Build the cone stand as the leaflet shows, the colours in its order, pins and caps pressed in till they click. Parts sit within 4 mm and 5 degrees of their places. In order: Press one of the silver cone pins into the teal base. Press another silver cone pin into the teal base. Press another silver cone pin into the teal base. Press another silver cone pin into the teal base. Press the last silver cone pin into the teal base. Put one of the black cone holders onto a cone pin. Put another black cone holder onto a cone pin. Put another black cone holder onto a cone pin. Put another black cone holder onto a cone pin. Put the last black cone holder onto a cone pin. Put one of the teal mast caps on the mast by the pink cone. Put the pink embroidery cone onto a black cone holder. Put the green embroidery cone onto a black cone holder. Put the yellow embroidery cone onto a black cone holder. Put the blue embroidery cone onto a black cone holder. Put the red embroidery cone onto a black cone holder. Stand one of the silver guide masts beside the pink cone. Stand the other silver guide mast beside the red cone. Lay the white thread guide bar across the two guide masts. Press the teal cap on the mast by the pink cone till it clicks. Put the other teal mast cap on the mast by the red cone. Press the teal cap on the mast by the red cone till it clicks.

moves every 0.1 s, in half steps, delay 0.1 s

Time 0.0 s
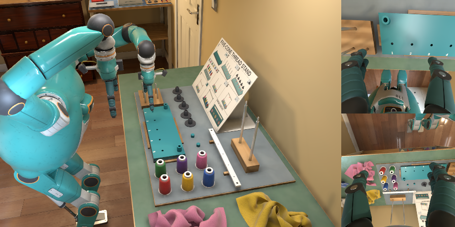C536 R451627447500600500482500598126t500425646i512574647m488574647e397594402 L474678528500600501518501402126t500575645i512426647m488426647e449630598

hold
R498492500e490488504 L500490500
R496474500500500498500e472462514 L500472500500500498500e494486496
R494456500500500496500e460436522 L498452500500500496500e488472494
R492448500e458424527 L496446500e484458492
R496448500e462422530 L498446498500500498500e480452490
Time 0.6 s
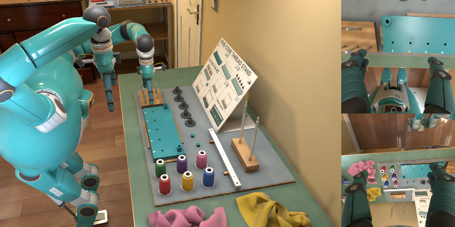C536 R450620447502600500482501598126t500425646i512574647m488574647e392586405 L473670528502600501518500402126t500575645i512426647m488426647e448626597

R502456498e470428528 L500458500e478458490
R506470500e484436520 L502474500500500502500e476466490
R510492502500500502500e498452512 L504496500500500504500e480482490
R510506502500500504500 L504512500500500504500
hold
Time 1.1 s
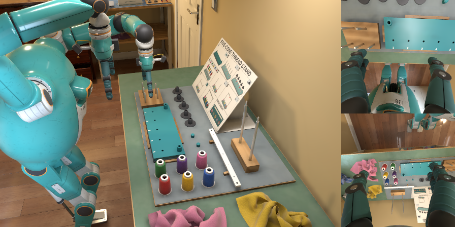C536 R451612447500600499482500598126t500425646i512574647m488574647e386567412 L473663528501600501518501402126t500575645i512426647m488426647e441615594

hold
hold
hold
B500498500
B500493500
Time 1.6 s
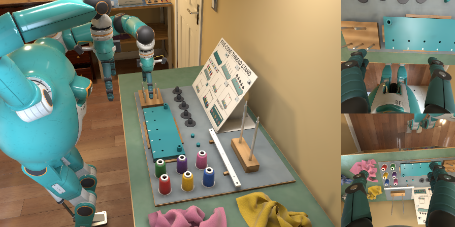C536 R451612447499600500482500598126t500425646i512574647m488574647e387567412 L474663528500600501518501402126t500575645i512426647m488426647e442616594

B501485500
B501478500
B501473500
B501470500
B501468500
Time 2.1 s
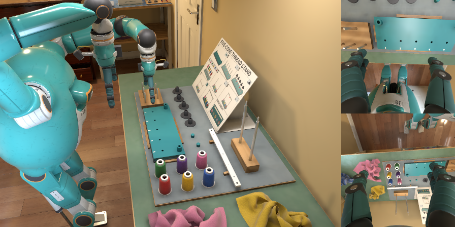C536 R454612436499600500482500598126t500425646i512574647m488574647e389567403 L476663518500600501519501402126t500575645i512426647m488426647e444616586

B501468500
B501469500
B501473500
B501478500
B501484500
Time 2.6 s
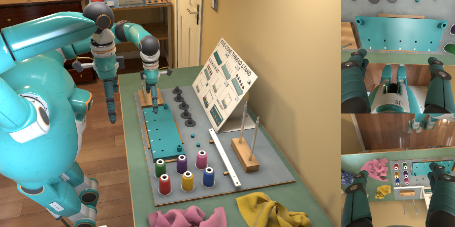C536 R457612420499600500482500598126t500425646i512574647m488574647e393567387 L480663501500600501519501402126t500575645i512426647m488426647e447616569

B500491500
hold
hold
hold
hold
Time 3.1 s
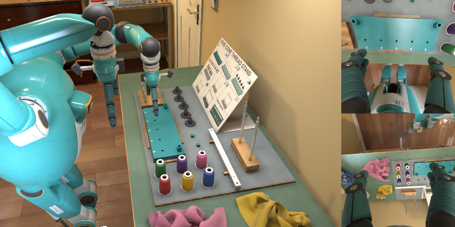C536 R458612417499600500482500598126t500425646i512574647m488574647e393567382 L480663499500600501519501402126t500575645i512426647m488426647e448616565

L500500498
hold
hold
hold
hold
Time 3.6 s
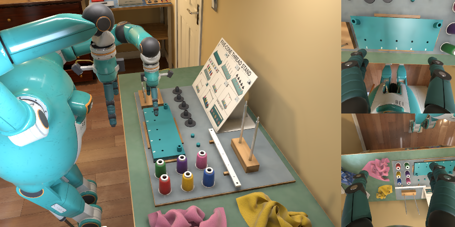C536 R458612417499600500482500598126t500425646i512574647m488574647e393567382 L480663499500600501519501402126t500575645i512426647m488426647e448616565

R502500498500498500500
R502500494502496500500
R502500490502492498500
R504498486502486498500e496506490
R506500482504482498500e496508488
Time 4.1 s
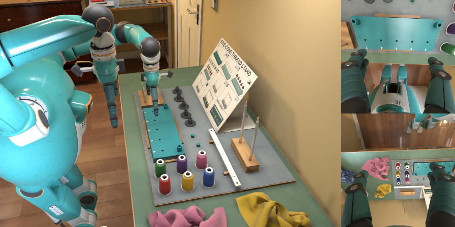C536 R458612416500600501477499597126t500425646i512574647m488574647e394568381 L480663499500600501519501402126t500575645i512426647m488426647e448616565

R508500478504480496500e498512482
R510500474504478494500e498516478
R512502470504472494500e500518476
R512504466504468494500e502522474
R514506464504466494500e502524472
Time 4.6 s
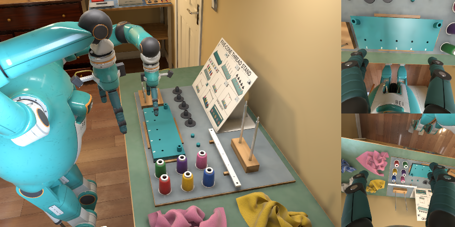C536 R461612409504600505456497590126t500425646i512574647m488574647e393572376 L480663499500600501519501402126t500575645i512426647m488426647e448616565

R514510464504462494500e504526470
R516512462504458492500e506530468
R518514462504456492500e508532468
R520520464504452492500e512534470
R522522464502448490500e514536470
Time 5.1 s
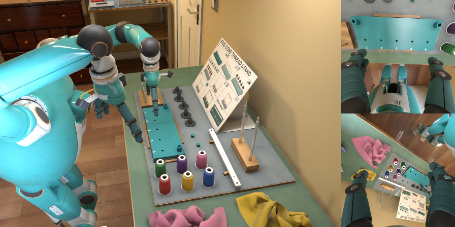C536 R465615399507599512425497566126t500425646i512574647m488574647e394580367 L480663499500600501519501402126t500575645i512426647m488426647e448616565

R524526466502446490500e518540470
R526530470502444490500e520540472
R528534472500442488500e524542476
R530536476500440488500e528542478
R530538482500436488500e532542480
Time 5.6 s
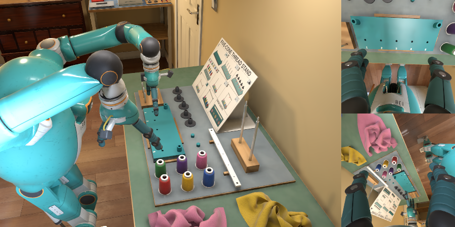C536 R472624390508598519402505518126t500425646i512574647m488574647e399591359 L480664499500600501519501402126t500575645i512426647m488426647e448616565

R532538488498434488500e534540484
R534544494496432488500e540542488
R536546498496430488500e542544489
R536542504498430488500
R536542510496430488500
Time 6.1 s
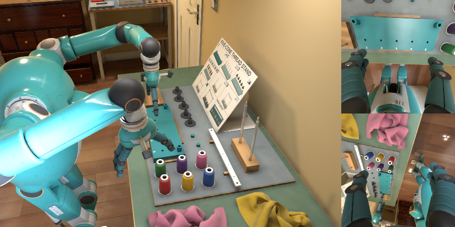C536 R482635388506597522412515455126t500425646i512574647m488574647e410603355 L480663499500600501519501402126t500575645i512426647m488426647e448616565

R536542514494430488500
R536538518494430488500e546526507
R536536522496430488500e544518511
R536532526494430488500e542518513
R534534528492432488500e546522515
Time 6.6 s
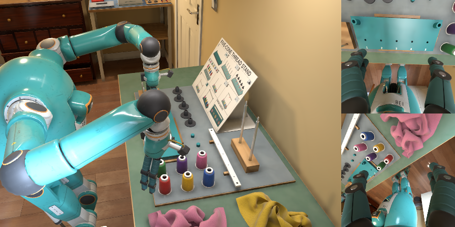C536 R492646393501598521461519410126t500425646i512574647m488574647e423611356 L480663499500600501519501402126t500575645i512426647m488426647e448616565

R532528532494432490500e542516517
R530526532494436492500e540514520
R528520532492438490500e540510522
R526520532492440492500e540510524
R524518532492444494500e536506524
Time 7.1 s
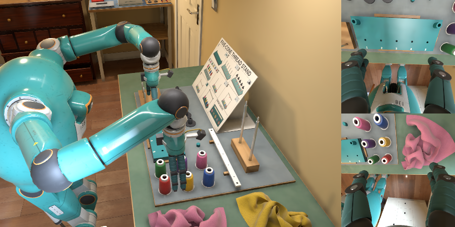C536 R500653401499599513524513404126t500425646i512574647m488574647e435616361 L480663499500600501519501402126t500575645i512426647m488426647e448616565

R524512530492448494500e530498524
R520512528492452494500
R518508526492456494500
R516508524492460496500e526500522
R514506522494466498500e518496518
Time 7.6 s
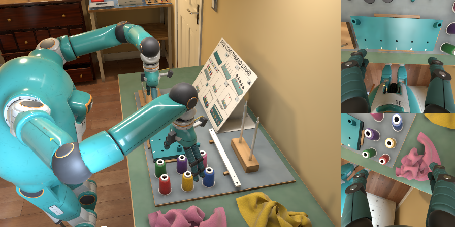C536 R506656408499600505565505424126t500425646i512574647m488574647e444617368 L480663499500600501519501402126t500575645i512426647m488426647e448616565

R512504518494472498500e516498516
R510502514496476498500e512498512
R506502512496480498500
R504500508496486498500
R502500506498492498500
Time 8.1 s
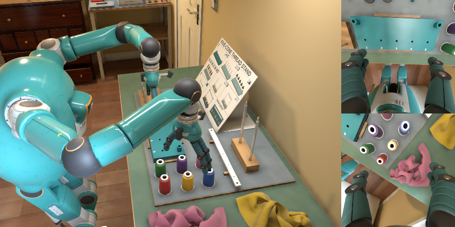C536 R509657413500600500582500442126t500425646i512574647m488574647e448616372 L480663499500600501519501402126t500575645i512426647m488426647e448617565

hold
hold
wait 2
Le504522496
Le506542494
R502500500 Le508548492
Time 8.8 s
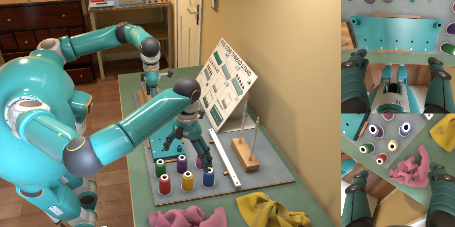C536 R509657413500600500583500444126t500425646i512574647m488574647e449616372 L480663499500600501519501402126t500575645i512426647m488426647e448618565

Lt500499500i500501500m500501500e506546490
L498496504t500491500i500509500m500509500
L496484514t500488500i500512500m500512500e496486512
L494486522500502498500t500489500i500511500m500511500e492480528
L492494528498504494500t500492500i500511500m500511500e488492538
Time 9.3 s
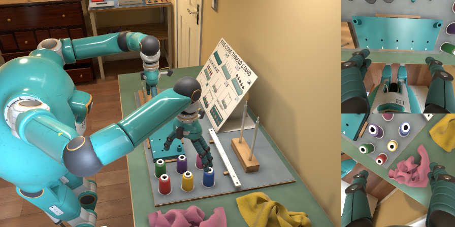C536 R509657413500600500583500444126t500425646i512574647m488574647e449616372 L480662500500600501519501402116t500567646i512434647m488434647e449625564

L492498530494508486500t500493500i500511500m500511500
L492502528490514476500t500494500i500511500m500511500
L488508534490516472500t500494500i500511500m500511500
L485510544490516472500t500494500i500511500m500511500
L483510552488516472500t500493500i500511500m500511500
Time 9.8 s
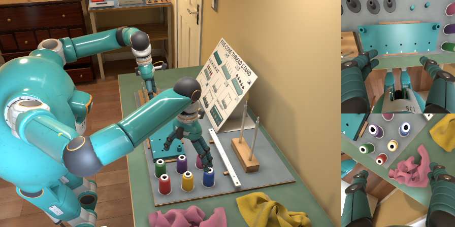C536 R509658413500600500583500444126t500425646i512574647m488574647e449616372 L478662508517598494509492401088t500556646i512451647m488451647e444626579

L483512556488518472500t500492500i500511500m500511500
L485514558488518470500t500491500i500512500m500512500
L485514558488518470500t500491500i500512500m500512500
L483514558488518470500t500491500i500507500m500507500
L483514558488516470500t500490500i500506500m500506500
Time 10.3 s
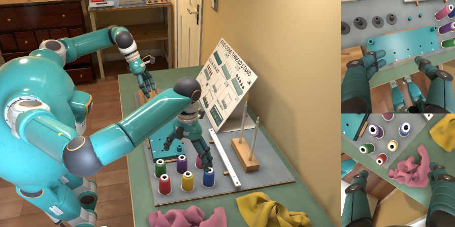C536 R509658413500600500583500444126t500425646i512574647m488574647e449616372 L474665523541589478488481402059t500544646i512468647m488468647e426634604

L485514558488516470500t500488500i500504500m500504500
L485514558488518470500t500495499i500502499m500502499
L485514558488518470500t500492498i500508498m500508498
L485514558488518470500t500495500i500501500m500501500
L485514556488518470500t500492498i500505499m500505499
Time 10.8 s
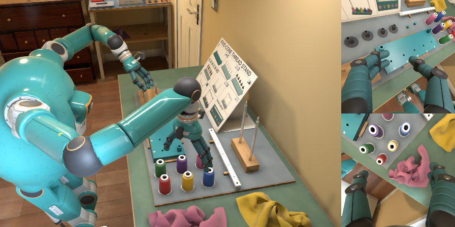C536 R509657413500600500583500444126t500425646i512574647m488574647e449616372 L470669539559571461466477409039t500531645i512475646m488475646e393636622

L483514554486518470500t500484495i500510497m500510497
L487510544488516474500t500500501i500498500m500498500
L494506532492510482500
L498506522494506488500t500508503
L498504520496504490500
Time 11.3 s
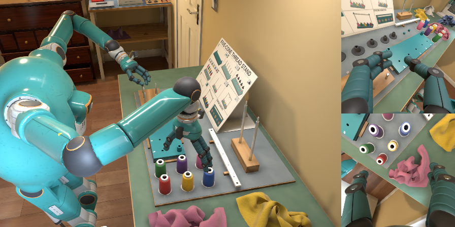C536 R509657413500600500583500444126t500425646i512574647m488574647e449616372 L466671552566551445448479417029t500524645i512478646m488478646e369621625

L498506522498504490500
L496506520498506490500e476524502
Re500502500 L496506522496508488500e470550506
L494506528494508484500e456586507
L492508536492510480500e448610501
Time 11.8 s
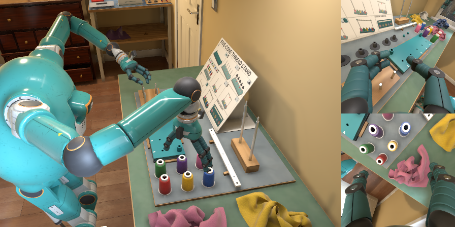C536 R509657413500600500583500444126t500425646i512574647m488574647e449616372 L466673557568542440441481421035t500527646i512475646m488475646e363625625

L491508542492512478500e446622491
L489512548492514476500e452642475
L489510552490516470500e461658456
L489514550490518470500e485652444
L492514540490518470500e507630442
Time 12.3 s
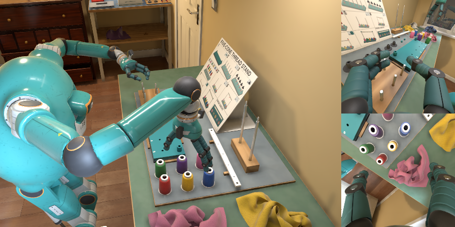C536 R509657413501600500583500444126t500425646i512574647m488574647e449616372 L463675569567521429429489431035t500527646i512475646m488475646e350660620

L496510526490516474500e521600448
L496510518492512480500e525574456
L496508520496508488500e520548468
L494512524498504494500e514534474
L494520524e510530476
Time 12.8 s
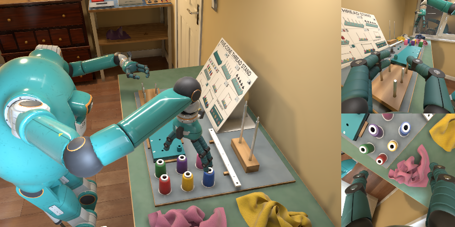C536 R509657413500600500583500444126t500425646i512574647m488574647e449616372 L461677577559502419419500441035t500527646i512475646m488475646e354686607

L496520518e508524480
L498512510e504512490
hold
hold
hold
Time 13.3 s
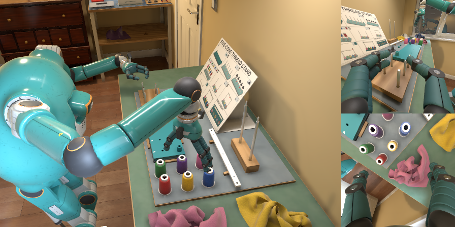C536 R509657413500600500583500444126t500425646i512574647m488574647e449616372 L460681581559501419419500441035t500527646i512475646m488475646e356691603

L500510498t500495500i500504501m500504501e500508492
L498522498e504520482
L496540498t500495500i500504500m500504500e506528472
L496554500498500502500t500495500i500506500m500506500e504526472
L498546500t500495500i500506500m500506500e504520478
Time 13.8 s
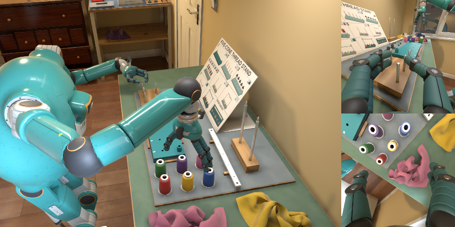C536 R509657413500600500583500444126t500425646i512574647m488574647e449617372 L459687580559501419419500441026t500522646i512479647m488479647e356694599

L498532500t500495500i500505500m500505500e506516482
L500514500t500495500i500506500m500506500
Lt500495500i500506500m500506500
Lt500495500i500505500m500505500
Lt500495500i500506500m500506500
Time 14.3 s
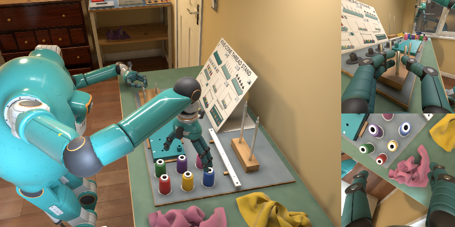C536 R509657413500600500583500444126t500425646i512574647m488574647e449616372 L459693580559500419419499441010t500514646i512487647m488487647e357698595

Lt500495500i500506500m500506500
Lt500499500i500503500m500501500
Lt500494497i500504498m500504498
Lt500489495i500507496m500507496
L500488500t500486493i500509495m500510495e504504496
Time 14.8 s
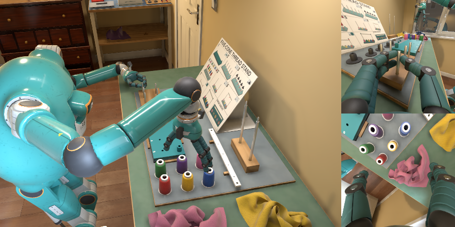C536 R509657413500600500583500444126t500425646i512574647m488574647e449616372 L459693580559501419419499441004t500512646i512491647m488490647e357698596

L500470500e504502498
L502442498t500487494i500510496m500510496
L502418494
L504406482
L508406468
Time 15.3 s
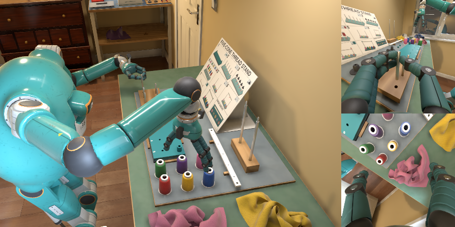C536 R509657413500600500583500444126t500425646i512574647m488574647e449616372 L459678579559501419419499441003t500510645i512491646m488491646e358696598

L513418448500500498500
L519434428
L521458414
L523480406
L525500402
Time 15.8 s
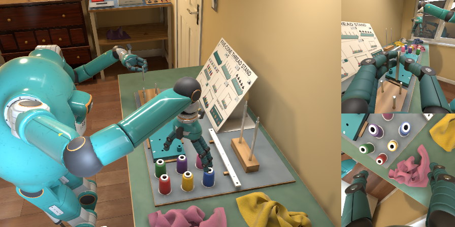C536 R509658413500600500583500444126t500425646i512574647m488574647e449616372 L464661561559501419419500441003t500510645i512491647m488491646e362693602

L525510402
L523518402
L523522402
L525524404
L525524402
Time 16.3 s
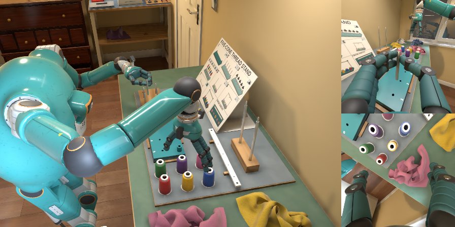C536 R509657413500600500583500444126t500425646i512574647m488574647e449616372 L471665534559501419419500441003t500510645i512491647m488491646e370697597

L525524402
L525524404
L525524402
L525522402500500500500
L525524402
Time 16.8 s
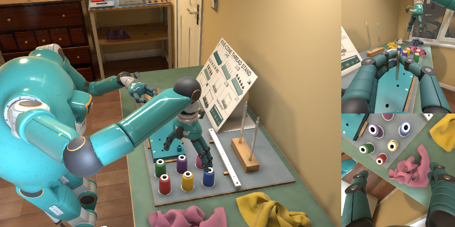C536 R509657413500600500583500444126t500425646i512574647m488574647e449616372 L478671506559500419419500441003t500510645i512491647m488491646e382703587

L525524404
L525524404
L525526404e527520414
L523528410
L521528420
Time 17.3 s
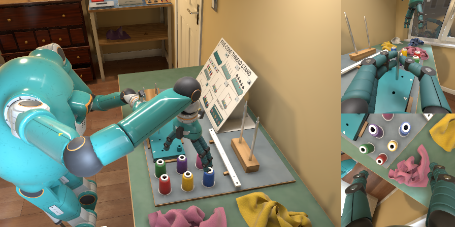C536 R509657413500600500583500444126t500425646i512574647m488574647e449616372 L484678479559500419419500441003t500510645i512491647m488491646e393709566

L515524444
L508520470
L502512488
hold
L500500500
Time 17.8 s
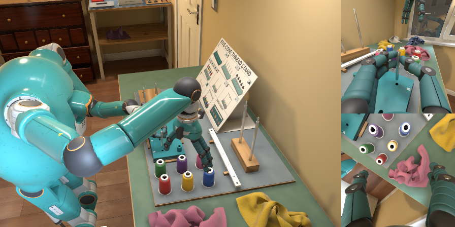C536 R509657413500600500583500444126t500425646i512574647m488574647e449616372 L487683468559501419419500441003t500510645i512491647m488491646e396710555

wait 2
L500502500
L500506500
L500512500
L500514500498500502500
L500512500
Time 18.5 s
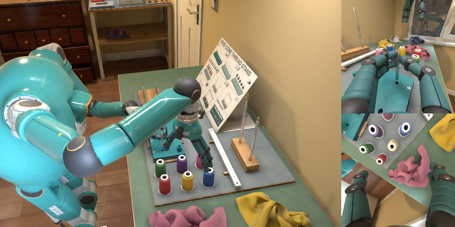C536 R509657413500600500583500444126t500425646i512574647m488574647e449616372 L487685468559501419419500441003t500510645i512491647m488491646e395710556

L500510500
L500510500
L500510500
L500510500
L500510500
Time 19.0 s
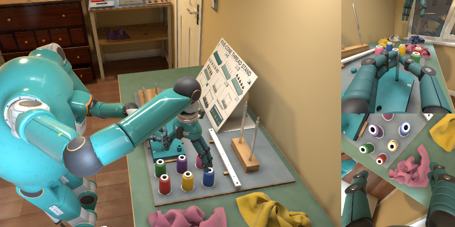C536 R509657413500600500583500444126t500425646i512574647m488574647e449616372 L487687468559501419419499441003t500510645i512491647m488491646e395710557

hold
hold
hold
L500504500t500481490i500515493m500515493
L500506500t500477487i500518491m500518491
L500510500i500519491m500519491
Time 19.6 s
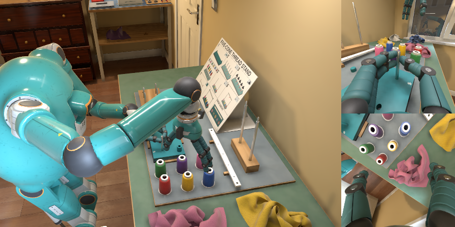C536 R509657413500600500583500444126t500425646i512574647m488574647e449616372 L487689468559500419419499441002t500510645i512491646m488491646e395710557

L500516500
L500520500
L500520500
L500522502
L500522502
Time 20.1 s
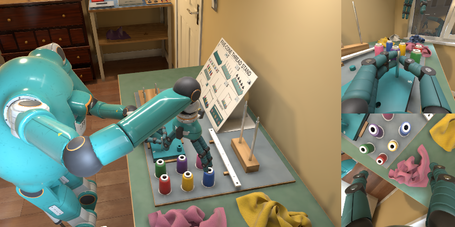C536 R509657413500600500583500444126t500425646i512574647m488574647e449616372 L487690468559499419419499441002t500510645i512491646m488491646e395710559

L502514500
L500508500
L500504500
L500500500
hold
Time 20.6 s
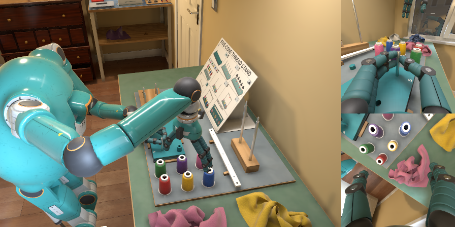C536 R509658413500600500583500444126t500425646i512574647m488574647e449616372 L487691468559500419419499441002t500510645i512491646m488491646e395710559

hold
Lt500483492i500514494m500514494
Lt500494497i500505498m500505498
Lt500501500i500499500m500499500
L500500500t500502500i500498500m500498500
Lt500503500i500497500m500497500
Lt500504500i500496500m500496500
Lt500512500i500488500m500489500
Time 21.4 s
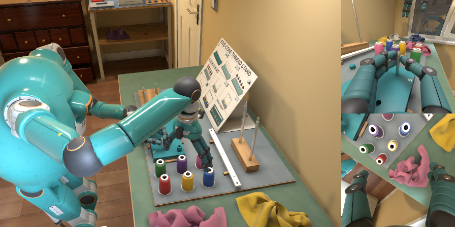C536 R509657413500600500583500444126t500425646i512574647m488574647e449616372 L487691468559501419419499441007t500513645i512489647m488488647e395710559

Lt500510500
Li500492500
hold
hold
Lm500499500
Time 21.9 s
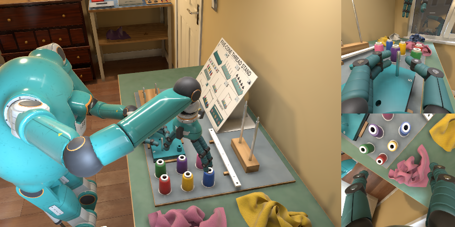C536 R509657413500600500583500444126t500425646i512574647m488574647e449616372 L487691468559501419419499441029t500524645i512477647m488478647e395710559

L500498502
L496490508
L490484518
L483482542e478504524
L477480568
L477480586
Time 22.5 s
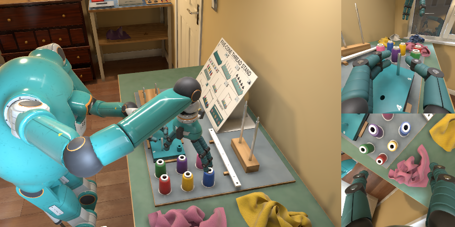C536 R509658413500600500583500444126t500425646i512574647m488574647e449616372 L485688473559501419419499441030t500524645i512477647m488477647e392710561

L475480594
L475482600
L475482600e459468585
L475484600e453468573
L475486600
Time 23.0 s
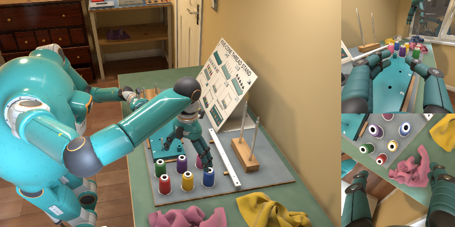C536 R509657413500600500583500444126t500425646i512574647m488574647e449616372 L478683500559501419419499441030t500524645i512477647m488477647e383704584

L475486600
L477484600500500498500
L477484600
L475486600500500500500
L475488600
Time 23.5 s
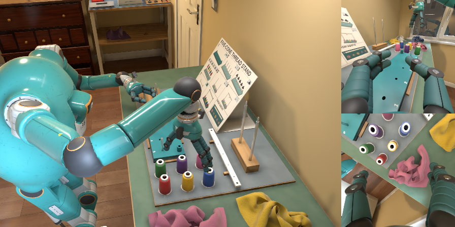C536 R509657413500600500583500444126t500425646i512574647m488574647e449616372 L471678528559500419419500441030t500524645i512477647m488477647e368697598

L477490600
L477494602
L477500600500500500500
L479514594
L481526582
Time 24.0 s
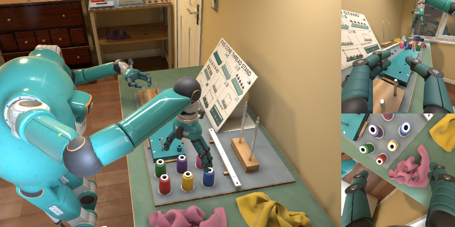C536 R509657413500600500583500444126t500425646i512574647m488574647e449616372 L464676556559501419419500441030t500524645i512477647m488477647e357693601

L489530552
L496528522e500514486
L500518506
hold
hold
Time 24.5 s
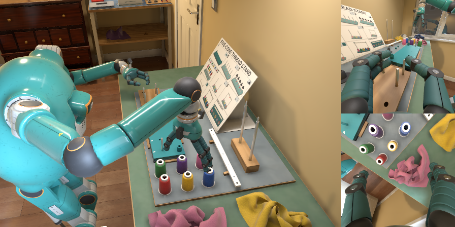C536 R509658413500600500583500444126t500425646i512574647m488574647e449617372 L462682568559500419419500441030t500524645i512477647m488477647e355694599

hold
L498510500t500496500i500505500m500505500
L498522500
L500538500t500495500i500505500m500505500
L500546500502500500500t500495500i500505500m500505500e504522474
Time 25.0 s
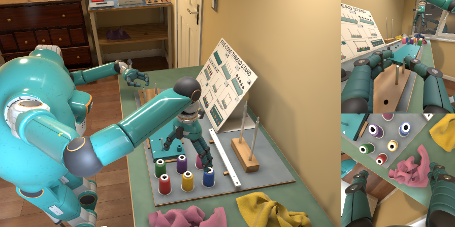C536 R509657413500600500583500444126t500425646i512574647m488574647e449616372 L461684568559500419419500441024t500521645i512480647m488480647e355695599

L500540500t500496500i500505500m500505500e506524470
L500526500t500496500i500505500m500505500e506518478
L500514498t500496500i500506500m500506500
L500504500500500500500t500496500i500506500m500506500
Lt500496500i500506500m500506500
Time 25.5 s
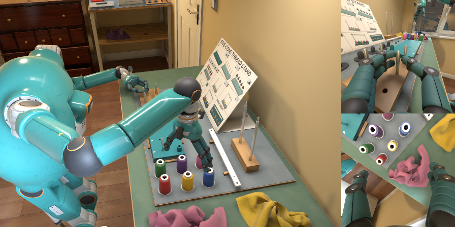C536 R509658413500600500583500444126t500425646i512574647m488574647e449616372 L461693568559501419419500441011t500515645i512487647m488487647e356700593

L500500500t500496501i500506500m500506500
Lt500499499i500501499m500502499
L500498500t500494497i500504497m500505497
L500486500t500489495i500507496m500508496
L500466500t500487494i500509496m500510495
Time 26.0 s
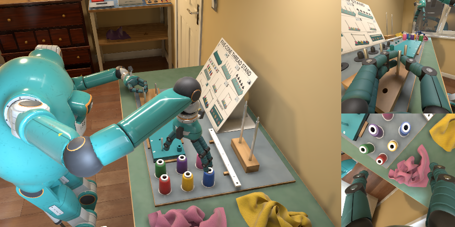C536 R509657413500600500583500444126t500425646i512574647m488574647e449616372 L461693568559501419419500441005t500513646i512491647m488491647e356700593

L500438498
L502416492m500510496
L506404478i500509496
L512404464
L517422440
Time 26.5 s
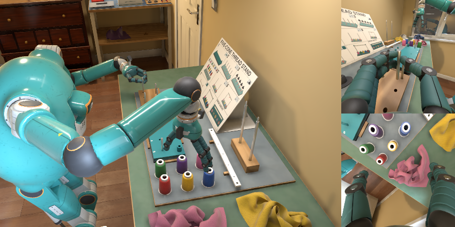C536 R509657413500600500583500444126t500425646i512574647m488574647e449616372 L462675566559501419419500441003t500512645i512492646m488492646e357695599

L521446418
L525472406
L527496400
L527514398
L527526400
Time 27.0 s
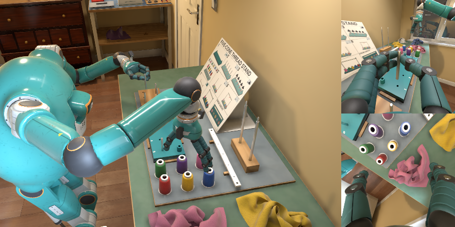C536 R509658413500600500583500444126t500425646i512574647m488574647e449616372 L468663543559501419419500441003t500512645i512492646m488492647e367693602

L527530400
L527532402
L527534400
L529536400
L529536400
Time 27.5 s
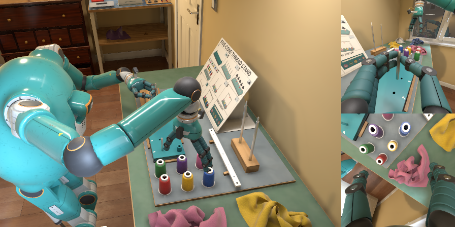C536 R509657413500600500583500444126t500425646i512574647m488574647e449616372 L476671516559501419419500441003t500512645i512492646m488492647e379699594

L527536402
L525538406
L523538416
L515532440
L508524468
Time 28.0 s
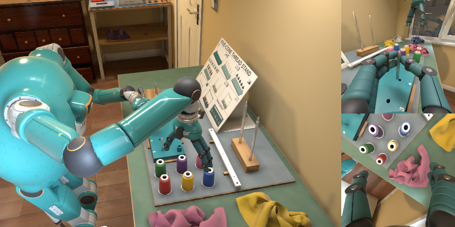C536 R509657413500600500583500444126t500425646i512574647m488574647e449616372 L483681489559501419419501441003t500512645i512492646m488492647e390706576

L504514488
hold
L500500500
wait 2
L500502500
L500506500
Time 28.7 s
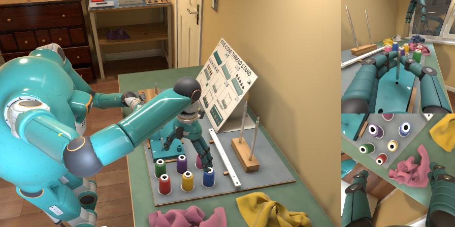C536 R509657413500600500583500444126t500425646i512574647m488574647e449616372 L484684485559501419419501441003t500512645i512492646m488492647e391708572

L500510500500500502500
L502512500502500502500
L502510500502500502500
L500508500
L500508500
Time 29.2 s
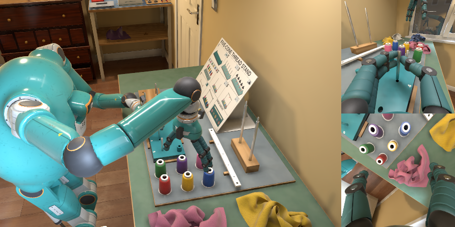C536 R509657413500600500583500444126t500425646i512574647m488574647e449616372 L484686485559503419419500441003t500512645i512492646m488492647e391707572

L500510500
L500510500
L500510500
Le496504494
hold
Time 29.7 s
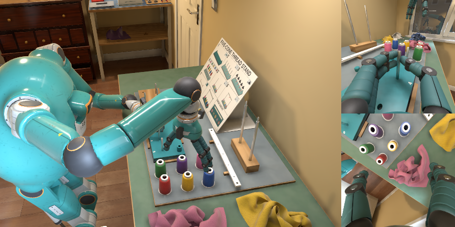C536 R509657413500600500583500444126t500425646i512574647m488574647e449616372 L484689485559503419419500441003t500512645i512492646m488492647e390707573

hold
hold
L500504500t500482490i500513494m500515493
L500506500t500478488i500517493m500518491
L500512500t500478488i500517492
L500516500m500519491
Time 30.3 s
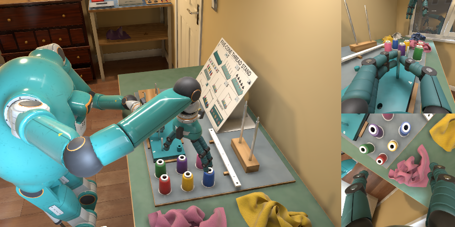C536 R509657413500600500583500444126t500425646i512574647m488574647e449616372 L484689485559503419419500441002t500511644i512492646m488492646e390708572

L500518500
L500520500
L500522500
L500522500
L500514500
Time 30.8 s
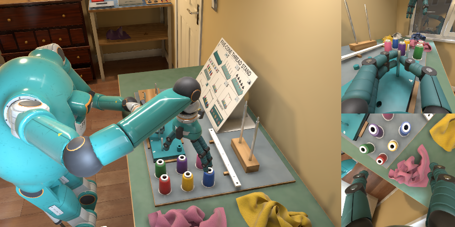C536 R509658413500600500583500444126t500425646i512574647m488574647e449616372 L484691485559502419419500441002t500511644i512492646m488492646e389708573

L500510500
L500506500
L500502500
hold
L500502500
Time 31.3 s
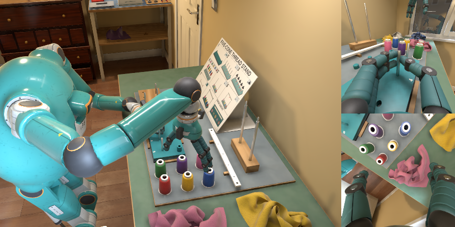C536 R509658413500600500583500444126t500425646i512574647m488574647e449617372 L484691485559502419419500441002t500511644i512492646m488492646e390708573

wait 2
Lt500489495i500509496m500510496
Lt500499500i500501500m500501500
Lt500501500i500499500m500499500
Lt500502500i500497500m500497500
Lt500503499i500496499m500496499
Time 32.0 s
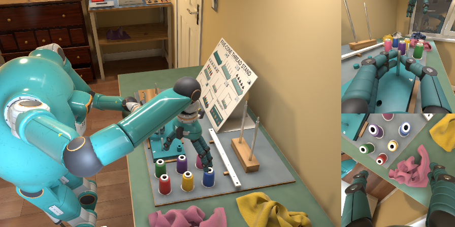C536 R509657413500600500583500444126t500425646i512574647m488574647e449616372 L484691485559503419419500441005t500513645i512490647m488490647e390708573

L500500500t500508500i500490500m500490500
Lt500512500i500488500m500488500
Lt500508500
Lt500504500
hold
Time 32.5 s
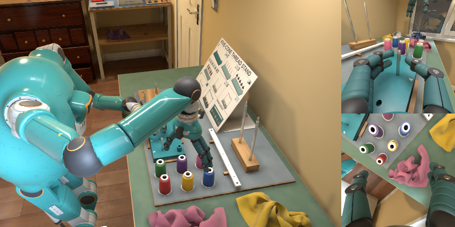C536 R509657413500600500583500444126t500425646i512574647m488574647e449616372 L484692485559503419419500441028t500524645i512478646m488478647e389708573

hold
L500498500
L496492504
L490484512
L482470530
L473454550
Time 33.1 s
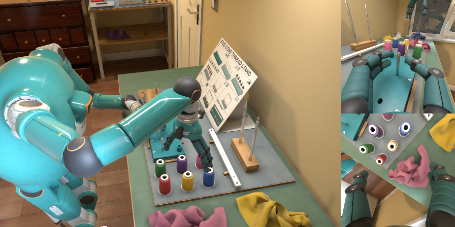C536 R509657413500600500583500444126t500425646i512574647m488574647e449616372 L483689487559503419419500441030t500524645i512477646m488477647e389708573

L469448568
L471450584
L475460594e465464574
L481470600e459462569
L489482602e457466557
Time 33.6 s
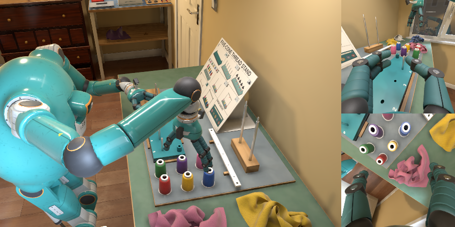C536 R509658413500600500583500444126t500425646i512574647m488574647e449616372 L475676509559503419419500441030t500524645i512477646m488477647e381701589

L495492604e456476539
L499500608498500498500
L501504608
L503508606
L505512606
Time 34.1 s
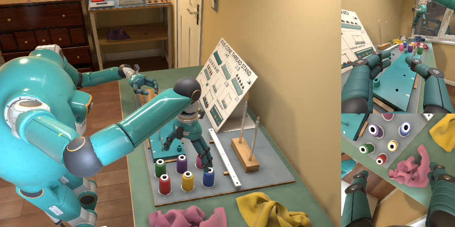C536 R509657413500600500583500444126t500425646i512574647m488574647e449616372 L474675539559502419419500441030t500524645i512477646m488477647e370695599

L507514606
L507516606498500498500
L505516602
L505518596
L505520578
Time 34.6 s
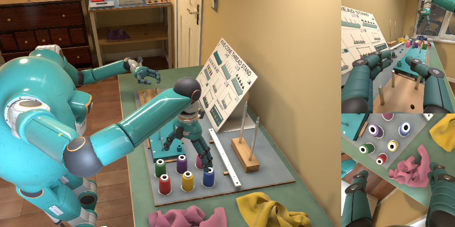C536 R509657413500600500583500444126t500425646i512574647m488574647e449616372 L476679568559500419419500441030t500524645i512477646m488477647e369694601

L503520550
L502514524
L502506510
hold
hold
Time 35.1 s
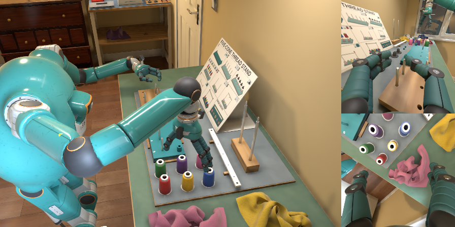C536 R509657413500600500583500444126t500425646i512574647m488574647e449616372 L476682578559500419419500441030t500524645i512477646m488477647e371692602

hold
L500510498t500496501i500505500m500505500
L500522498
L500536498500500502500t500496500m500505500
L500546500t500494500i500505500m500505500
L500540500i500505500m500505500
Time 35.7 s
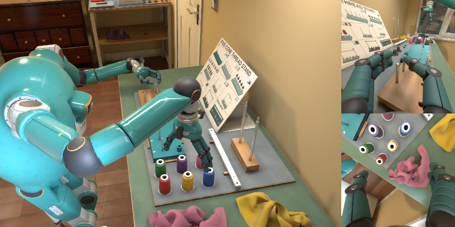C536 R509657413500600500583500444126t500425646i512574647m488574647e449616372 L476687577559501419419500441022t500521646i512481646m488481647e371694601

L500528500t500495500i500505500m500505500
Lt500495500i500505500m500505500
L500504500t500495500i500505500m500505500
Lt500495500i500505500m500505500
Lt500495500i500505500m500506500
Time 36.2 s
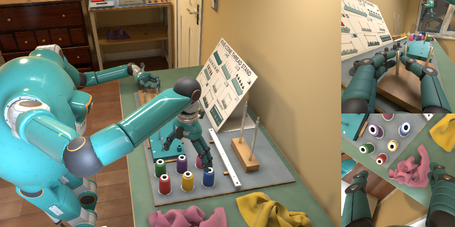C536 R509657413500600500583500444126t500425646i512574647m488574647e449616372 L476693577559501419419500441007t500513646i512488647m488488647e371695599

Lt500497499i500501499m500502499
L500498500t500493496i500505497m500505497
L500484500t500488494i500508496m500509495
L500466500t500487493i500510496m500510495
L500438498m500510496
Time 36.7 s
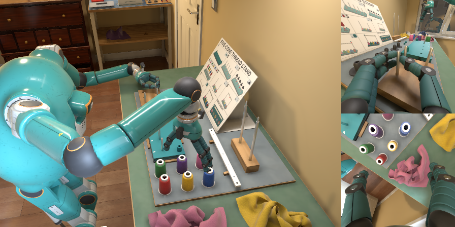C536 R509658413500600500583500444126t500425646i512574647m488574647e449617372 L476692577559501419419500441003t500511645i512490646m488490646e371695599

L500414492t500488494
L500400476t500488495
L501404458
L503426434500498500500
L505450410
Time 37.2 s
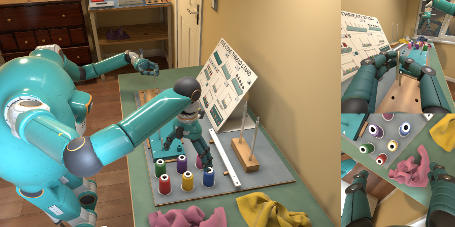C536 R509657413500600500583500444126t500425646i512574647m488574647e449616372 L476670572559501419419500441003t500510645i512490646m488491646e371689605

L505480398500496498500
L507504394
L505522394498496500500
L505530398
L505534398500498500500
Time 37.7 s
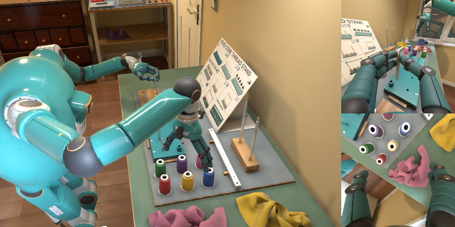C536 R509658413500600500583500444126t500425646i512574647m488574647e449616372 L478666545562501421421500438003t500510645i512490646m488491646e373691604

L507536396500496500500
L507538398500496500500e524528466
L505538400500496500500e523536452
L503538404e521540442
L503538412502498498500
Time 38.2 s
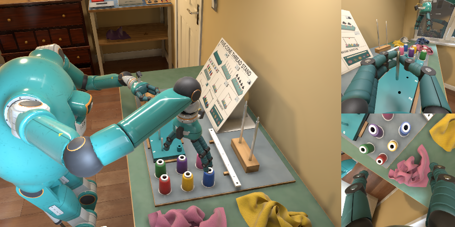C536 R509657413500600500583500444126t500425646i512574647m488574647e449616372 L480676516564501423423500436003t500510645i512490646m488491646e379698594

L503534438
L502524466
L502516486
hold
hold
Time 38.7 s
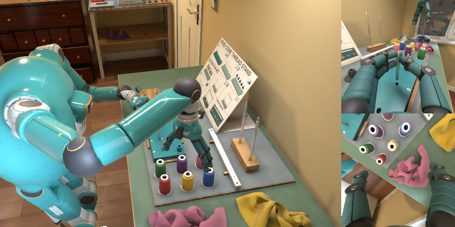C536 R509657413500600500583500444126t500425646i512574647m488574647e449616372 L481683502565501424424501435003t500510645i512490646m488491646e382705583

hold
L500502500
L500506500500500502500
L500510500
L500512500
L500512500
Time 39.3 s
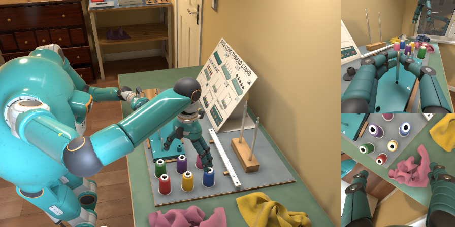C536 R509657413500600500583500444126t500425646i512574647m488574647e449616372 L481685501565502424424501435003t500510645i512490646m488491646e381705583

L500510500
L500508498
L500508498
L500510500
L500510500
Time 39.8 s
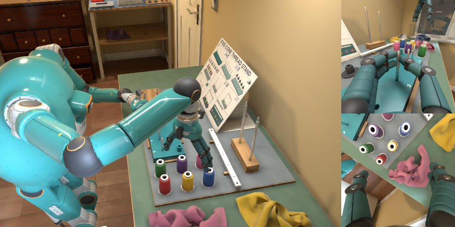C536 R509657413500600500583500444126t500425646i512574647m488574647e449616372 L481688501565502424424501435003t500510645i512490646m488491646e381705584

hold
L500502500
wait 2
L500504500t500482491i500514494m500514494
L500506500t500478488i500517492m500518492
L500510500t500477487m500518491
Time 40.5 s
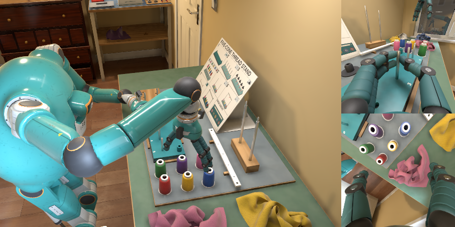C536 R509657413500600500583500444126t500425646i512574647m488574647e449616372 L480689501565501424424501435002t500510645i512491646m488491646e381705584

L500516500
L500520500i500517492
L500520500
L500522500
L500522502
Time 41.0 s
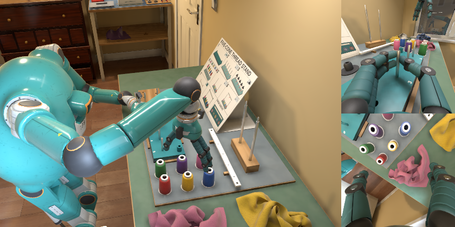C536 R509657413500600500583500444126t500425646i512574647m488574647e449616372 L480691501565500424424501435002t500510645i512491646m488491646e381704585

L500512502
L498508500
L498504500
L500500500
hold
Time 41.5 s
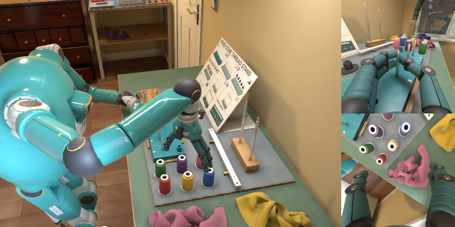C536 R509658413500600500583500444126t500425646i512574647m488574647e449617372 L480691501565501424424501435002t500510645i512491646m488491646e380704585

hold
Lt500483491i500513494m500514494
Lt500494497i500505498m500505498
Lt500501500i500499500m500499500
Lt500502500i500498500m500498500
L500500500t500503500i500497500m500497500
Lt500504500i500496500m500496500
Lt500511500i500489500m500489500
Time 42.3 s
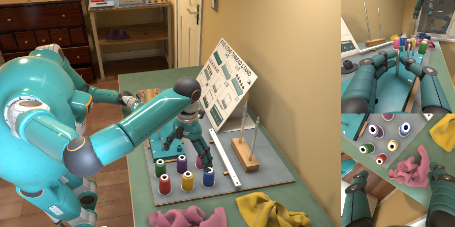C536 R509657413500600500583500444126t500425646i512574647m488574647e449616372 L480691501565502424424501435008t500513645i512488646m488488647e380704585

hold
hold
Lt500503500
hold
hold
L498498502
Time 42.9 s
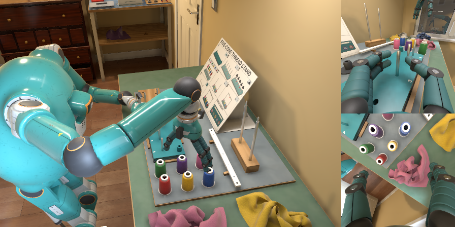C536 R509657413500600500583500444126t500425646i512574647m488574647e449616372 L480691501565502424424501435029t500524645i512478646m488477647e380704585

L494490508
L486480520
L477470544
L471462568
L471464586500504500500e459456565
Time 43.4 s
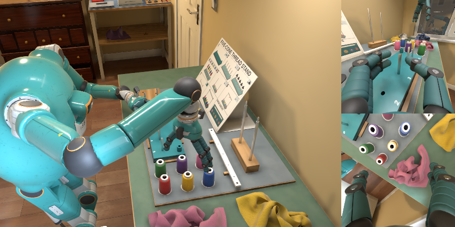C536 R509657413500600500583500444126t500425646i512574647m488574647e449616372 L477686509565502424424501435029t500524645i512477646m488477647e377702589

L471468596500506500500
L473472598498506500500
L475474598498506500500
L475480600498506500500
L475488600498506500500
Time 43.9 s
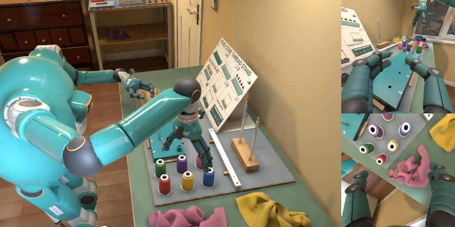C536 R509658413500600500583500444126t500425646i512574647m488574647e449616372 L469678535561502421421500439029t500524645i512477646m488477647e364693602

L477504594
L481520582500502500500
L489528552500502500500
L496530522
L500520506
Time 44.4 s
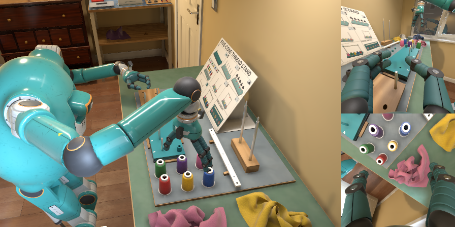C536 R509657413500600500583500444126t500425646i512574647m488574647e449616372 L464681556559501419419500441029t500524645i512477646m488477647e356692602

L500508500
hold
hold
L500510500t500495500i500504500m500505500
L500522500e500518482
L500538500i500504500m500505500e502530468
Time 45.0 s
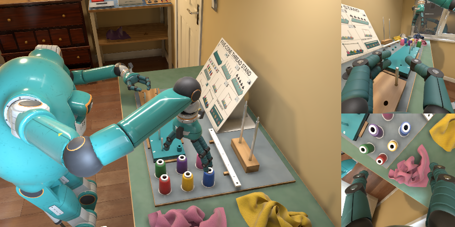C536 R509657413500600500583500444126t500425646i512574647m488574647e449616372 L464683556559501419419500441028t500523645i512478646m488478647e355693600

L502546500t500495500i500504500m500505500
L502540500i500504500m500505500
L500528500t500495500i500504500m500505500
L498514500t500495500i500504500m500505500
L500504500t500495500i500504500m500505500
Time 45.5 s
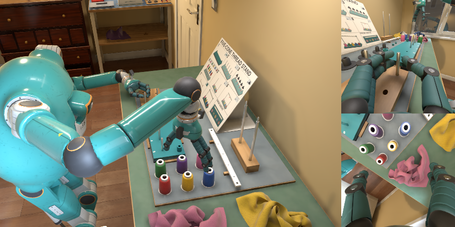C536 R509657413500600500583500444126t500425646i512574647m488574647e449616372 L464693556559501419419500441013t500515645i512484646m488486647e355699594

Lt500495500i500504500m500505500
Lt500495500i500504500m500506500
Lt500501500i500504500m500501499
L500498500t500498499i500501500m500503499
L500488500t500493497i500503498m500506497
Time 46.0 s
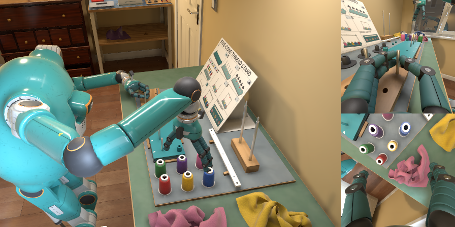C536 R509657413500600500583500444126t500425646i512574647m488574647e449616372 L464693556559501419419500441005t500511646i512489647m488490648e355699594

L500472500t500487494i500506497m500509496
L500446496t500485493i500508496m500512495
L504426490t500487494i500509497
L510424472500500498500
L517436452
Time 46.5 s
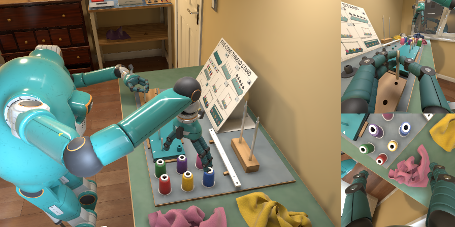C536 R509657413500600500583500444126t500425646i512574647m488574647e449616372 L464683555559501419419500441003t500510645i512489646m488490647e356695598

L525464430i500509496
L531492414
L533514410
L531526412
L529532418
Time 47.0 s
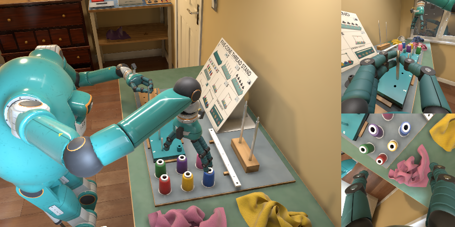C536 R509658413500600500583500444126t500425646i512574647m488574647e449616372 L471675535559501419419500441003t500510645i512490646m488490647e367696599

L525534426
L517530450
L510524474
L504512490
L500504498
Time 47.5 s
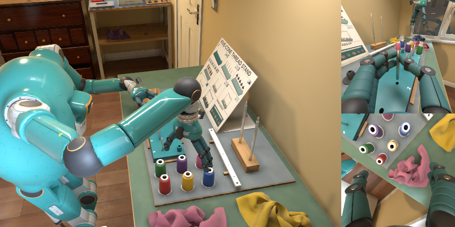C536 R509658413500600500583500444126t500425646i512574647m488574647e449616372 L477683519559501419419500441003t500510645i512490646m488490647e375701592

hold
hold
L500502500
L500504500
L500506500500500498500
L500508500
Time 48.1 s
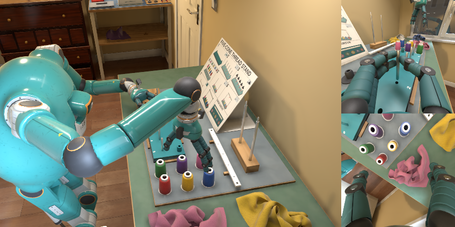C536 R509657413500600500583500444126t500425646i512574647m488574647e449616372 L477684518559501419419501441003t500510645i512490646m488490647e375701592

L498510500500500496500
L498510500
L500508500
L500506500
L500508500
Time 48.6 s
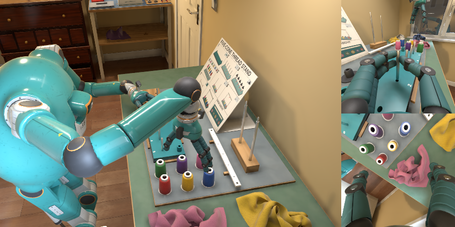C536 R509657413500600500583500444126t500425646i512574647m488574647e449616372 L477687518559499419419502441003t500510645i512490646m488490647e373703589

L500508500
L500510500500500498500
L500510500
hold
hold
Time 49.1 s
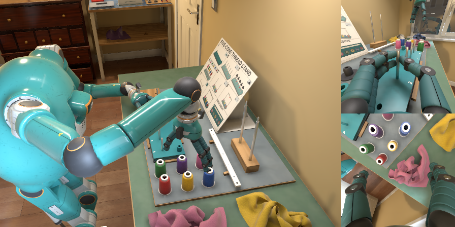C536 R509657413500600500583500444126t500425646i512574647m488574647e449616372 L477689518559499419419503441003t500510645i512490646m488490647e373704588

hold
L500504500t500482491i500514494m500516493
L500508500t500478488i500517492m500519491
L500512500t500477488m500520491
L500516500
L500518500
L500520502500500502500
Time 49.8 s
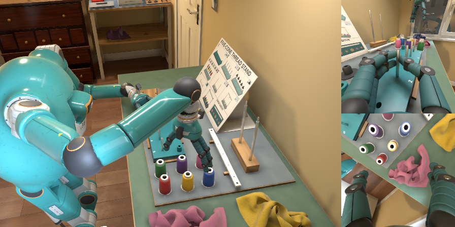C536 R509657413500600500583500444126t500425646i512574647m488574647e449616372 L477690518559498419419503441002t500509645i512490646m488490647e372704587

L500522502
L500518500
L500514500
L500510502
L500506502
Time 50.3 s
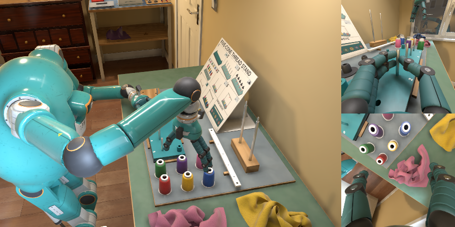C536 R509658413500600500583500444126t500425646i512574647m488574647e449616372 L477692518559498419419503441001t500509645i512490646m488490647e372705585

L500502500
L500502500
hold
hold
hold
Lt500489494i500509496m500511495
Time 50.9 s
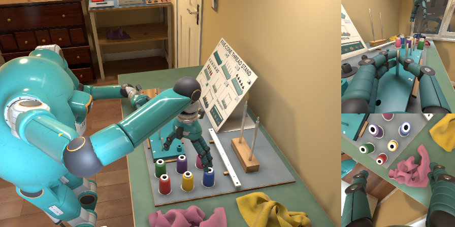C536 R509657413500600500583500444126t500425646i512574647m488574647e449616372 L477691518559499419419503441002t500509645i512490646m488490647e372705586

L500502500t500499500i500501500m500501500
Lt500501500i500499500m500499500
Lt500502500i500497500m500497500
Lt500503499i500496499m500496499
Lt500508500i500492500m500491500
Lt500512500i500489500m500489499
Li500492501
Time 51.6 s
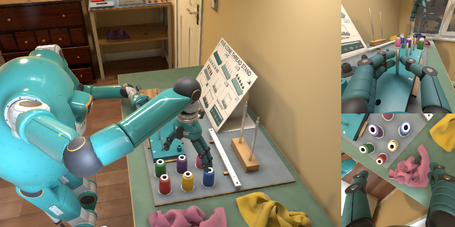C536 R509657413500600500583500444126t500425646i512574647m488574647e449616372 L477692518559499419419502441012t500514645i512485646m488485647e372705586

hold
Lm500498500
hold
L500498500
L498494504
L492488510
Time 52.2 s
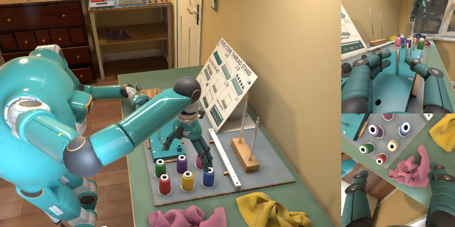C536 R509657413500600500583500444126t500425646i512574647m488574647e449616372 L477692518559499419419502441030t500524645i512477647m488477646e372705586

L488478526
L489468548
L493462568
L499464582500500502500
L505468588
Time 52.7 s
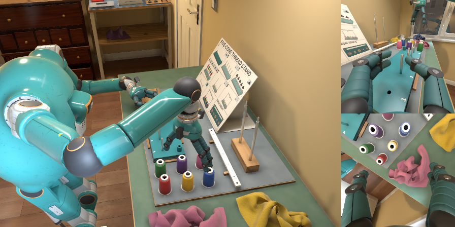C536 R509657413500600500583500444126t500425646i512574647m488574647e449616372 L474684529559499419419503441030t500524645i512477647m488477646e369701592

L509470590500500502500
L511474592500500502500
L513480594500500504500
L513496586
L511516572
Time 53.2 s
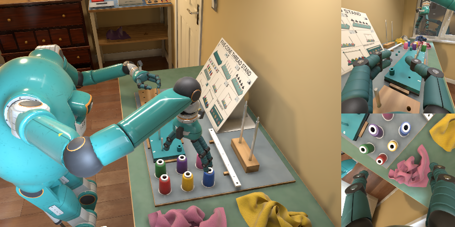C536 R509657413500600500583500444126t500425646i512574647m488574647e449616372 L477677554559501419419500441030t500524645i512477647m488477646e370694601

L507526548
L504526524
L502522506
L500512500
hold
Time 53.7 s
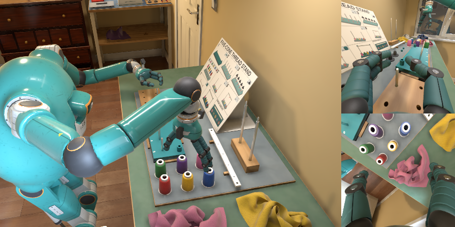C536 R509657413500600500583500444126t500425646i512574647m488574647e449616372 L478682565559501419419500441030t500524645i512477647m488477646e371694601

hold
hold
L500510500t500495500i500505500m500505500
L500520500
L500536500i500505500m500505500
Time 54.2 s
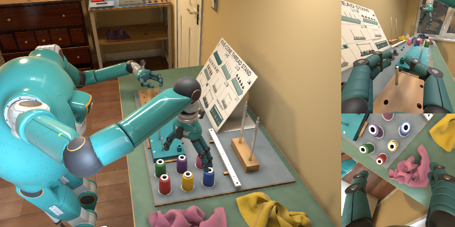C536 R509657413500600500583500444126t500425646i512574647m488574647e449616372 L478684565559501419419500441026t500522645i512479647m488479647e371694600

L502546500t500495500i500505500m500505500e500510488
L502540500i500505500m500505500e500508492
L500526500t500496500i500505500m500505500
L500514498t500495500i500506500m500505500
Li500506500m500505500
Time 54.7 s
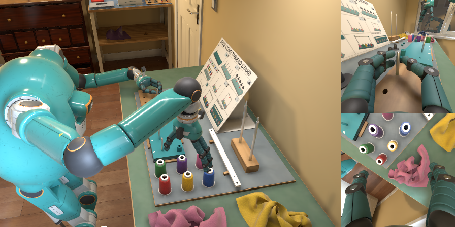C536 R509658413500600500583500444126t500425646i512574647m488574647e449617372 L478693565559501419419500441012t500515645i512487647m488486647e371697598

L500500500t500495500i500506500m500505500
Lt500495500i500506500m500505500
Lt500501500i500501499m500502500
L500498500t500495497i500505497m500504498
L500488500t500490495i500508496m500507497
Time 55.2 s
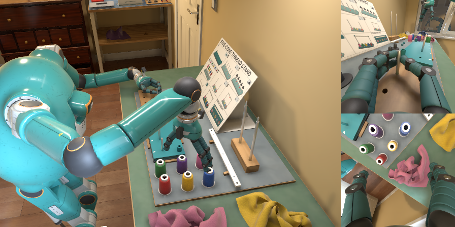C536 R509657413500600500583500444126t500425646i512574647m488574647e449617372 L478693565559501419419500441006t500513646i512491647m488490647e371697598

L500472500t500486494i500510496m500509496
L500446500
L500424496m500509496
L498412484i500510496
L494416472
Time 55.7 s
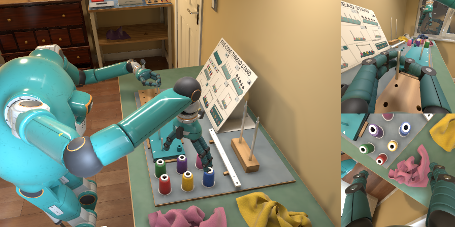C536 R509657413500600500583500444126t500425646i512574647m488574647e449617372 L479680564559501419419500441003t500511645i512491647m488491646e371693601

L491444454
L489478438
L489514424
L487540418
L487550422
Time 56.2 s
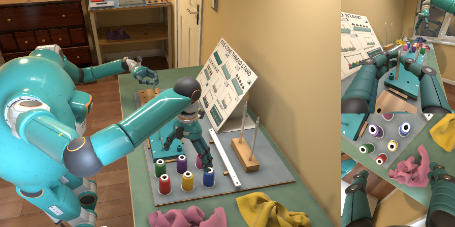C536 R509658413500600500583500444126t500425646i512574647m488574647e449617372 L476673548559501419419500441003t500511645i512492647m488491646e370691603

L489550432
L491540456
L496530476
L498516492
hold
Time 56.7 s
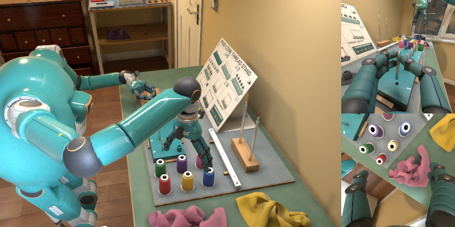C536 R509657413500600500583500444126t500425646i512574647m488574647e449617372 L474683535559501419419500441003t500511645i512492647m488491646e368698596

L500500500
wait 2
L500502500
L500506500498500502500
L502510500
L502512500498500504500
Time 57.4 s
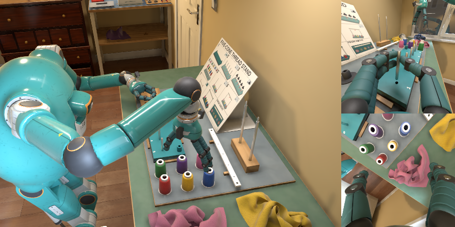C536 R509657413500600500583500444126t500425646i512574647m488574647e449617372 L474684535559501419419499441003t500511645i512492647m488491646e367699596

L502510500
L500508500
L500508500
L500510500
L500510500
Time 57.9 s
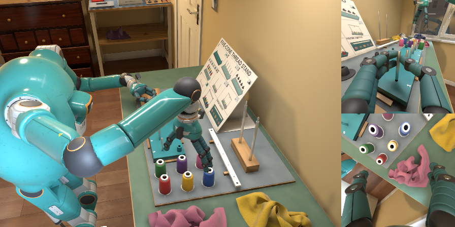C536 R509657413500600500583500444126t500425646i512574647m488574647e449617372 L474687535559501419419497441003t500511645i512492647m488491646e367699595

L500508500
L500506500
hold
hold
hold
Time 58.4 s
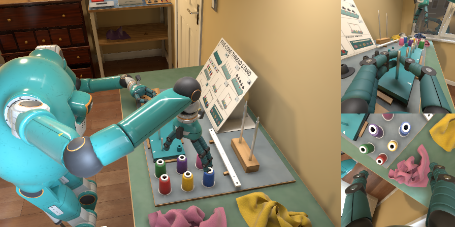C536 R509657413500600500583500444126t500425646i512574647m488574647e449616372 L474689535559501419419497441003t500511645i512492647m488491646e367700594

L500502500t500482490i500515493m500514493
L500506500t500478487i500518491m500517491
L500512500t500477487m500518491
L500516500t500478488
L500518500i500519491
L500520502500500502500
L500522502
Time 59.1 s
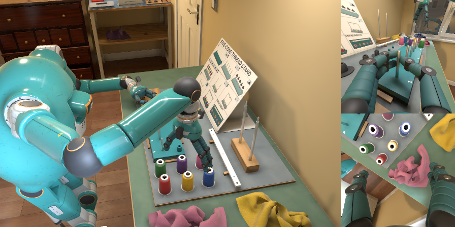C536 R509657413500600500583500444126t500425646i512574647m488574647e449616372 L474690535559501419419498441002t500510645i512492647m488491646e367701592

L500518500
L500512500
L500508502
L500504502
L500502502
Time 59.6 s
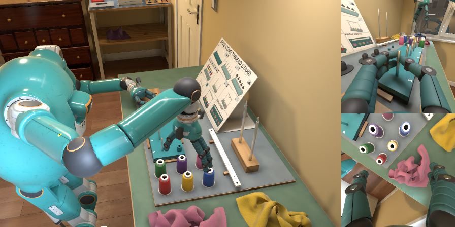C536 R509658413500600500583500444126t500425646i512574647m488574647e449617372 L474691535559501419419497441002t500510645i512492647m488491646e366701592

L500502500
L500502500
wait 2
Lt500489495i500510496m500509496
Lt500499500i500501500m500501500
Lt500501500i500499500m500499500
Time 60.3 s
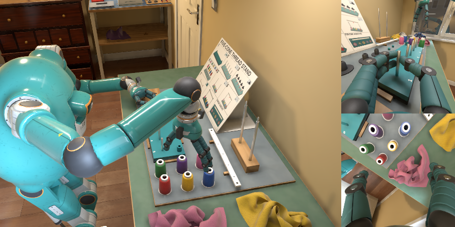C536 R509657413500600500583500444126t500425646i512574647m488574647e449617372 L474691535559501419419497441002t500510645i512492647m488491646e366701592

Lt500502500i500497500m500497500
Lt500503499i500496499m500496499
Lt500508500i500490500m500492500
Lt500517500i500483500m500484500
L500498500t500514500i500485500
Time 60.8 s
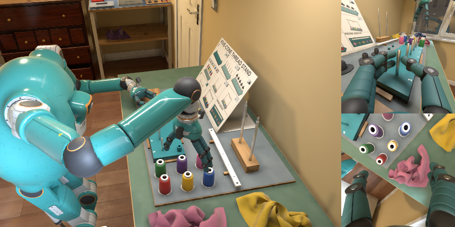C536 R509657413500600500583500444126t500425646i512574647m488574647e449617372 L474692535559501419419497441012t500515645i512486647m488486646e366701592

Lt500509500m500490500
hold
hold
hold
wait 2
L498494504e498492510
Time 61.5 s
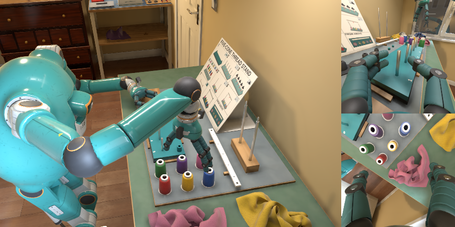C536 R509657413500600500583500444126t500425646i512574647m488574647e449616372 L474691535559501419419497441041t500529645i512472647m488472646e366701592

L492484512
L488476526
L493470542
L498472540502498504500
L502484524504492514500
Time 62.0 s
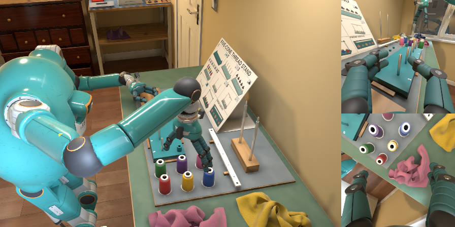C536 R509657413500600500583500444126t500425646i512574647m488574647e449616372 L472686541559501419419497441041t500529645i512472647m488472646e365698597

L506492514508488522500
L510494516512484528500
L516494524512482530500
L520494528512482530500
L522496530512484530500
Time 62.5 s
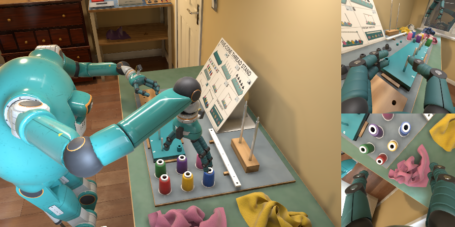C536 R509657413500600500583500444126t500425646i512574647m488574647e449616372 L475684547566521428429487431041t500529645i512472647m488472646e366682611

L524494530512484532500
L524494530512482532500
L524494532512480532500
L524496532512482532500
L524494532512482532500
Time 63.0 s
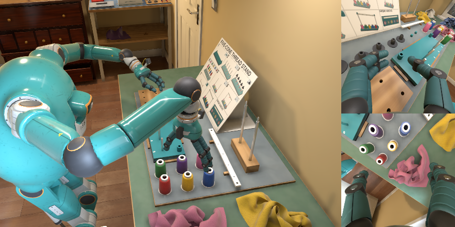C536 R509657413500600500583500444126t500425646i512574647m488574647e449616372 L482683556567549444447478418041t500529645i512472647m488472646e376661621

L526494532512482530500
L526494532512482530500
L526494530512482532500
L526494530512482532500
L526496530512482530500
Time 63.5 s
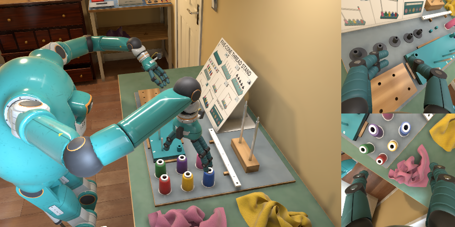C536 R509657413500600500583500444126t500425646i512574647m488574647e449616372 L489682565557573461469475408041t500529645i512472647m488472646e390652621

L524496530512482530500
L524496530514482532500
L526496532514484532500
L528496530512484530500
L528496530512482530500
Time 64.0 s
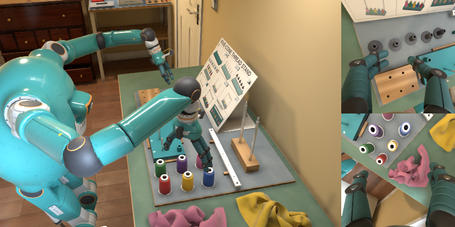C536 R509657413500600500583500444126t500425646i512574647m488574647e449616372 L495681574537590479492481402041t500529645i512472647m488472646e407646616

L526496530514482532500
L526496528514482530500
L522498522512482530500
L516500516512484528500
L512500512510488522500
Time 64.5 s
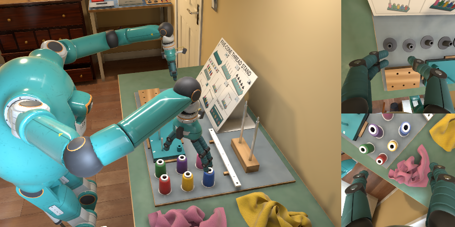C536 R509657413500600500583500444126t500425646i512574647m488574647e449616372 L501680582511599494513493401041t500529645i512472647m488472646e424640604

L510500510506492514500
L510506514504496508500
L510516516
L508516512
hold
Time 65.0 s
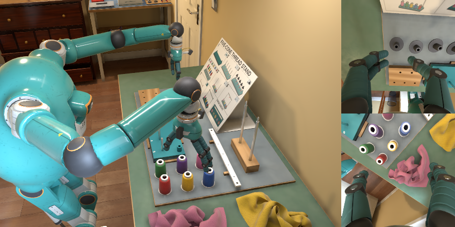C536 R509657413500600500583500444126t500425646i512574647m488574647e449616372 L504681586499600500520500402041t500529645i512472647m488472646e432637597

hold
L500500500
hold
R500510500500500502500 L502512500
R502532500500500504500e514540498 L500536500500500502500e506520512
R504552502500500504500e522570496 L500554500500500504500e508536524
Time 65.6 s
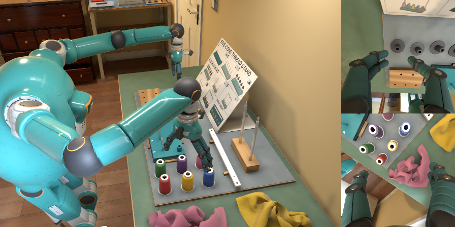C536 R509658413500600500583500444126t500425646i512574647m488574647e449617372 L505683587499600500519501402041t500529645i512472647m488472646e432638597

R502558500e522580492 L500558500e508546530
R500532500e512566490 L502528500e502534530
R496522498500500498500e512560494 L498516500500500496500e502532526
R496506498500500496500e510546496 L498502500e500520518
R498492500e506522500 L502490500
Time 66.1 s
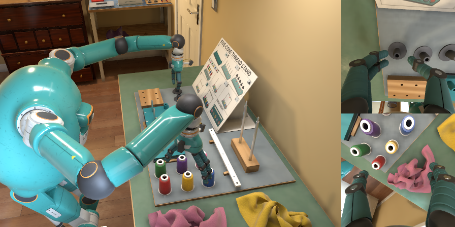C536 R509671413498600500583501444126t500425646i512574647m488574647e454636370 L504696587498600501519501402041t500529645i512472647m488472646e434648604

Re500502500 L502490500500500498500
hold
hold
hold
L500510500t500496500i500505500m500505500
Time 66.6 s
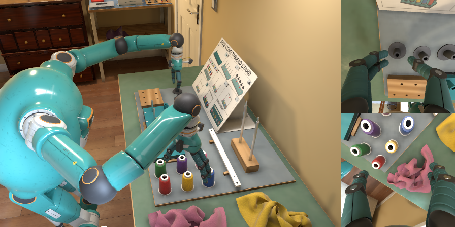C536 R509670413500600500583500444126t500425646i512574647m488574647e454638370 L504694587500600501520501402041t500529645i512472647m488472646e434648605

L500518500
L500530502t500496500i500505500
L502536502498500502500t500496500i500505500m500505500
L502532500t500496500i500505500
R500500500 L500524498t500496500i500505500m500504500
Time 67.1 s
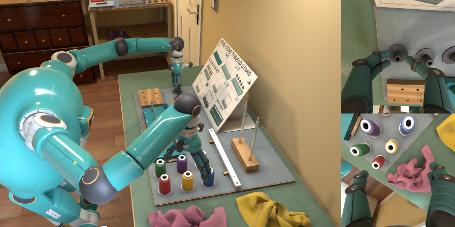C536 R509670413500600500583500444126t500425646i512574647m488574647e454638370 L505700587499600500520500402031t500525645i512477647m488477646e433651605

Lt500496500i500505500m500505500
Lt500496500i500505500
Lt500496500i500505500m500504500
Lt500496500i500505500m500505500
Lt500496500i500505500
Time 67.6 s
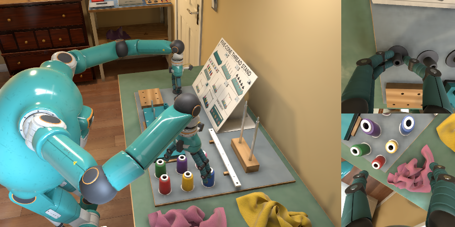C536 R509670413500600500583500444126t500425646i512574647m488574647e454638370 L505703587499600500520500402018t500519645i512484646m488483646e433652605

L500502500500500500500t500501500i500499500m500505500
Lt500499500i500501500m500501500
L500502498t500495498i500504498m500503498
L498492496t500489496i500508497m500506497
L496478488t500487495i500511496m500509496
L486458470
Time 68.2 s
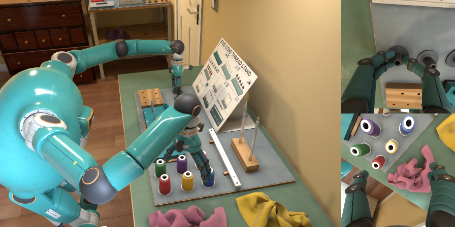C536 R509670413500600500583500444126t500425646i512574647m488574647e454638370 L504702586498600500520500402013t500516645i512486646m488487646e433652605

L471448450
L461448436
L457452427e498472502
L457456421e502464498
L455458419e504460496
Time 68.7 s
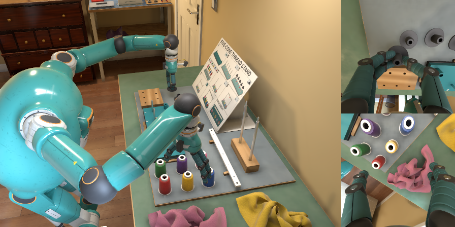C536 R509670413500600500583500444126t500425646i512574647m488574647e454638370 L497690572499600500520501402011t500515645i512486646m488488646e432647606

L455462419e508462492
L453464419e512466486
L453466417e514464482
L453470417e520468476
L455478421e524478472
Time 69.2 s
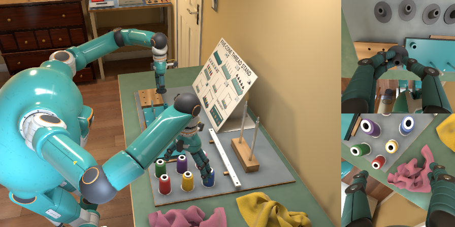C536 R509669413500600500583500444126t500425646i512574647m488574647e454638370 L484679550500600501520501402011t500515645i512486646m488488645e435636603

L461488430
L473500450
L486512474
L496510490
hold
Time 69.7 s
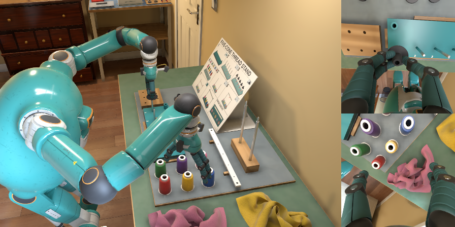C536 R509670413500600500583500444126t500425646i512574647m488574647e454638370 L475677534499600501520501402011t500515645i512486646m488488645e439634597

Lm500506498
hold
hold
L498504502
L498506500
L500508500500500498500
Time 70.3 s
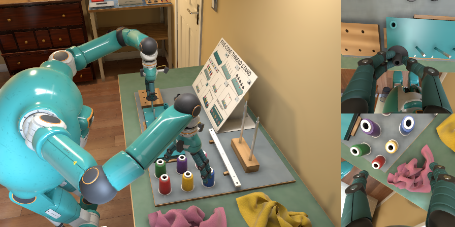C536 R509670413500600500583500444126t500425646i512574647m488574647e454638370 L475678534499600500520500402011t500515645i512486646m488488646e440634597

L500508500
L498510500
L500510500
L500514500
L500516500
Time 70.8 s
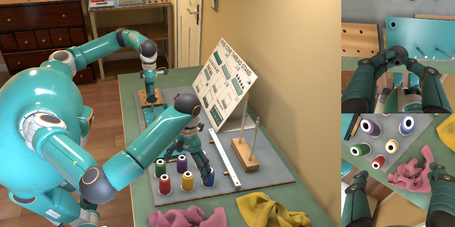C536 R509670413500600500583500444126t500425646i512574647m488574647e454638370 L475680534500600500520500402011t500515645i512486646m488488646e439635598

L500512500
hold
hold
hold
L500508500
L500516500
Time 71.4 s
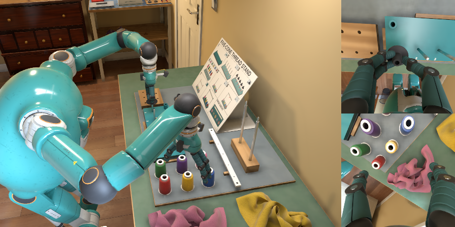C536 R509670413500600500583500444126t500425646i512574647m488574647e454638370 L475683534500600500520500402011t500515645i512486646m488488646e439636598

L500530500
L500542500
L500546500
L500544500
L500534500
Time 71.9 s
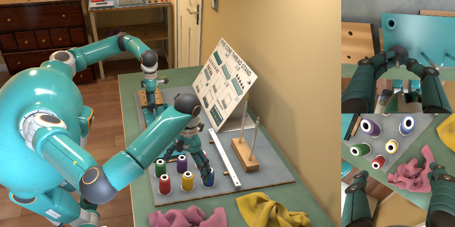C536 R509670413500600500583500444126t500425646i512574647m488574647e454638370 L475693534500600500520500402011t500515645i512486646m488488646e439641599

L500522500
L500510500
hold
hold
L500502500t500494498i500506498m500503499
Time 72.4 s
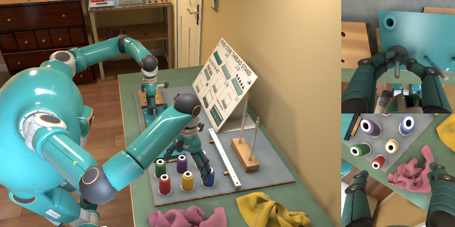C536 R509670413500600500583500444126t500425646i512574647m488574647e454638370 L475697534500600500520500402011t500515645i512486646m488488646e439644599

Lt500501500i500501500m500501500
Lt500502500i500498500m500498500
L500498500t500503500i500497500m500497500
L500484500t500503500i500496500m500496500
L500466500t500508500i500491500m500491500
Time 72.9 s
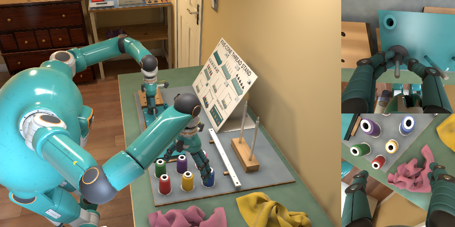C536 R509670413500600500583500444126t500425646i512574647m488574647e454638370 L475696534500600500520500402016t500518645i512484646m488486646e439644599

L502438502t500508500i500490500m500489500
L506414506t500507500
L516408516
L526420528m500498500
L543458545
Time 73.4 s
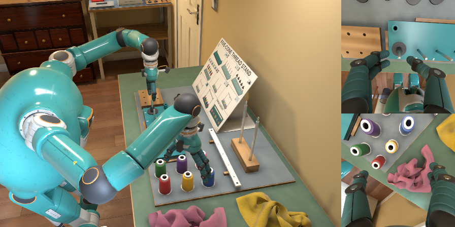C536 R509670413500600500583500444126t500425646i512574647m488574647e454638370 L477677536500600500520500402036t500527645i512474646m488474646e439635598

L555498559m500499500
L561530567
L563546569e494516510
L565554571
L565554569
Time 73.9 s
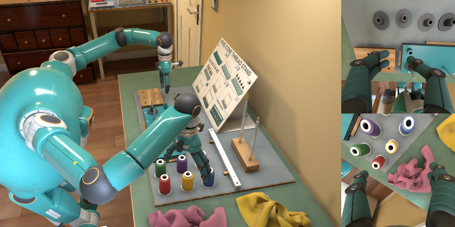C536 R509670413500600500583500444126t500425646i512574647m488574647e454638370 L493680553499600500520500402037t500527645i512473646m488474646e437636600

L561554565
L553554557
L536544540
L520532522
L508516508
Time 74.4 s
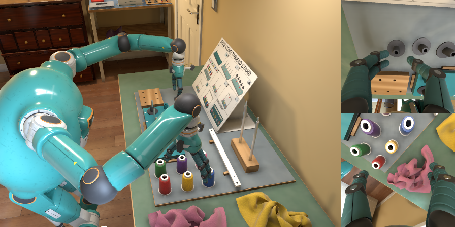C536 R509670413500600500583500444126t500425646i512574647m488574647e454638370 L506694568499600500520500402037t500527645i512473646m488473646e439642599

L502504502502500500500
hold
hold
L500506498t500497500i500504500m500503500
L500514500t500496500
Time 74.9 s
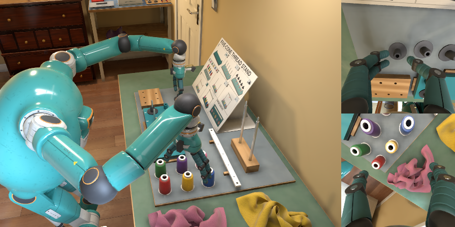C536 R509670413500600500583500444126t500425646i512574647m488574647e454638370 L507695569499600501520501402037t500527645i512473646m488474646e439643599

L500526500t500496500i500504500m500503500
L500532500500500498500t500496500i500504500m500503500
L500526500t500496500i500504500m500503500
L500516500t500496500i500504500m500503500
L500508498t500496500i500504500m500503500
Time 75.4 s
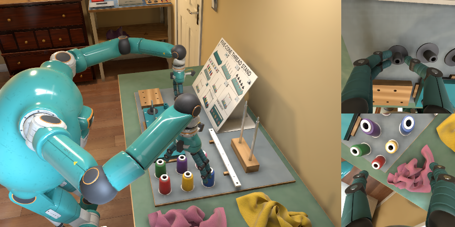C536 R509670413500600500583500444126t500425646i512574647m488574647e454638370 L507701569500600501520501402025t500521645i512480646m488478646e439646599

Lt500496501i500504501m500503501
Lt500496501i500504501m500503501
Lt500495500i500505500m500504500
Lt500494500i500506500m500505500
Lt500499499i500502499m500505500
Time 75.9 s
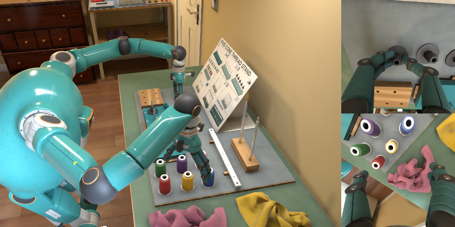C536 R509670413500600500583500444126t500425646i512574647m488574647e454638370 L507702569500600501520501402015t500516646i512484647m488483647e439646599

L496490494i500501499m500502500
L492478484t500493497i500506497m500503498
L482464464t500488496i500509497m500505498
L471454446t500488496
L463448432m500506498
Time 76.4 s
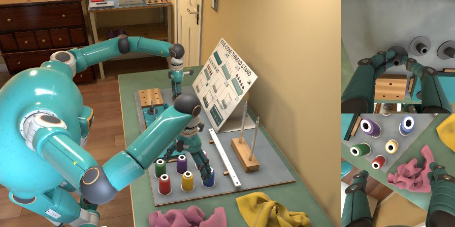C536 R509670413500600500583500444126t500425646i512574647m488574647e454638370 L504696563500600501520501402012t500514645i512485647m488484646e439645599

L459448426i500509497m500507497
L457448425t500491497
L457450423i500510496m500508497
L457452421t500490496
L457454421i500510497
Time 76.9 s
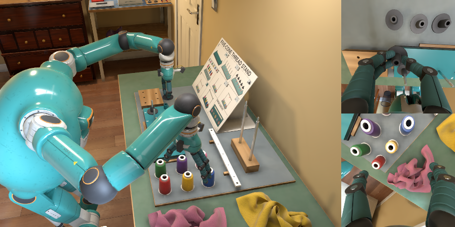C536 R509670413500600500583500444126t500425646i512574647m488574647e454638370 L492682542501600501520501402012t500514646i512486647m488484646e441638596

L455458419e520470466
L455466419e518452462
L459480424t500489495e518462462
L465498438t500488495i500510496m500508497e518488468
L478512460i500511496m500509497e512500480
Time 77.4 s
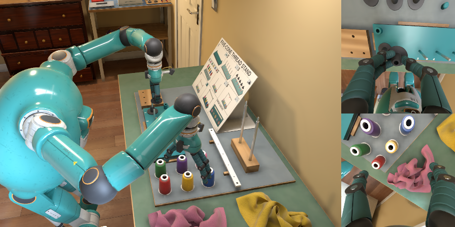C536 R509670413500600500583500444126t500425646i512574647m488574647e454638370 L481674521501600501520501402011t500513645i512486647m488484646e447629586

L490522482t500488495
L498514496
Lt500487495
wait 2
L500502500
L500504498
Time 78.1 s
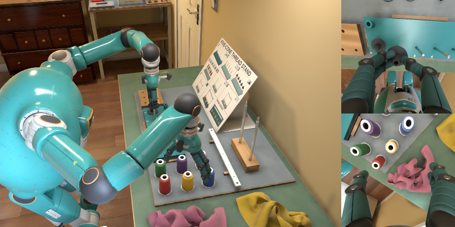C536 R509670413500600500583500444126t500425646i512574647m488574647e454638370 L479677517500600501520501402011t500513646i512486647m488484646e448630584

L500506498502500500500
L502508498504500500500
L502508498
L500506498502500500500
L500506500
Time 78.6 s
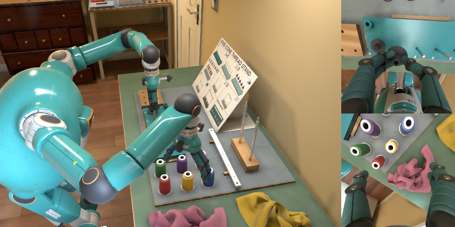C536 R509670413500600500583500444126t500425646i512574647m488574647e454638370 L479678517500600503520502402011t500513646i512486647m488484646e449631583

L500508500
L500514500
L500518500
L500512500
hold
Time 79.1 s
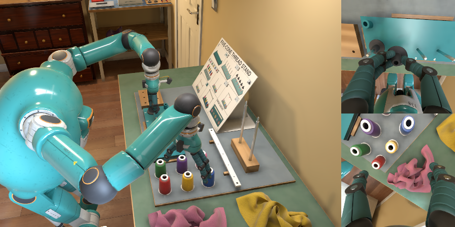C536 R509670413500600500583500444126t500425646i512574647m488574647e454638370 L479682516500600503520503402011t500513646i512486647m488484646e449632583

hold
L500506500
L500516500
L500532500
L500542500
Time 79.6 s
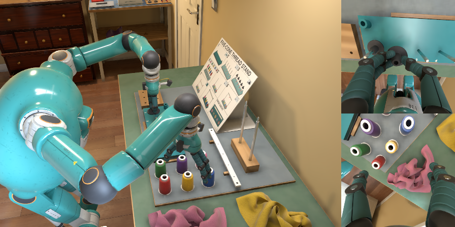C536 R509670413500600500583500444126t500425646i512574647m488574647e454638370 L479684516500600503520503402011t500513646i512486647m488484646e449633583

L500546500
L500546502
L500534500
L500520500
L498510500
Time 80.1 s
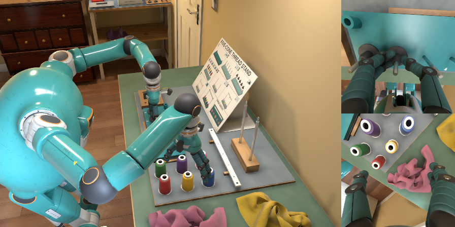C536 R509670413500600500583500444126t500425646i512574647m488574647e454638370 L479695517500600503520503402011t500513646i512486647m488484646e450640584

hold
hold
L500500500t500491496i500509497m500508497
L500502500t500497499i500503499m500503499
L500500500t500501500i500499500m500499500
L500496500t500502500i500498500m500498500
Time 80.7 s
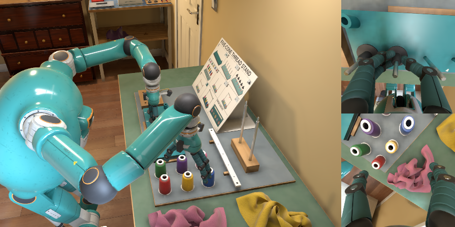C536 R509670413500600500583500444126t500425646i512574647m488574647e454638370 L479696517501600503520503402012t500514646i512486647m488484646e450640584

L502486500t500503500i500497500m500497500
L502470500t500504500i500496500m500496500
L502442502t500512499i500489499m500489500
L506420508i500491499m500492500
L520416520m500495500
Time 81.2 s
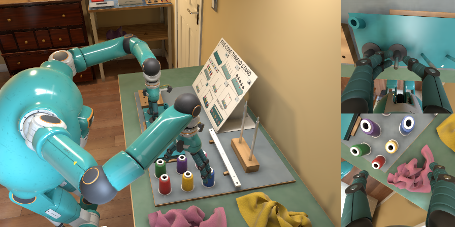C536 R509670413500600500583500444126t500425646i512574647m488574647e454638370 L479689517501600503520503402024t500520646i512480647m488478646e449637583

L534430536
L551462553
L563496565498500500500
L567526569
L565542567498500500500
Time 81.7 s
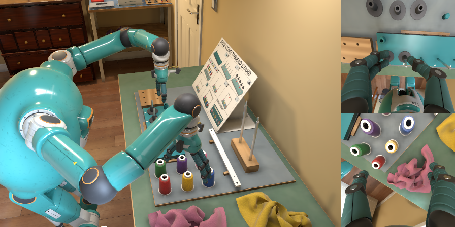C536 R509670413500600500583500444126t500425646i512574647m488574647e454638370 L490675528500600502520502402037t500528645i512474646m488473646e447631586

L565550567498500500500
L563552565
L557552559
L553552551
L536540536
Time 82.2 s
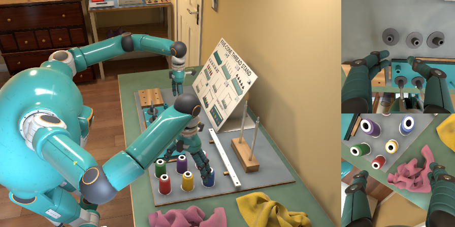C536 R509670413500600500583500444126t500425646i512574647m488574647e454638370 L507688546499600501520501402038t500528645i512474646m488473646e447638588

L518528520500500500500
L508514508
hold
hold
hold
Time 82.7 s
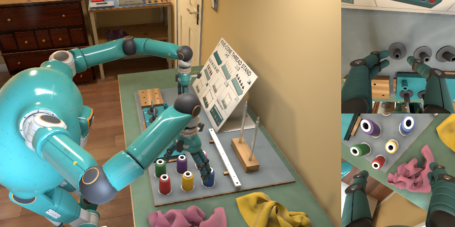C536 R509670413500600500583500444126t500425646i512574647m488574647e454638370 L512695552499600500520501402038t500528645i512473646m488473646e448642587

L500506500t500497500i500504500m500504500
L500514500500500498500t500496500m500505500
L500524500i500504500
L500530502t500496500i500504500m500505500
L500526500t500496500i500504500m500505500
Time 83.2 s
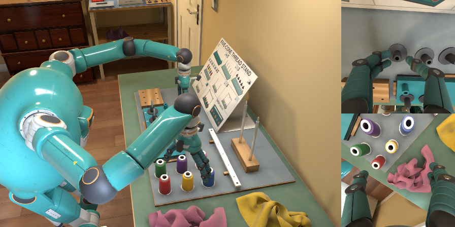C536 R509670413500600500583500444126t500425646i512574647m488574647e454638370 L512699552500600501520501402030t500524645i512477646m488478646e447643588

L500516498i500504500
L500508498t500496500i500504500m500505500
Li500504500m500505500
Lt500497500i500504500m500505500
Lt500497501i500504500m500505500
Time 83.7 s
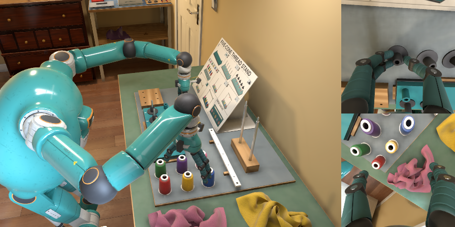C536 R509670413500600500583500444126t500425646i512574647m488574647e454638370 L512702552500600501520501402018t500519645i512483646m488485647e447645588

Lt500497501i500504500m500505500
L500498500t500501500i500505500m500500499
L496490494t500497499i500502499m500502499
L490480486t500492497i500504498m500506498
L480468466t500489496i500505498m500507498
L469458448t500492497i500505498m500506498
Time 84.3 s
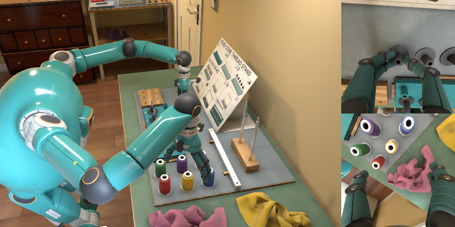C536 R509670413500600500583500444126t500425646i512574647m488574647e454638370 L511700550500600501520501402013t500517646i512486646m488488646e447644588

L461454434t500492497i500506498m500506498e504470492
L457454427i500507497
L455454425
L455454423t500492497
L453458423
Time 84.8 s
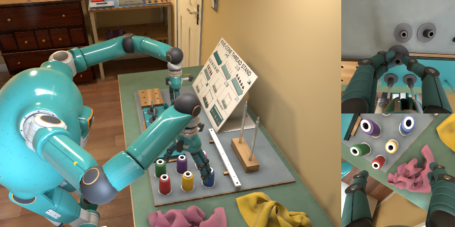C536 R509670413500600500583500444126t500425646i512574647m488574647e454638370 L501688532500600501520501402011t500516645i512486646m488489646e449637585

L453460423
L453462423
L453466423
L455474427
L461484434
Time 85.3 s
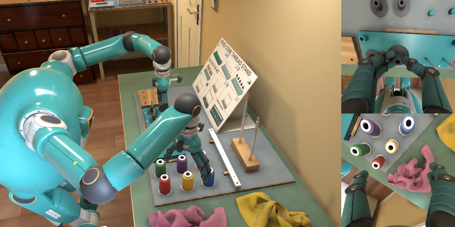C536 R509670413500600500583500444126t500425646i512574647m488574647e454638370 L488677511500600501520501402011t500516645i512486646m488489646e453631575

L473500454
L486510476
L494510492
hold
hold
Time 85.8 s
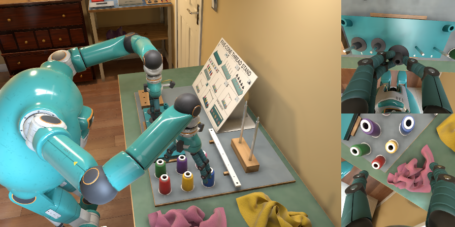C536 R509670413500600500583500444126t500425646i512574647m488574647e454638370 L482676500500600501520501402011t500516645i512486646m488489646e455630568

hold
L502502500
L500504502502500500500
L498506502
L498508500504500500500
L498508500
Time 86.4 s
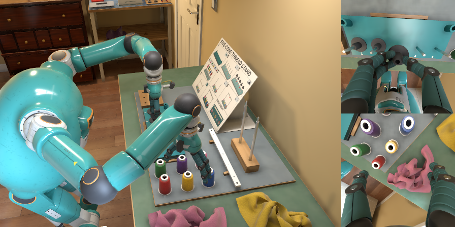C536 R509670413500600500583500444126t500425646i512574647m488574647e454638370 L482678500500600502520502402011t500516645i512486646m488489646e455631568

L498504500502500500500
L500506500
L500510500
L500514500
L500516500
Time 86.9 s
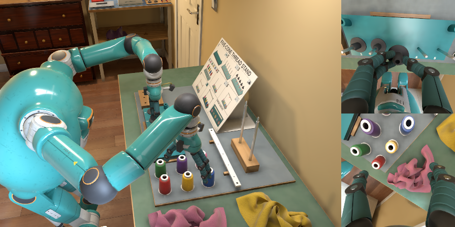C536 R509670413500600500583500444126t500425646i512574647m488574647e454638370 L482680500500600503520503402011t500516645i512486646m488489646e455631568

L500512500
hold
hold
hold
L500508500
L500516500
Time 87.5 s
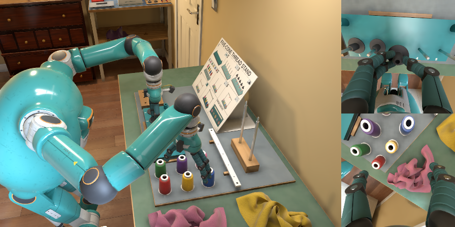C536 R509670413500600500583500444126t500425646i512574647m488574647e454638370 L482682500500600503520503402011t500516645i512486646m488489646e455633568

L500530500
L500542500
L500546500
L500546500
L500534500
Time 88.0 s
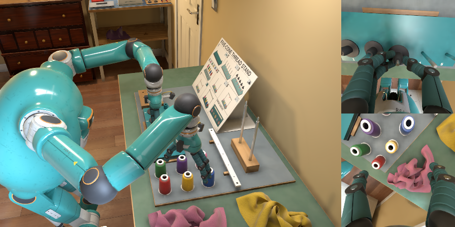C536 R509670413500600500583500444126t500425646i512574647m488574647e454638370 L482691501500600503520503402011t500516645i512486646m488489646e456638569

L500522500
L500510500
hold
hold
Lt500495498i500506498m500503499
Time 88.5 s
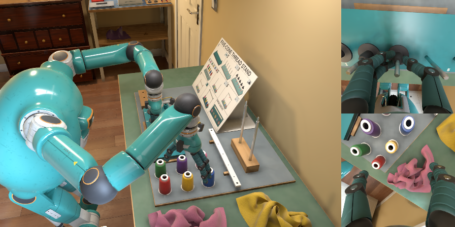C536 R509670413500600500583500444126t500425646i512574647m488574647e454638370 L482696501500600503520503402012t500516645i512486646m488489646e456641569

Lt500498499i500502499m500501499
Lt500501500i500499500m500499500
L500496500t500502500i500498500m500498500
L500484500t500503500i500497500m500497500
L500468500t500504500i500496500m500496500
L502440502t500509500i500490500m500487500
L506414504
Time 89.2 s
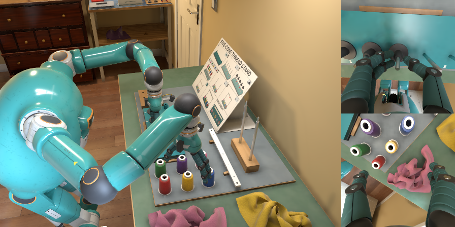C536 R509670413500600500583500444126t500425646i512574647m488574647e454638370 L482691501500600503520503402020t500521645i512482646m488485646e456639569

L516408516
L528420528
L543456543
L555498555498500500500i500499500
L565532563
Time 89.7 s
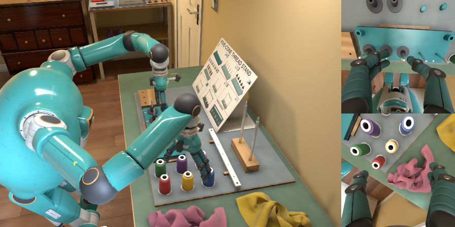C536 R509670413500600500583500444126t500425646i512574647m488574647e454638370 L489673508500600503520503402036t500527645i512474646m488474646e454629570

L567548565
L567554567498500500500
L567554565
L563556561
L555556553
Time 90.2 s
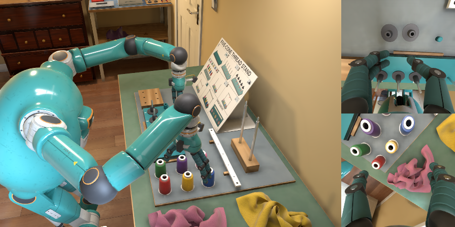C536 R509670413500600500583500444126t500425646i512574647m488574647e454638370 L507686526499600501520501402036t500527645i512474646m488474646e453636576

L536544536500502498500
L520532520
L508516508
hold
L500500500
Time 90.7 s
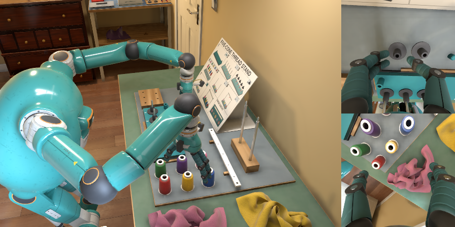C536 R509670413500600500583500444126t500425646i512574647m488574647e454638370 L514695533500600501519501402036t500527645i512474646m488474646e454642576

hold
Lt500497500i500504500m500504500
L500506500500498500500t500496500
L500512500t500496500i500505500m500504500
L500524500t500496500i500504500m500504500
L502530500t500496500i500504500m500504500
L502526500t500496500i500504500m500504500
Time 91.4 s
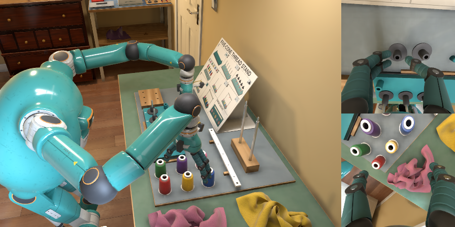C536 R509670413500600500583500444126t500425646i512574647m488574647e454638370 L514698533500600501520501402027t500523645i512478646m488478646e454643576

L500516500t500496500i500504500m500504500
L498508500t500496500i500504500m500504500
Lt500496500i500504500m500504500
Lt500496500i500504500m500504500
Lt500501500i500505500m500504500
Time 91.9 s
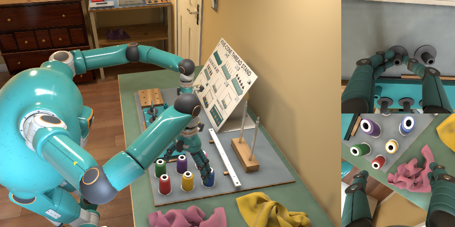C536 R509670413500600500583500444126t500425646i512574647m488574647e454638370 L514702533500600501520501402015t500517645i512484646m488484646e454645576

Lt500499500i500501500m500501500
L500498498t500493497i500504498m500504498
L500490496t500487495i500506497m500507497
L496478490t500487494i500508496m500509496
L484462472t500488496i500509497
L471450454t500489496
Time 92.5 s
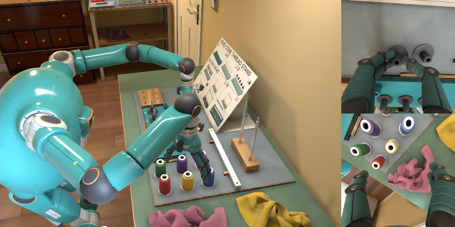C536 R509670413500600500583500444126t500425646i512574647m488574647e454638370 L514700532500600501520501402012t500515644i512486646m488486646e454644576

L463446438i500509497m500509497
L459452430
L457456425e508470470
L455458425
L453460423
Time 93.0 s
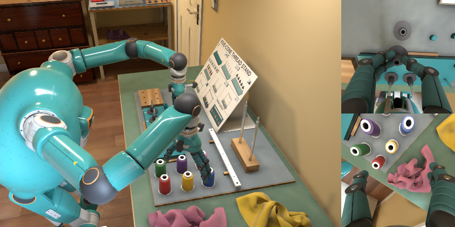C536 R509670413500600500583500444126t500425646i512574647m488574647e454638370 L504686516500600501520501402012t500515645i512486646m488486646e455637571

L453464423
L453466423
L455470423
L457478427
L461488434
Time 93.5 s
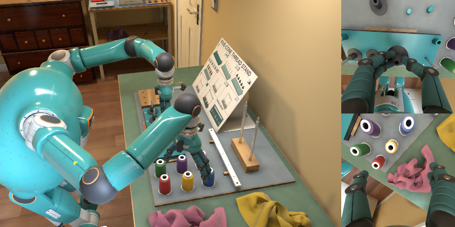C536 R509670413500600500583500444126t500425646i512574647m488574647e454638370 L492676494500600501520501402012t500515645i512486646m488486646e457630559

L473502456
L486510476
L496510492
hold
hold
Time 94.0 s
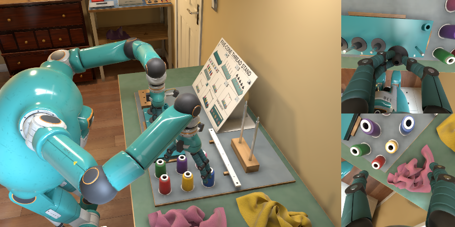C536 R509670413500600500583500444126t500425646i512574647m488574647e454638370 L485677484500600501520501402012t500515645i512486646m488486646e458630552

hold
L500500500
L500502500
L500504500502500502500
L500506498
L500506498502500502500
L502506500
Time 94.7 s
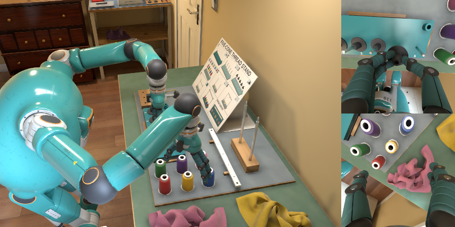C536 R509670413500600500583500444126t500425646i512574647m488574647e454638370 L485678483499600502520502402012t500515645i512486646m488486646e458630551

L500504500502500502500
L500504500
L500506500502500500500
L500510500
L500514500
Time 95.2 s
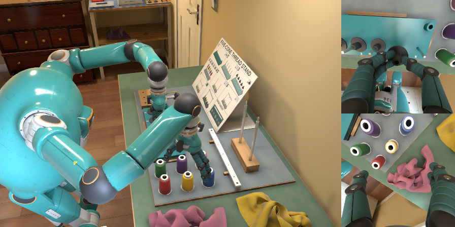C536 R509670413500600500583500444126t500425646i512574647m488574647e454638370 L485679483498600503520504402012t500515645i512486646m488486646e458631550

L500516500
L500512500
hold
hold
hold
L500506500
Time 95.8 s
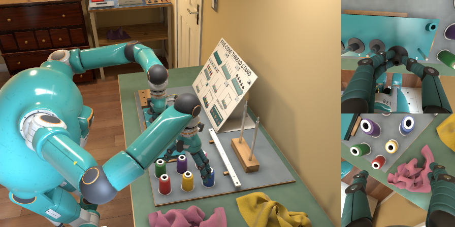C536 R509670413500600500583500444126t500425646i512574647m488574647e454638370 L485682483498600504520504402012t500515645i512486646m488486646e459632550

L500516500
L500530500
L500542500
L500548502
L498546500
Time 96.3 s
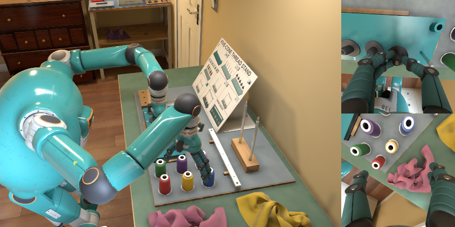C536 R509670413500600500583500444126t500425646i512574647m488574647e454638370 L485689484498600504520504402012t500515645i512486646m488486646e459636551

L500534500
L500520500
L500508500
hold
hold
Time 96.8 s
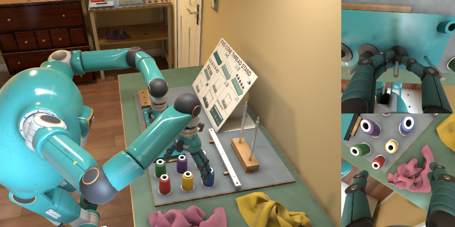C536 R509670413500600500583500444126t500425646i512574647m488574647e454638370 L485696484498600504520504402012t500515645i512486646m488486646e459640551

L500502500t500492497i500507497m500507497
Lt500497499i500502499m500502499
Lt500501500i500499500m500499500
L500496500t500502500i500498500m500498500
L500484500t500503500i500497500m500497500
L500468500t500504500i500496500m500496500
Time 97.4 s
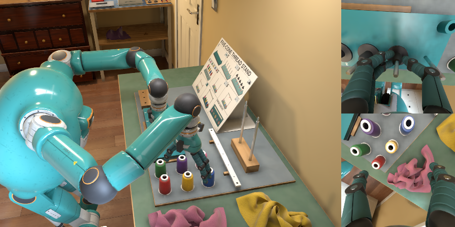C536 R509670413500600500583500444126t500425646i512574647m488574647e454638370 L485695484498600504520504402016t500517645i512484646m488484646e459640551

L502444502t500510500i500490500m500490500
L508422508
L520418520
L532430534
L549462549498500500500
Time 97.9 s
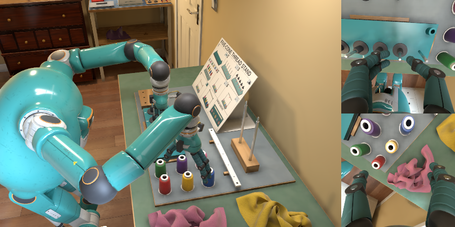C536 R509670413500600500583500444126t500425646i512574647m488574647e454638370 L488678487498600503520504402035t500527645i512474646m488474646e458631551

L563494563
L567524569498500498500
L567542567
L565552563498500498500
L563552561
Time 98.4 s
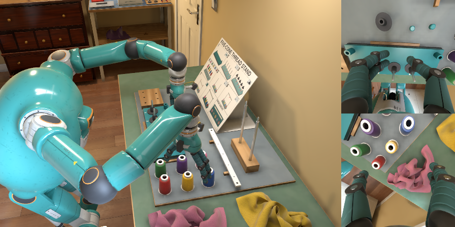C536 R509670413500600500583500444126t500425646i512574647m488574647e454638370 L505681504499600501520502402036t500527645i512474646m488474646e458632558

L559552559
L551552553500500498500
L534542536
L518528518
L508512508
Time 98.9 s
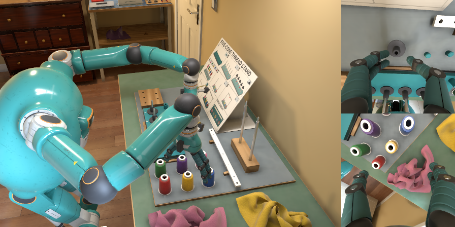C536 R509670413500600500583500444126t500425646i512574647m488574647e454638370 L518694517499600500520501402036t500527645i512474646m488474646e458640560

L502504502
hold
hold
L500506500t500496500i500505500m500505500
L500514500
L500526500t500496500
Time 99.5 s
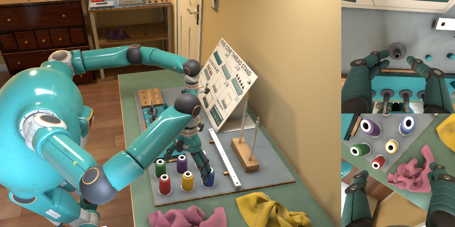C536 R509670413500600500583500444126t500425646i512574647m488574647e454638370 L519695517500600501520501402035t500526645i512474646m488474646e458641560

L500532500t500496500i500505500m500505500
L500526500t500496500m500505500
L500518498t500496500i500505500
Lt500496500i500505500m500505500
L500502500t500496500i500505500m500505500
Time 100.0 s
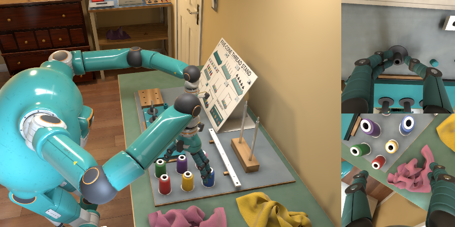C536 R509670413500600500583500444126t500425646i512574647m488574647e454638370 L519702518500600501520501402021t500520645i512482646m488482646e458644560

Lt500496500i500505500m500505500
Lt500499500i500505500m500505500
Li500501499m500501499
L500498498t500494498i500504498m500504498
L496490494t500488496i500507497m500507497
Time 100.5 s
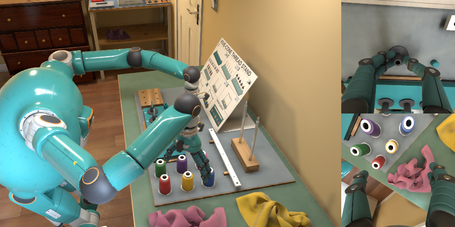C536 R509670413500600500583500444126t500425646i512574647m488574647e454638370 L519702518500600501520501402015t500518645i512486647m488486647e458644560

L492480486t500487495i500509497m500509497
L482468466t500488495m500510497
L467460446i500510496
L459454434m500510496
L457454429
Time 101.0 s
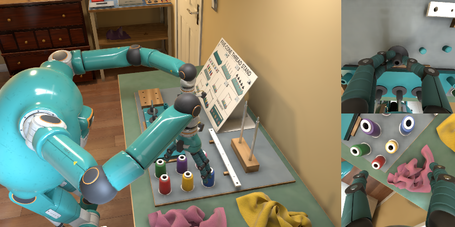C536 R509670413500600500583500444126t500425646i512574647m488574647e454638370 L513694509500600501520501402011t500515645i512487646m488487647e458641559

L455456427
L455456425
L455458425
L453460423
L453462423
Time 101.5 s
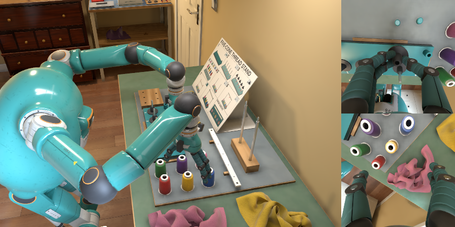C536 R509670413500600500583500444126t500425646i512574647m488574647e454638370 L501682488500600501520501402011t500515645i512487646m488487646e459634549

L453464423
L457474429
L461484436
L473498456
L488510478
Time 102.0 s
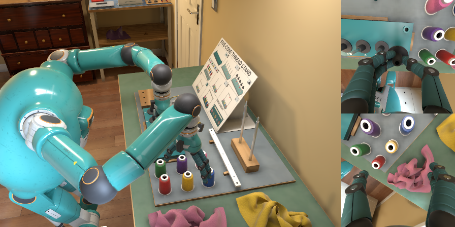C536 R509670413500600500583500444126t500425646i512574647m488574647e454638370 L489675469500600501520501402011t500515645i512487646m488487646e458629535

L496510492
hold
hold
L500502500
L500504500
L500508502500500502500
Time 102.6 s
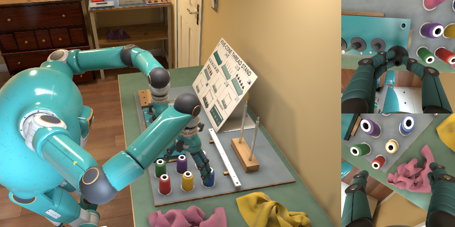C536 R509670413500600500583500444126t500425646i512574647m488574647e454638370 L488677467500600501520501402011t500515645i512487646m488487646e457630533

L500510502500500504500
L500508500
L500506500502500502500
L500506500
L500510500
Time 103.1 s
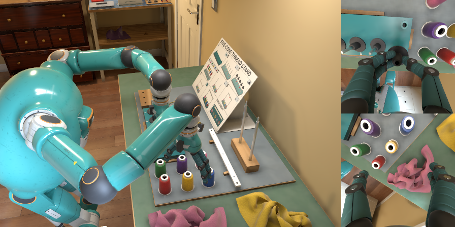C536 R509670413500600500583500444126t500425646i512574647m488574647e454638370 L488679467498600502520502402011t500515645i512487646m488487646e458631533

L500514500
L500516500
L500512500
hold
hold
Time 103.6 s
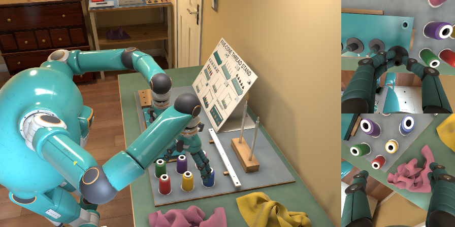C536 R509670413500600500583500444126t500425646i512574647m488574647e454638370 L488682467498600502520502402011t500515645i512487646m488487646e458633533

hold
L500506500
L500516500
L500530500
L500542500
L500548500
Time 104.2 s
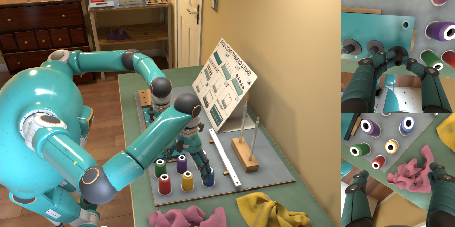C536 R509670413500600500583500444126t500425646i512574647m488574647e454638370 L489687467498600502520502402011t500515645i512487646m488487646e458635533

L500544500
L500534500
L500520500
L500510500
hold
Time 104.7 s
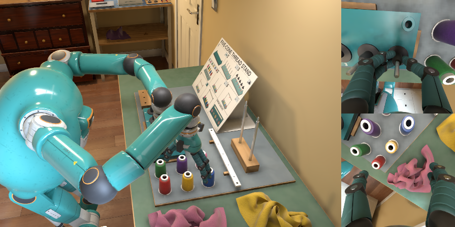C536 R509670413500600500583500444126t500425646i512574647m488574647e454638370 L488696467498600502520502402011t500515645i512487646m488487646e459640534

hold
L500500500t500491497i500507498m500507498
L500502500t500497499i500502499m500502499
Lt500501500i500499500m500499500
L500498500t500502500i500498500m500498500
L500484500t500503500i500497500m500497500
L502466500t500504500i500496500m500496500
L502438502t500509500i500491500m500490500
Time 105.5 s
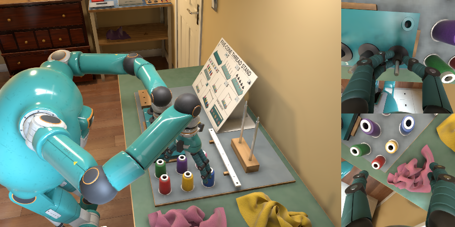C536 R509670413500600500583500444126t500425646i512574647m488574647e454638370 L489694467498600502520502402017t500518645i512484646m488484647e459640534

L504414506t500507500
L514402512i500494500
L526410522i500497500
L542446535t500501500
L557484547500500498500
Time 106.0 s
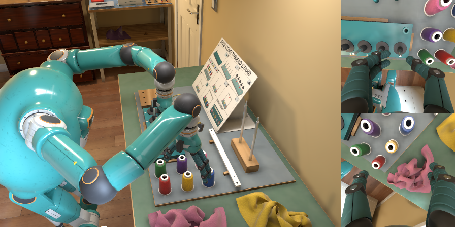C536 R509670413500600500583500444126t500425646i512574647m488574647e454638370 L493672471498600501520502402034t500526645i512475646m488475647e457628533

L563524555
L565554557498502498500
L565570557
L563572553500500498500
L557572547
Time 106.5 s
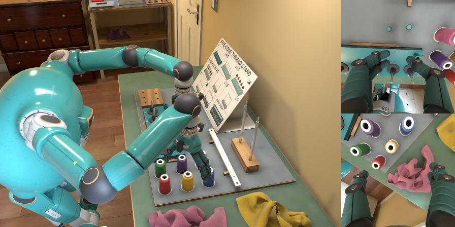C536 R509670413500600500583500444126t500425646i512574647m488574647e454638370 L510682486498600500519501402035t500527645i512475646m488475647e458632538

L551568541500500498500
L536552532
L520536516
L508518506500500498500
hold
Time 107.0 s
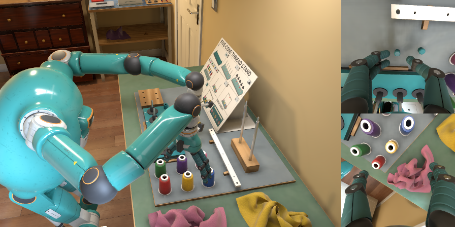C536 R509670413500600500583500444126t500425646i512574647m488574647e454638370 L520697494499600500519501402035t500527645i512475646m488474647e459641537

hold
hold
R504496508t500508500i500492500m500492500 L500512500t500495500i500505500m500505500
R508492522t500512500i500488500m500488500e512490514 L500524500
R519498544t500511500i500489500m500489500e526488528 L500528500m500505500
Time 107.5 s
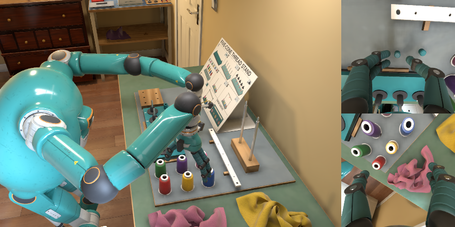C536 R510669414500600500583500444122t500430646i512569647m488569647e455638371 L520699494500600500519501402030t500524645i512477646m488477647e459642537

R529508564t500509499i500490499m500490499e534484540 L500524500t500495500i500505500m500505500
R535522578500498500500t500507500i500489500m500489500e541482550 L500520500i500505500m500505500
R537522582t500506500i500489500m500489500e541478556 Lt500496500i500505500m500505500
R535532584t500506500i500488500m500488500e543500559 Lt500496500i500505500m500505500
R537530584500498498500t500507500i500489500m500489500e543510565 Lt500496500i500505500m500505500
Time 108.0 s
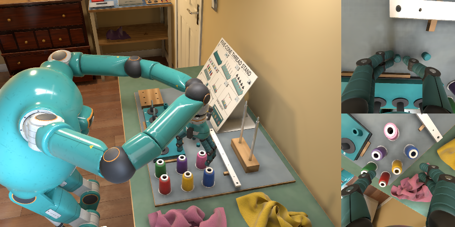C536 R518673433499600500583500444091t500443646i512551647m488551647e464634382 L520703494500600501519501402017t500518645i512484646m488484647e459645537

R533534576t500507500i500496500m500496500 Lt500496500i500505500m500505500
R529532566t500508500i500496500m500496500 Lt500496500i500505500m500505500
R519530544t500508500 Lt500496500i500505500m500506500
R510520524t500499500i500496500m500496500 L500498502t500499500i500501500m500501500
R504510510t500500499i500499500m500499500 L498492510t500496498i500502498m500503498
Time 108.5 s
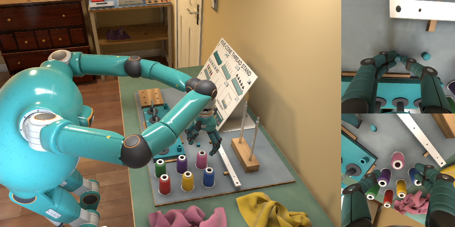C536 R525681450500600499584500445072t500454646i512543647m488543647e473637398 L520703495500600500519501402007t500514646i512489647m488489648e459644537

Rt500503500 L494486524t500493496i500505497m500505497
R500500500t500504500i500498500m500498500 L491482552t500491496i500506497m500506497
Ri500501500m500501500 L487482578
Rt500502500 L483482594500498500500i500506498m500506498
Rt500501500i500501500m500501500 L481484600t500494498
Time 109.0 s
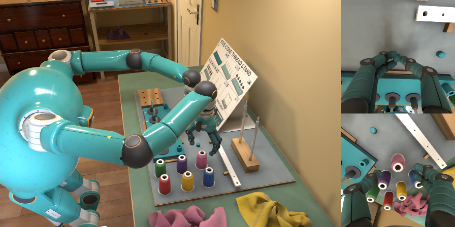C536 R526682451500600500584500445068t500456646i512541647m488541647e474638399 L518699508500600501519501402005t500512645i512490646m488490646e459642551

L481488602
L483490602
L481492602
L481492602
L481492602
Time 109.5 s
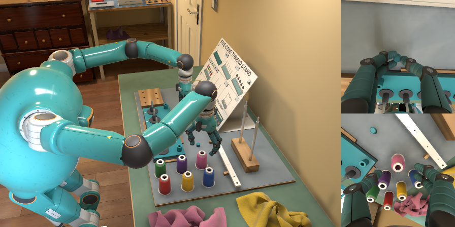C536 R526682451500600500584500445068t500457646i512542647m488542647e474638399 L513696536500600500520500402005t500512645i512490646m488491646e453641577

L481492604
L481494602
L483494600
L483498596
L485502588
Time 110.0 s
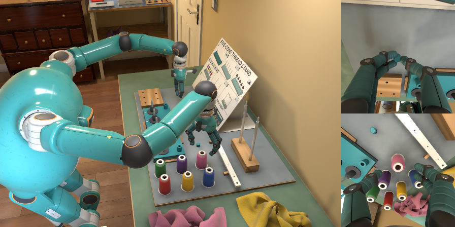C536 R526682451500600500584500445068t500457646i512542647m488542647e474638399 L507694564500600500520500402005t500512645i512490646m488491646e442639596

L489506564
L494508538
L498506516
L500502504502500500500
hold
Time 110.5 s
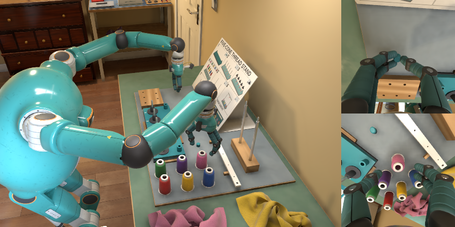C536 R526682451500600500584500445068t500457646i512542647m488542647e474638399 L505696577500600500520500402005t500512645i512490646m488491646e436640602

hold
R500510500t500505500i500495500m500495500
R500522500
R500538500t500505500i500495500m500495500
R500546502t500505500i500495500m500495500
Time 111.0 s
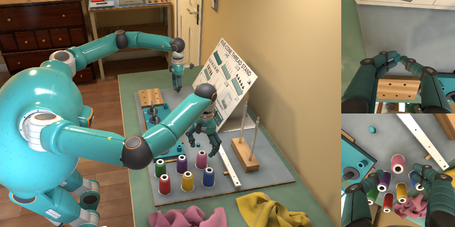C536 R526686451500600500584500445061t500461646i512538647m488538647e474639399 L505696577500600501520501402005t500512645i512490646m488491646e436640602

R498542502500500502500t500505500i500495500m500495500
R498526500t500505500i500495500m500495500
R500512500t500505500i500495500m500495500
R500504500t500505500i500495500m500495500
Rt500506500i500494500m500494500
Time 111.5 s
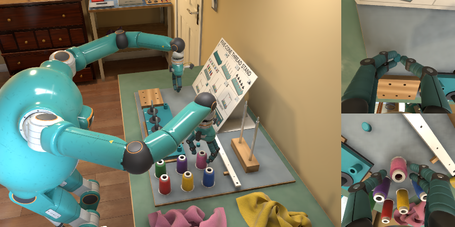C536 R525693451499600500584500445047t500468646i512532647m488532647e474643398 L505696577500600501520501402005t500512645i512490646m488491646e436640602

Rt500506500i500494500m500494500
Rt500506500i500494500m500494500
Rt500506500i500494500m500494500
Rt500501500i500494500m500499500
Rt500505498i500496498m500496498
Rt500511496i500493497m500492497
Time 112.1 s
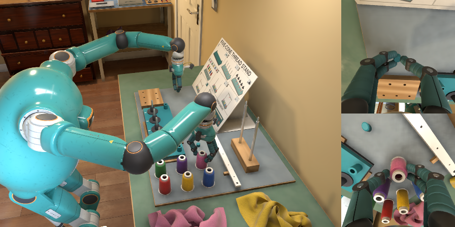C536 R525693451499600500584500445034t500474646i512525647m488526647e474643398 L505696577500600501520501402005t500512645i512490646m488491646e436640602

R500498500
R498488502
R496472508
R484456528
R471448548
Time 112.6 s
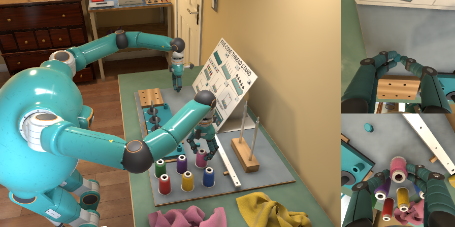C536 R525691452499600500584500445033t500475645i512524646m488525646e474642399 L505696577500600501520501402005t500512645i512490646m488491646e436640602

R459448567
R453456577
R449464583e511470542
R447472583e509464544
R447476585e509472552
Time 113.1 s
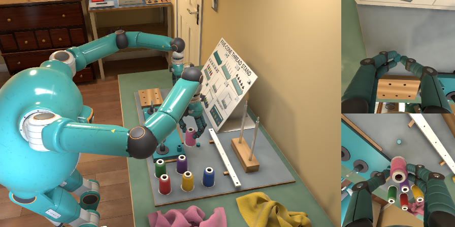C536 R514678470500600500584500445033t500475645i512524646m488525646e477635407 L505696577500600501520501402005t500512645i512490646m488491646e436640602

R449476585500500500500
R447478585
R447480585e501468560
R447478585e497462564
R447478585i500493498m500492498
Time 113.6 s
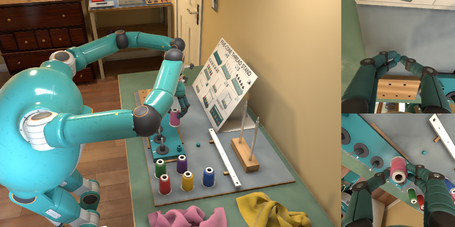C536 R499672493500600499584500445033t500475645i512524646m488525646e478628424 L505696577500600501520501402005t500512645i512490646m488491646e436640602

R447480585
R447482585
R447482587
R447486587
R449494583
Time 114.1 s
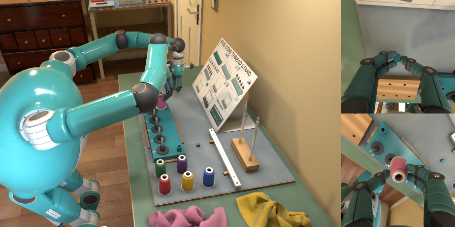C536 R485666517500600499584500445033t500475645i512524646m488525646e476623445 L505696577500600501520501402005t500512645i512490646m488491646e436640602

R455502573
R469510548
R484516524
R494512510
hold
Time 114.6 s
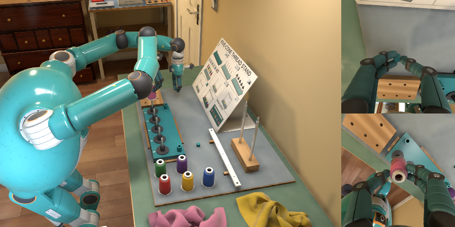C536 R475668533500600499584500445033t500475645i512524646m488525646e471622460 L505696577500600501520501402005t500512645i512490646m488491646e436640602

hold
hold
R500506500
R502516500498500500500
R502530500
R500542502
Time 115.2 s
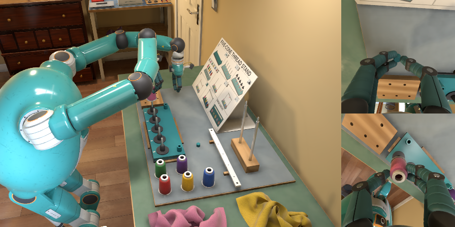C536 R474670534500600499584500445033t500475645i512524646m488525646e471623461 L505696577500600501520501402005t500512645i512490646m488491646e436640602

R500544500
R500540500
R500532500
R500526500
R500524500
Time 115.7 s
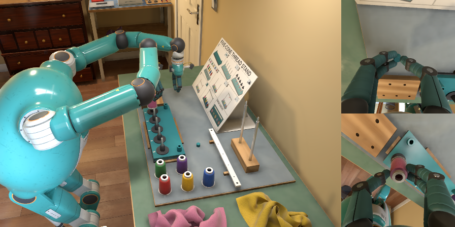C536 R475681534500600498584499445033t500475645i512524646m488525646e473629460 L505696577500600501520501402005t500512645i512490646m488491646e436640602

R500522500
R500520500
R500516500
Lt500492497m500504499
R500502500
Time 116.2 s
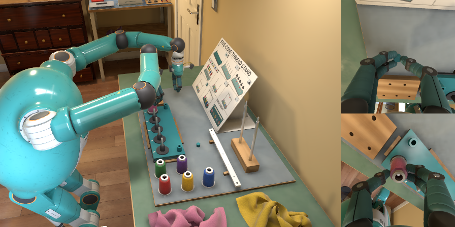C536 R475686534500600499584500445033t500475645i512524646m488525646e474632460 L505696577500600501520501402005t500512645i512490646m488491646e436640602

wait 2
R500500500t500505499i500496499m500496499
Rt500499500i500499500m500499500
Rt500498500i500502500m500502500
R500496500t500498500i500503500m500503500
R500486500t500497500i500504500m500504500
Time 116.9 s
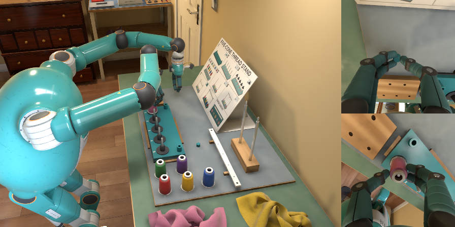C536 R475687534500600499584500445035t500473646i512525646m488526647e474632460 L505696577500600501520501402005t500512645i512490646m488490647e436640602

R500470498t500493500i500508500m500508500
R502444490t500491500i500509500m500508500
R504426474
R507432446
R511450420
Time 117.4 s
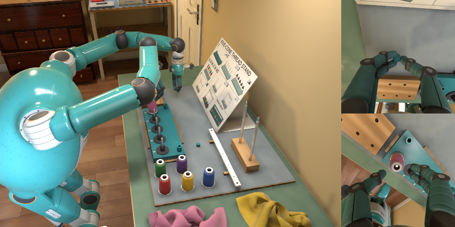C536 R475675531500600499584500445053t500464646i512534646m488535647e473626458 L505696577500600501520501402005t500512645i512490646m488490647e436640602

R513474404
R513492396 L500500500t500494497i500507497m500506497
R515506396e511502398
R515516398
R513520398500500500500
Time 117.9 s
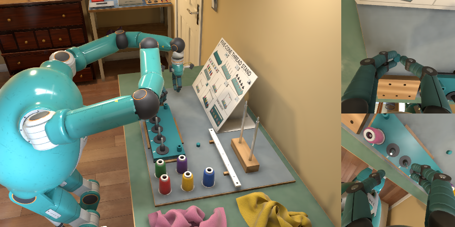C536 R478669505500600499584499445056t500463646i512536646m488536647e478624432 L505696577500600501520501402005t500512645i512490646m488491646e436640602

R513520400 Li500506498m500504498
R515520398
R515522398
R513522398
R513522400
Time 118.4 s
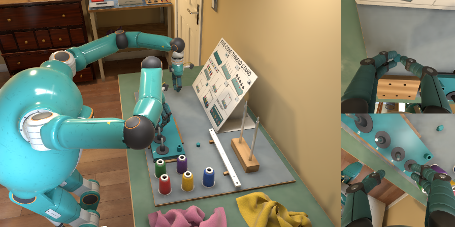C536 R482675477500600500584499445056t500463646i512536646m488536647e474628404 L505696577500600501520501402005t500512645i512490646m488491646e436640602

R515522400e453504407
R515524400500500500500e447500415
R513526404e443502419
R511526414
R507524440
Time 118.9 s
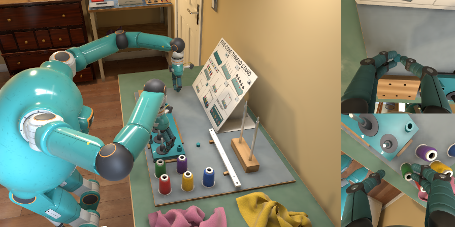C536 R486681450500600500584500445056t500463646i512536646m488536647e461630379 L505696577500600501520501402005t500512645i512490646m488491646e436640603

R506520466
R502510486
R500502496
R500500500
hold
R500502500t500504500i500496500m500496500
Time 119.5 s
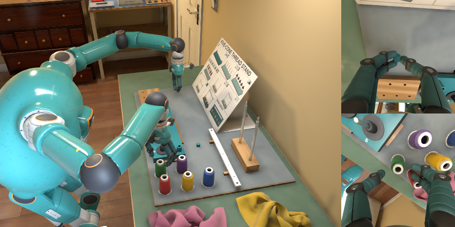C536 R487685440500600500584500445056t500463646i512536646m488536647e455631373 L505696577500600501520501402005t500512645i512490646m488491646e436640603

R500508500t500505500i500495500m500495500
R500516500t500505500m500495500
R500528502t500505500i500495500m500495500
R500536500500502502500t500505500i500495500m500495500
R498530500t500505500i500495500m500495500
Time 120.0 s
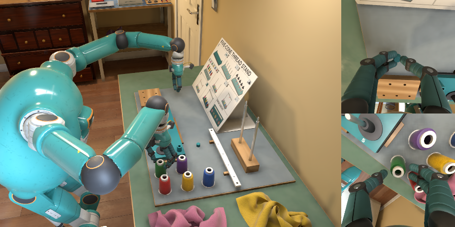C536 R487690440500600500584500445044t500469646i512530647m488530647e455632373 L505696577500600501520501402005t500512645i512490646m488491646e436640603

R500520500500500500500t500505500i500495500m500495500
R500510500t500505500i500495500m500495500
Rt500501500i500495500m500495500
Rt500501500i500499500m500499500
Rt500506498i500497499m500496499
Rt500512497i500493498m500492498
R500498500t500515495i500491497m500490497
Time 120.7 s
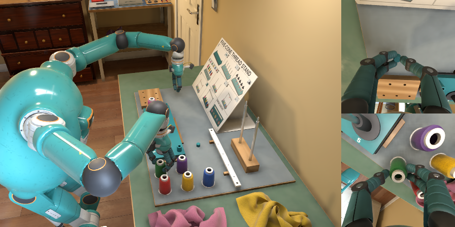C536 R487694440500600500583500445035t500473646i512524647m488525647e456634372 L505696577500600501520501402005t500512645i512490646m488491646e436640603

R500488500m500490497
R500470502i500490497m500489497 Li500507497m500503499
R500444512
R498424524t500513496
R495418542e524470534
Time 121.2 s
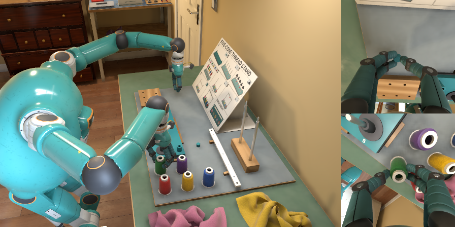C536 R487687441500600500583500445032t500475645i512524646m488525647e456632373 L505696577500600501520501402005t500512645i512490646m488491646e436640603

R493424560
R491438576
R489452588
R489466596
R489476600
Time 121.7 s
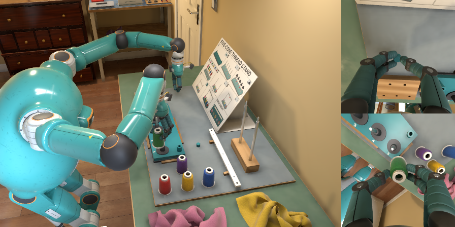C536 R485668459500600499583500445032t500475645i512524646m488525647e466626388 L505696577500600501520501402005t500512645i512490646m488490646e436640602

R489486600e535484594
R489492600e527482594
R487492602
R487494602
R487498602
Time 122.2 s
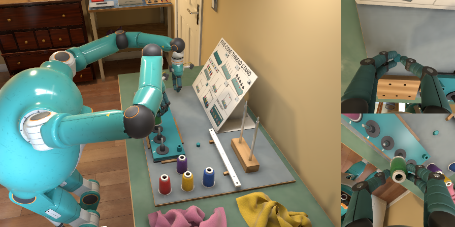C536 R481664487499600499583500445032t500475645i512524646m488525647e476622414 L505696577500600501520501402005t500512645i512490646m488490646e436640602

R487502600
R489508596
R491512586
R493518556
R496520528
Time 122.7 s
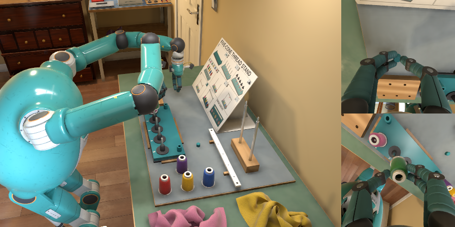C536 R478665513499600499583500445032t500475645i512524646m488525647e477622440 L505696577500600501520501402005t500512645i512490646m488490646e436640602

R500514510
hold
hold
hold
R500506500
R500514500498500500500
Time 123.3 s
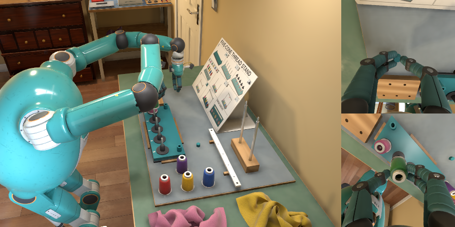C536 R478668517500600499583500445032t500475645i512524646m488525647e476623444 L505696577500600501520501402005t500512645i512490646m488490646e436640602

R498530500
R498542500498500498500
R500544500
R500538500
R500532500
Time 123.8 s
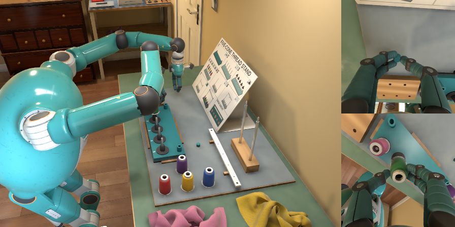C536 R478677517501600498583498445032t500475645i512524646m488525647e477627444 L505696577500600501520501402005t500512645i512490646m488490646e436640603

R500526500
R500524500
R500524500
R500520500
R500514500
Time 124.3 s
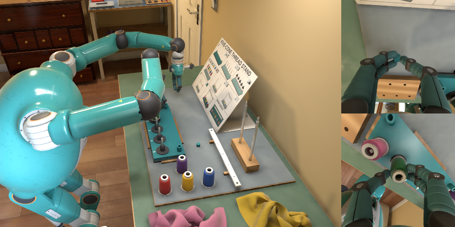C536 R478685517500600498583499445032t500475645i512524646m488525647e478631444 L505696577500600501520501402005t500512645i512490646m488490646e436640603

R500508500i500489497m500488496
hold
hold
hold
Rt500506499i500495499m500494499
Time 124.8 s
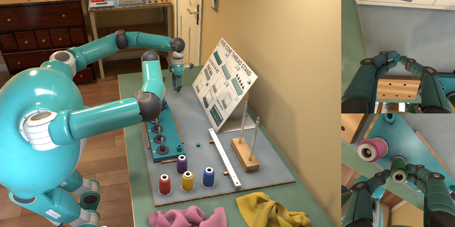C536 R478687517501600498583499445032t500475645i512524646m488524646e478633444 L505696577500600501520501402005t500512645i512490646m488490646e436640602

R500502500t500501500i500499500m500500501
R500500500t500499500i500502500m500502500
R500496500t500498500i500503500m500503500
R500484500t500496500i500504500m500503500
R502468498t500492500i500508500m500507500
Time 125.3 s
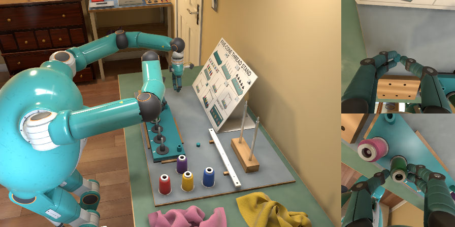C536 R478686517500600498583499445036t500473646i512526647m488527647e478633444 L505696577500600501520501402005t500512645i512490646m488490646e436640602

R504444488t500491500i500509500m500508500
R510428474e494454478
R519440448
R529462422
R535490404500500502500
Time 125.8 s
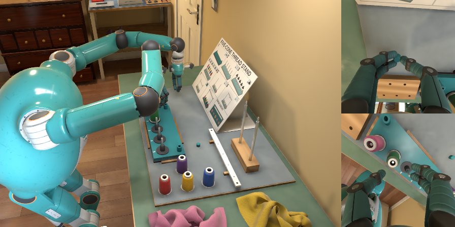C536 R480672511501600498583498445054t500464646i512535647m488535647e477624438 L505695577500600501520501402005t500512645i512490646m488490646e436639602

R537506400
R535514400
R537516400
R537516400
R537516400
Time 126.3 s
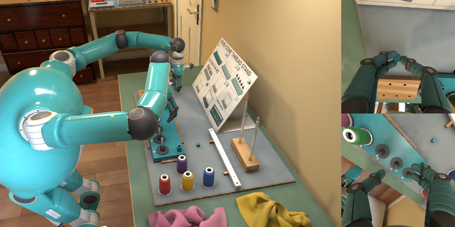C536 R490673484500600499583499445055t500463646i512536647m488535647e476627412 L505696577500600501520501402005t500512645i512490646m488490646e436640602

R537516400500500500500
R537516400
R537516400e465502430
R537516400500500500500e461502432
R537516400e459504436
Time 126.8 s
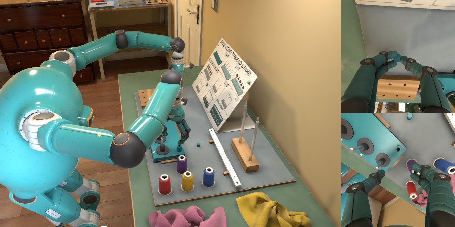C536 R500677456500600499583499445055t500463646i512536647m488535647e468630390 L505696577500600501520501402005t500512645i512490646m488490646e436640602

R535514402e461502446
R533520406e465502456
R531522416500498500500
R523522440
R512522466
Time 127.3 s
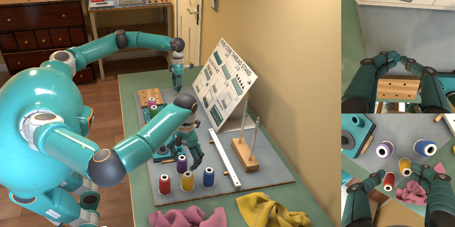C536 R509682430500600500584500445055t500463646i512536647m488535647e458631376 L505695577500600501520501402005t500512645i512490646m488490646e436640602

R506510486
hold
hold
R500508502500502500500t500504500i500496500m500495500
R500518502t500505500i500495500
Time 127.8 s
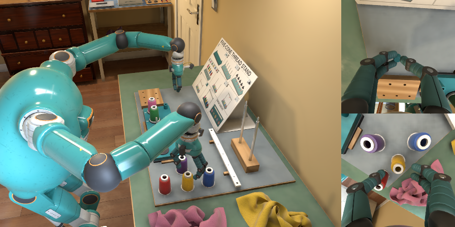C536 R511685425500600500584500445055t500464646i512536647m488535647e457632374 L505696577500600501520501402005t500512645i512490646m488490646e436640602

R498530500t500505500i500495500m500495500
R500536500t500505500i500495500m500494500
R500530500t500505500i500495500m500494500
R500520500t500506500i500495500m500494500
R500510500t500506500i500495500m500494500
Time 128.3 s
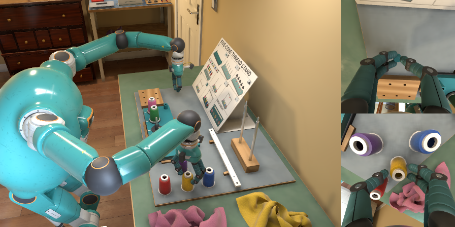C536 R511693425500600500583500445039t500471646i512529647m488527647e457634374 L505696577500600501520501402005t500512645i512490646m488490646e436640602

Rt500506500i500495500m500494500
Rt500500499i500495500m500499500
R500498500t500503499i500499500m500497499
R500488502t500508498i500496499m500493498
R500470504t500513497i500493498m500490497
R496442510t500516495i500490497m500488496
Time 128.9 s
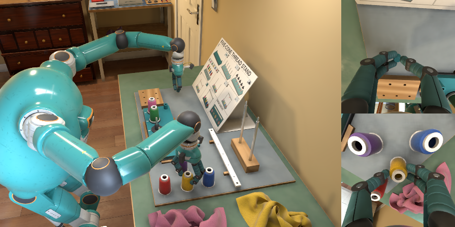C536 R511693425500600500583500445034t500474646i512525647m488525647e457634374 L505696577500600501520501402005t500512645i512490646m488490646e436640602

R490422522t500514495
R483418542t500514495i500490497m500487496
R477426560 Lt500494498i500508497
R471440576t500514496
R467458586t500510498i500492498m500491498e531480546
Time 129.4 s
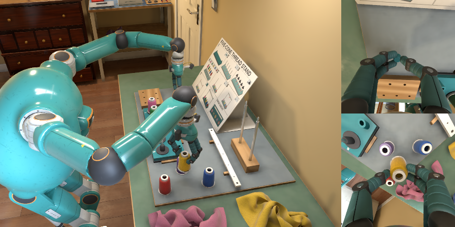C536 R507674434500600500583500445032t500475645i512525647m488524647e460629378 L505696577500600501520501402005t500512645i512490646m488490646e436640602

R463472592e535482556
R461482594t500510497e535490558
R461490596e533488562
R461496596
R461496596
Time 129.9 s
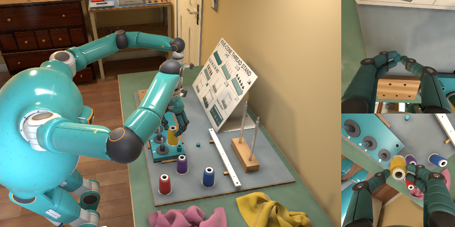C536 R497666460500600499583500445032t500475646i512525647m488524647e469625393 L505696577500600501520501402005t500513645i512491646m488490646e436640602

R461498598
R461500598
R461502596
R465504590
R467506582
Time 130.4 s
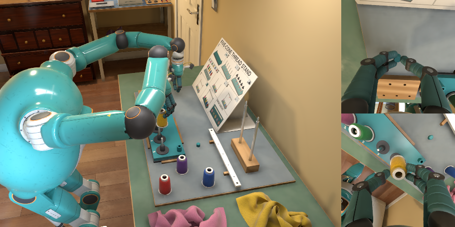C536 R487666486500600499583500445032t500475646i512525647m488524647e476623414 L505696577500600501520501402005t500513645i512491646m488490646e436640602

R477508558
R486510534
R494506516
R498502504
hold
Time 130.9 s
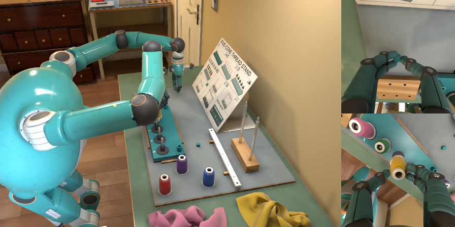C536 R481668500500600499583500445032t500475646i512525647m488524647e478624427 L505696577500600501520501402005t500513645i512491646m488490646e436640602

hold
R500506498498500500500
R500514498e500500500
R498528498e502508498
R498536498500500498500e504516498
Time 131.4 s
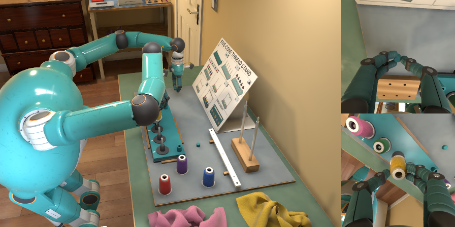C536 R481670500500600499583499445032t500475646i512525647m488524647e478624427 L505696577500600501520501402005t500513645i512491646m488490646e436640602

R500538498e504518496
R500534500e504518498
R500528500e502512498
R500526500
R500522500
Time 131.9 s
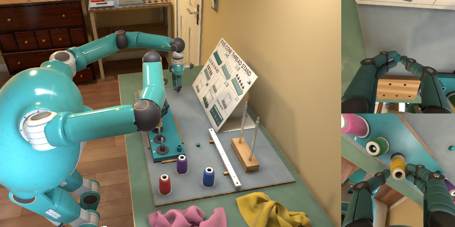C536 R481680500501600499583498445032t500475646i512525647m488524647e479628426 L505695577500600501520501402005t500513645i512491646m488490646e436640602

R500524500
R500518500
R500514500
R500508500
hold
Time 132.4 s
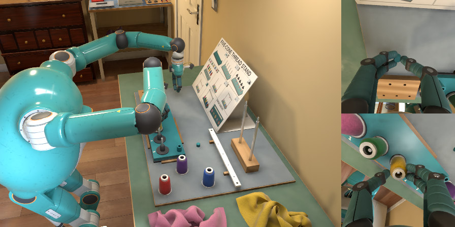C536 R481685500501600499583498445032t500475646i512525647m488524647e479631426 L505696577500600501520501402005t500513645i512491646m488490646e436640602

hold
R500500500t500508498i500494498m500494499
R500502500t500503499i500498499m500498499
R500500500t500499500i500501500m500501500
R500496500t500498500i500502500m500502500
R500484500t500497500i500503500m500503500
R502468498t500496500i500504500m500504500
R508444490t500490500i500510500m500511500
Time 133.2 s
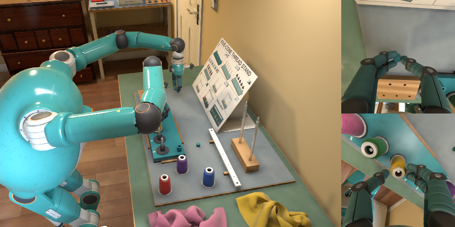C536 R481683500501600499583499445038t500472646i512528647m488526647e479630426 L505696577500600501520501402005t500513645i512491646m488490646e436640602

R516430478i500508500m500509500
R531442454
R547468429
R557492417500500502500
R561510413
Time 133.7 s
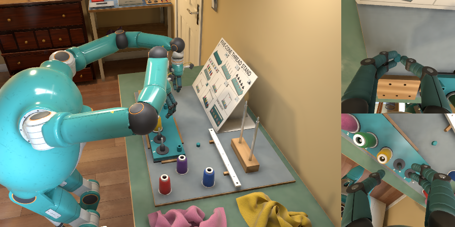C536 R489669488501600499583499445056t500463646i512536647m488536647e477625418 L505696577500600501520501402005t500513645i512491646m488490646e436640602

R561520413
R561520413
R561520413e481510442
R563520411500500500500e479506446
R561520411
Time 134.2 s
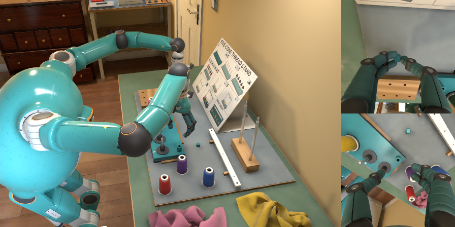C536 R506675464500600499583500445056t500463646i512536647m488536647e473629400 L505696577500600501520501402005t500513645i512491646m488490646e436640602

R561520413
R561520413
R561520415500500500500
R557524417
R551526425
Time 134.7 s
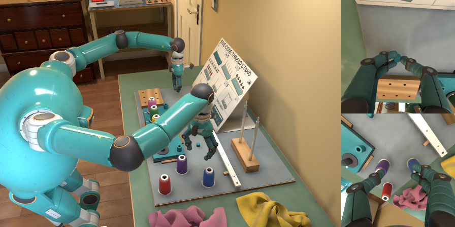C536 R523680440499600500583501445056t500463646i512536647m488536647e469632390 L505696577500600501520501402005t500513645i512491646m488490646e436640602

R537524448
R520522472
R508514488
Lt500492497i500506497m500503499
hold
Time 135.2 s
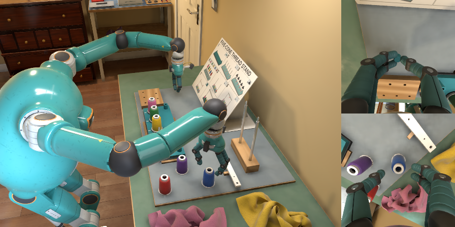C536 R530686429499600499583501445056t500463646i512536647m488536647e468635388 L505696577500600501520501402005t500513645i512491646m488490646e436640602

hold
R500506500t500506500i500495500m500495500
R500516500
R500528502i500495500m500495500
R500534502t500506500i500495500m500494500
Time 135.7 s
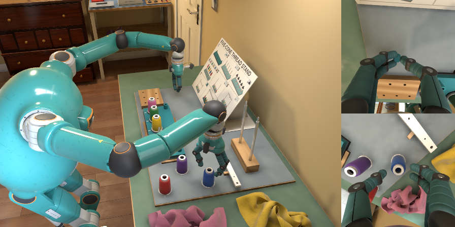C536 R530688429499600499583500445048t500467646i512532647m488532647e468635388 L505696577500600501520501402005t500512645i512490646m488490646e436640602

R500530500t500506500i500495500m500494500
R500520500t500506500i500495500m500494500
R500510500t500506500i500495500m500494500
R500502500500500498500t500501500i500495500m500494500
Ri500495500m500499499
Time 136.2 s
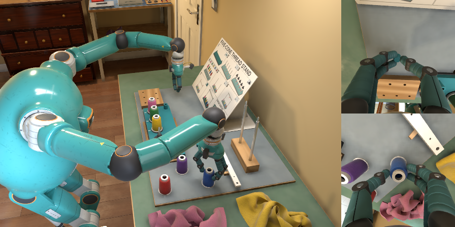C536 R530693430499600499583500445035t500474646i512526647m488525647e468638388 L505696577500600501520501402005t500512645i512490646m488490646e436640602

Rt500505499i500498500m500497499
Rt500511497i500496499m500494498
R500498500t500515495i500493497m500490497
R500488500t500512497i500493498m500491498
R498472504t500510497
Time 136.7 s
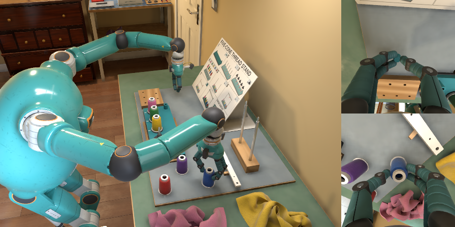C536 R530693430500600499583500445032t500475646i512525647m488525647e468638387 L505696577500600501520501402005t500512645i512490646m488490646e436640602

R490448514
R478430526
R463426542e498464506
R451438557e498466508
R443452567
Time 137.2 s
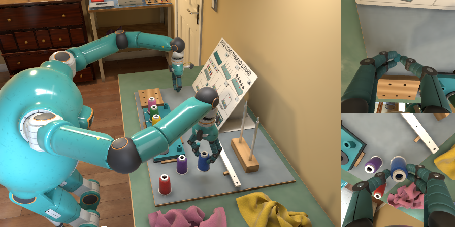C536 R524677437500600499583499445033t500475646i512525647m488525647e468632388 L505696577500600501520501402005t500512645i512490646m488490646e436640602

R439462575
R437476577t500511497i500492498
R437480577m500490497
R435486577
R435488577t500510497m500491498
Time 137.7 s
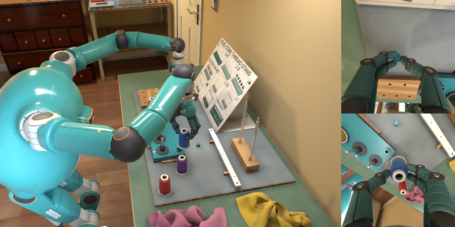C536 R507669457501600499583499445033t500475646i512525647m488525647e470627394 L505696577500600501520501402005t500512645i512490646m488490646e436640602

R435490577e514488540
R437490577e515482548
R437494575
R445498567
R461502548
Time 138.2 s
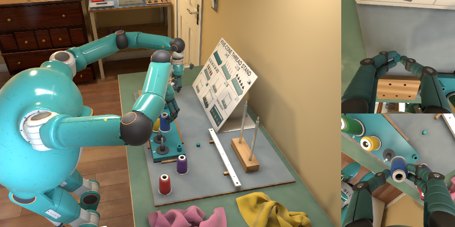C536 R489667478501600499583499445033t500475646i512525647m488525647e474623406 L505696577500600501520501402005t500512645i512490646m488490646e436640602

R476508526
R490506510
hold
R500500500
hold
R500500500
R500506500
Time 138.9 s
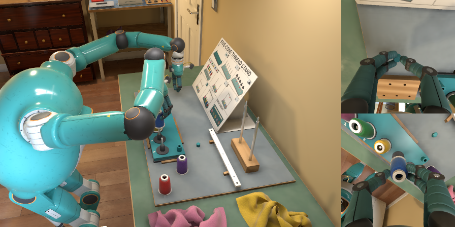C536 R484668484500600499583499445033t500475646i512525647m488525647e475623411 L505696577500600501520501402005t500512645i512490646m488490646e436640602

R498516500
R498530500
R498540500
R500544500
R500542500
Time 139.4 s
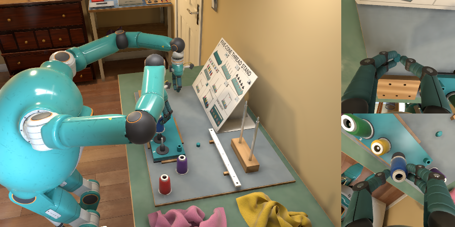C536 R484675484500600499583499445033t500475646i512525647m488525647e476626410 L505696577500600501520501402005t500512645i512490646m488490646e436640603

R500534500 Li500506498m500505498
R500526500
R500524500
R500524500
R498520500
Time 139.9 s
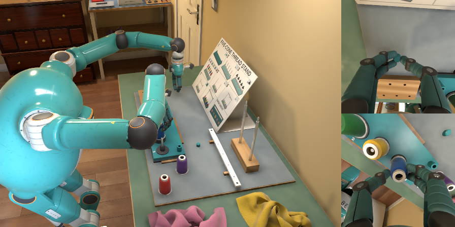C536 R484684484500600499583500445033t500475646i512525647m488525647e477631410 L505696577500600501520501402005t500512645i512490646m488490646e436640603

R500514500
R500508500
hold
R500500500
hold
Rt500507498i500494498m500493498
R500502500t500502499i500498499m500498499
Rt500499500i500501500m500501500
Rt500498500i500502500m500502500
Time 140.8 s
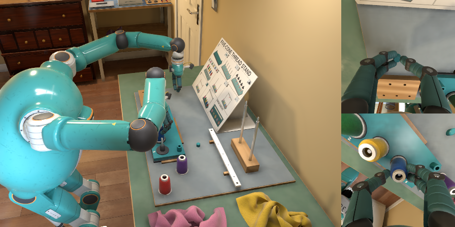C536 R484687484500600499583499445034t500474646i512525646m488525647e477633410 L505696577500600501520501402005t500512645i512490646m488490646e436640603

R500498500t500497500i500504500m500503500
R500484500t500496500i500505500m500504500
R500466498t500490500i500510500m500510500e496476500
R502442488i500507500m500508500
R504426472i500505500
R507436442
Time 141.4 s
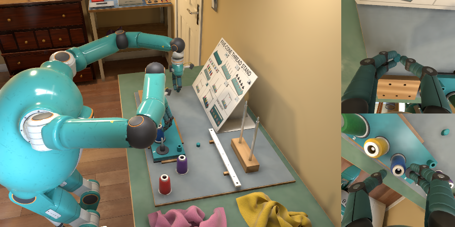C536 R484679483500600499583499445052t500465646i512534647m488534647e476629409 L505696577500600501520501402005t500512645i512490646m488490646e436640603

R509460414
R511490398
R513510392e453502409
R513522394
R511528396
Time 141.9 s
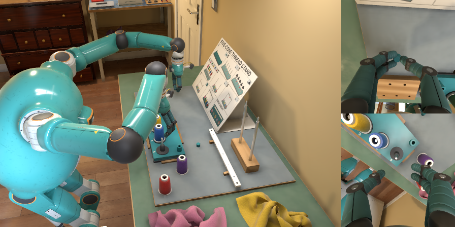C536 R487671460500600500583500445056t500463646i512536647m488536647e467626389 L505696577500600501520501402005t500512645i512490646m488490646e436640603

R511534396500498502500
R511534398
R511536404500500500500
R509538412
R507532436
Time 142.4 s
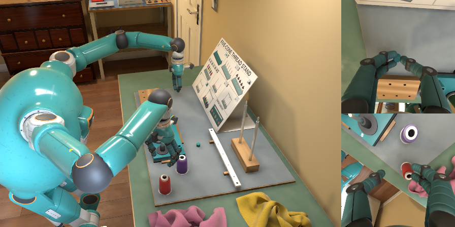C536 R490680432499600500584501445056t500463646i512536647m488536647e450628369 L505696577500600501520501402005t500512645i512490646m488490646e436640603

R506524464
R502512486
hold
R500500500
hold
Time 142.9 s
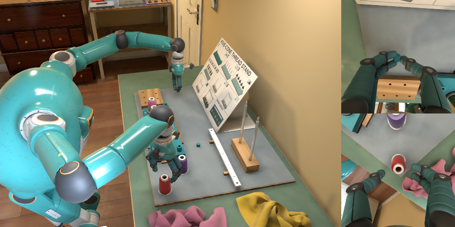C536 R491685422500600500584500445056t500463646i512536647m488536647e443628364 L505696577500600501520501402005t500512645i512490646m488490646e436640603

R500502500t500504500i500496500m500496500
R500508500t500505500i500495500m500495500
R500516500t500505500i500495500m500495500
R500528502t500505500i500495500m500495500
R500536502t500505500i500495500m500495500
R500530500t500505500i500495500m500495500e500500500
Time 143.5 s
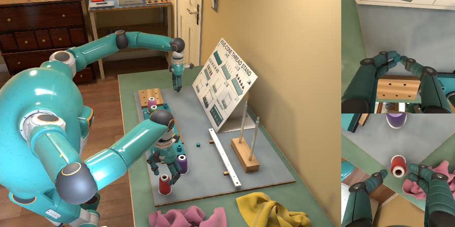C536 R491690422499600500584500445044t500469646i512530647m488530647e444629364 L505696577500600501520501402005t500512645i512490646m488490646e436640602

R500520500t500506500i500495500m500494500
R500508500t500506500i500495500m500494500
Rt500501500i500495500m500498500
Rt500503499i500498499m500497499
Rt500509497i500495498m500493498
Rt500514495i500492497m500490497
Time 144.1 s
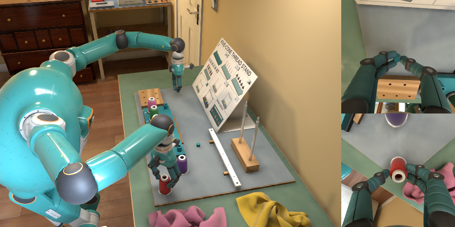C536 R491693422500600500584500445035t500473646i512525647m488526647e444630364 L505696577500600501520501402005t500512645i512490646m488490646e436640602

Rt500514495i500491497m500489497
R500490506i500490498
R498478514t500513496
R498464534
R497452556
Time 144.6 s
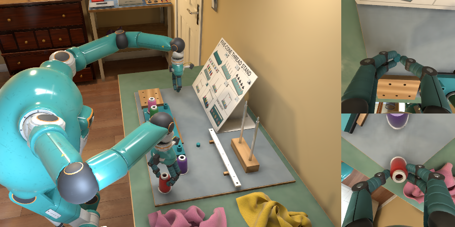C536 R490691424500600500584500445032t500475645i512524646m488525647e445629364 L505696577500600501520501402005t500512645i512490646m488490646e436640602

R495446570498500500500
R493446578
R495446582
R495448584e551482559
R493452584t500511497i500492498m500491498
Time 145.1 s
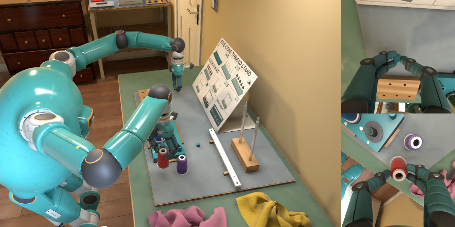C536 R489677442500600499584500445026t500479644i512522646m488522646e458628376 L505696577500600501520501402005t500512645i512490646m488490646e436640602

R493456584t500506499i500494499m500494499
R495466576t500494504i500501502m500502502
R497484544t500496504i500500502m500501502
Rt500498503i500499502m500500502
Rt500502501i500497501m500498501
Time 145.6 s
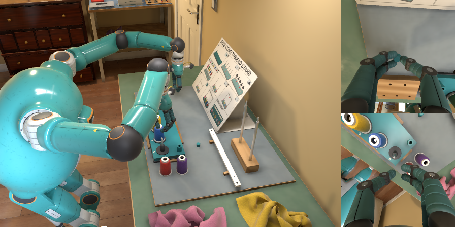C536 R488667462500600499584500445013t500485644i512515646m488515645e468624392 L505696577500600501520501402005t500512645i512490646m488490646e436640602

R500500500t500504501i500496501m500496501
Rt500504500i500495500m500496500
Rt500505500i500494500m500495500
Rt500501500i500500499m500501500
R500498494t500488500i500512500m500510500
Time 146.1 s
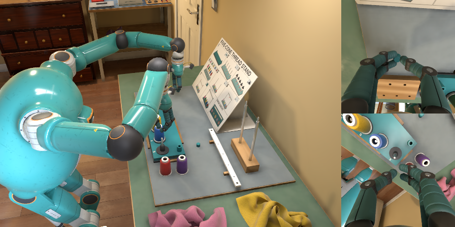C536 R488667462500600499584500445003t500490645i512509647m488510647e468624392 L505696577500600501520501402005t500512645i512490646m488490646e436640602

R502494488t500479500i500521500m500519500
R502500482500504500500t500475500i500524500m500523500
R504512478500508500500i500518500
R506528466500514500500m500510500
R509542454500524500500
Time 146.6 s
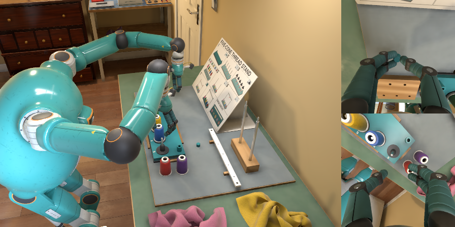C536 R488668459500600499582500443048t500466646i512532647m488532647e467625389 L505696577500600501520501402005t500512645i512490646m488490646e436640602

R509548452500528500500
R507546456500526500500
R506542464500518500500
R504536472500510500500
R502530480
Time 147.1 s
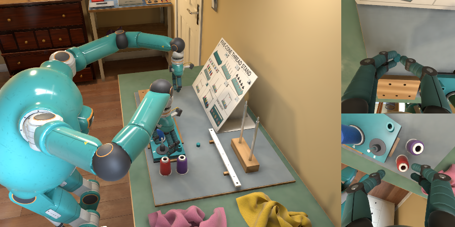C536 R490680447500600499568500427056t500463646i512536647m488535647e461629379 L505696577500600501520501402005t500512645i512490646m488490646e436640602

R502526486
R502518494
hold
R500500500
hold
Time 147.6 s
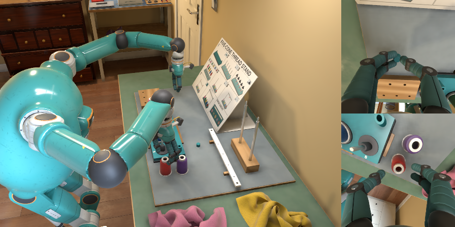C536 R491685444500600499567500426056t500463646i512536647m488536647e459631377 L505696577500600501520501402005t500512645i512490646m488490646e436640602

R500500500t500502500i500498500m500498500
R500506500t500505500i500495500m500495500
R500512500t500505500i500495500m500495500
R502522500t500505500i500495500m500495500
R502534500500502498500t500505500i500495500m500495500
R500534500t500505500i500495500m500495500
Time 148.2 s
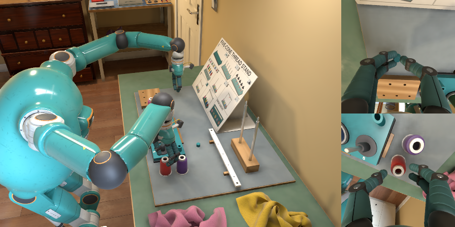C536 R491689444500600499567500425045t500469646i512531647m488530647e459632376 L505696577500600501520501402005t500512645i512490646m488490646e436640602

R500522500t500505500i500495500m500495500
R498512500t500505500i500495500m500494500
Rt500501500i500495500m500495500
Rt500502499i500499499m500498499
Rt500507498i500495498m500495498
Rt500513496i500492497m500492497
Rt500515495i500490497m500490497
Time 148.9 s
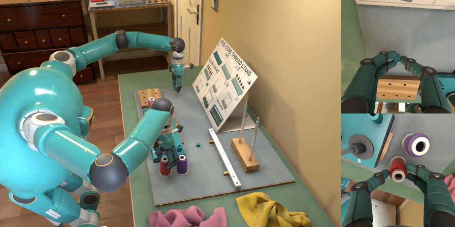C536 R491693444500600499566499425035t500473645i512525646m488525646e459634376 L505696577500600501520501402005t500512645i512490646m488490646e436640602

R500492502t500514496i500490498
R500478504e500482504
R500458512e504478510
R498442522m500490497
R494436534500492502500
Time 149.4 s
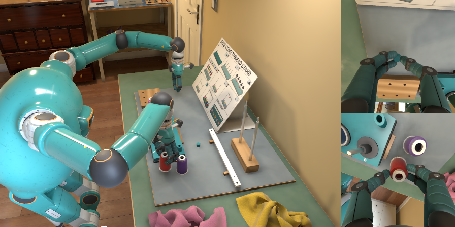C536 R491687446501600499566499425033t500474645i512525646m488525646e459631377 L505695577500600501520501402005t500512645i512490646m488490646e436640602

R495432542500482502500
R493430552500476500500
R491430558500476500500
R493442552500478500500
R494460540500480500500
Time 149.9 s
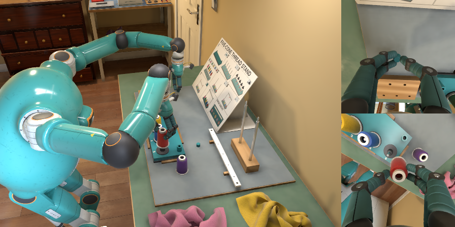C536 R489668459500600500578500438033t500474645i512525647m488525646e466626388 L505696577500600501520501402005t500512645i512490646m488490646e436640602

R496480534500486500500
R496496530e510492524
R496512522
R498520512
R498520504
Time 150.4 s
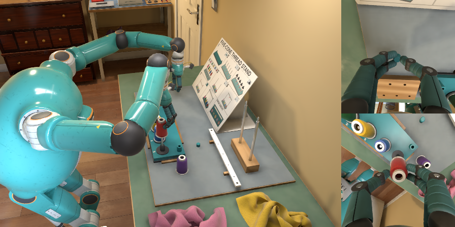C536 R488666467500600499583500445033t500474645i512525647m488525646e470623396 L505696577500600501520501402005t500512645i512490646m488490646e436640602

hold
hold
hold
R500506500502500498500
R500516500
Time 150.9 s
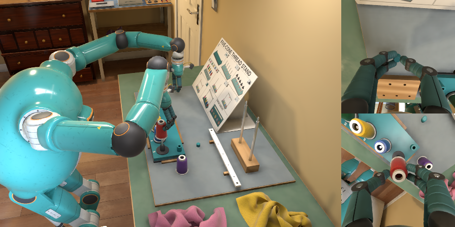C536 R488668467500600500583500445033t500474645i512525647m488525646e470625396 L505696577500600501520501402005t500512645i512490646m488490646e436640602

R500528500500500498500
R500540500500500496500
R500544500
R500542500
R500534500
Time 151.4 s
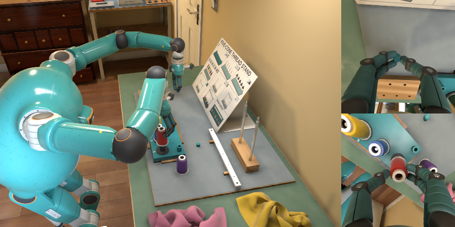C536 R488678467503600500583498445033t500474645i512525647m488525646e470629394 L505696577500600501520501402005t500512645i512490646m488490646e436640602

R500528500
R498524500
R500522500
R500520500
R500516500
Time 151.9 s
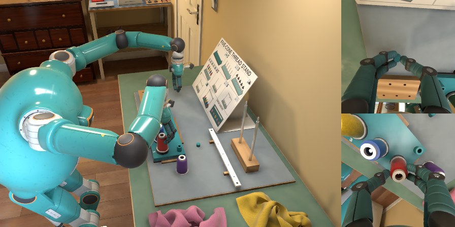C536 R488685467503600500583498445033t500474645i512525647m488525646e471632394 L505696577500600501520501402005t500512645i512490646m488490646e436640602

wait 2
R500500500
hold
Rt500509497i500492498m500492498
R500502500t500503499i500497499m500497499
Rt500499500i500501500m500501500
Rt500498500i500502500m500502500
R500498500t500497500i500503500m500503500
R500486500t500496500i500504500m500504500
R502468500t500496500i500505500m500504500
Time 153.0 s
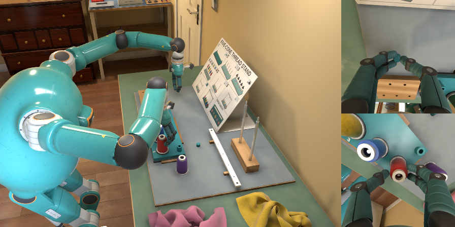C536 R488687467503600500583498445038t500472645i512527647m488527646e471634394 L505696577500600501520501402005t500512645i512490646m488490646e436640602

R504440498e496466504
R508418498i500502500e494458504
R518418494m500501500e496466508
R530430492502500500500e496474506
R528458492506500496500e494488494
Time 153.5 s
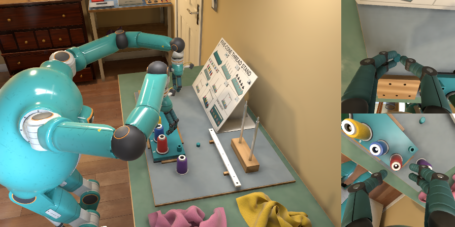C536 R490670466503600501583498445046t500468645i512531647m488531646e470626395 L505695577500600501520501402005t500512645i512490646m488490646e436640602

R522478492512500490500e486496474
R522492490520500486500e477504456
R532492488528502480500
R546498481530502480500
R558498479530500478500
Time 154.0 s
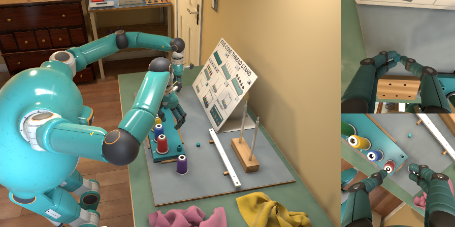C536 R498663464513598515583498444046t500468645i512531647m488531646e465625387 L505696577500600501520501402005t500512645i512490646m488490646e436640603

R562504477530500478500
R564504477532502478500
R564502477532502478500
R562502477530502478500
R564504479530502478500
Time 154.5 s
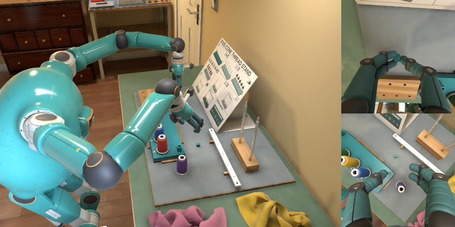C536 R515663459533585542582497442046t500468645i512531647m488531646e456631373 L505696577500600501520501402005t500512645i512490646m488490646e436640603

R564504479532500478500
R564504477532500478500
R564504477530502478500
R564504479530502478500
R564504481532502478500
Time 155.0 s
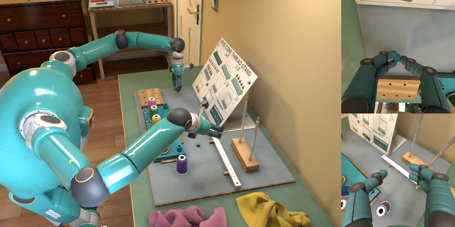C536 R533664453548561563580497441046t500468645i512531647m488531646e450637367 L505696577500600501520501402005t500512645i512490646m488490646e436640603

R564504479532502478500
R564504479530502478500
R564506479530502478500
R562506481530502478500
R552506485530502478500
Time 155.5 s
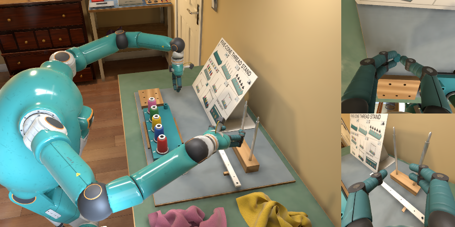C536 R551664448559530575579498439046t500468645i512531647m488531646e451653368 L505696577500600501520501402005t500512645i512490646m488490646e436640603

R538504492528500480500
R524504494524500484500e506570532
R520502498518502488500
R532502502
R544502507
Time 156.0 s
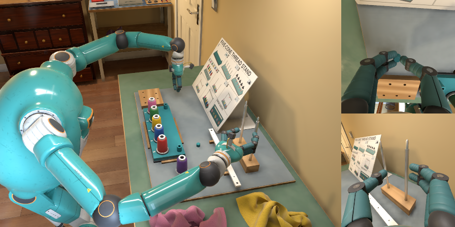C536 R561664445562502578578500438046t500468645i512531647m488531646e454674376 L505695577500600501520501402005t500512645i512490646m488490646e436640603

R542498513500500498500
R530500518
R514500512
hold
hold
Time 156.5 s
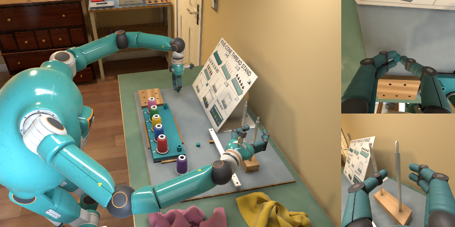C536 R570664448562500579579499438046t500468645i512531647m488531646e462674385 L505696577500600501520501402005t500512645i512490646m488490646e436640602

R500508498500502500500t500504500i500496500m500496500
R500518498i500495500m500495500
R498520498500502502500t500504500i500495500
R498518498t500504500i500495500m500495500
Rt500504500i500495500m500495500
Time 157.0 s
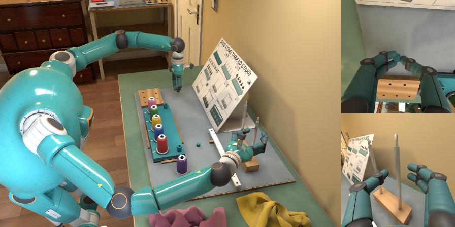C536 R570667448563500578578500437039t500472645i512527647m488527646e461676385 L505696577500600501520501402005t500512645i512490646m488490646e436640602

R500504500t500504500i500495500m500495500
Rt500504500i500495500m500495500
Rt500504500i500495500m500495500
Rt500504500i500495500m500495500
Rt500504500i500495500m500495500
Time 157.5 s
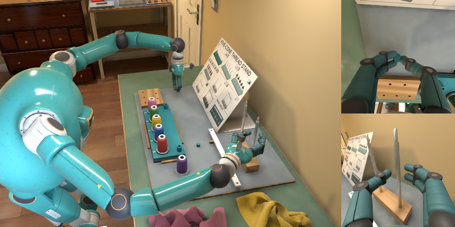C536 R569669448563501578578500437026t500477645i512520647m488520646e460677385 L505696577500600501520501402005t500512645i512490646m488490646e436640602

Rt500504500i500495500m500495500
Rt500504500i500495500m500495500
Rt500504500i500495500m500495500
Rt500504500i500495500m500495500
Rt500504500i500495500m500495500
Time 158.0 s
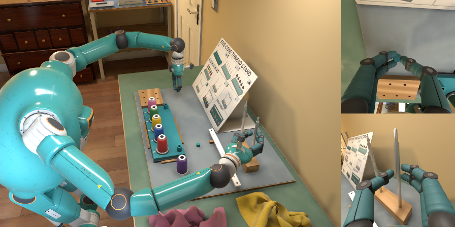C536 R569669448563501578578500437013t500483645i512513647m488513646e460677385 L505696577500600501520501402005t500512645i512490646m488490646e436640602

Rt500504500i500495500m500495500
Rt500499500i500494500m500499500 Lt500493497i500507497m500504499
R500498500t500504498i500497498m500497498
R500486500t500510496i500494497m500493497
R500466500t500514494i500492496m500491496
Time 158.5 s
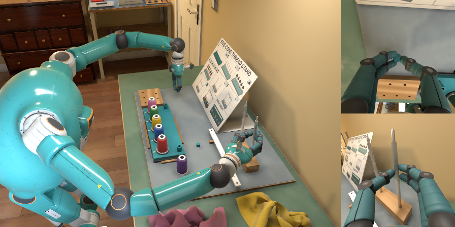C536 R569669448563501578578500437007t500485646i512508647m488509647e460677385 L505696577500600501520501402005t500512645i512490646m488490647e436640602

R500438502i500492496
R496416506i500491496m500491496
R486402516
R474406528498500500500
R464426540
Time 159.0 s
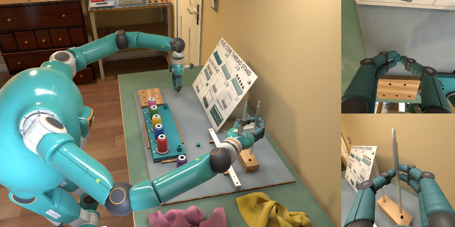C536 R568651449563501578578500437005t500487645i512509646m488509646e462666382 L505696577500600501520501402005t500512645i512490646m488490647e436640602

R459448547500498500500
R459468547502490500500
R459482547500480500500e504494504
R449492559500474500500e506504510
R437496573500472498500e508510512
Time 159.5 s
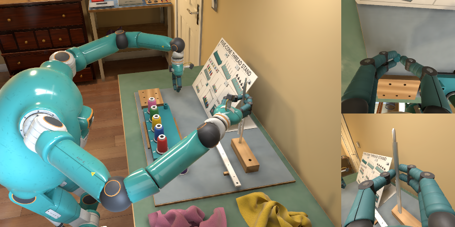C536 R557638462557501582582500443005t500487645i512509646m488509646e461657378 L505696577500600501520501402005t500512645i512490646m488490647e436640602

R433504579500474498500
R431510581500476500500
R431510579500478500500
R431514579500480500500
R431512581500480500500
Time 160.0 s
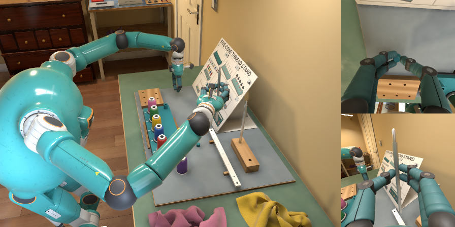C536 R539639483537501593593499463005t500487645i512509646m488509646e463660382 L505696577500600501520501402005t500512645i512490646m488490647e436640603

R431512581500478500500
R431514579500478500500
R431514579500480500500e516504530
R431512579500480500500
R431512579500478502500
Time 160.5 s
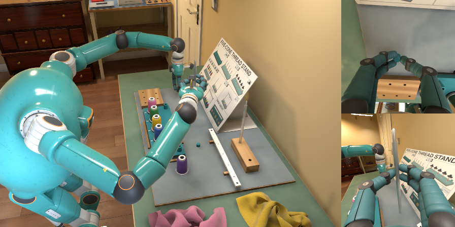C536 R519642505518501598598499482005t500487645i512509646m488509646e468662389 L505696577500600501520501402005t500512645i512490646m488490647e436640602

R433514579500474502500
R437514577500470500500
R449512563500474500500 Lm500505498
R457510551500480500500
R455512553
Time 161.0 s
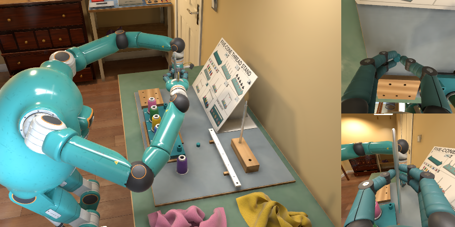C536 R501646526494500600600500506005t500487645i512509646m488509646e473668404 L505696577500600501520501402005t500512645i512490646m488490647e436640602

R451516557e510492526
R459518545e508492518
R474518526e502500512
R490510512e500502506
Re500500502
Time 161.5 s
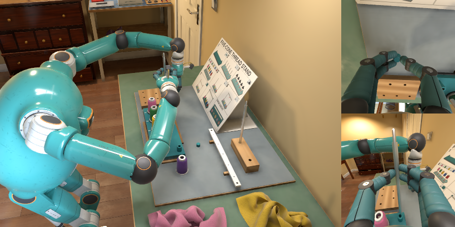C536 R490650538490500599599500510005t500487645i512509646m488509646e475668411 L505696577500600501520501402005t500512645i512490646m488490647e436640602

hold
hold
R500504500
R500508498
R502516498
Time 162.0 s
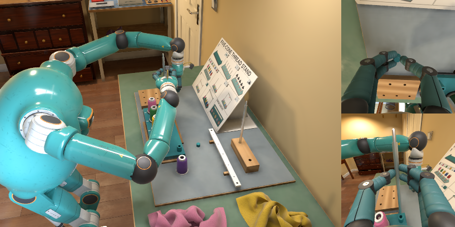C536 R490651539490500599599500510005t500487645i512509646m488509646e475668411 L505696577500600501520501402005t500512645i512490646m488490647e436640602

R504520498498500502500
R504518500i500490495m500491497
R502512500
R500510500
R500510500
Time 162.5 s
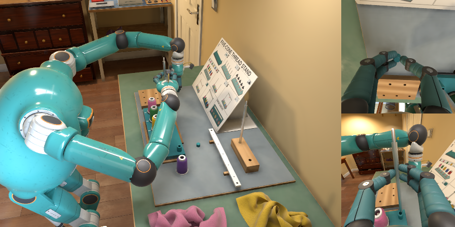C536 R491655538490501599599501510005t500487645i512508646m488509647e474671411 L505696577500600501520501402005t500512645i512490646m488490647e436640602

R500512500
R500512500
R500510500
hold
hold
R500504500
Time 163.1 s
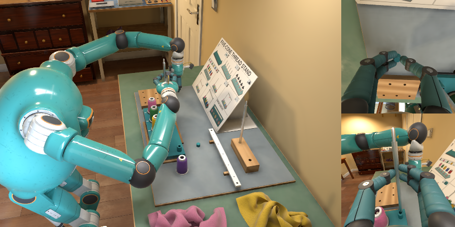C536 R491657538490501600600501510005t500487645i512508646m488509647e473673411 L505696577500600501520501402005t500512645i512490646m488490647e436640602

R500496500
R500484500
R500472500
R500474500
R500482500
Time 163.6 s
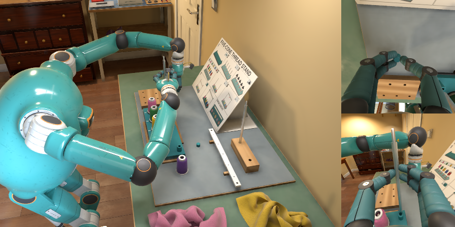C536 R491653538490501599599501510005t500487645i512508646m488509647e474670411 L505696577500600501520501402005t500512645i512490646m488490647e436640602

hold
hold
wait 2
R500504500
R500508500498500500500
R500512500496500500500e502492498
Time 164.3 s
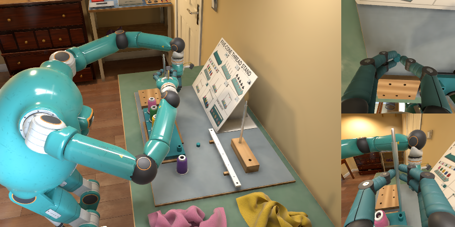C536 R491652538490501599599501510005t500487645i512508646m488509647e475669411 L505696577500600501520501402005t500512645i512490646m488490647e436640602

R500512500496500500500e502490498
R500512502496500502500e502494500 Li500506498m500506498
R500508502e500498500
R500506500
R500506500
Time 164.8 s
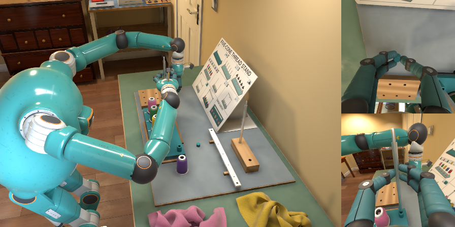C536 R491655538490504599599502510005t500487645i512508646m488509647e475668410 L505696577500600501520501402005t500512645i512490646m488490647e436640602

R500510500t500512495i500491497m500491496
R500512500
R500514500
hold
hold
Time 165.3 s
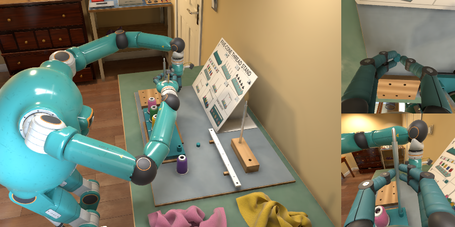C536 R491656538490504599599502510005t500487645i512509647m488509647e474670411 L505696577500600501520501402005t500512645i512490646m488490647e436640602

hold
R502504500
R500496500
R500484498
R500472498
R500474500
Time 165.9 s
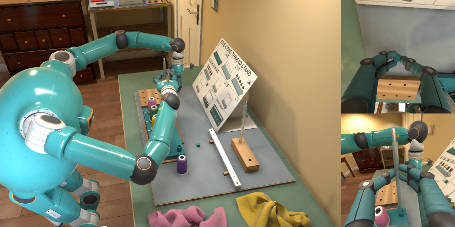C536 R491655538490504599599502510005t500487645i512509647m488509647e475668410 L505696577500600501520501402005t500512645i512490646m488490647e436640602

R500484502
R500492500
R500496500
hold
hold
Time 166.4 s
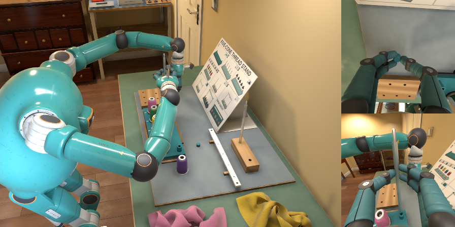C536 R491651538490504599599502510005t500487645i512509647m488509647e475665410 L505696577500600501520501402005t500512645i512490646m488490647e436640602

R500504500
R500508500
R500514500502500498500
R500518502
R500516502502500500500
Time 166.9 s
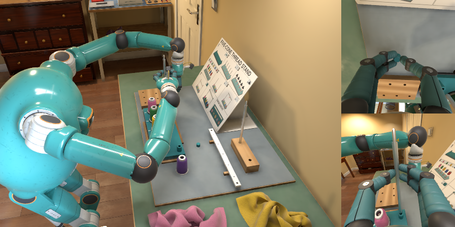C536 R491653538490504599599501510005t500487645i512509647m488509647e475667411 L505696577500600501520501402005t500512645i512490646m488490647e436640602

R500510500
R500510500
R500512500
R500514500
R500512500
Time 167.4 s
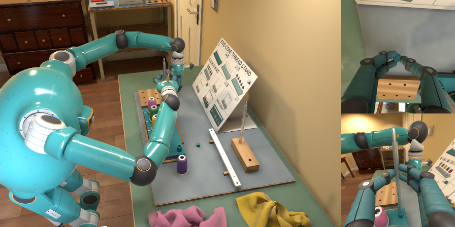C536 R491657539490503599599501510005t500487645i512509647m488509647e474671411 L505696577500600501520501402005t500512645i512490646m488490647e436640602

R500508500
hold
hold
hold
R500506500i500490495
R500514500
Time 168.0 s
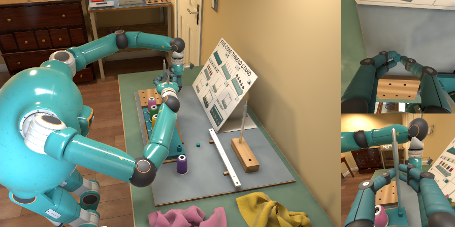C536 R491658539490503599599501510005t500487645i512509647m488509647e474672411 L505696577500600501520501402005t500512645i512490646m488490647e436640602

R500526500
R500532500
R500530500
R500518500
R500508500
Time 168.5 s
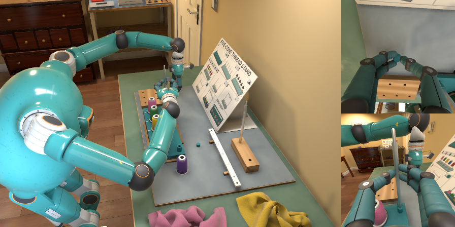C536 R491665539490503599599501510005t500487645i512508646m488509647e472677411 L505696577500600501520501402005t500512645i512490646m488490647e436640602

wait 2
R500502500t500509496i500493497m500493497
Rt500503499i500497499m500498499
Rt500499500i500501500m500501500 Lt500494498i500507497m500506497
R500500498t500498500i500502500m500502500
R502500486t500497500i500503500m500503500
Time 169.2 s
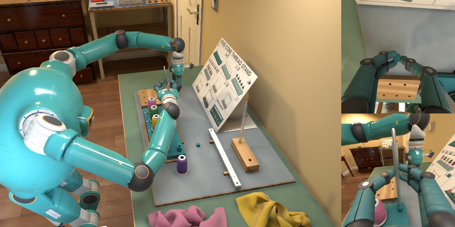C536 R491666538490503599599501510008t500485645i512510647m488510647e471678412 L505696577500600501520501402005t500512645i512490646m488491646e436640602

R506498470t500496500i500504500m500504500e494500474
R517498446t500490500i500513500m500512500e488504460
R529498426t500493500e479510450
R535498426e479510456
R537498438502502498500m500504500e484506464
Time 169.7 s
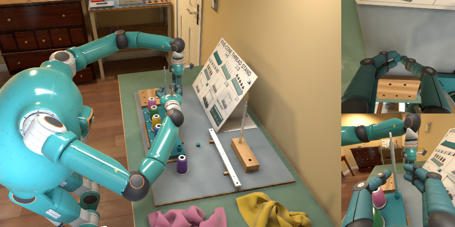C536 R495665525490503599600501510028t500476645i512521647m488521647e468679403 L505696577500600501520501402005t500513645i512490646m488491646e436640602

R541500443502514498500t500499500e481500458
R543500441500524500500
R549498431500530500500 Lt500493497i500506498m500504499
R557500421502532498500
R563498419502530498500
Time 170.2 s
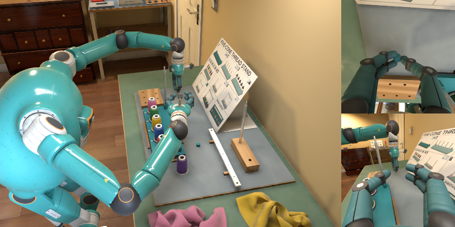C536 R508665507509502600600500491031t500475645i512524647m488523647e463678390 L505696577500600501520501402005t500513645i512490646m488491646e436640602

R565498419500528500500
R567500419500526500500
R565500421502526498500
R567500421502526498500
R567498425500528500500e486482474
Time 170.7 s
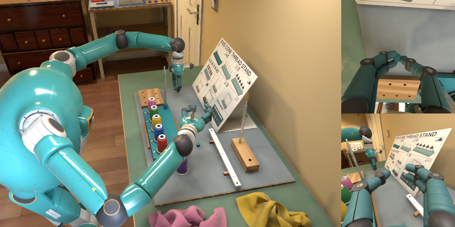C536 R527665485535501594594499465031t500475645i512524647m488523647e455677379 L505696577500600501520501402005t500512645i512490646m488490647e436640602

R565498431500532500500e490470474
R561498443502534498500e494466478
R552502459502530500500e500464484
R542500473500524500500e506466492
R550498479500514500500e514494512
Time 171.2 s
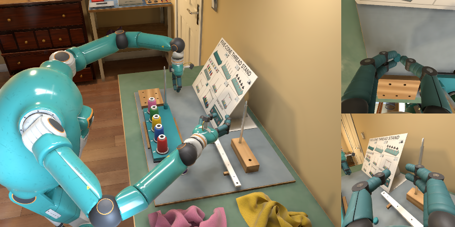C536 R544665469559501581581499441031t500475645i512524647m488523647e453670373 L505696577500600501520501402005t500512645i512490646m488490646e436640602

R566498483e524524536
R576502503e539530558
R578502523
R558498529
R532500526
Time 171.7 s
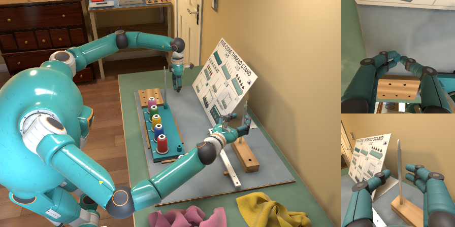C536 R562665470562500579579500438031t500475645i512524647m488523647e461674384 L505696577500600501520501402005t500512645i512490646m488490647e436640602

R512500514
hold
hold
hold
R500508500t500504500i500496500m500495500
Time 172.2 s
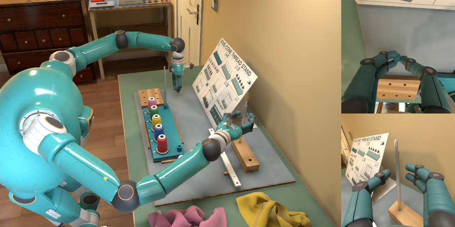C536 R565665472562501578578499438031t500475645i512524647m488523647e464674389 L505696577500600501520501402005t500512645i512490646m488490647e436640602

R498514500500502500500i500495500
R498518500t500504500i500495500m500495500
R500516500t500504500i500495500m500495500
R500512500t500504500i500495500m500495500
Rt500504500i500495500m500495500
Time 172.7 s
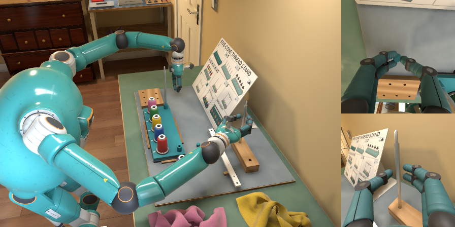C536 R565668472563501578578499437020t500481645i512518647m488517647e464676390 L505696577500600501520501402005t500512645i512490646m488490647e436640602

Rt500504500i500495500m500494500
Rt500504500i500495500m500494500
Rt500504500i500495500m500494500
Rt500504500i500495500m500494500
Rt500499500i500495500m500499499
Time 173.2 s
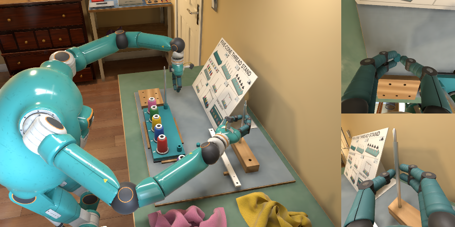C536 R565669472563501578578499437008t500486646i512511647m488510647e463676390 L505696577500600501520501402005t500512645i512490646m488490647e436640602

R500496500t500501499i500499499m500497498
R500486500t500507497i500496498m500494497
R500468500t500513495i500494497m500491497
R500440500t500515494i500491496m500489496
R496420500t500513495
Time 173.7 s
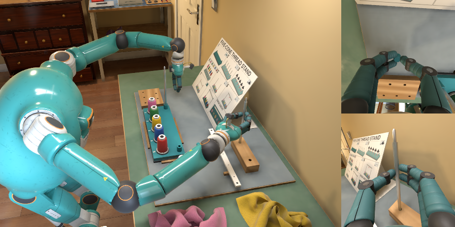C536 R565664472563501578578499437005t500487645i512509647m488509647e464674389 L505696577500600501520501402005t500512645i512490646m488490647e436640602

R484424498500498500500
R472444496500496500500
R460468494500490500500
R448484493500484500500
R428494489500478500500e470516464
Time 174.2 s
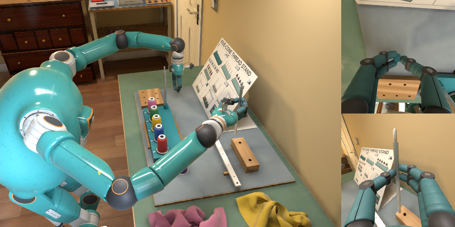C536 R557649471559501581581499441005t500487645i512509647m488509647e464661383 L505696577500600501520501402005t500512645i512490646m488490647e436640602

R408496487500474498500e459518456
R398500485500472498500e453520455
R396498485500472500500
R396500487500472500500
R398500487502472500500
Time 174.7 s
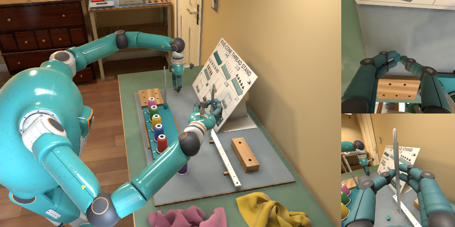C536 R531648468538501592592499462005t500487645i512509647m488509647e452665371 L505696577500600501520501402005t500512645i512490646m488490647e436640602

R404500487502474500500
R412500489500476500500
R434502491500480500500
R458504495500484500500
R472512496500490500500
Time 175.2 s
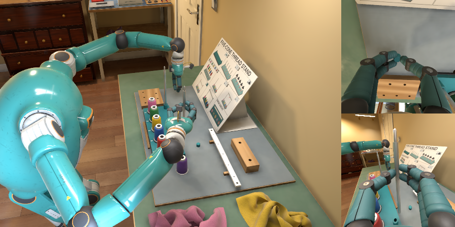C536 R508648465519500598598499481005t500487645i512509647m488509647e442669363 L505696577500600501520501402005t500512645i512490646m488490647e436640602

R478518498e484508492
R488512498e490504494
Re498504500
hold
hold
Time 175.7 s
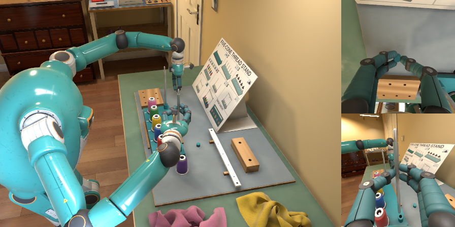C536 R504650465516500599599499484005t500487645i512509647m488509647e439671362 L505696577500600501520501402005t500512645i512490646m488490647e436640602

R500506500
R500510500
R502516498
R502520498
R502518498
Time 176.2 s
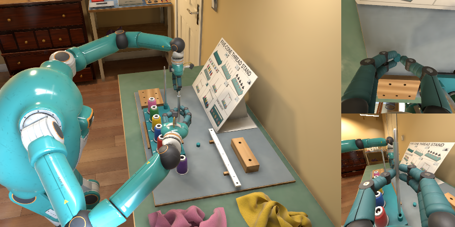C536 R504653464516500599599499484005t500487645i512509647m488509647e439673363 L505696577500600501520501402005t500512645i512490646m488490647e436640602

R502512500
R502510500e498498498
R500510500e498498498
R500512500e498510502
R500514500e498518506
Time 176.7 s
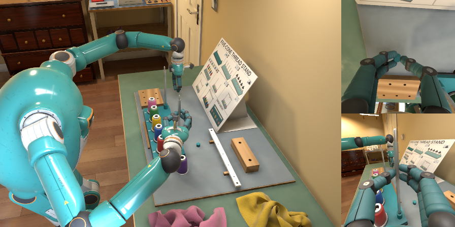C536 R505657464516501599599499484005t500487645i512509647m488509647e438674363 L505696577500600501520501402005t500512645i512490646m488490647e436640602

Re498512504
hold
R500500500
hold
R500502500
R500506500
R500514500
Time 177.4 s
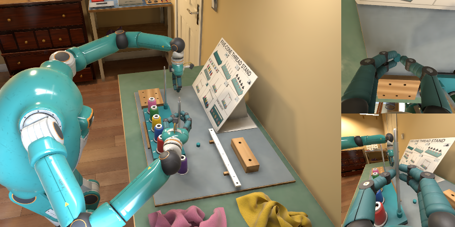C536 R505658464516501599599499484005t500487645i512509647m488509647e438677364 L505696577500600501520501402005t500512645i512490646m488490647e436640602

R500526500
R500534500e492528508
R500530500e492530510
R500518500e496524510
R500508500e498512506
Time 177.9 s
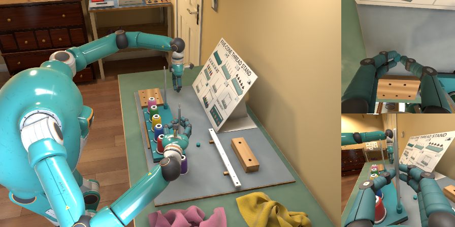C536 R505665464516500599599499484005t500487645i512509647m488509647e436682365 L505696577500600501520501402005t500512645i512490646m488490647e436640602

Re500504502
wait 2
Rt500509496i500493497m500492497
Rt500503499i500497499m500497499
R500502500t500499500i500501500m500501500
Rt500498500i500502500m500502500
Rt500497500i500503500m500503500
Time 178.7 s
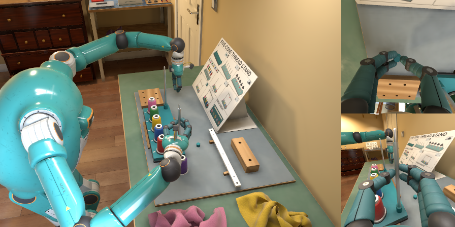C536 R505666464516500599599499484007t500486646i512510647m488510647e436684366 L505696577500600501520501402005t500512645i512490646m488490647e436640602

Rt500496500i500504500m500504500
Rt500489500i500513500m500514500
Rt500486500i500517500m500517500
Rt500490500m500514499
hold
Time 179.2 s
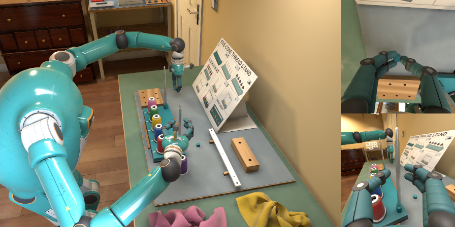C536 R505666464516501599599499484034t500473646i512524647m488524647e436684366 L505696577500600501520501402005t500512645i512490646m488490647e436640602

Rt500498500
Lt500493497i500505498m500506497
hold
hold
R500498498
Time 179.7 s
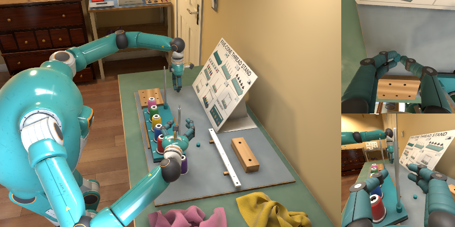C536 R505666464516500599599499484042t500470646i512529647m488529646e436684366 L505696577500600501520501402005t500512645i512490646m488491646e436640602

R498498486
R496500470
R501506450
R509510438e480520500
R513512456496498500500e494516506 Li500506498m500504498
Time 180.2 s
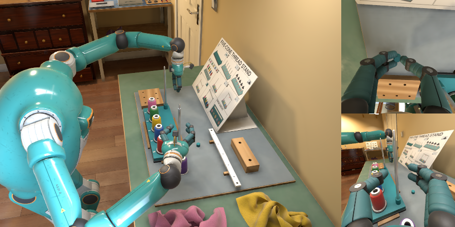C536 R505667456516501599599499484042t500470646i512529647m488529646e433684364 L505696577500600501520501402005t500512645i512490646m488491646e436640602

R518514480490498500500
R518510494480496498500
R516508500470494498500
R520506502464494498500
R522510502464494500500
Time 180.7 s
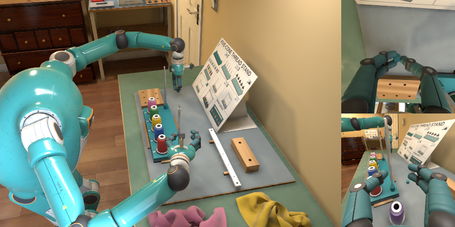C536 R509670452512518598599496489042t500470646i512529647m488529646e436680364 L505696577500600501520501402005t500512645i512490646m488490646e436640602

R526512504462494500500
R532516508462494498500
R536516510462494498500
R538518512462494500500
R538518512460496498500
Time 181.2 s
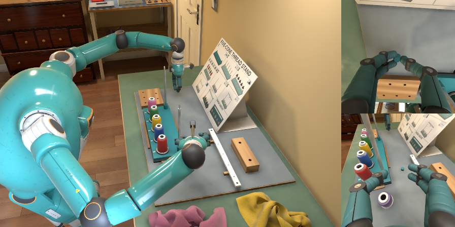C536 R518675453506551586600493497042t500470646i512529647m488529646e449666368 L505696577500600501520501402005t500512645i512490646m488490646e436640602

R538520514460494498500
R538520514462494498500
R538520514462494498500
R536520514462494498500
R536520514462494498500
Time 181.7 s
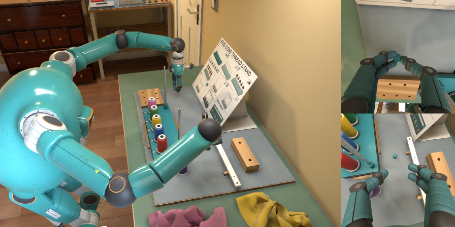C536 R528681456502578562600493506042t500470646i512529647m488529646e464657381 L505696577500600501520501402005t500512645i512490646m488490646e436640602

R538520516462494498500
R536520516462494498500e539464572
R532518514462494498500e533462572
R528516512462494498500
R522514510462494498500
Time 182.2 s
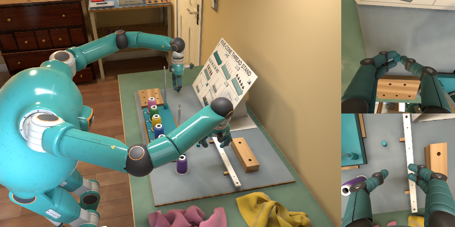C536 R538687459500595531599496514042t500470646i512529647m488529646e475648400 L505695577500600501520501402005t500512645i512490646m488490646e436640602

R520512510462494498500
R516508508466494498500
R512508508474496498500
R518516506484498498500
R524522508
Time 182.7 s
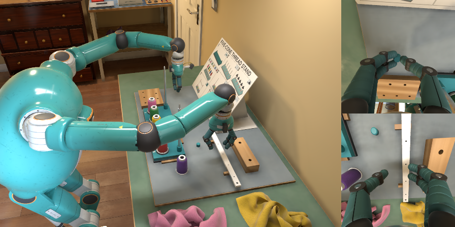C536 R542690460500600502598500520042t500470646i512529647m488529646e480643419 L505696577500600501520501402005t500512645i512490646m488490646e436640602

R524528508498500500500
R520526506
R510516502
hold
Li500507497m500504499
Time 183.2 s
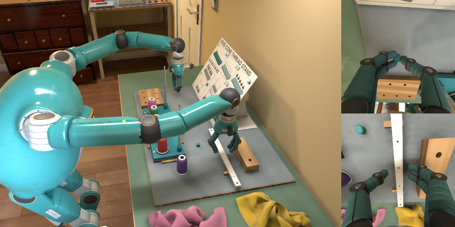C536 R547696462499600500598501520042t500470646i512529647m488529646e480644429 L505696577500600501520501402005t500512645i512490646m488490646e436640602

hold
R502502500t500505500i500495500m500496500
R502514502
R502524502498500500500t500505500i500494500m500495500
R500530502t500505500i500494500m500496500
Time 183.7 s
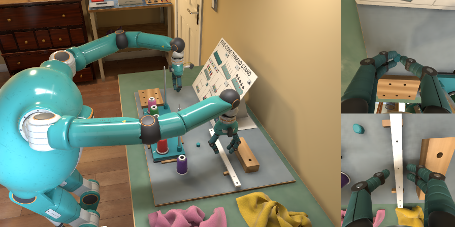C536 R547698462500600500598500520035t500474646i512525647m488526646e480644429 L505696577500600501520501402005t500512645i512490646m488490646e436640602

R500528502t500505500i500495500m500496500
R500518500t500505500i500494500m500496500
Rt500505500i500494500m500496500
Rt500505500i500494500m500496500
Rt500505500i500494500m500496500
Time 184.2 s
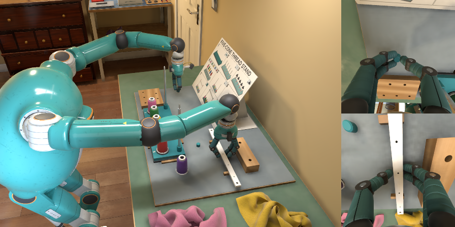C536 R547703462499600499598501520021t500481646i512517647m488520646e480647430 L505696577500600501520501402005t500512645i512490646m488490646e436640602

Rt500501500i500499500m500496501
Rm500496500
Rt500500499m500495500
Rt500506498i500494498m500497499
R494490504t500515495i500488496m500492497
R486476510t500522490i500483493m500486494
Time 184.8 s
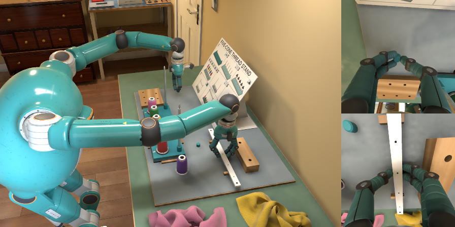C536 R547702462500600499598501520017t500481646i512516647m488516647e480647430 L505696577500600501520501402005t500512645i512490646m488490646e436640602

R476454520t500523489i500482492m500484493
R464436532
R458428541t500521490i500481492m500483493
R455424545
R453422547
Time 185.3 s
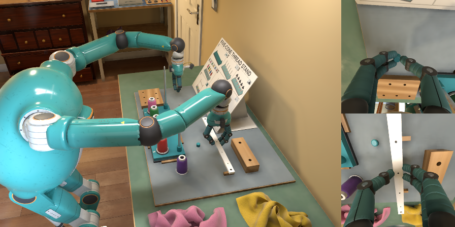C536 R540689468500600499598500520014t500484645i512515647m488516647e480642426 L505696577500600501520501402005t500512645i512490646m488490646e436640602

R453422547
R451424549e494444512
R451424549e492434518
R453422549e484432518
R453424549e484432528
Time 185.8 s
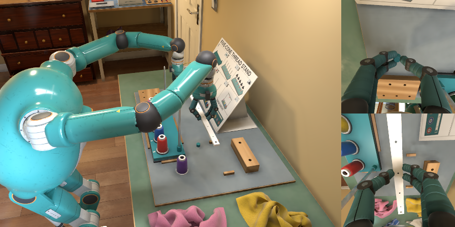C536 R527668481500600499598500520014t500484645i512515647m488516647e479628428 L505696577500600501520501402005t500512645i512490646m488490646e436640602

R451426549e482440530
R449428549e478440528
R445430549e472436528 Le500498500
R441434547e470438528
R437450543
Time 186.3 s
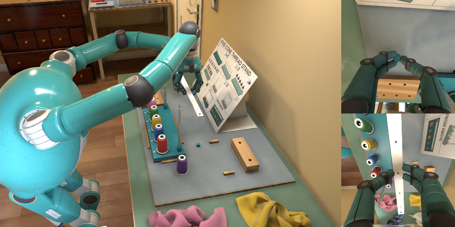C536 R513647495500600499598500520014t500484645i512515647m488516647e473610436 L505695577500600501520501402005t500512645i512490646m488490646e436639602

R434460537e480464512
R450484523e484472500
R466496510e492486492
R484502504e496494492
R496502500e500500496
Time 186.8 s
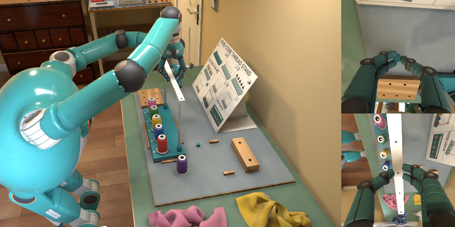C536 R498639503500600499598500520014t500484645i512515647m488516647e468601438 L505695577500600501520501402005t500512645i512490646m488490646e436640602

Re500500500
hold
hold
R500500500
R500504500
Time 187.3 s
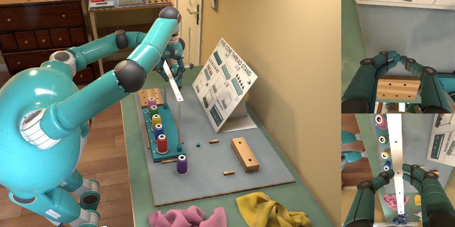C536 R498640503500600499598501520014t500484645i512515647m488516647e468601438 L505696577500600501520501402005t500512645i512490646m488490646e436640602

R500506500502500498500
R500508500502500496500
R500508500500502496500
R500510500500502496500
hold
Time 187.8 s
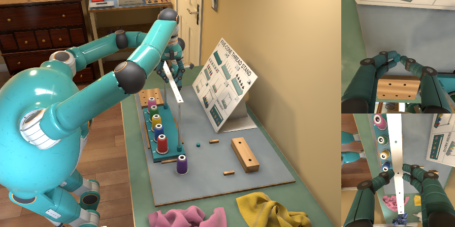C536 R498641503502600500598498520014t500484645i512515647m488516647e468602437 L505696577500600501520501402005t500512645i512490646m488490646e436640602

R500504498
R500506500
R500510500
R500512500
R500512500
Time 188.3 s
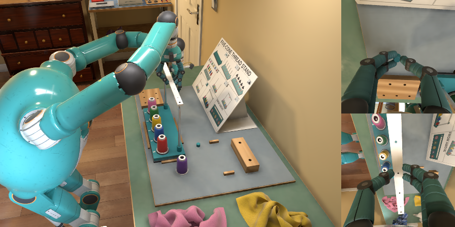C536 R498644503503600500598497519014t500484645i512515647m488516647e469602436 L505696577500600501520501402005t500512645i512490646m488490646e436640602

R500508500
hold
Rt500520491m500482492
hold
hold
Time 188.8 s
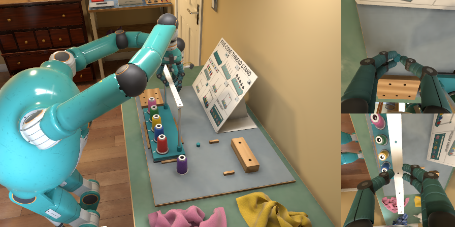C536 R498645503503600500598497519014t500484645i512515647m488515647e469603435 L505696577500600501520501402005t500512645i512490646m488490646e436640602

R500504500
R500510500
R500514500
R500512500
R500508500
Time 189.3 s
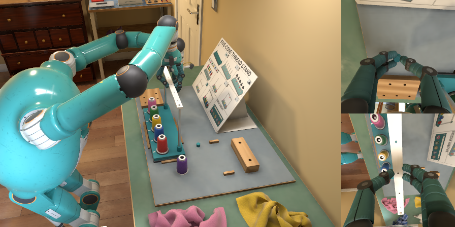C536 R498647503503600500598497519014t500484645i512515647m488515646e470604435 L505696577500600501520501402005t500512645i512490646m488490646e436640602

hold
hold
Rt500516494i500486495m500487495 L498486498
R500502500t500505498i500495498m500495498 L496470494
Rt500499500i500501500m500501500 L494458490500502500500
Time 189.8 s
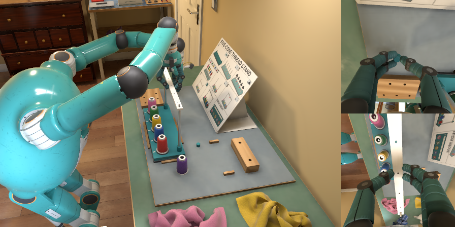C536 R498648503503600500598497519014t500484645i512515647m488515646e470604434 L505695576500600501520501402005t500512645i512490646m488490646e436639602

R500498500t500498500i500502500m500502500 L490454488500504500500
R500486500t500497500i500503500m500503500 L490460488500514500500
R500472498t500497500i500504500m500504500 L492468490500526500500
R508454492t500492500i500509500m500508500 L490462486500532502500
R520446486t500494500i500507500 L486448480500536502500
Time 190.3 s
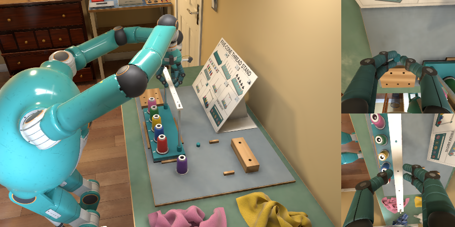C536 R498645503503600500598497519022t500480646i512518647m488519647e470603435 L503684574500600501509501400005t500512645i512490646m488490646e435635603

R526460482500496500500 L482436476500538500500
R530484476502492500500 L480432474500538500500
R544500465504482502500 L480430474500538500500
R557510453506474506500t500499500 L482428472500538500500e500458488
R569524445508472506500 L482430472500536502500e494444486
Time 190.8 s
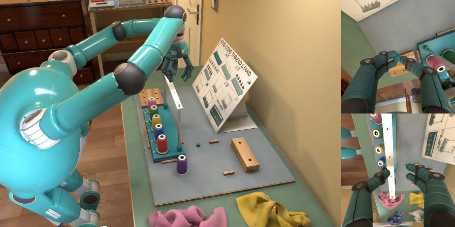C536 R506637497502600502596498526034t500474646i512525647m488525647e469602434 L498667567500600501474501404005t500512645i512490646m488490646e435628601

R573536439508472506500 L480430472500536502500e492440484
R567552443506472506500 L480428472500538500500e490442482
R559568451506474504500 L480432474500538500500e490442480
R544588463504482502500 L480438476500538502500e488444478
R526590476 L482438476500536502500e488450478
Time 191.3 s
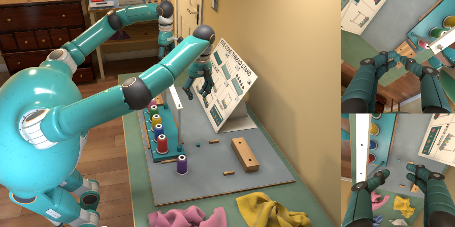C536 R523649482494599508586501550035t500473646i512525647m488526647e474612429 L492648560500600501441501419005t500512645i512490646m488490646e432612597

R510598486 L486452478500534500500e494466482
R500604494 L492472482500530500500e498478486
R494606500 L498484482500520500500e500482486
R494602500 L498488476500510500500e502482484
R492598500 L499496456500504500500e512488476
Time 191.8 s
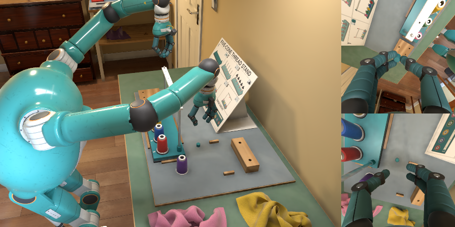C536 R526677479494599509585500553035t500473646i512525647m488526647e478625420 L489636554500600501421501439005t500512645i512490646m488490646e430603592

R492588500e504534488 L501504438e520492468
R494566500 L503512444e520498474
R496536502 L506512462e514500482
R496518502 L504510484
hold
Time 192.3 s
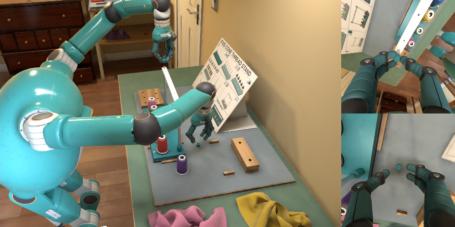C536 R524697479494599509585500553035t500473646i512525647m488526647e479634417 L490637541500600501419501441005t500512645i512490646m488490646e434601585

L500500500
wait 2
L500500500
hold
L500502500502500500500
L500504498504500500500
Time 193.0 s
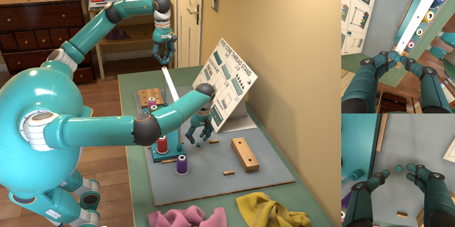C536 R524698479494599509585500553035t500473646i512525647m488526647e479634417 L490638541500600501420501441005t500512645i512490646m488490646e435601585

L498506498506500500500
L498506498506500498500
L500504498
L500504498502500500500
L500504500502500500500
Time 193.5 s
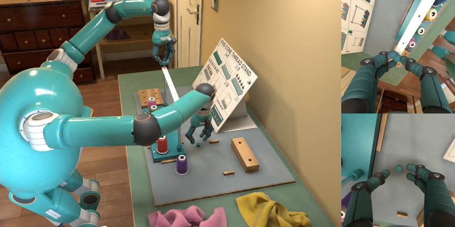C536 R524698479494599509585500553035t500473646i512525647m488526647e479634417 L490639540501600505420504441005t500512645i512490646m488490646e435601584

L500504500502500500500
L500504500
L500508500
L500514500
L500518500
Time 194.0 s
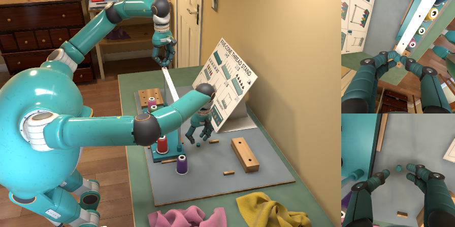C536 R524698479494599509585500553035t500473646i512525647m488526647e479634417 L490641540501600507420505441005t500512645i512490646m488490646e435601584

L500512500
hold
R500500500
hold
Lt500494498i500505499m500503499
Lt500498499i500502499m500501499
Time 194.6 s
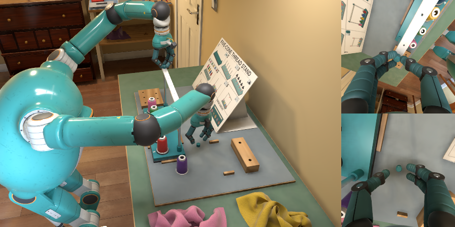C536 R524698479494599509585500553035t500473646i512525647m488526647e479634417 L490643540501600507420505441005t500512645i512490646m488490646e436602585

Lt500501500i500499500m500499500
Lt500502500i500498500m500498500
Lt500503500i500497500m500497500
Lt500504500i500496500m500495500
Lt500506500i500492500m500492500
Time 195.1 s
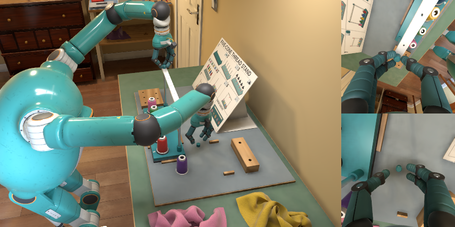C536 R524698479494599509585500553035t500473646i512525647m488526647e479634417 L490643540501600506420505441010t500515645i512488646m488488646e435602585

Li500494500
Lm500496500
hold
hold
L500498500
hold
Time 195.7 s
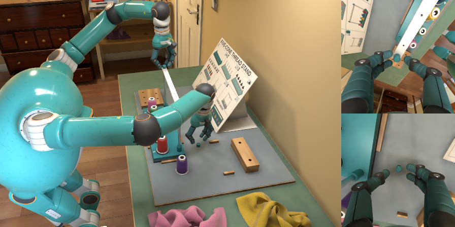C536 R524698479494599509585500553035t500473646i512525647m488526647e479634417 L490643540501600507420505441023t500520645i512481646m488480646e435602585

L500492500
L500486500
L502480502
L506480506498500500500
L514488512494500500500
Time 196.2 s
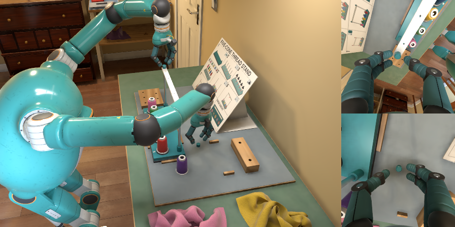C536 R524698479494599509585500553035t500473646i512525647m488526647e479634417 L490639541501600506420505441023t500520645i512481646m488480646e435601584

L522496518492502502500
L522500516494502502500
L516500510496500500500
R500500500
L502500502498500500500
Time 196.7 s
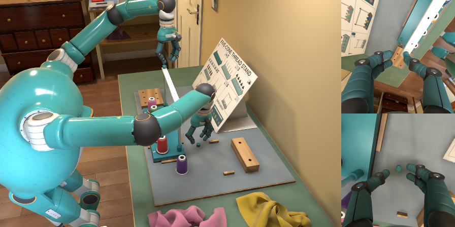C536 R524698479494599509585500553035t500473646i512525647m488526647e479634417 L495638544500600501419500441023t500520645i512481646m488480646e437603584

hold
hold
L500506500
L500512500
L500514500
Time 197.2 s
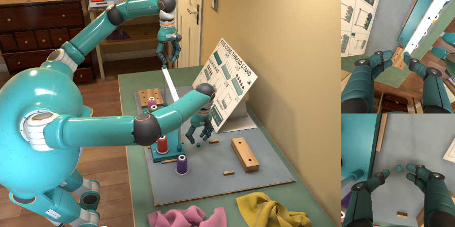C536 R524698479494599509585500553035t500473646i512525647m488526647e479634417 L495639544500600500419500441023t500520645i512481646m488480646e437603584

L500516500
L500520500t500501501
L500526502
L502526504
L504524504t500506503
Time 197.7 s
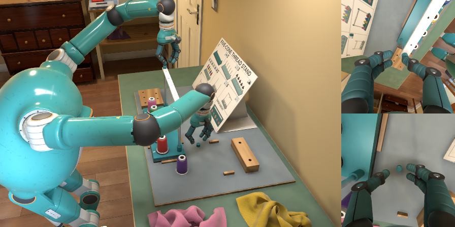C536 R524698479494599509585500553035t500473646i512525647m488526647e479634417 L494641543500600499419500441018t500516643i512481646m488480646e436604586

L504518504t500508504
L504512504t500509504
L504504502t500510505
L502498502t500510504
L500492500t500508503e498488494
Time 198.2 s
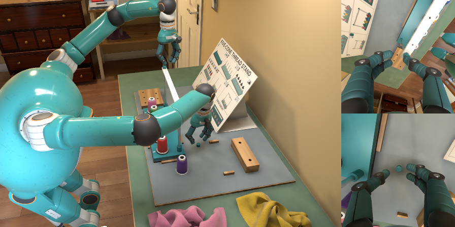C536 R524698479494599509585500553035t500473646i512525647m488526647e479634417 L495640544499600499419499441023t500521646i512481646m488480646e437604585

L500488500
L500490500t500499500
L500496500t500495498
hold
Lt500496498
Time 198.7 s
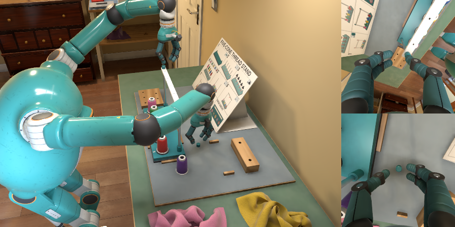C536 R524698479494599509585500553035t500473646i512525647m488526647e479634417 L495638544500600500419500441026t500523647i512481646m488480646e436602584

R500502500t500505500i500495500m500496500 Lt500502499i500496500m500496500
R500512500500502500500t500506500i500494500m500495500 L496492504t500512500i500487500m500487500
R500524498498502500500t500506500i500494500m500495500 L488484512t500520500i500479500m500480500
R500530498t500506500i500494500m500495500 L472480530t500519500i500481500m500481500
R500528500t500506500i500494500m500495500 L457478549
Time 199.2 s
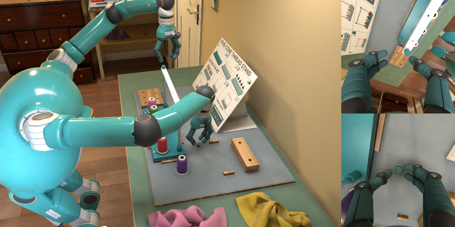C536 R524701479494599508585501553024t500479646i512520647m488521647e479635417 L493636546500600500419500441052t500536646i512466647m488466647e435602585

R500518502t500506500i500494500m500495500 L445478561i500494500
Rt500506500i500494500m500495500 L441482567e441490553
Rt500506500i500493500m500495500 L439486569e433488551
Rt500506500i500493500m500495500 L439490567e435498549
Rt500501500i500493500m500495500 L443494565e441506545
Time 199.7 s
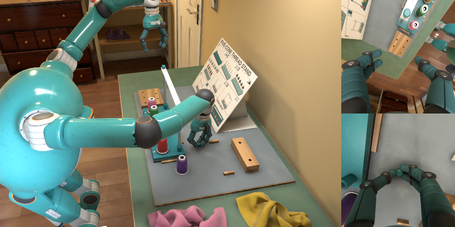C536 R524704479494599508585501552008t500488646i512511648m488514647e479637418 L478631563500600500419500441069t500544645i512457647m488458647e421600599

Rt500503498i500497498m500497499 L451500557
Rt500507497i500496497m500495498 L466504538
R500498498t500511495i500495496m500494497 L480510522
R500486498i500494497
R502470496
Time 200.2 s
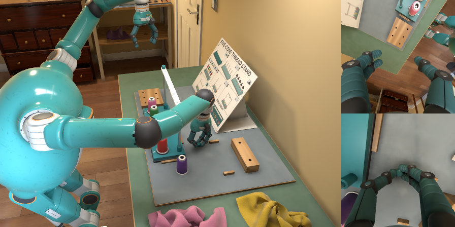C536 R524703479494599508585501552005t500489645i512509646m488513647e479637417 L468632574500600500419500441069t500544645i512457647m488458647e408603608

R504442494m500493497 L500500500
R504418492500502500500
R502404490500514500500t500508497
R500400490500526500500
R502398492500526500500
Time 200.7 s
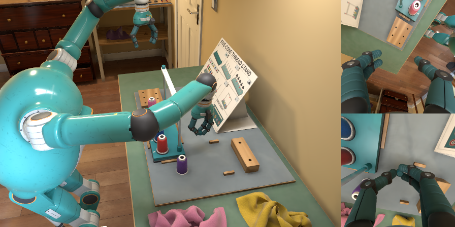C536 R525684476495600509589500546005t500489645i512509646m488513646e478629416 L467632574500600500419500441069t500544645i512457647m488458647e408603609

R502396490500524502500
R500396490500522502500e486444512
R496396490500522500500e484444512
R492406490498522500500
R486422488498522500500
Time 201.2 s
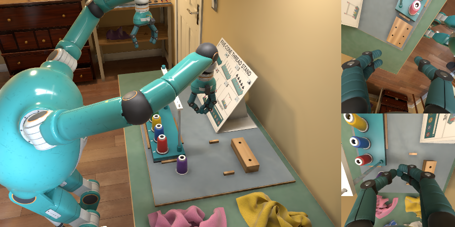C536 R525655474497599510597501525005t500489645i512509646m488513646e474615418 L468632574500600500419500441069t500544645i512457647m488458647e408603609

R474438486500528500500
R462454484500532500500
R456468485500536500500
R456478485500536500500
R462486486500532500500
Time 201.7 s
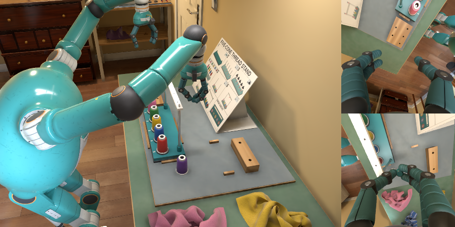C536 R516641470500600510600500495005t500489645i512509646m488513646e469607412 L467632574500600500419500441069t500544645i512457647m488458647e408603609

R470490490500528500500
R474492492500520502500
R474494492500510502500
R472496492
R472498492
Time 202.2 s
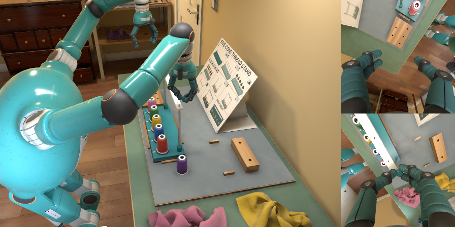C536 R507639467502600509597500477005t500489645i512509646m488513646e466605404 L468632574500600500419500441069t500544645i512457647m488458647e408603609

R484500494
hold
R500500502
hold
R500500500
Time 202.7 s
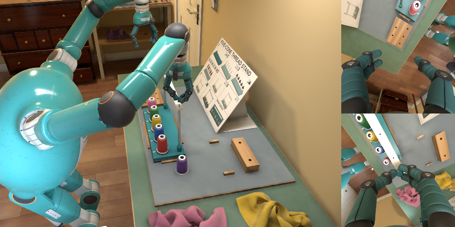C536 R504639467502600510597500477005t500489645i512509646m488513646e464604402 L468632574500600500419500441069t500544645i512457647m488458647e408603609

hold
R500502500
R500504500
R500506500498500502500i500495498m500493497
R498508502
R498510502
R498508502
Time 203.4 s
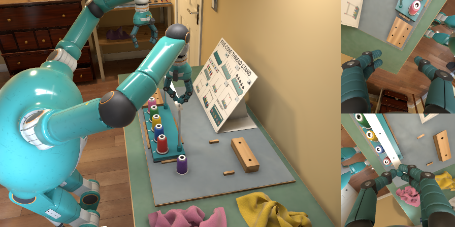C536 R504640467501600509597501477005t500489645i512509646m488513646e465605402 L468632574500600500419500441069t500544645i512457647m488458647e408603609

R500506500498500502500
R500508500e500498502
R500512502e498498498
R500516500
R500516498
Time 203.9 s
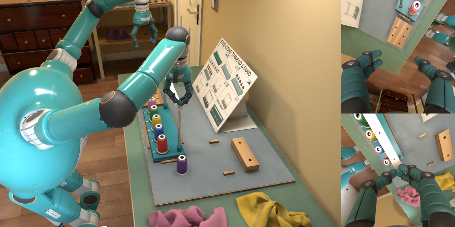C536 R504642467500600508597502477005t500489645i512509646m488513646e465605402 L468632574500600500419500441069t500544645i512457647m488458647e408603609

hold
hold
hold
Rt500504498i500498499m500496499
Rt500499500i500499500m500499500
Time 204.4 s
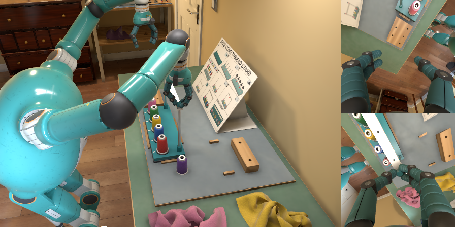C536 R504644467500600508597502477005t500489645i512509646m488513646e465606401 L468632574500600500419500441069t500544645i512457647m488458647e408603609

Rt500498500i500501500m500501500
Rt500498500i500503500m500503500
Rt500497500i500504500m500504500
Rt500492500i500509500m500508500
Rt500493500m500506500
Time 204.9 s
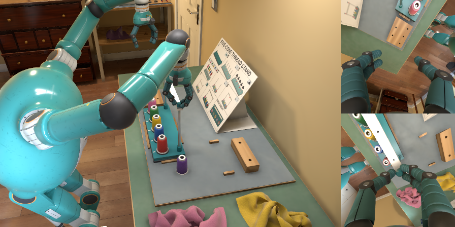C536 R504644467500600508597502477012t500485646i512513647m488516647e465606401 L468632574500600500419500441069t500544645i512457647m488458647e408603609

Rm500502500
hold
hold
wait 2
R500494502
R500488502
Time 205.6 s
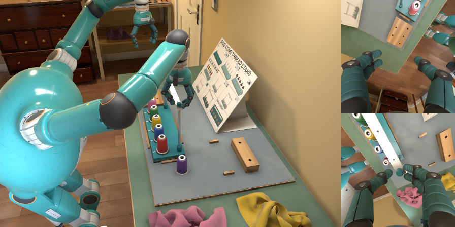C536 R504644467500600508597502477023t500479646i512519647m488520646e465606401 L468632574500600500419500441069t500544645i512457647m488458647e408603609

R502482500
R504478498
R512480496496500500500
R524490494490500500500
R528500494488500500500
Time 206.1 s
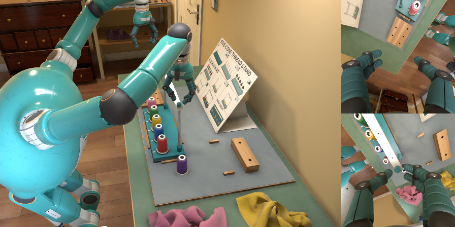C536 R506639466500600506597501477023t500479646i512519647m488520646e465604404 L467632574500600500419500441069t500544645i512457647m488458647e408603609

R522502498490500500500
R512500498
R504500498
R500500498498500500500
hold
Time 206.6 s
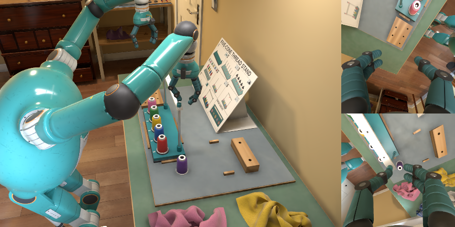C536 R510639465500600500597500477023t500479646i512519647m488520646e467604409 L467632574500600500419500441069t500544645i512457647m488458647e408603609

hold
R500506500
R500510500
R500514500
R500516500
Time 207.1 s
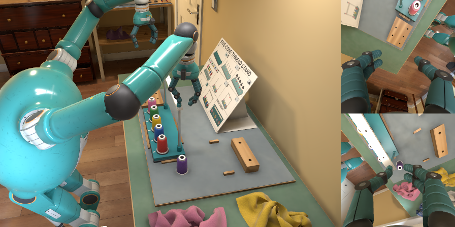C536 R510641465500600499597500477023t500479646i512519647m488520646e467604409 L468632574500600500419500441069t500544645i512457647m488458647e408603609

R500522500
R502528498
R504526498t500496502
R504524498t500493503
R504518498t500491504
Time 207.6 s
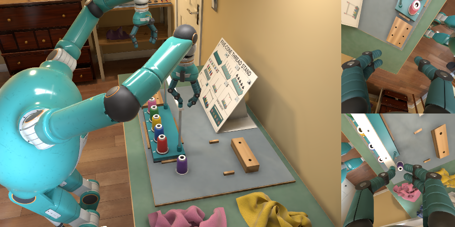C536 R509642465500600500597500477017t500485642i512519647m488520646e467605408 L467632574500600500419500441069t500544645i512457647m488458647e408603609

R504512498t500490505
R504504498t500489505
R504498498t500489505
R502492500t500491503
R500488500
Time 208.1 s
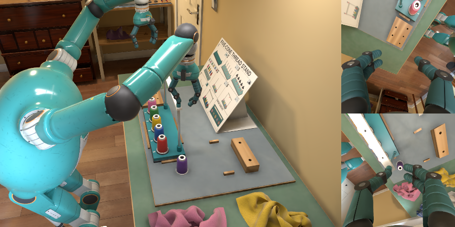C536 R510641465499600499597501477026t500476647i512519647m488520646e467605409 L468632574500600500419500441069t500544645i512457647m488458647e408603609

Rt500501500
R500496500t500505498
Rt500506498
hold
R500498500t500498499i500504500m500504500
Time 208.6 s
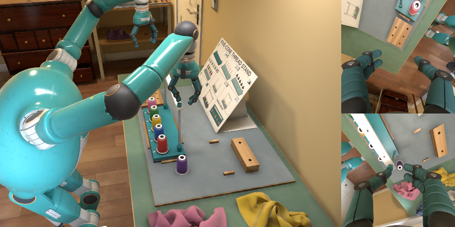C536 R510639465500600499597500477025t500478646i512519647m488520646e467604409 L468632574500600500419500441069t500544645i512457647m488458647e408603609

R498492494t500489499i500513500m500512500
R494484484t500480500i500520500m500520500
R486480462t500481500i500519500m500519500e482488468
R479478440i500513500e467480448
R473480422e461482436
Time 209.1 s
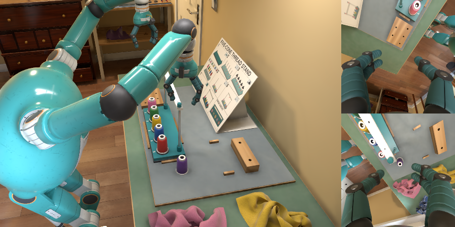C536 R508636459500600499597500477063t500459646i512539647m488539647e465602406 L468632575500600500419500441069t500544645i512457647m488458647e408603609

R469482414e459494430
R469488412e461506430
R471490414e461510434
R473492420
R475498428
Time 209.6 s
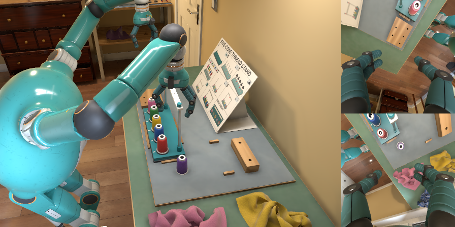C536 R500631436500600499597500477070t500456646i512543647m488542647e454601387 L468632574500600500419500441069t500544645i512457647m488458647e408603609

R483506450
R490510472
hold
R500502498
hold
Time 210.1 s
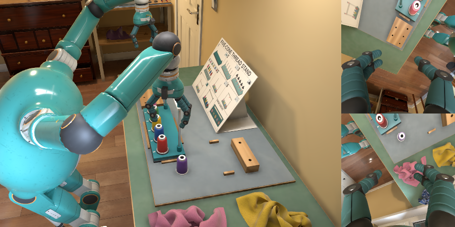C536 R496632427500600499597500477070t500456646i512543647m488542647e448604378 L468632574500600500419500441069t500544645i512457647m488458647e408603609

hold
E504493
E513475
E522456
E525451
E518465
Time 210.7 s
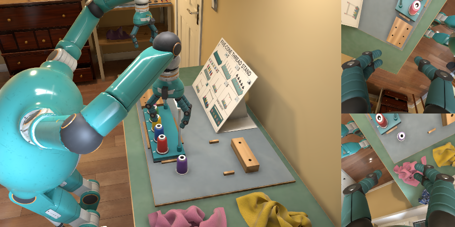C536 R496633427500600499597500477070t500456646i512543647m488542647e448604379 L468632574500600500419500441069t500544645i512457647m488458647e408603609

hold
hold
hold
hold
hold
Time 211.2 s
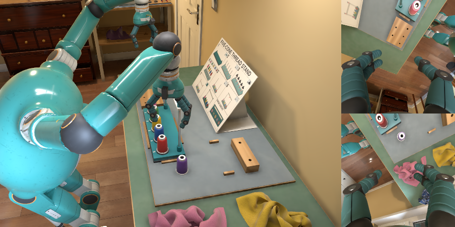C536 R496633427500600499597500477070t500456646i512543647m488542647e448604379 L468632574500600500419500441069t500544645i512457647m488458647e408603609

hold
hold
hold
hold
hold
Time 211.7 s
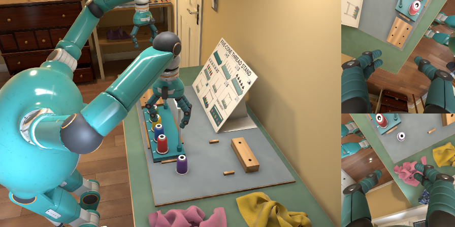C536 R496633427500600499597500477070t500456646i512543647m488542647e448604379 L468632574500600500419500441069t500544645i512457647m488458647e408603609

hold
hold
hold
hold
hold
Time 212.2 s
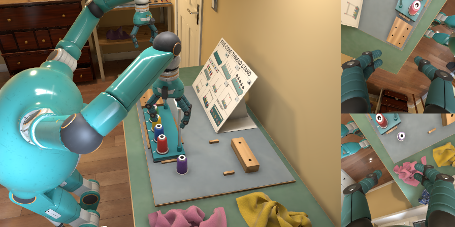C536 R496633427500600499597500477070t500456646i512543647m488542647e448604379 L468632574500600500419500441069t500544645i512457647m488458647e408603609

done
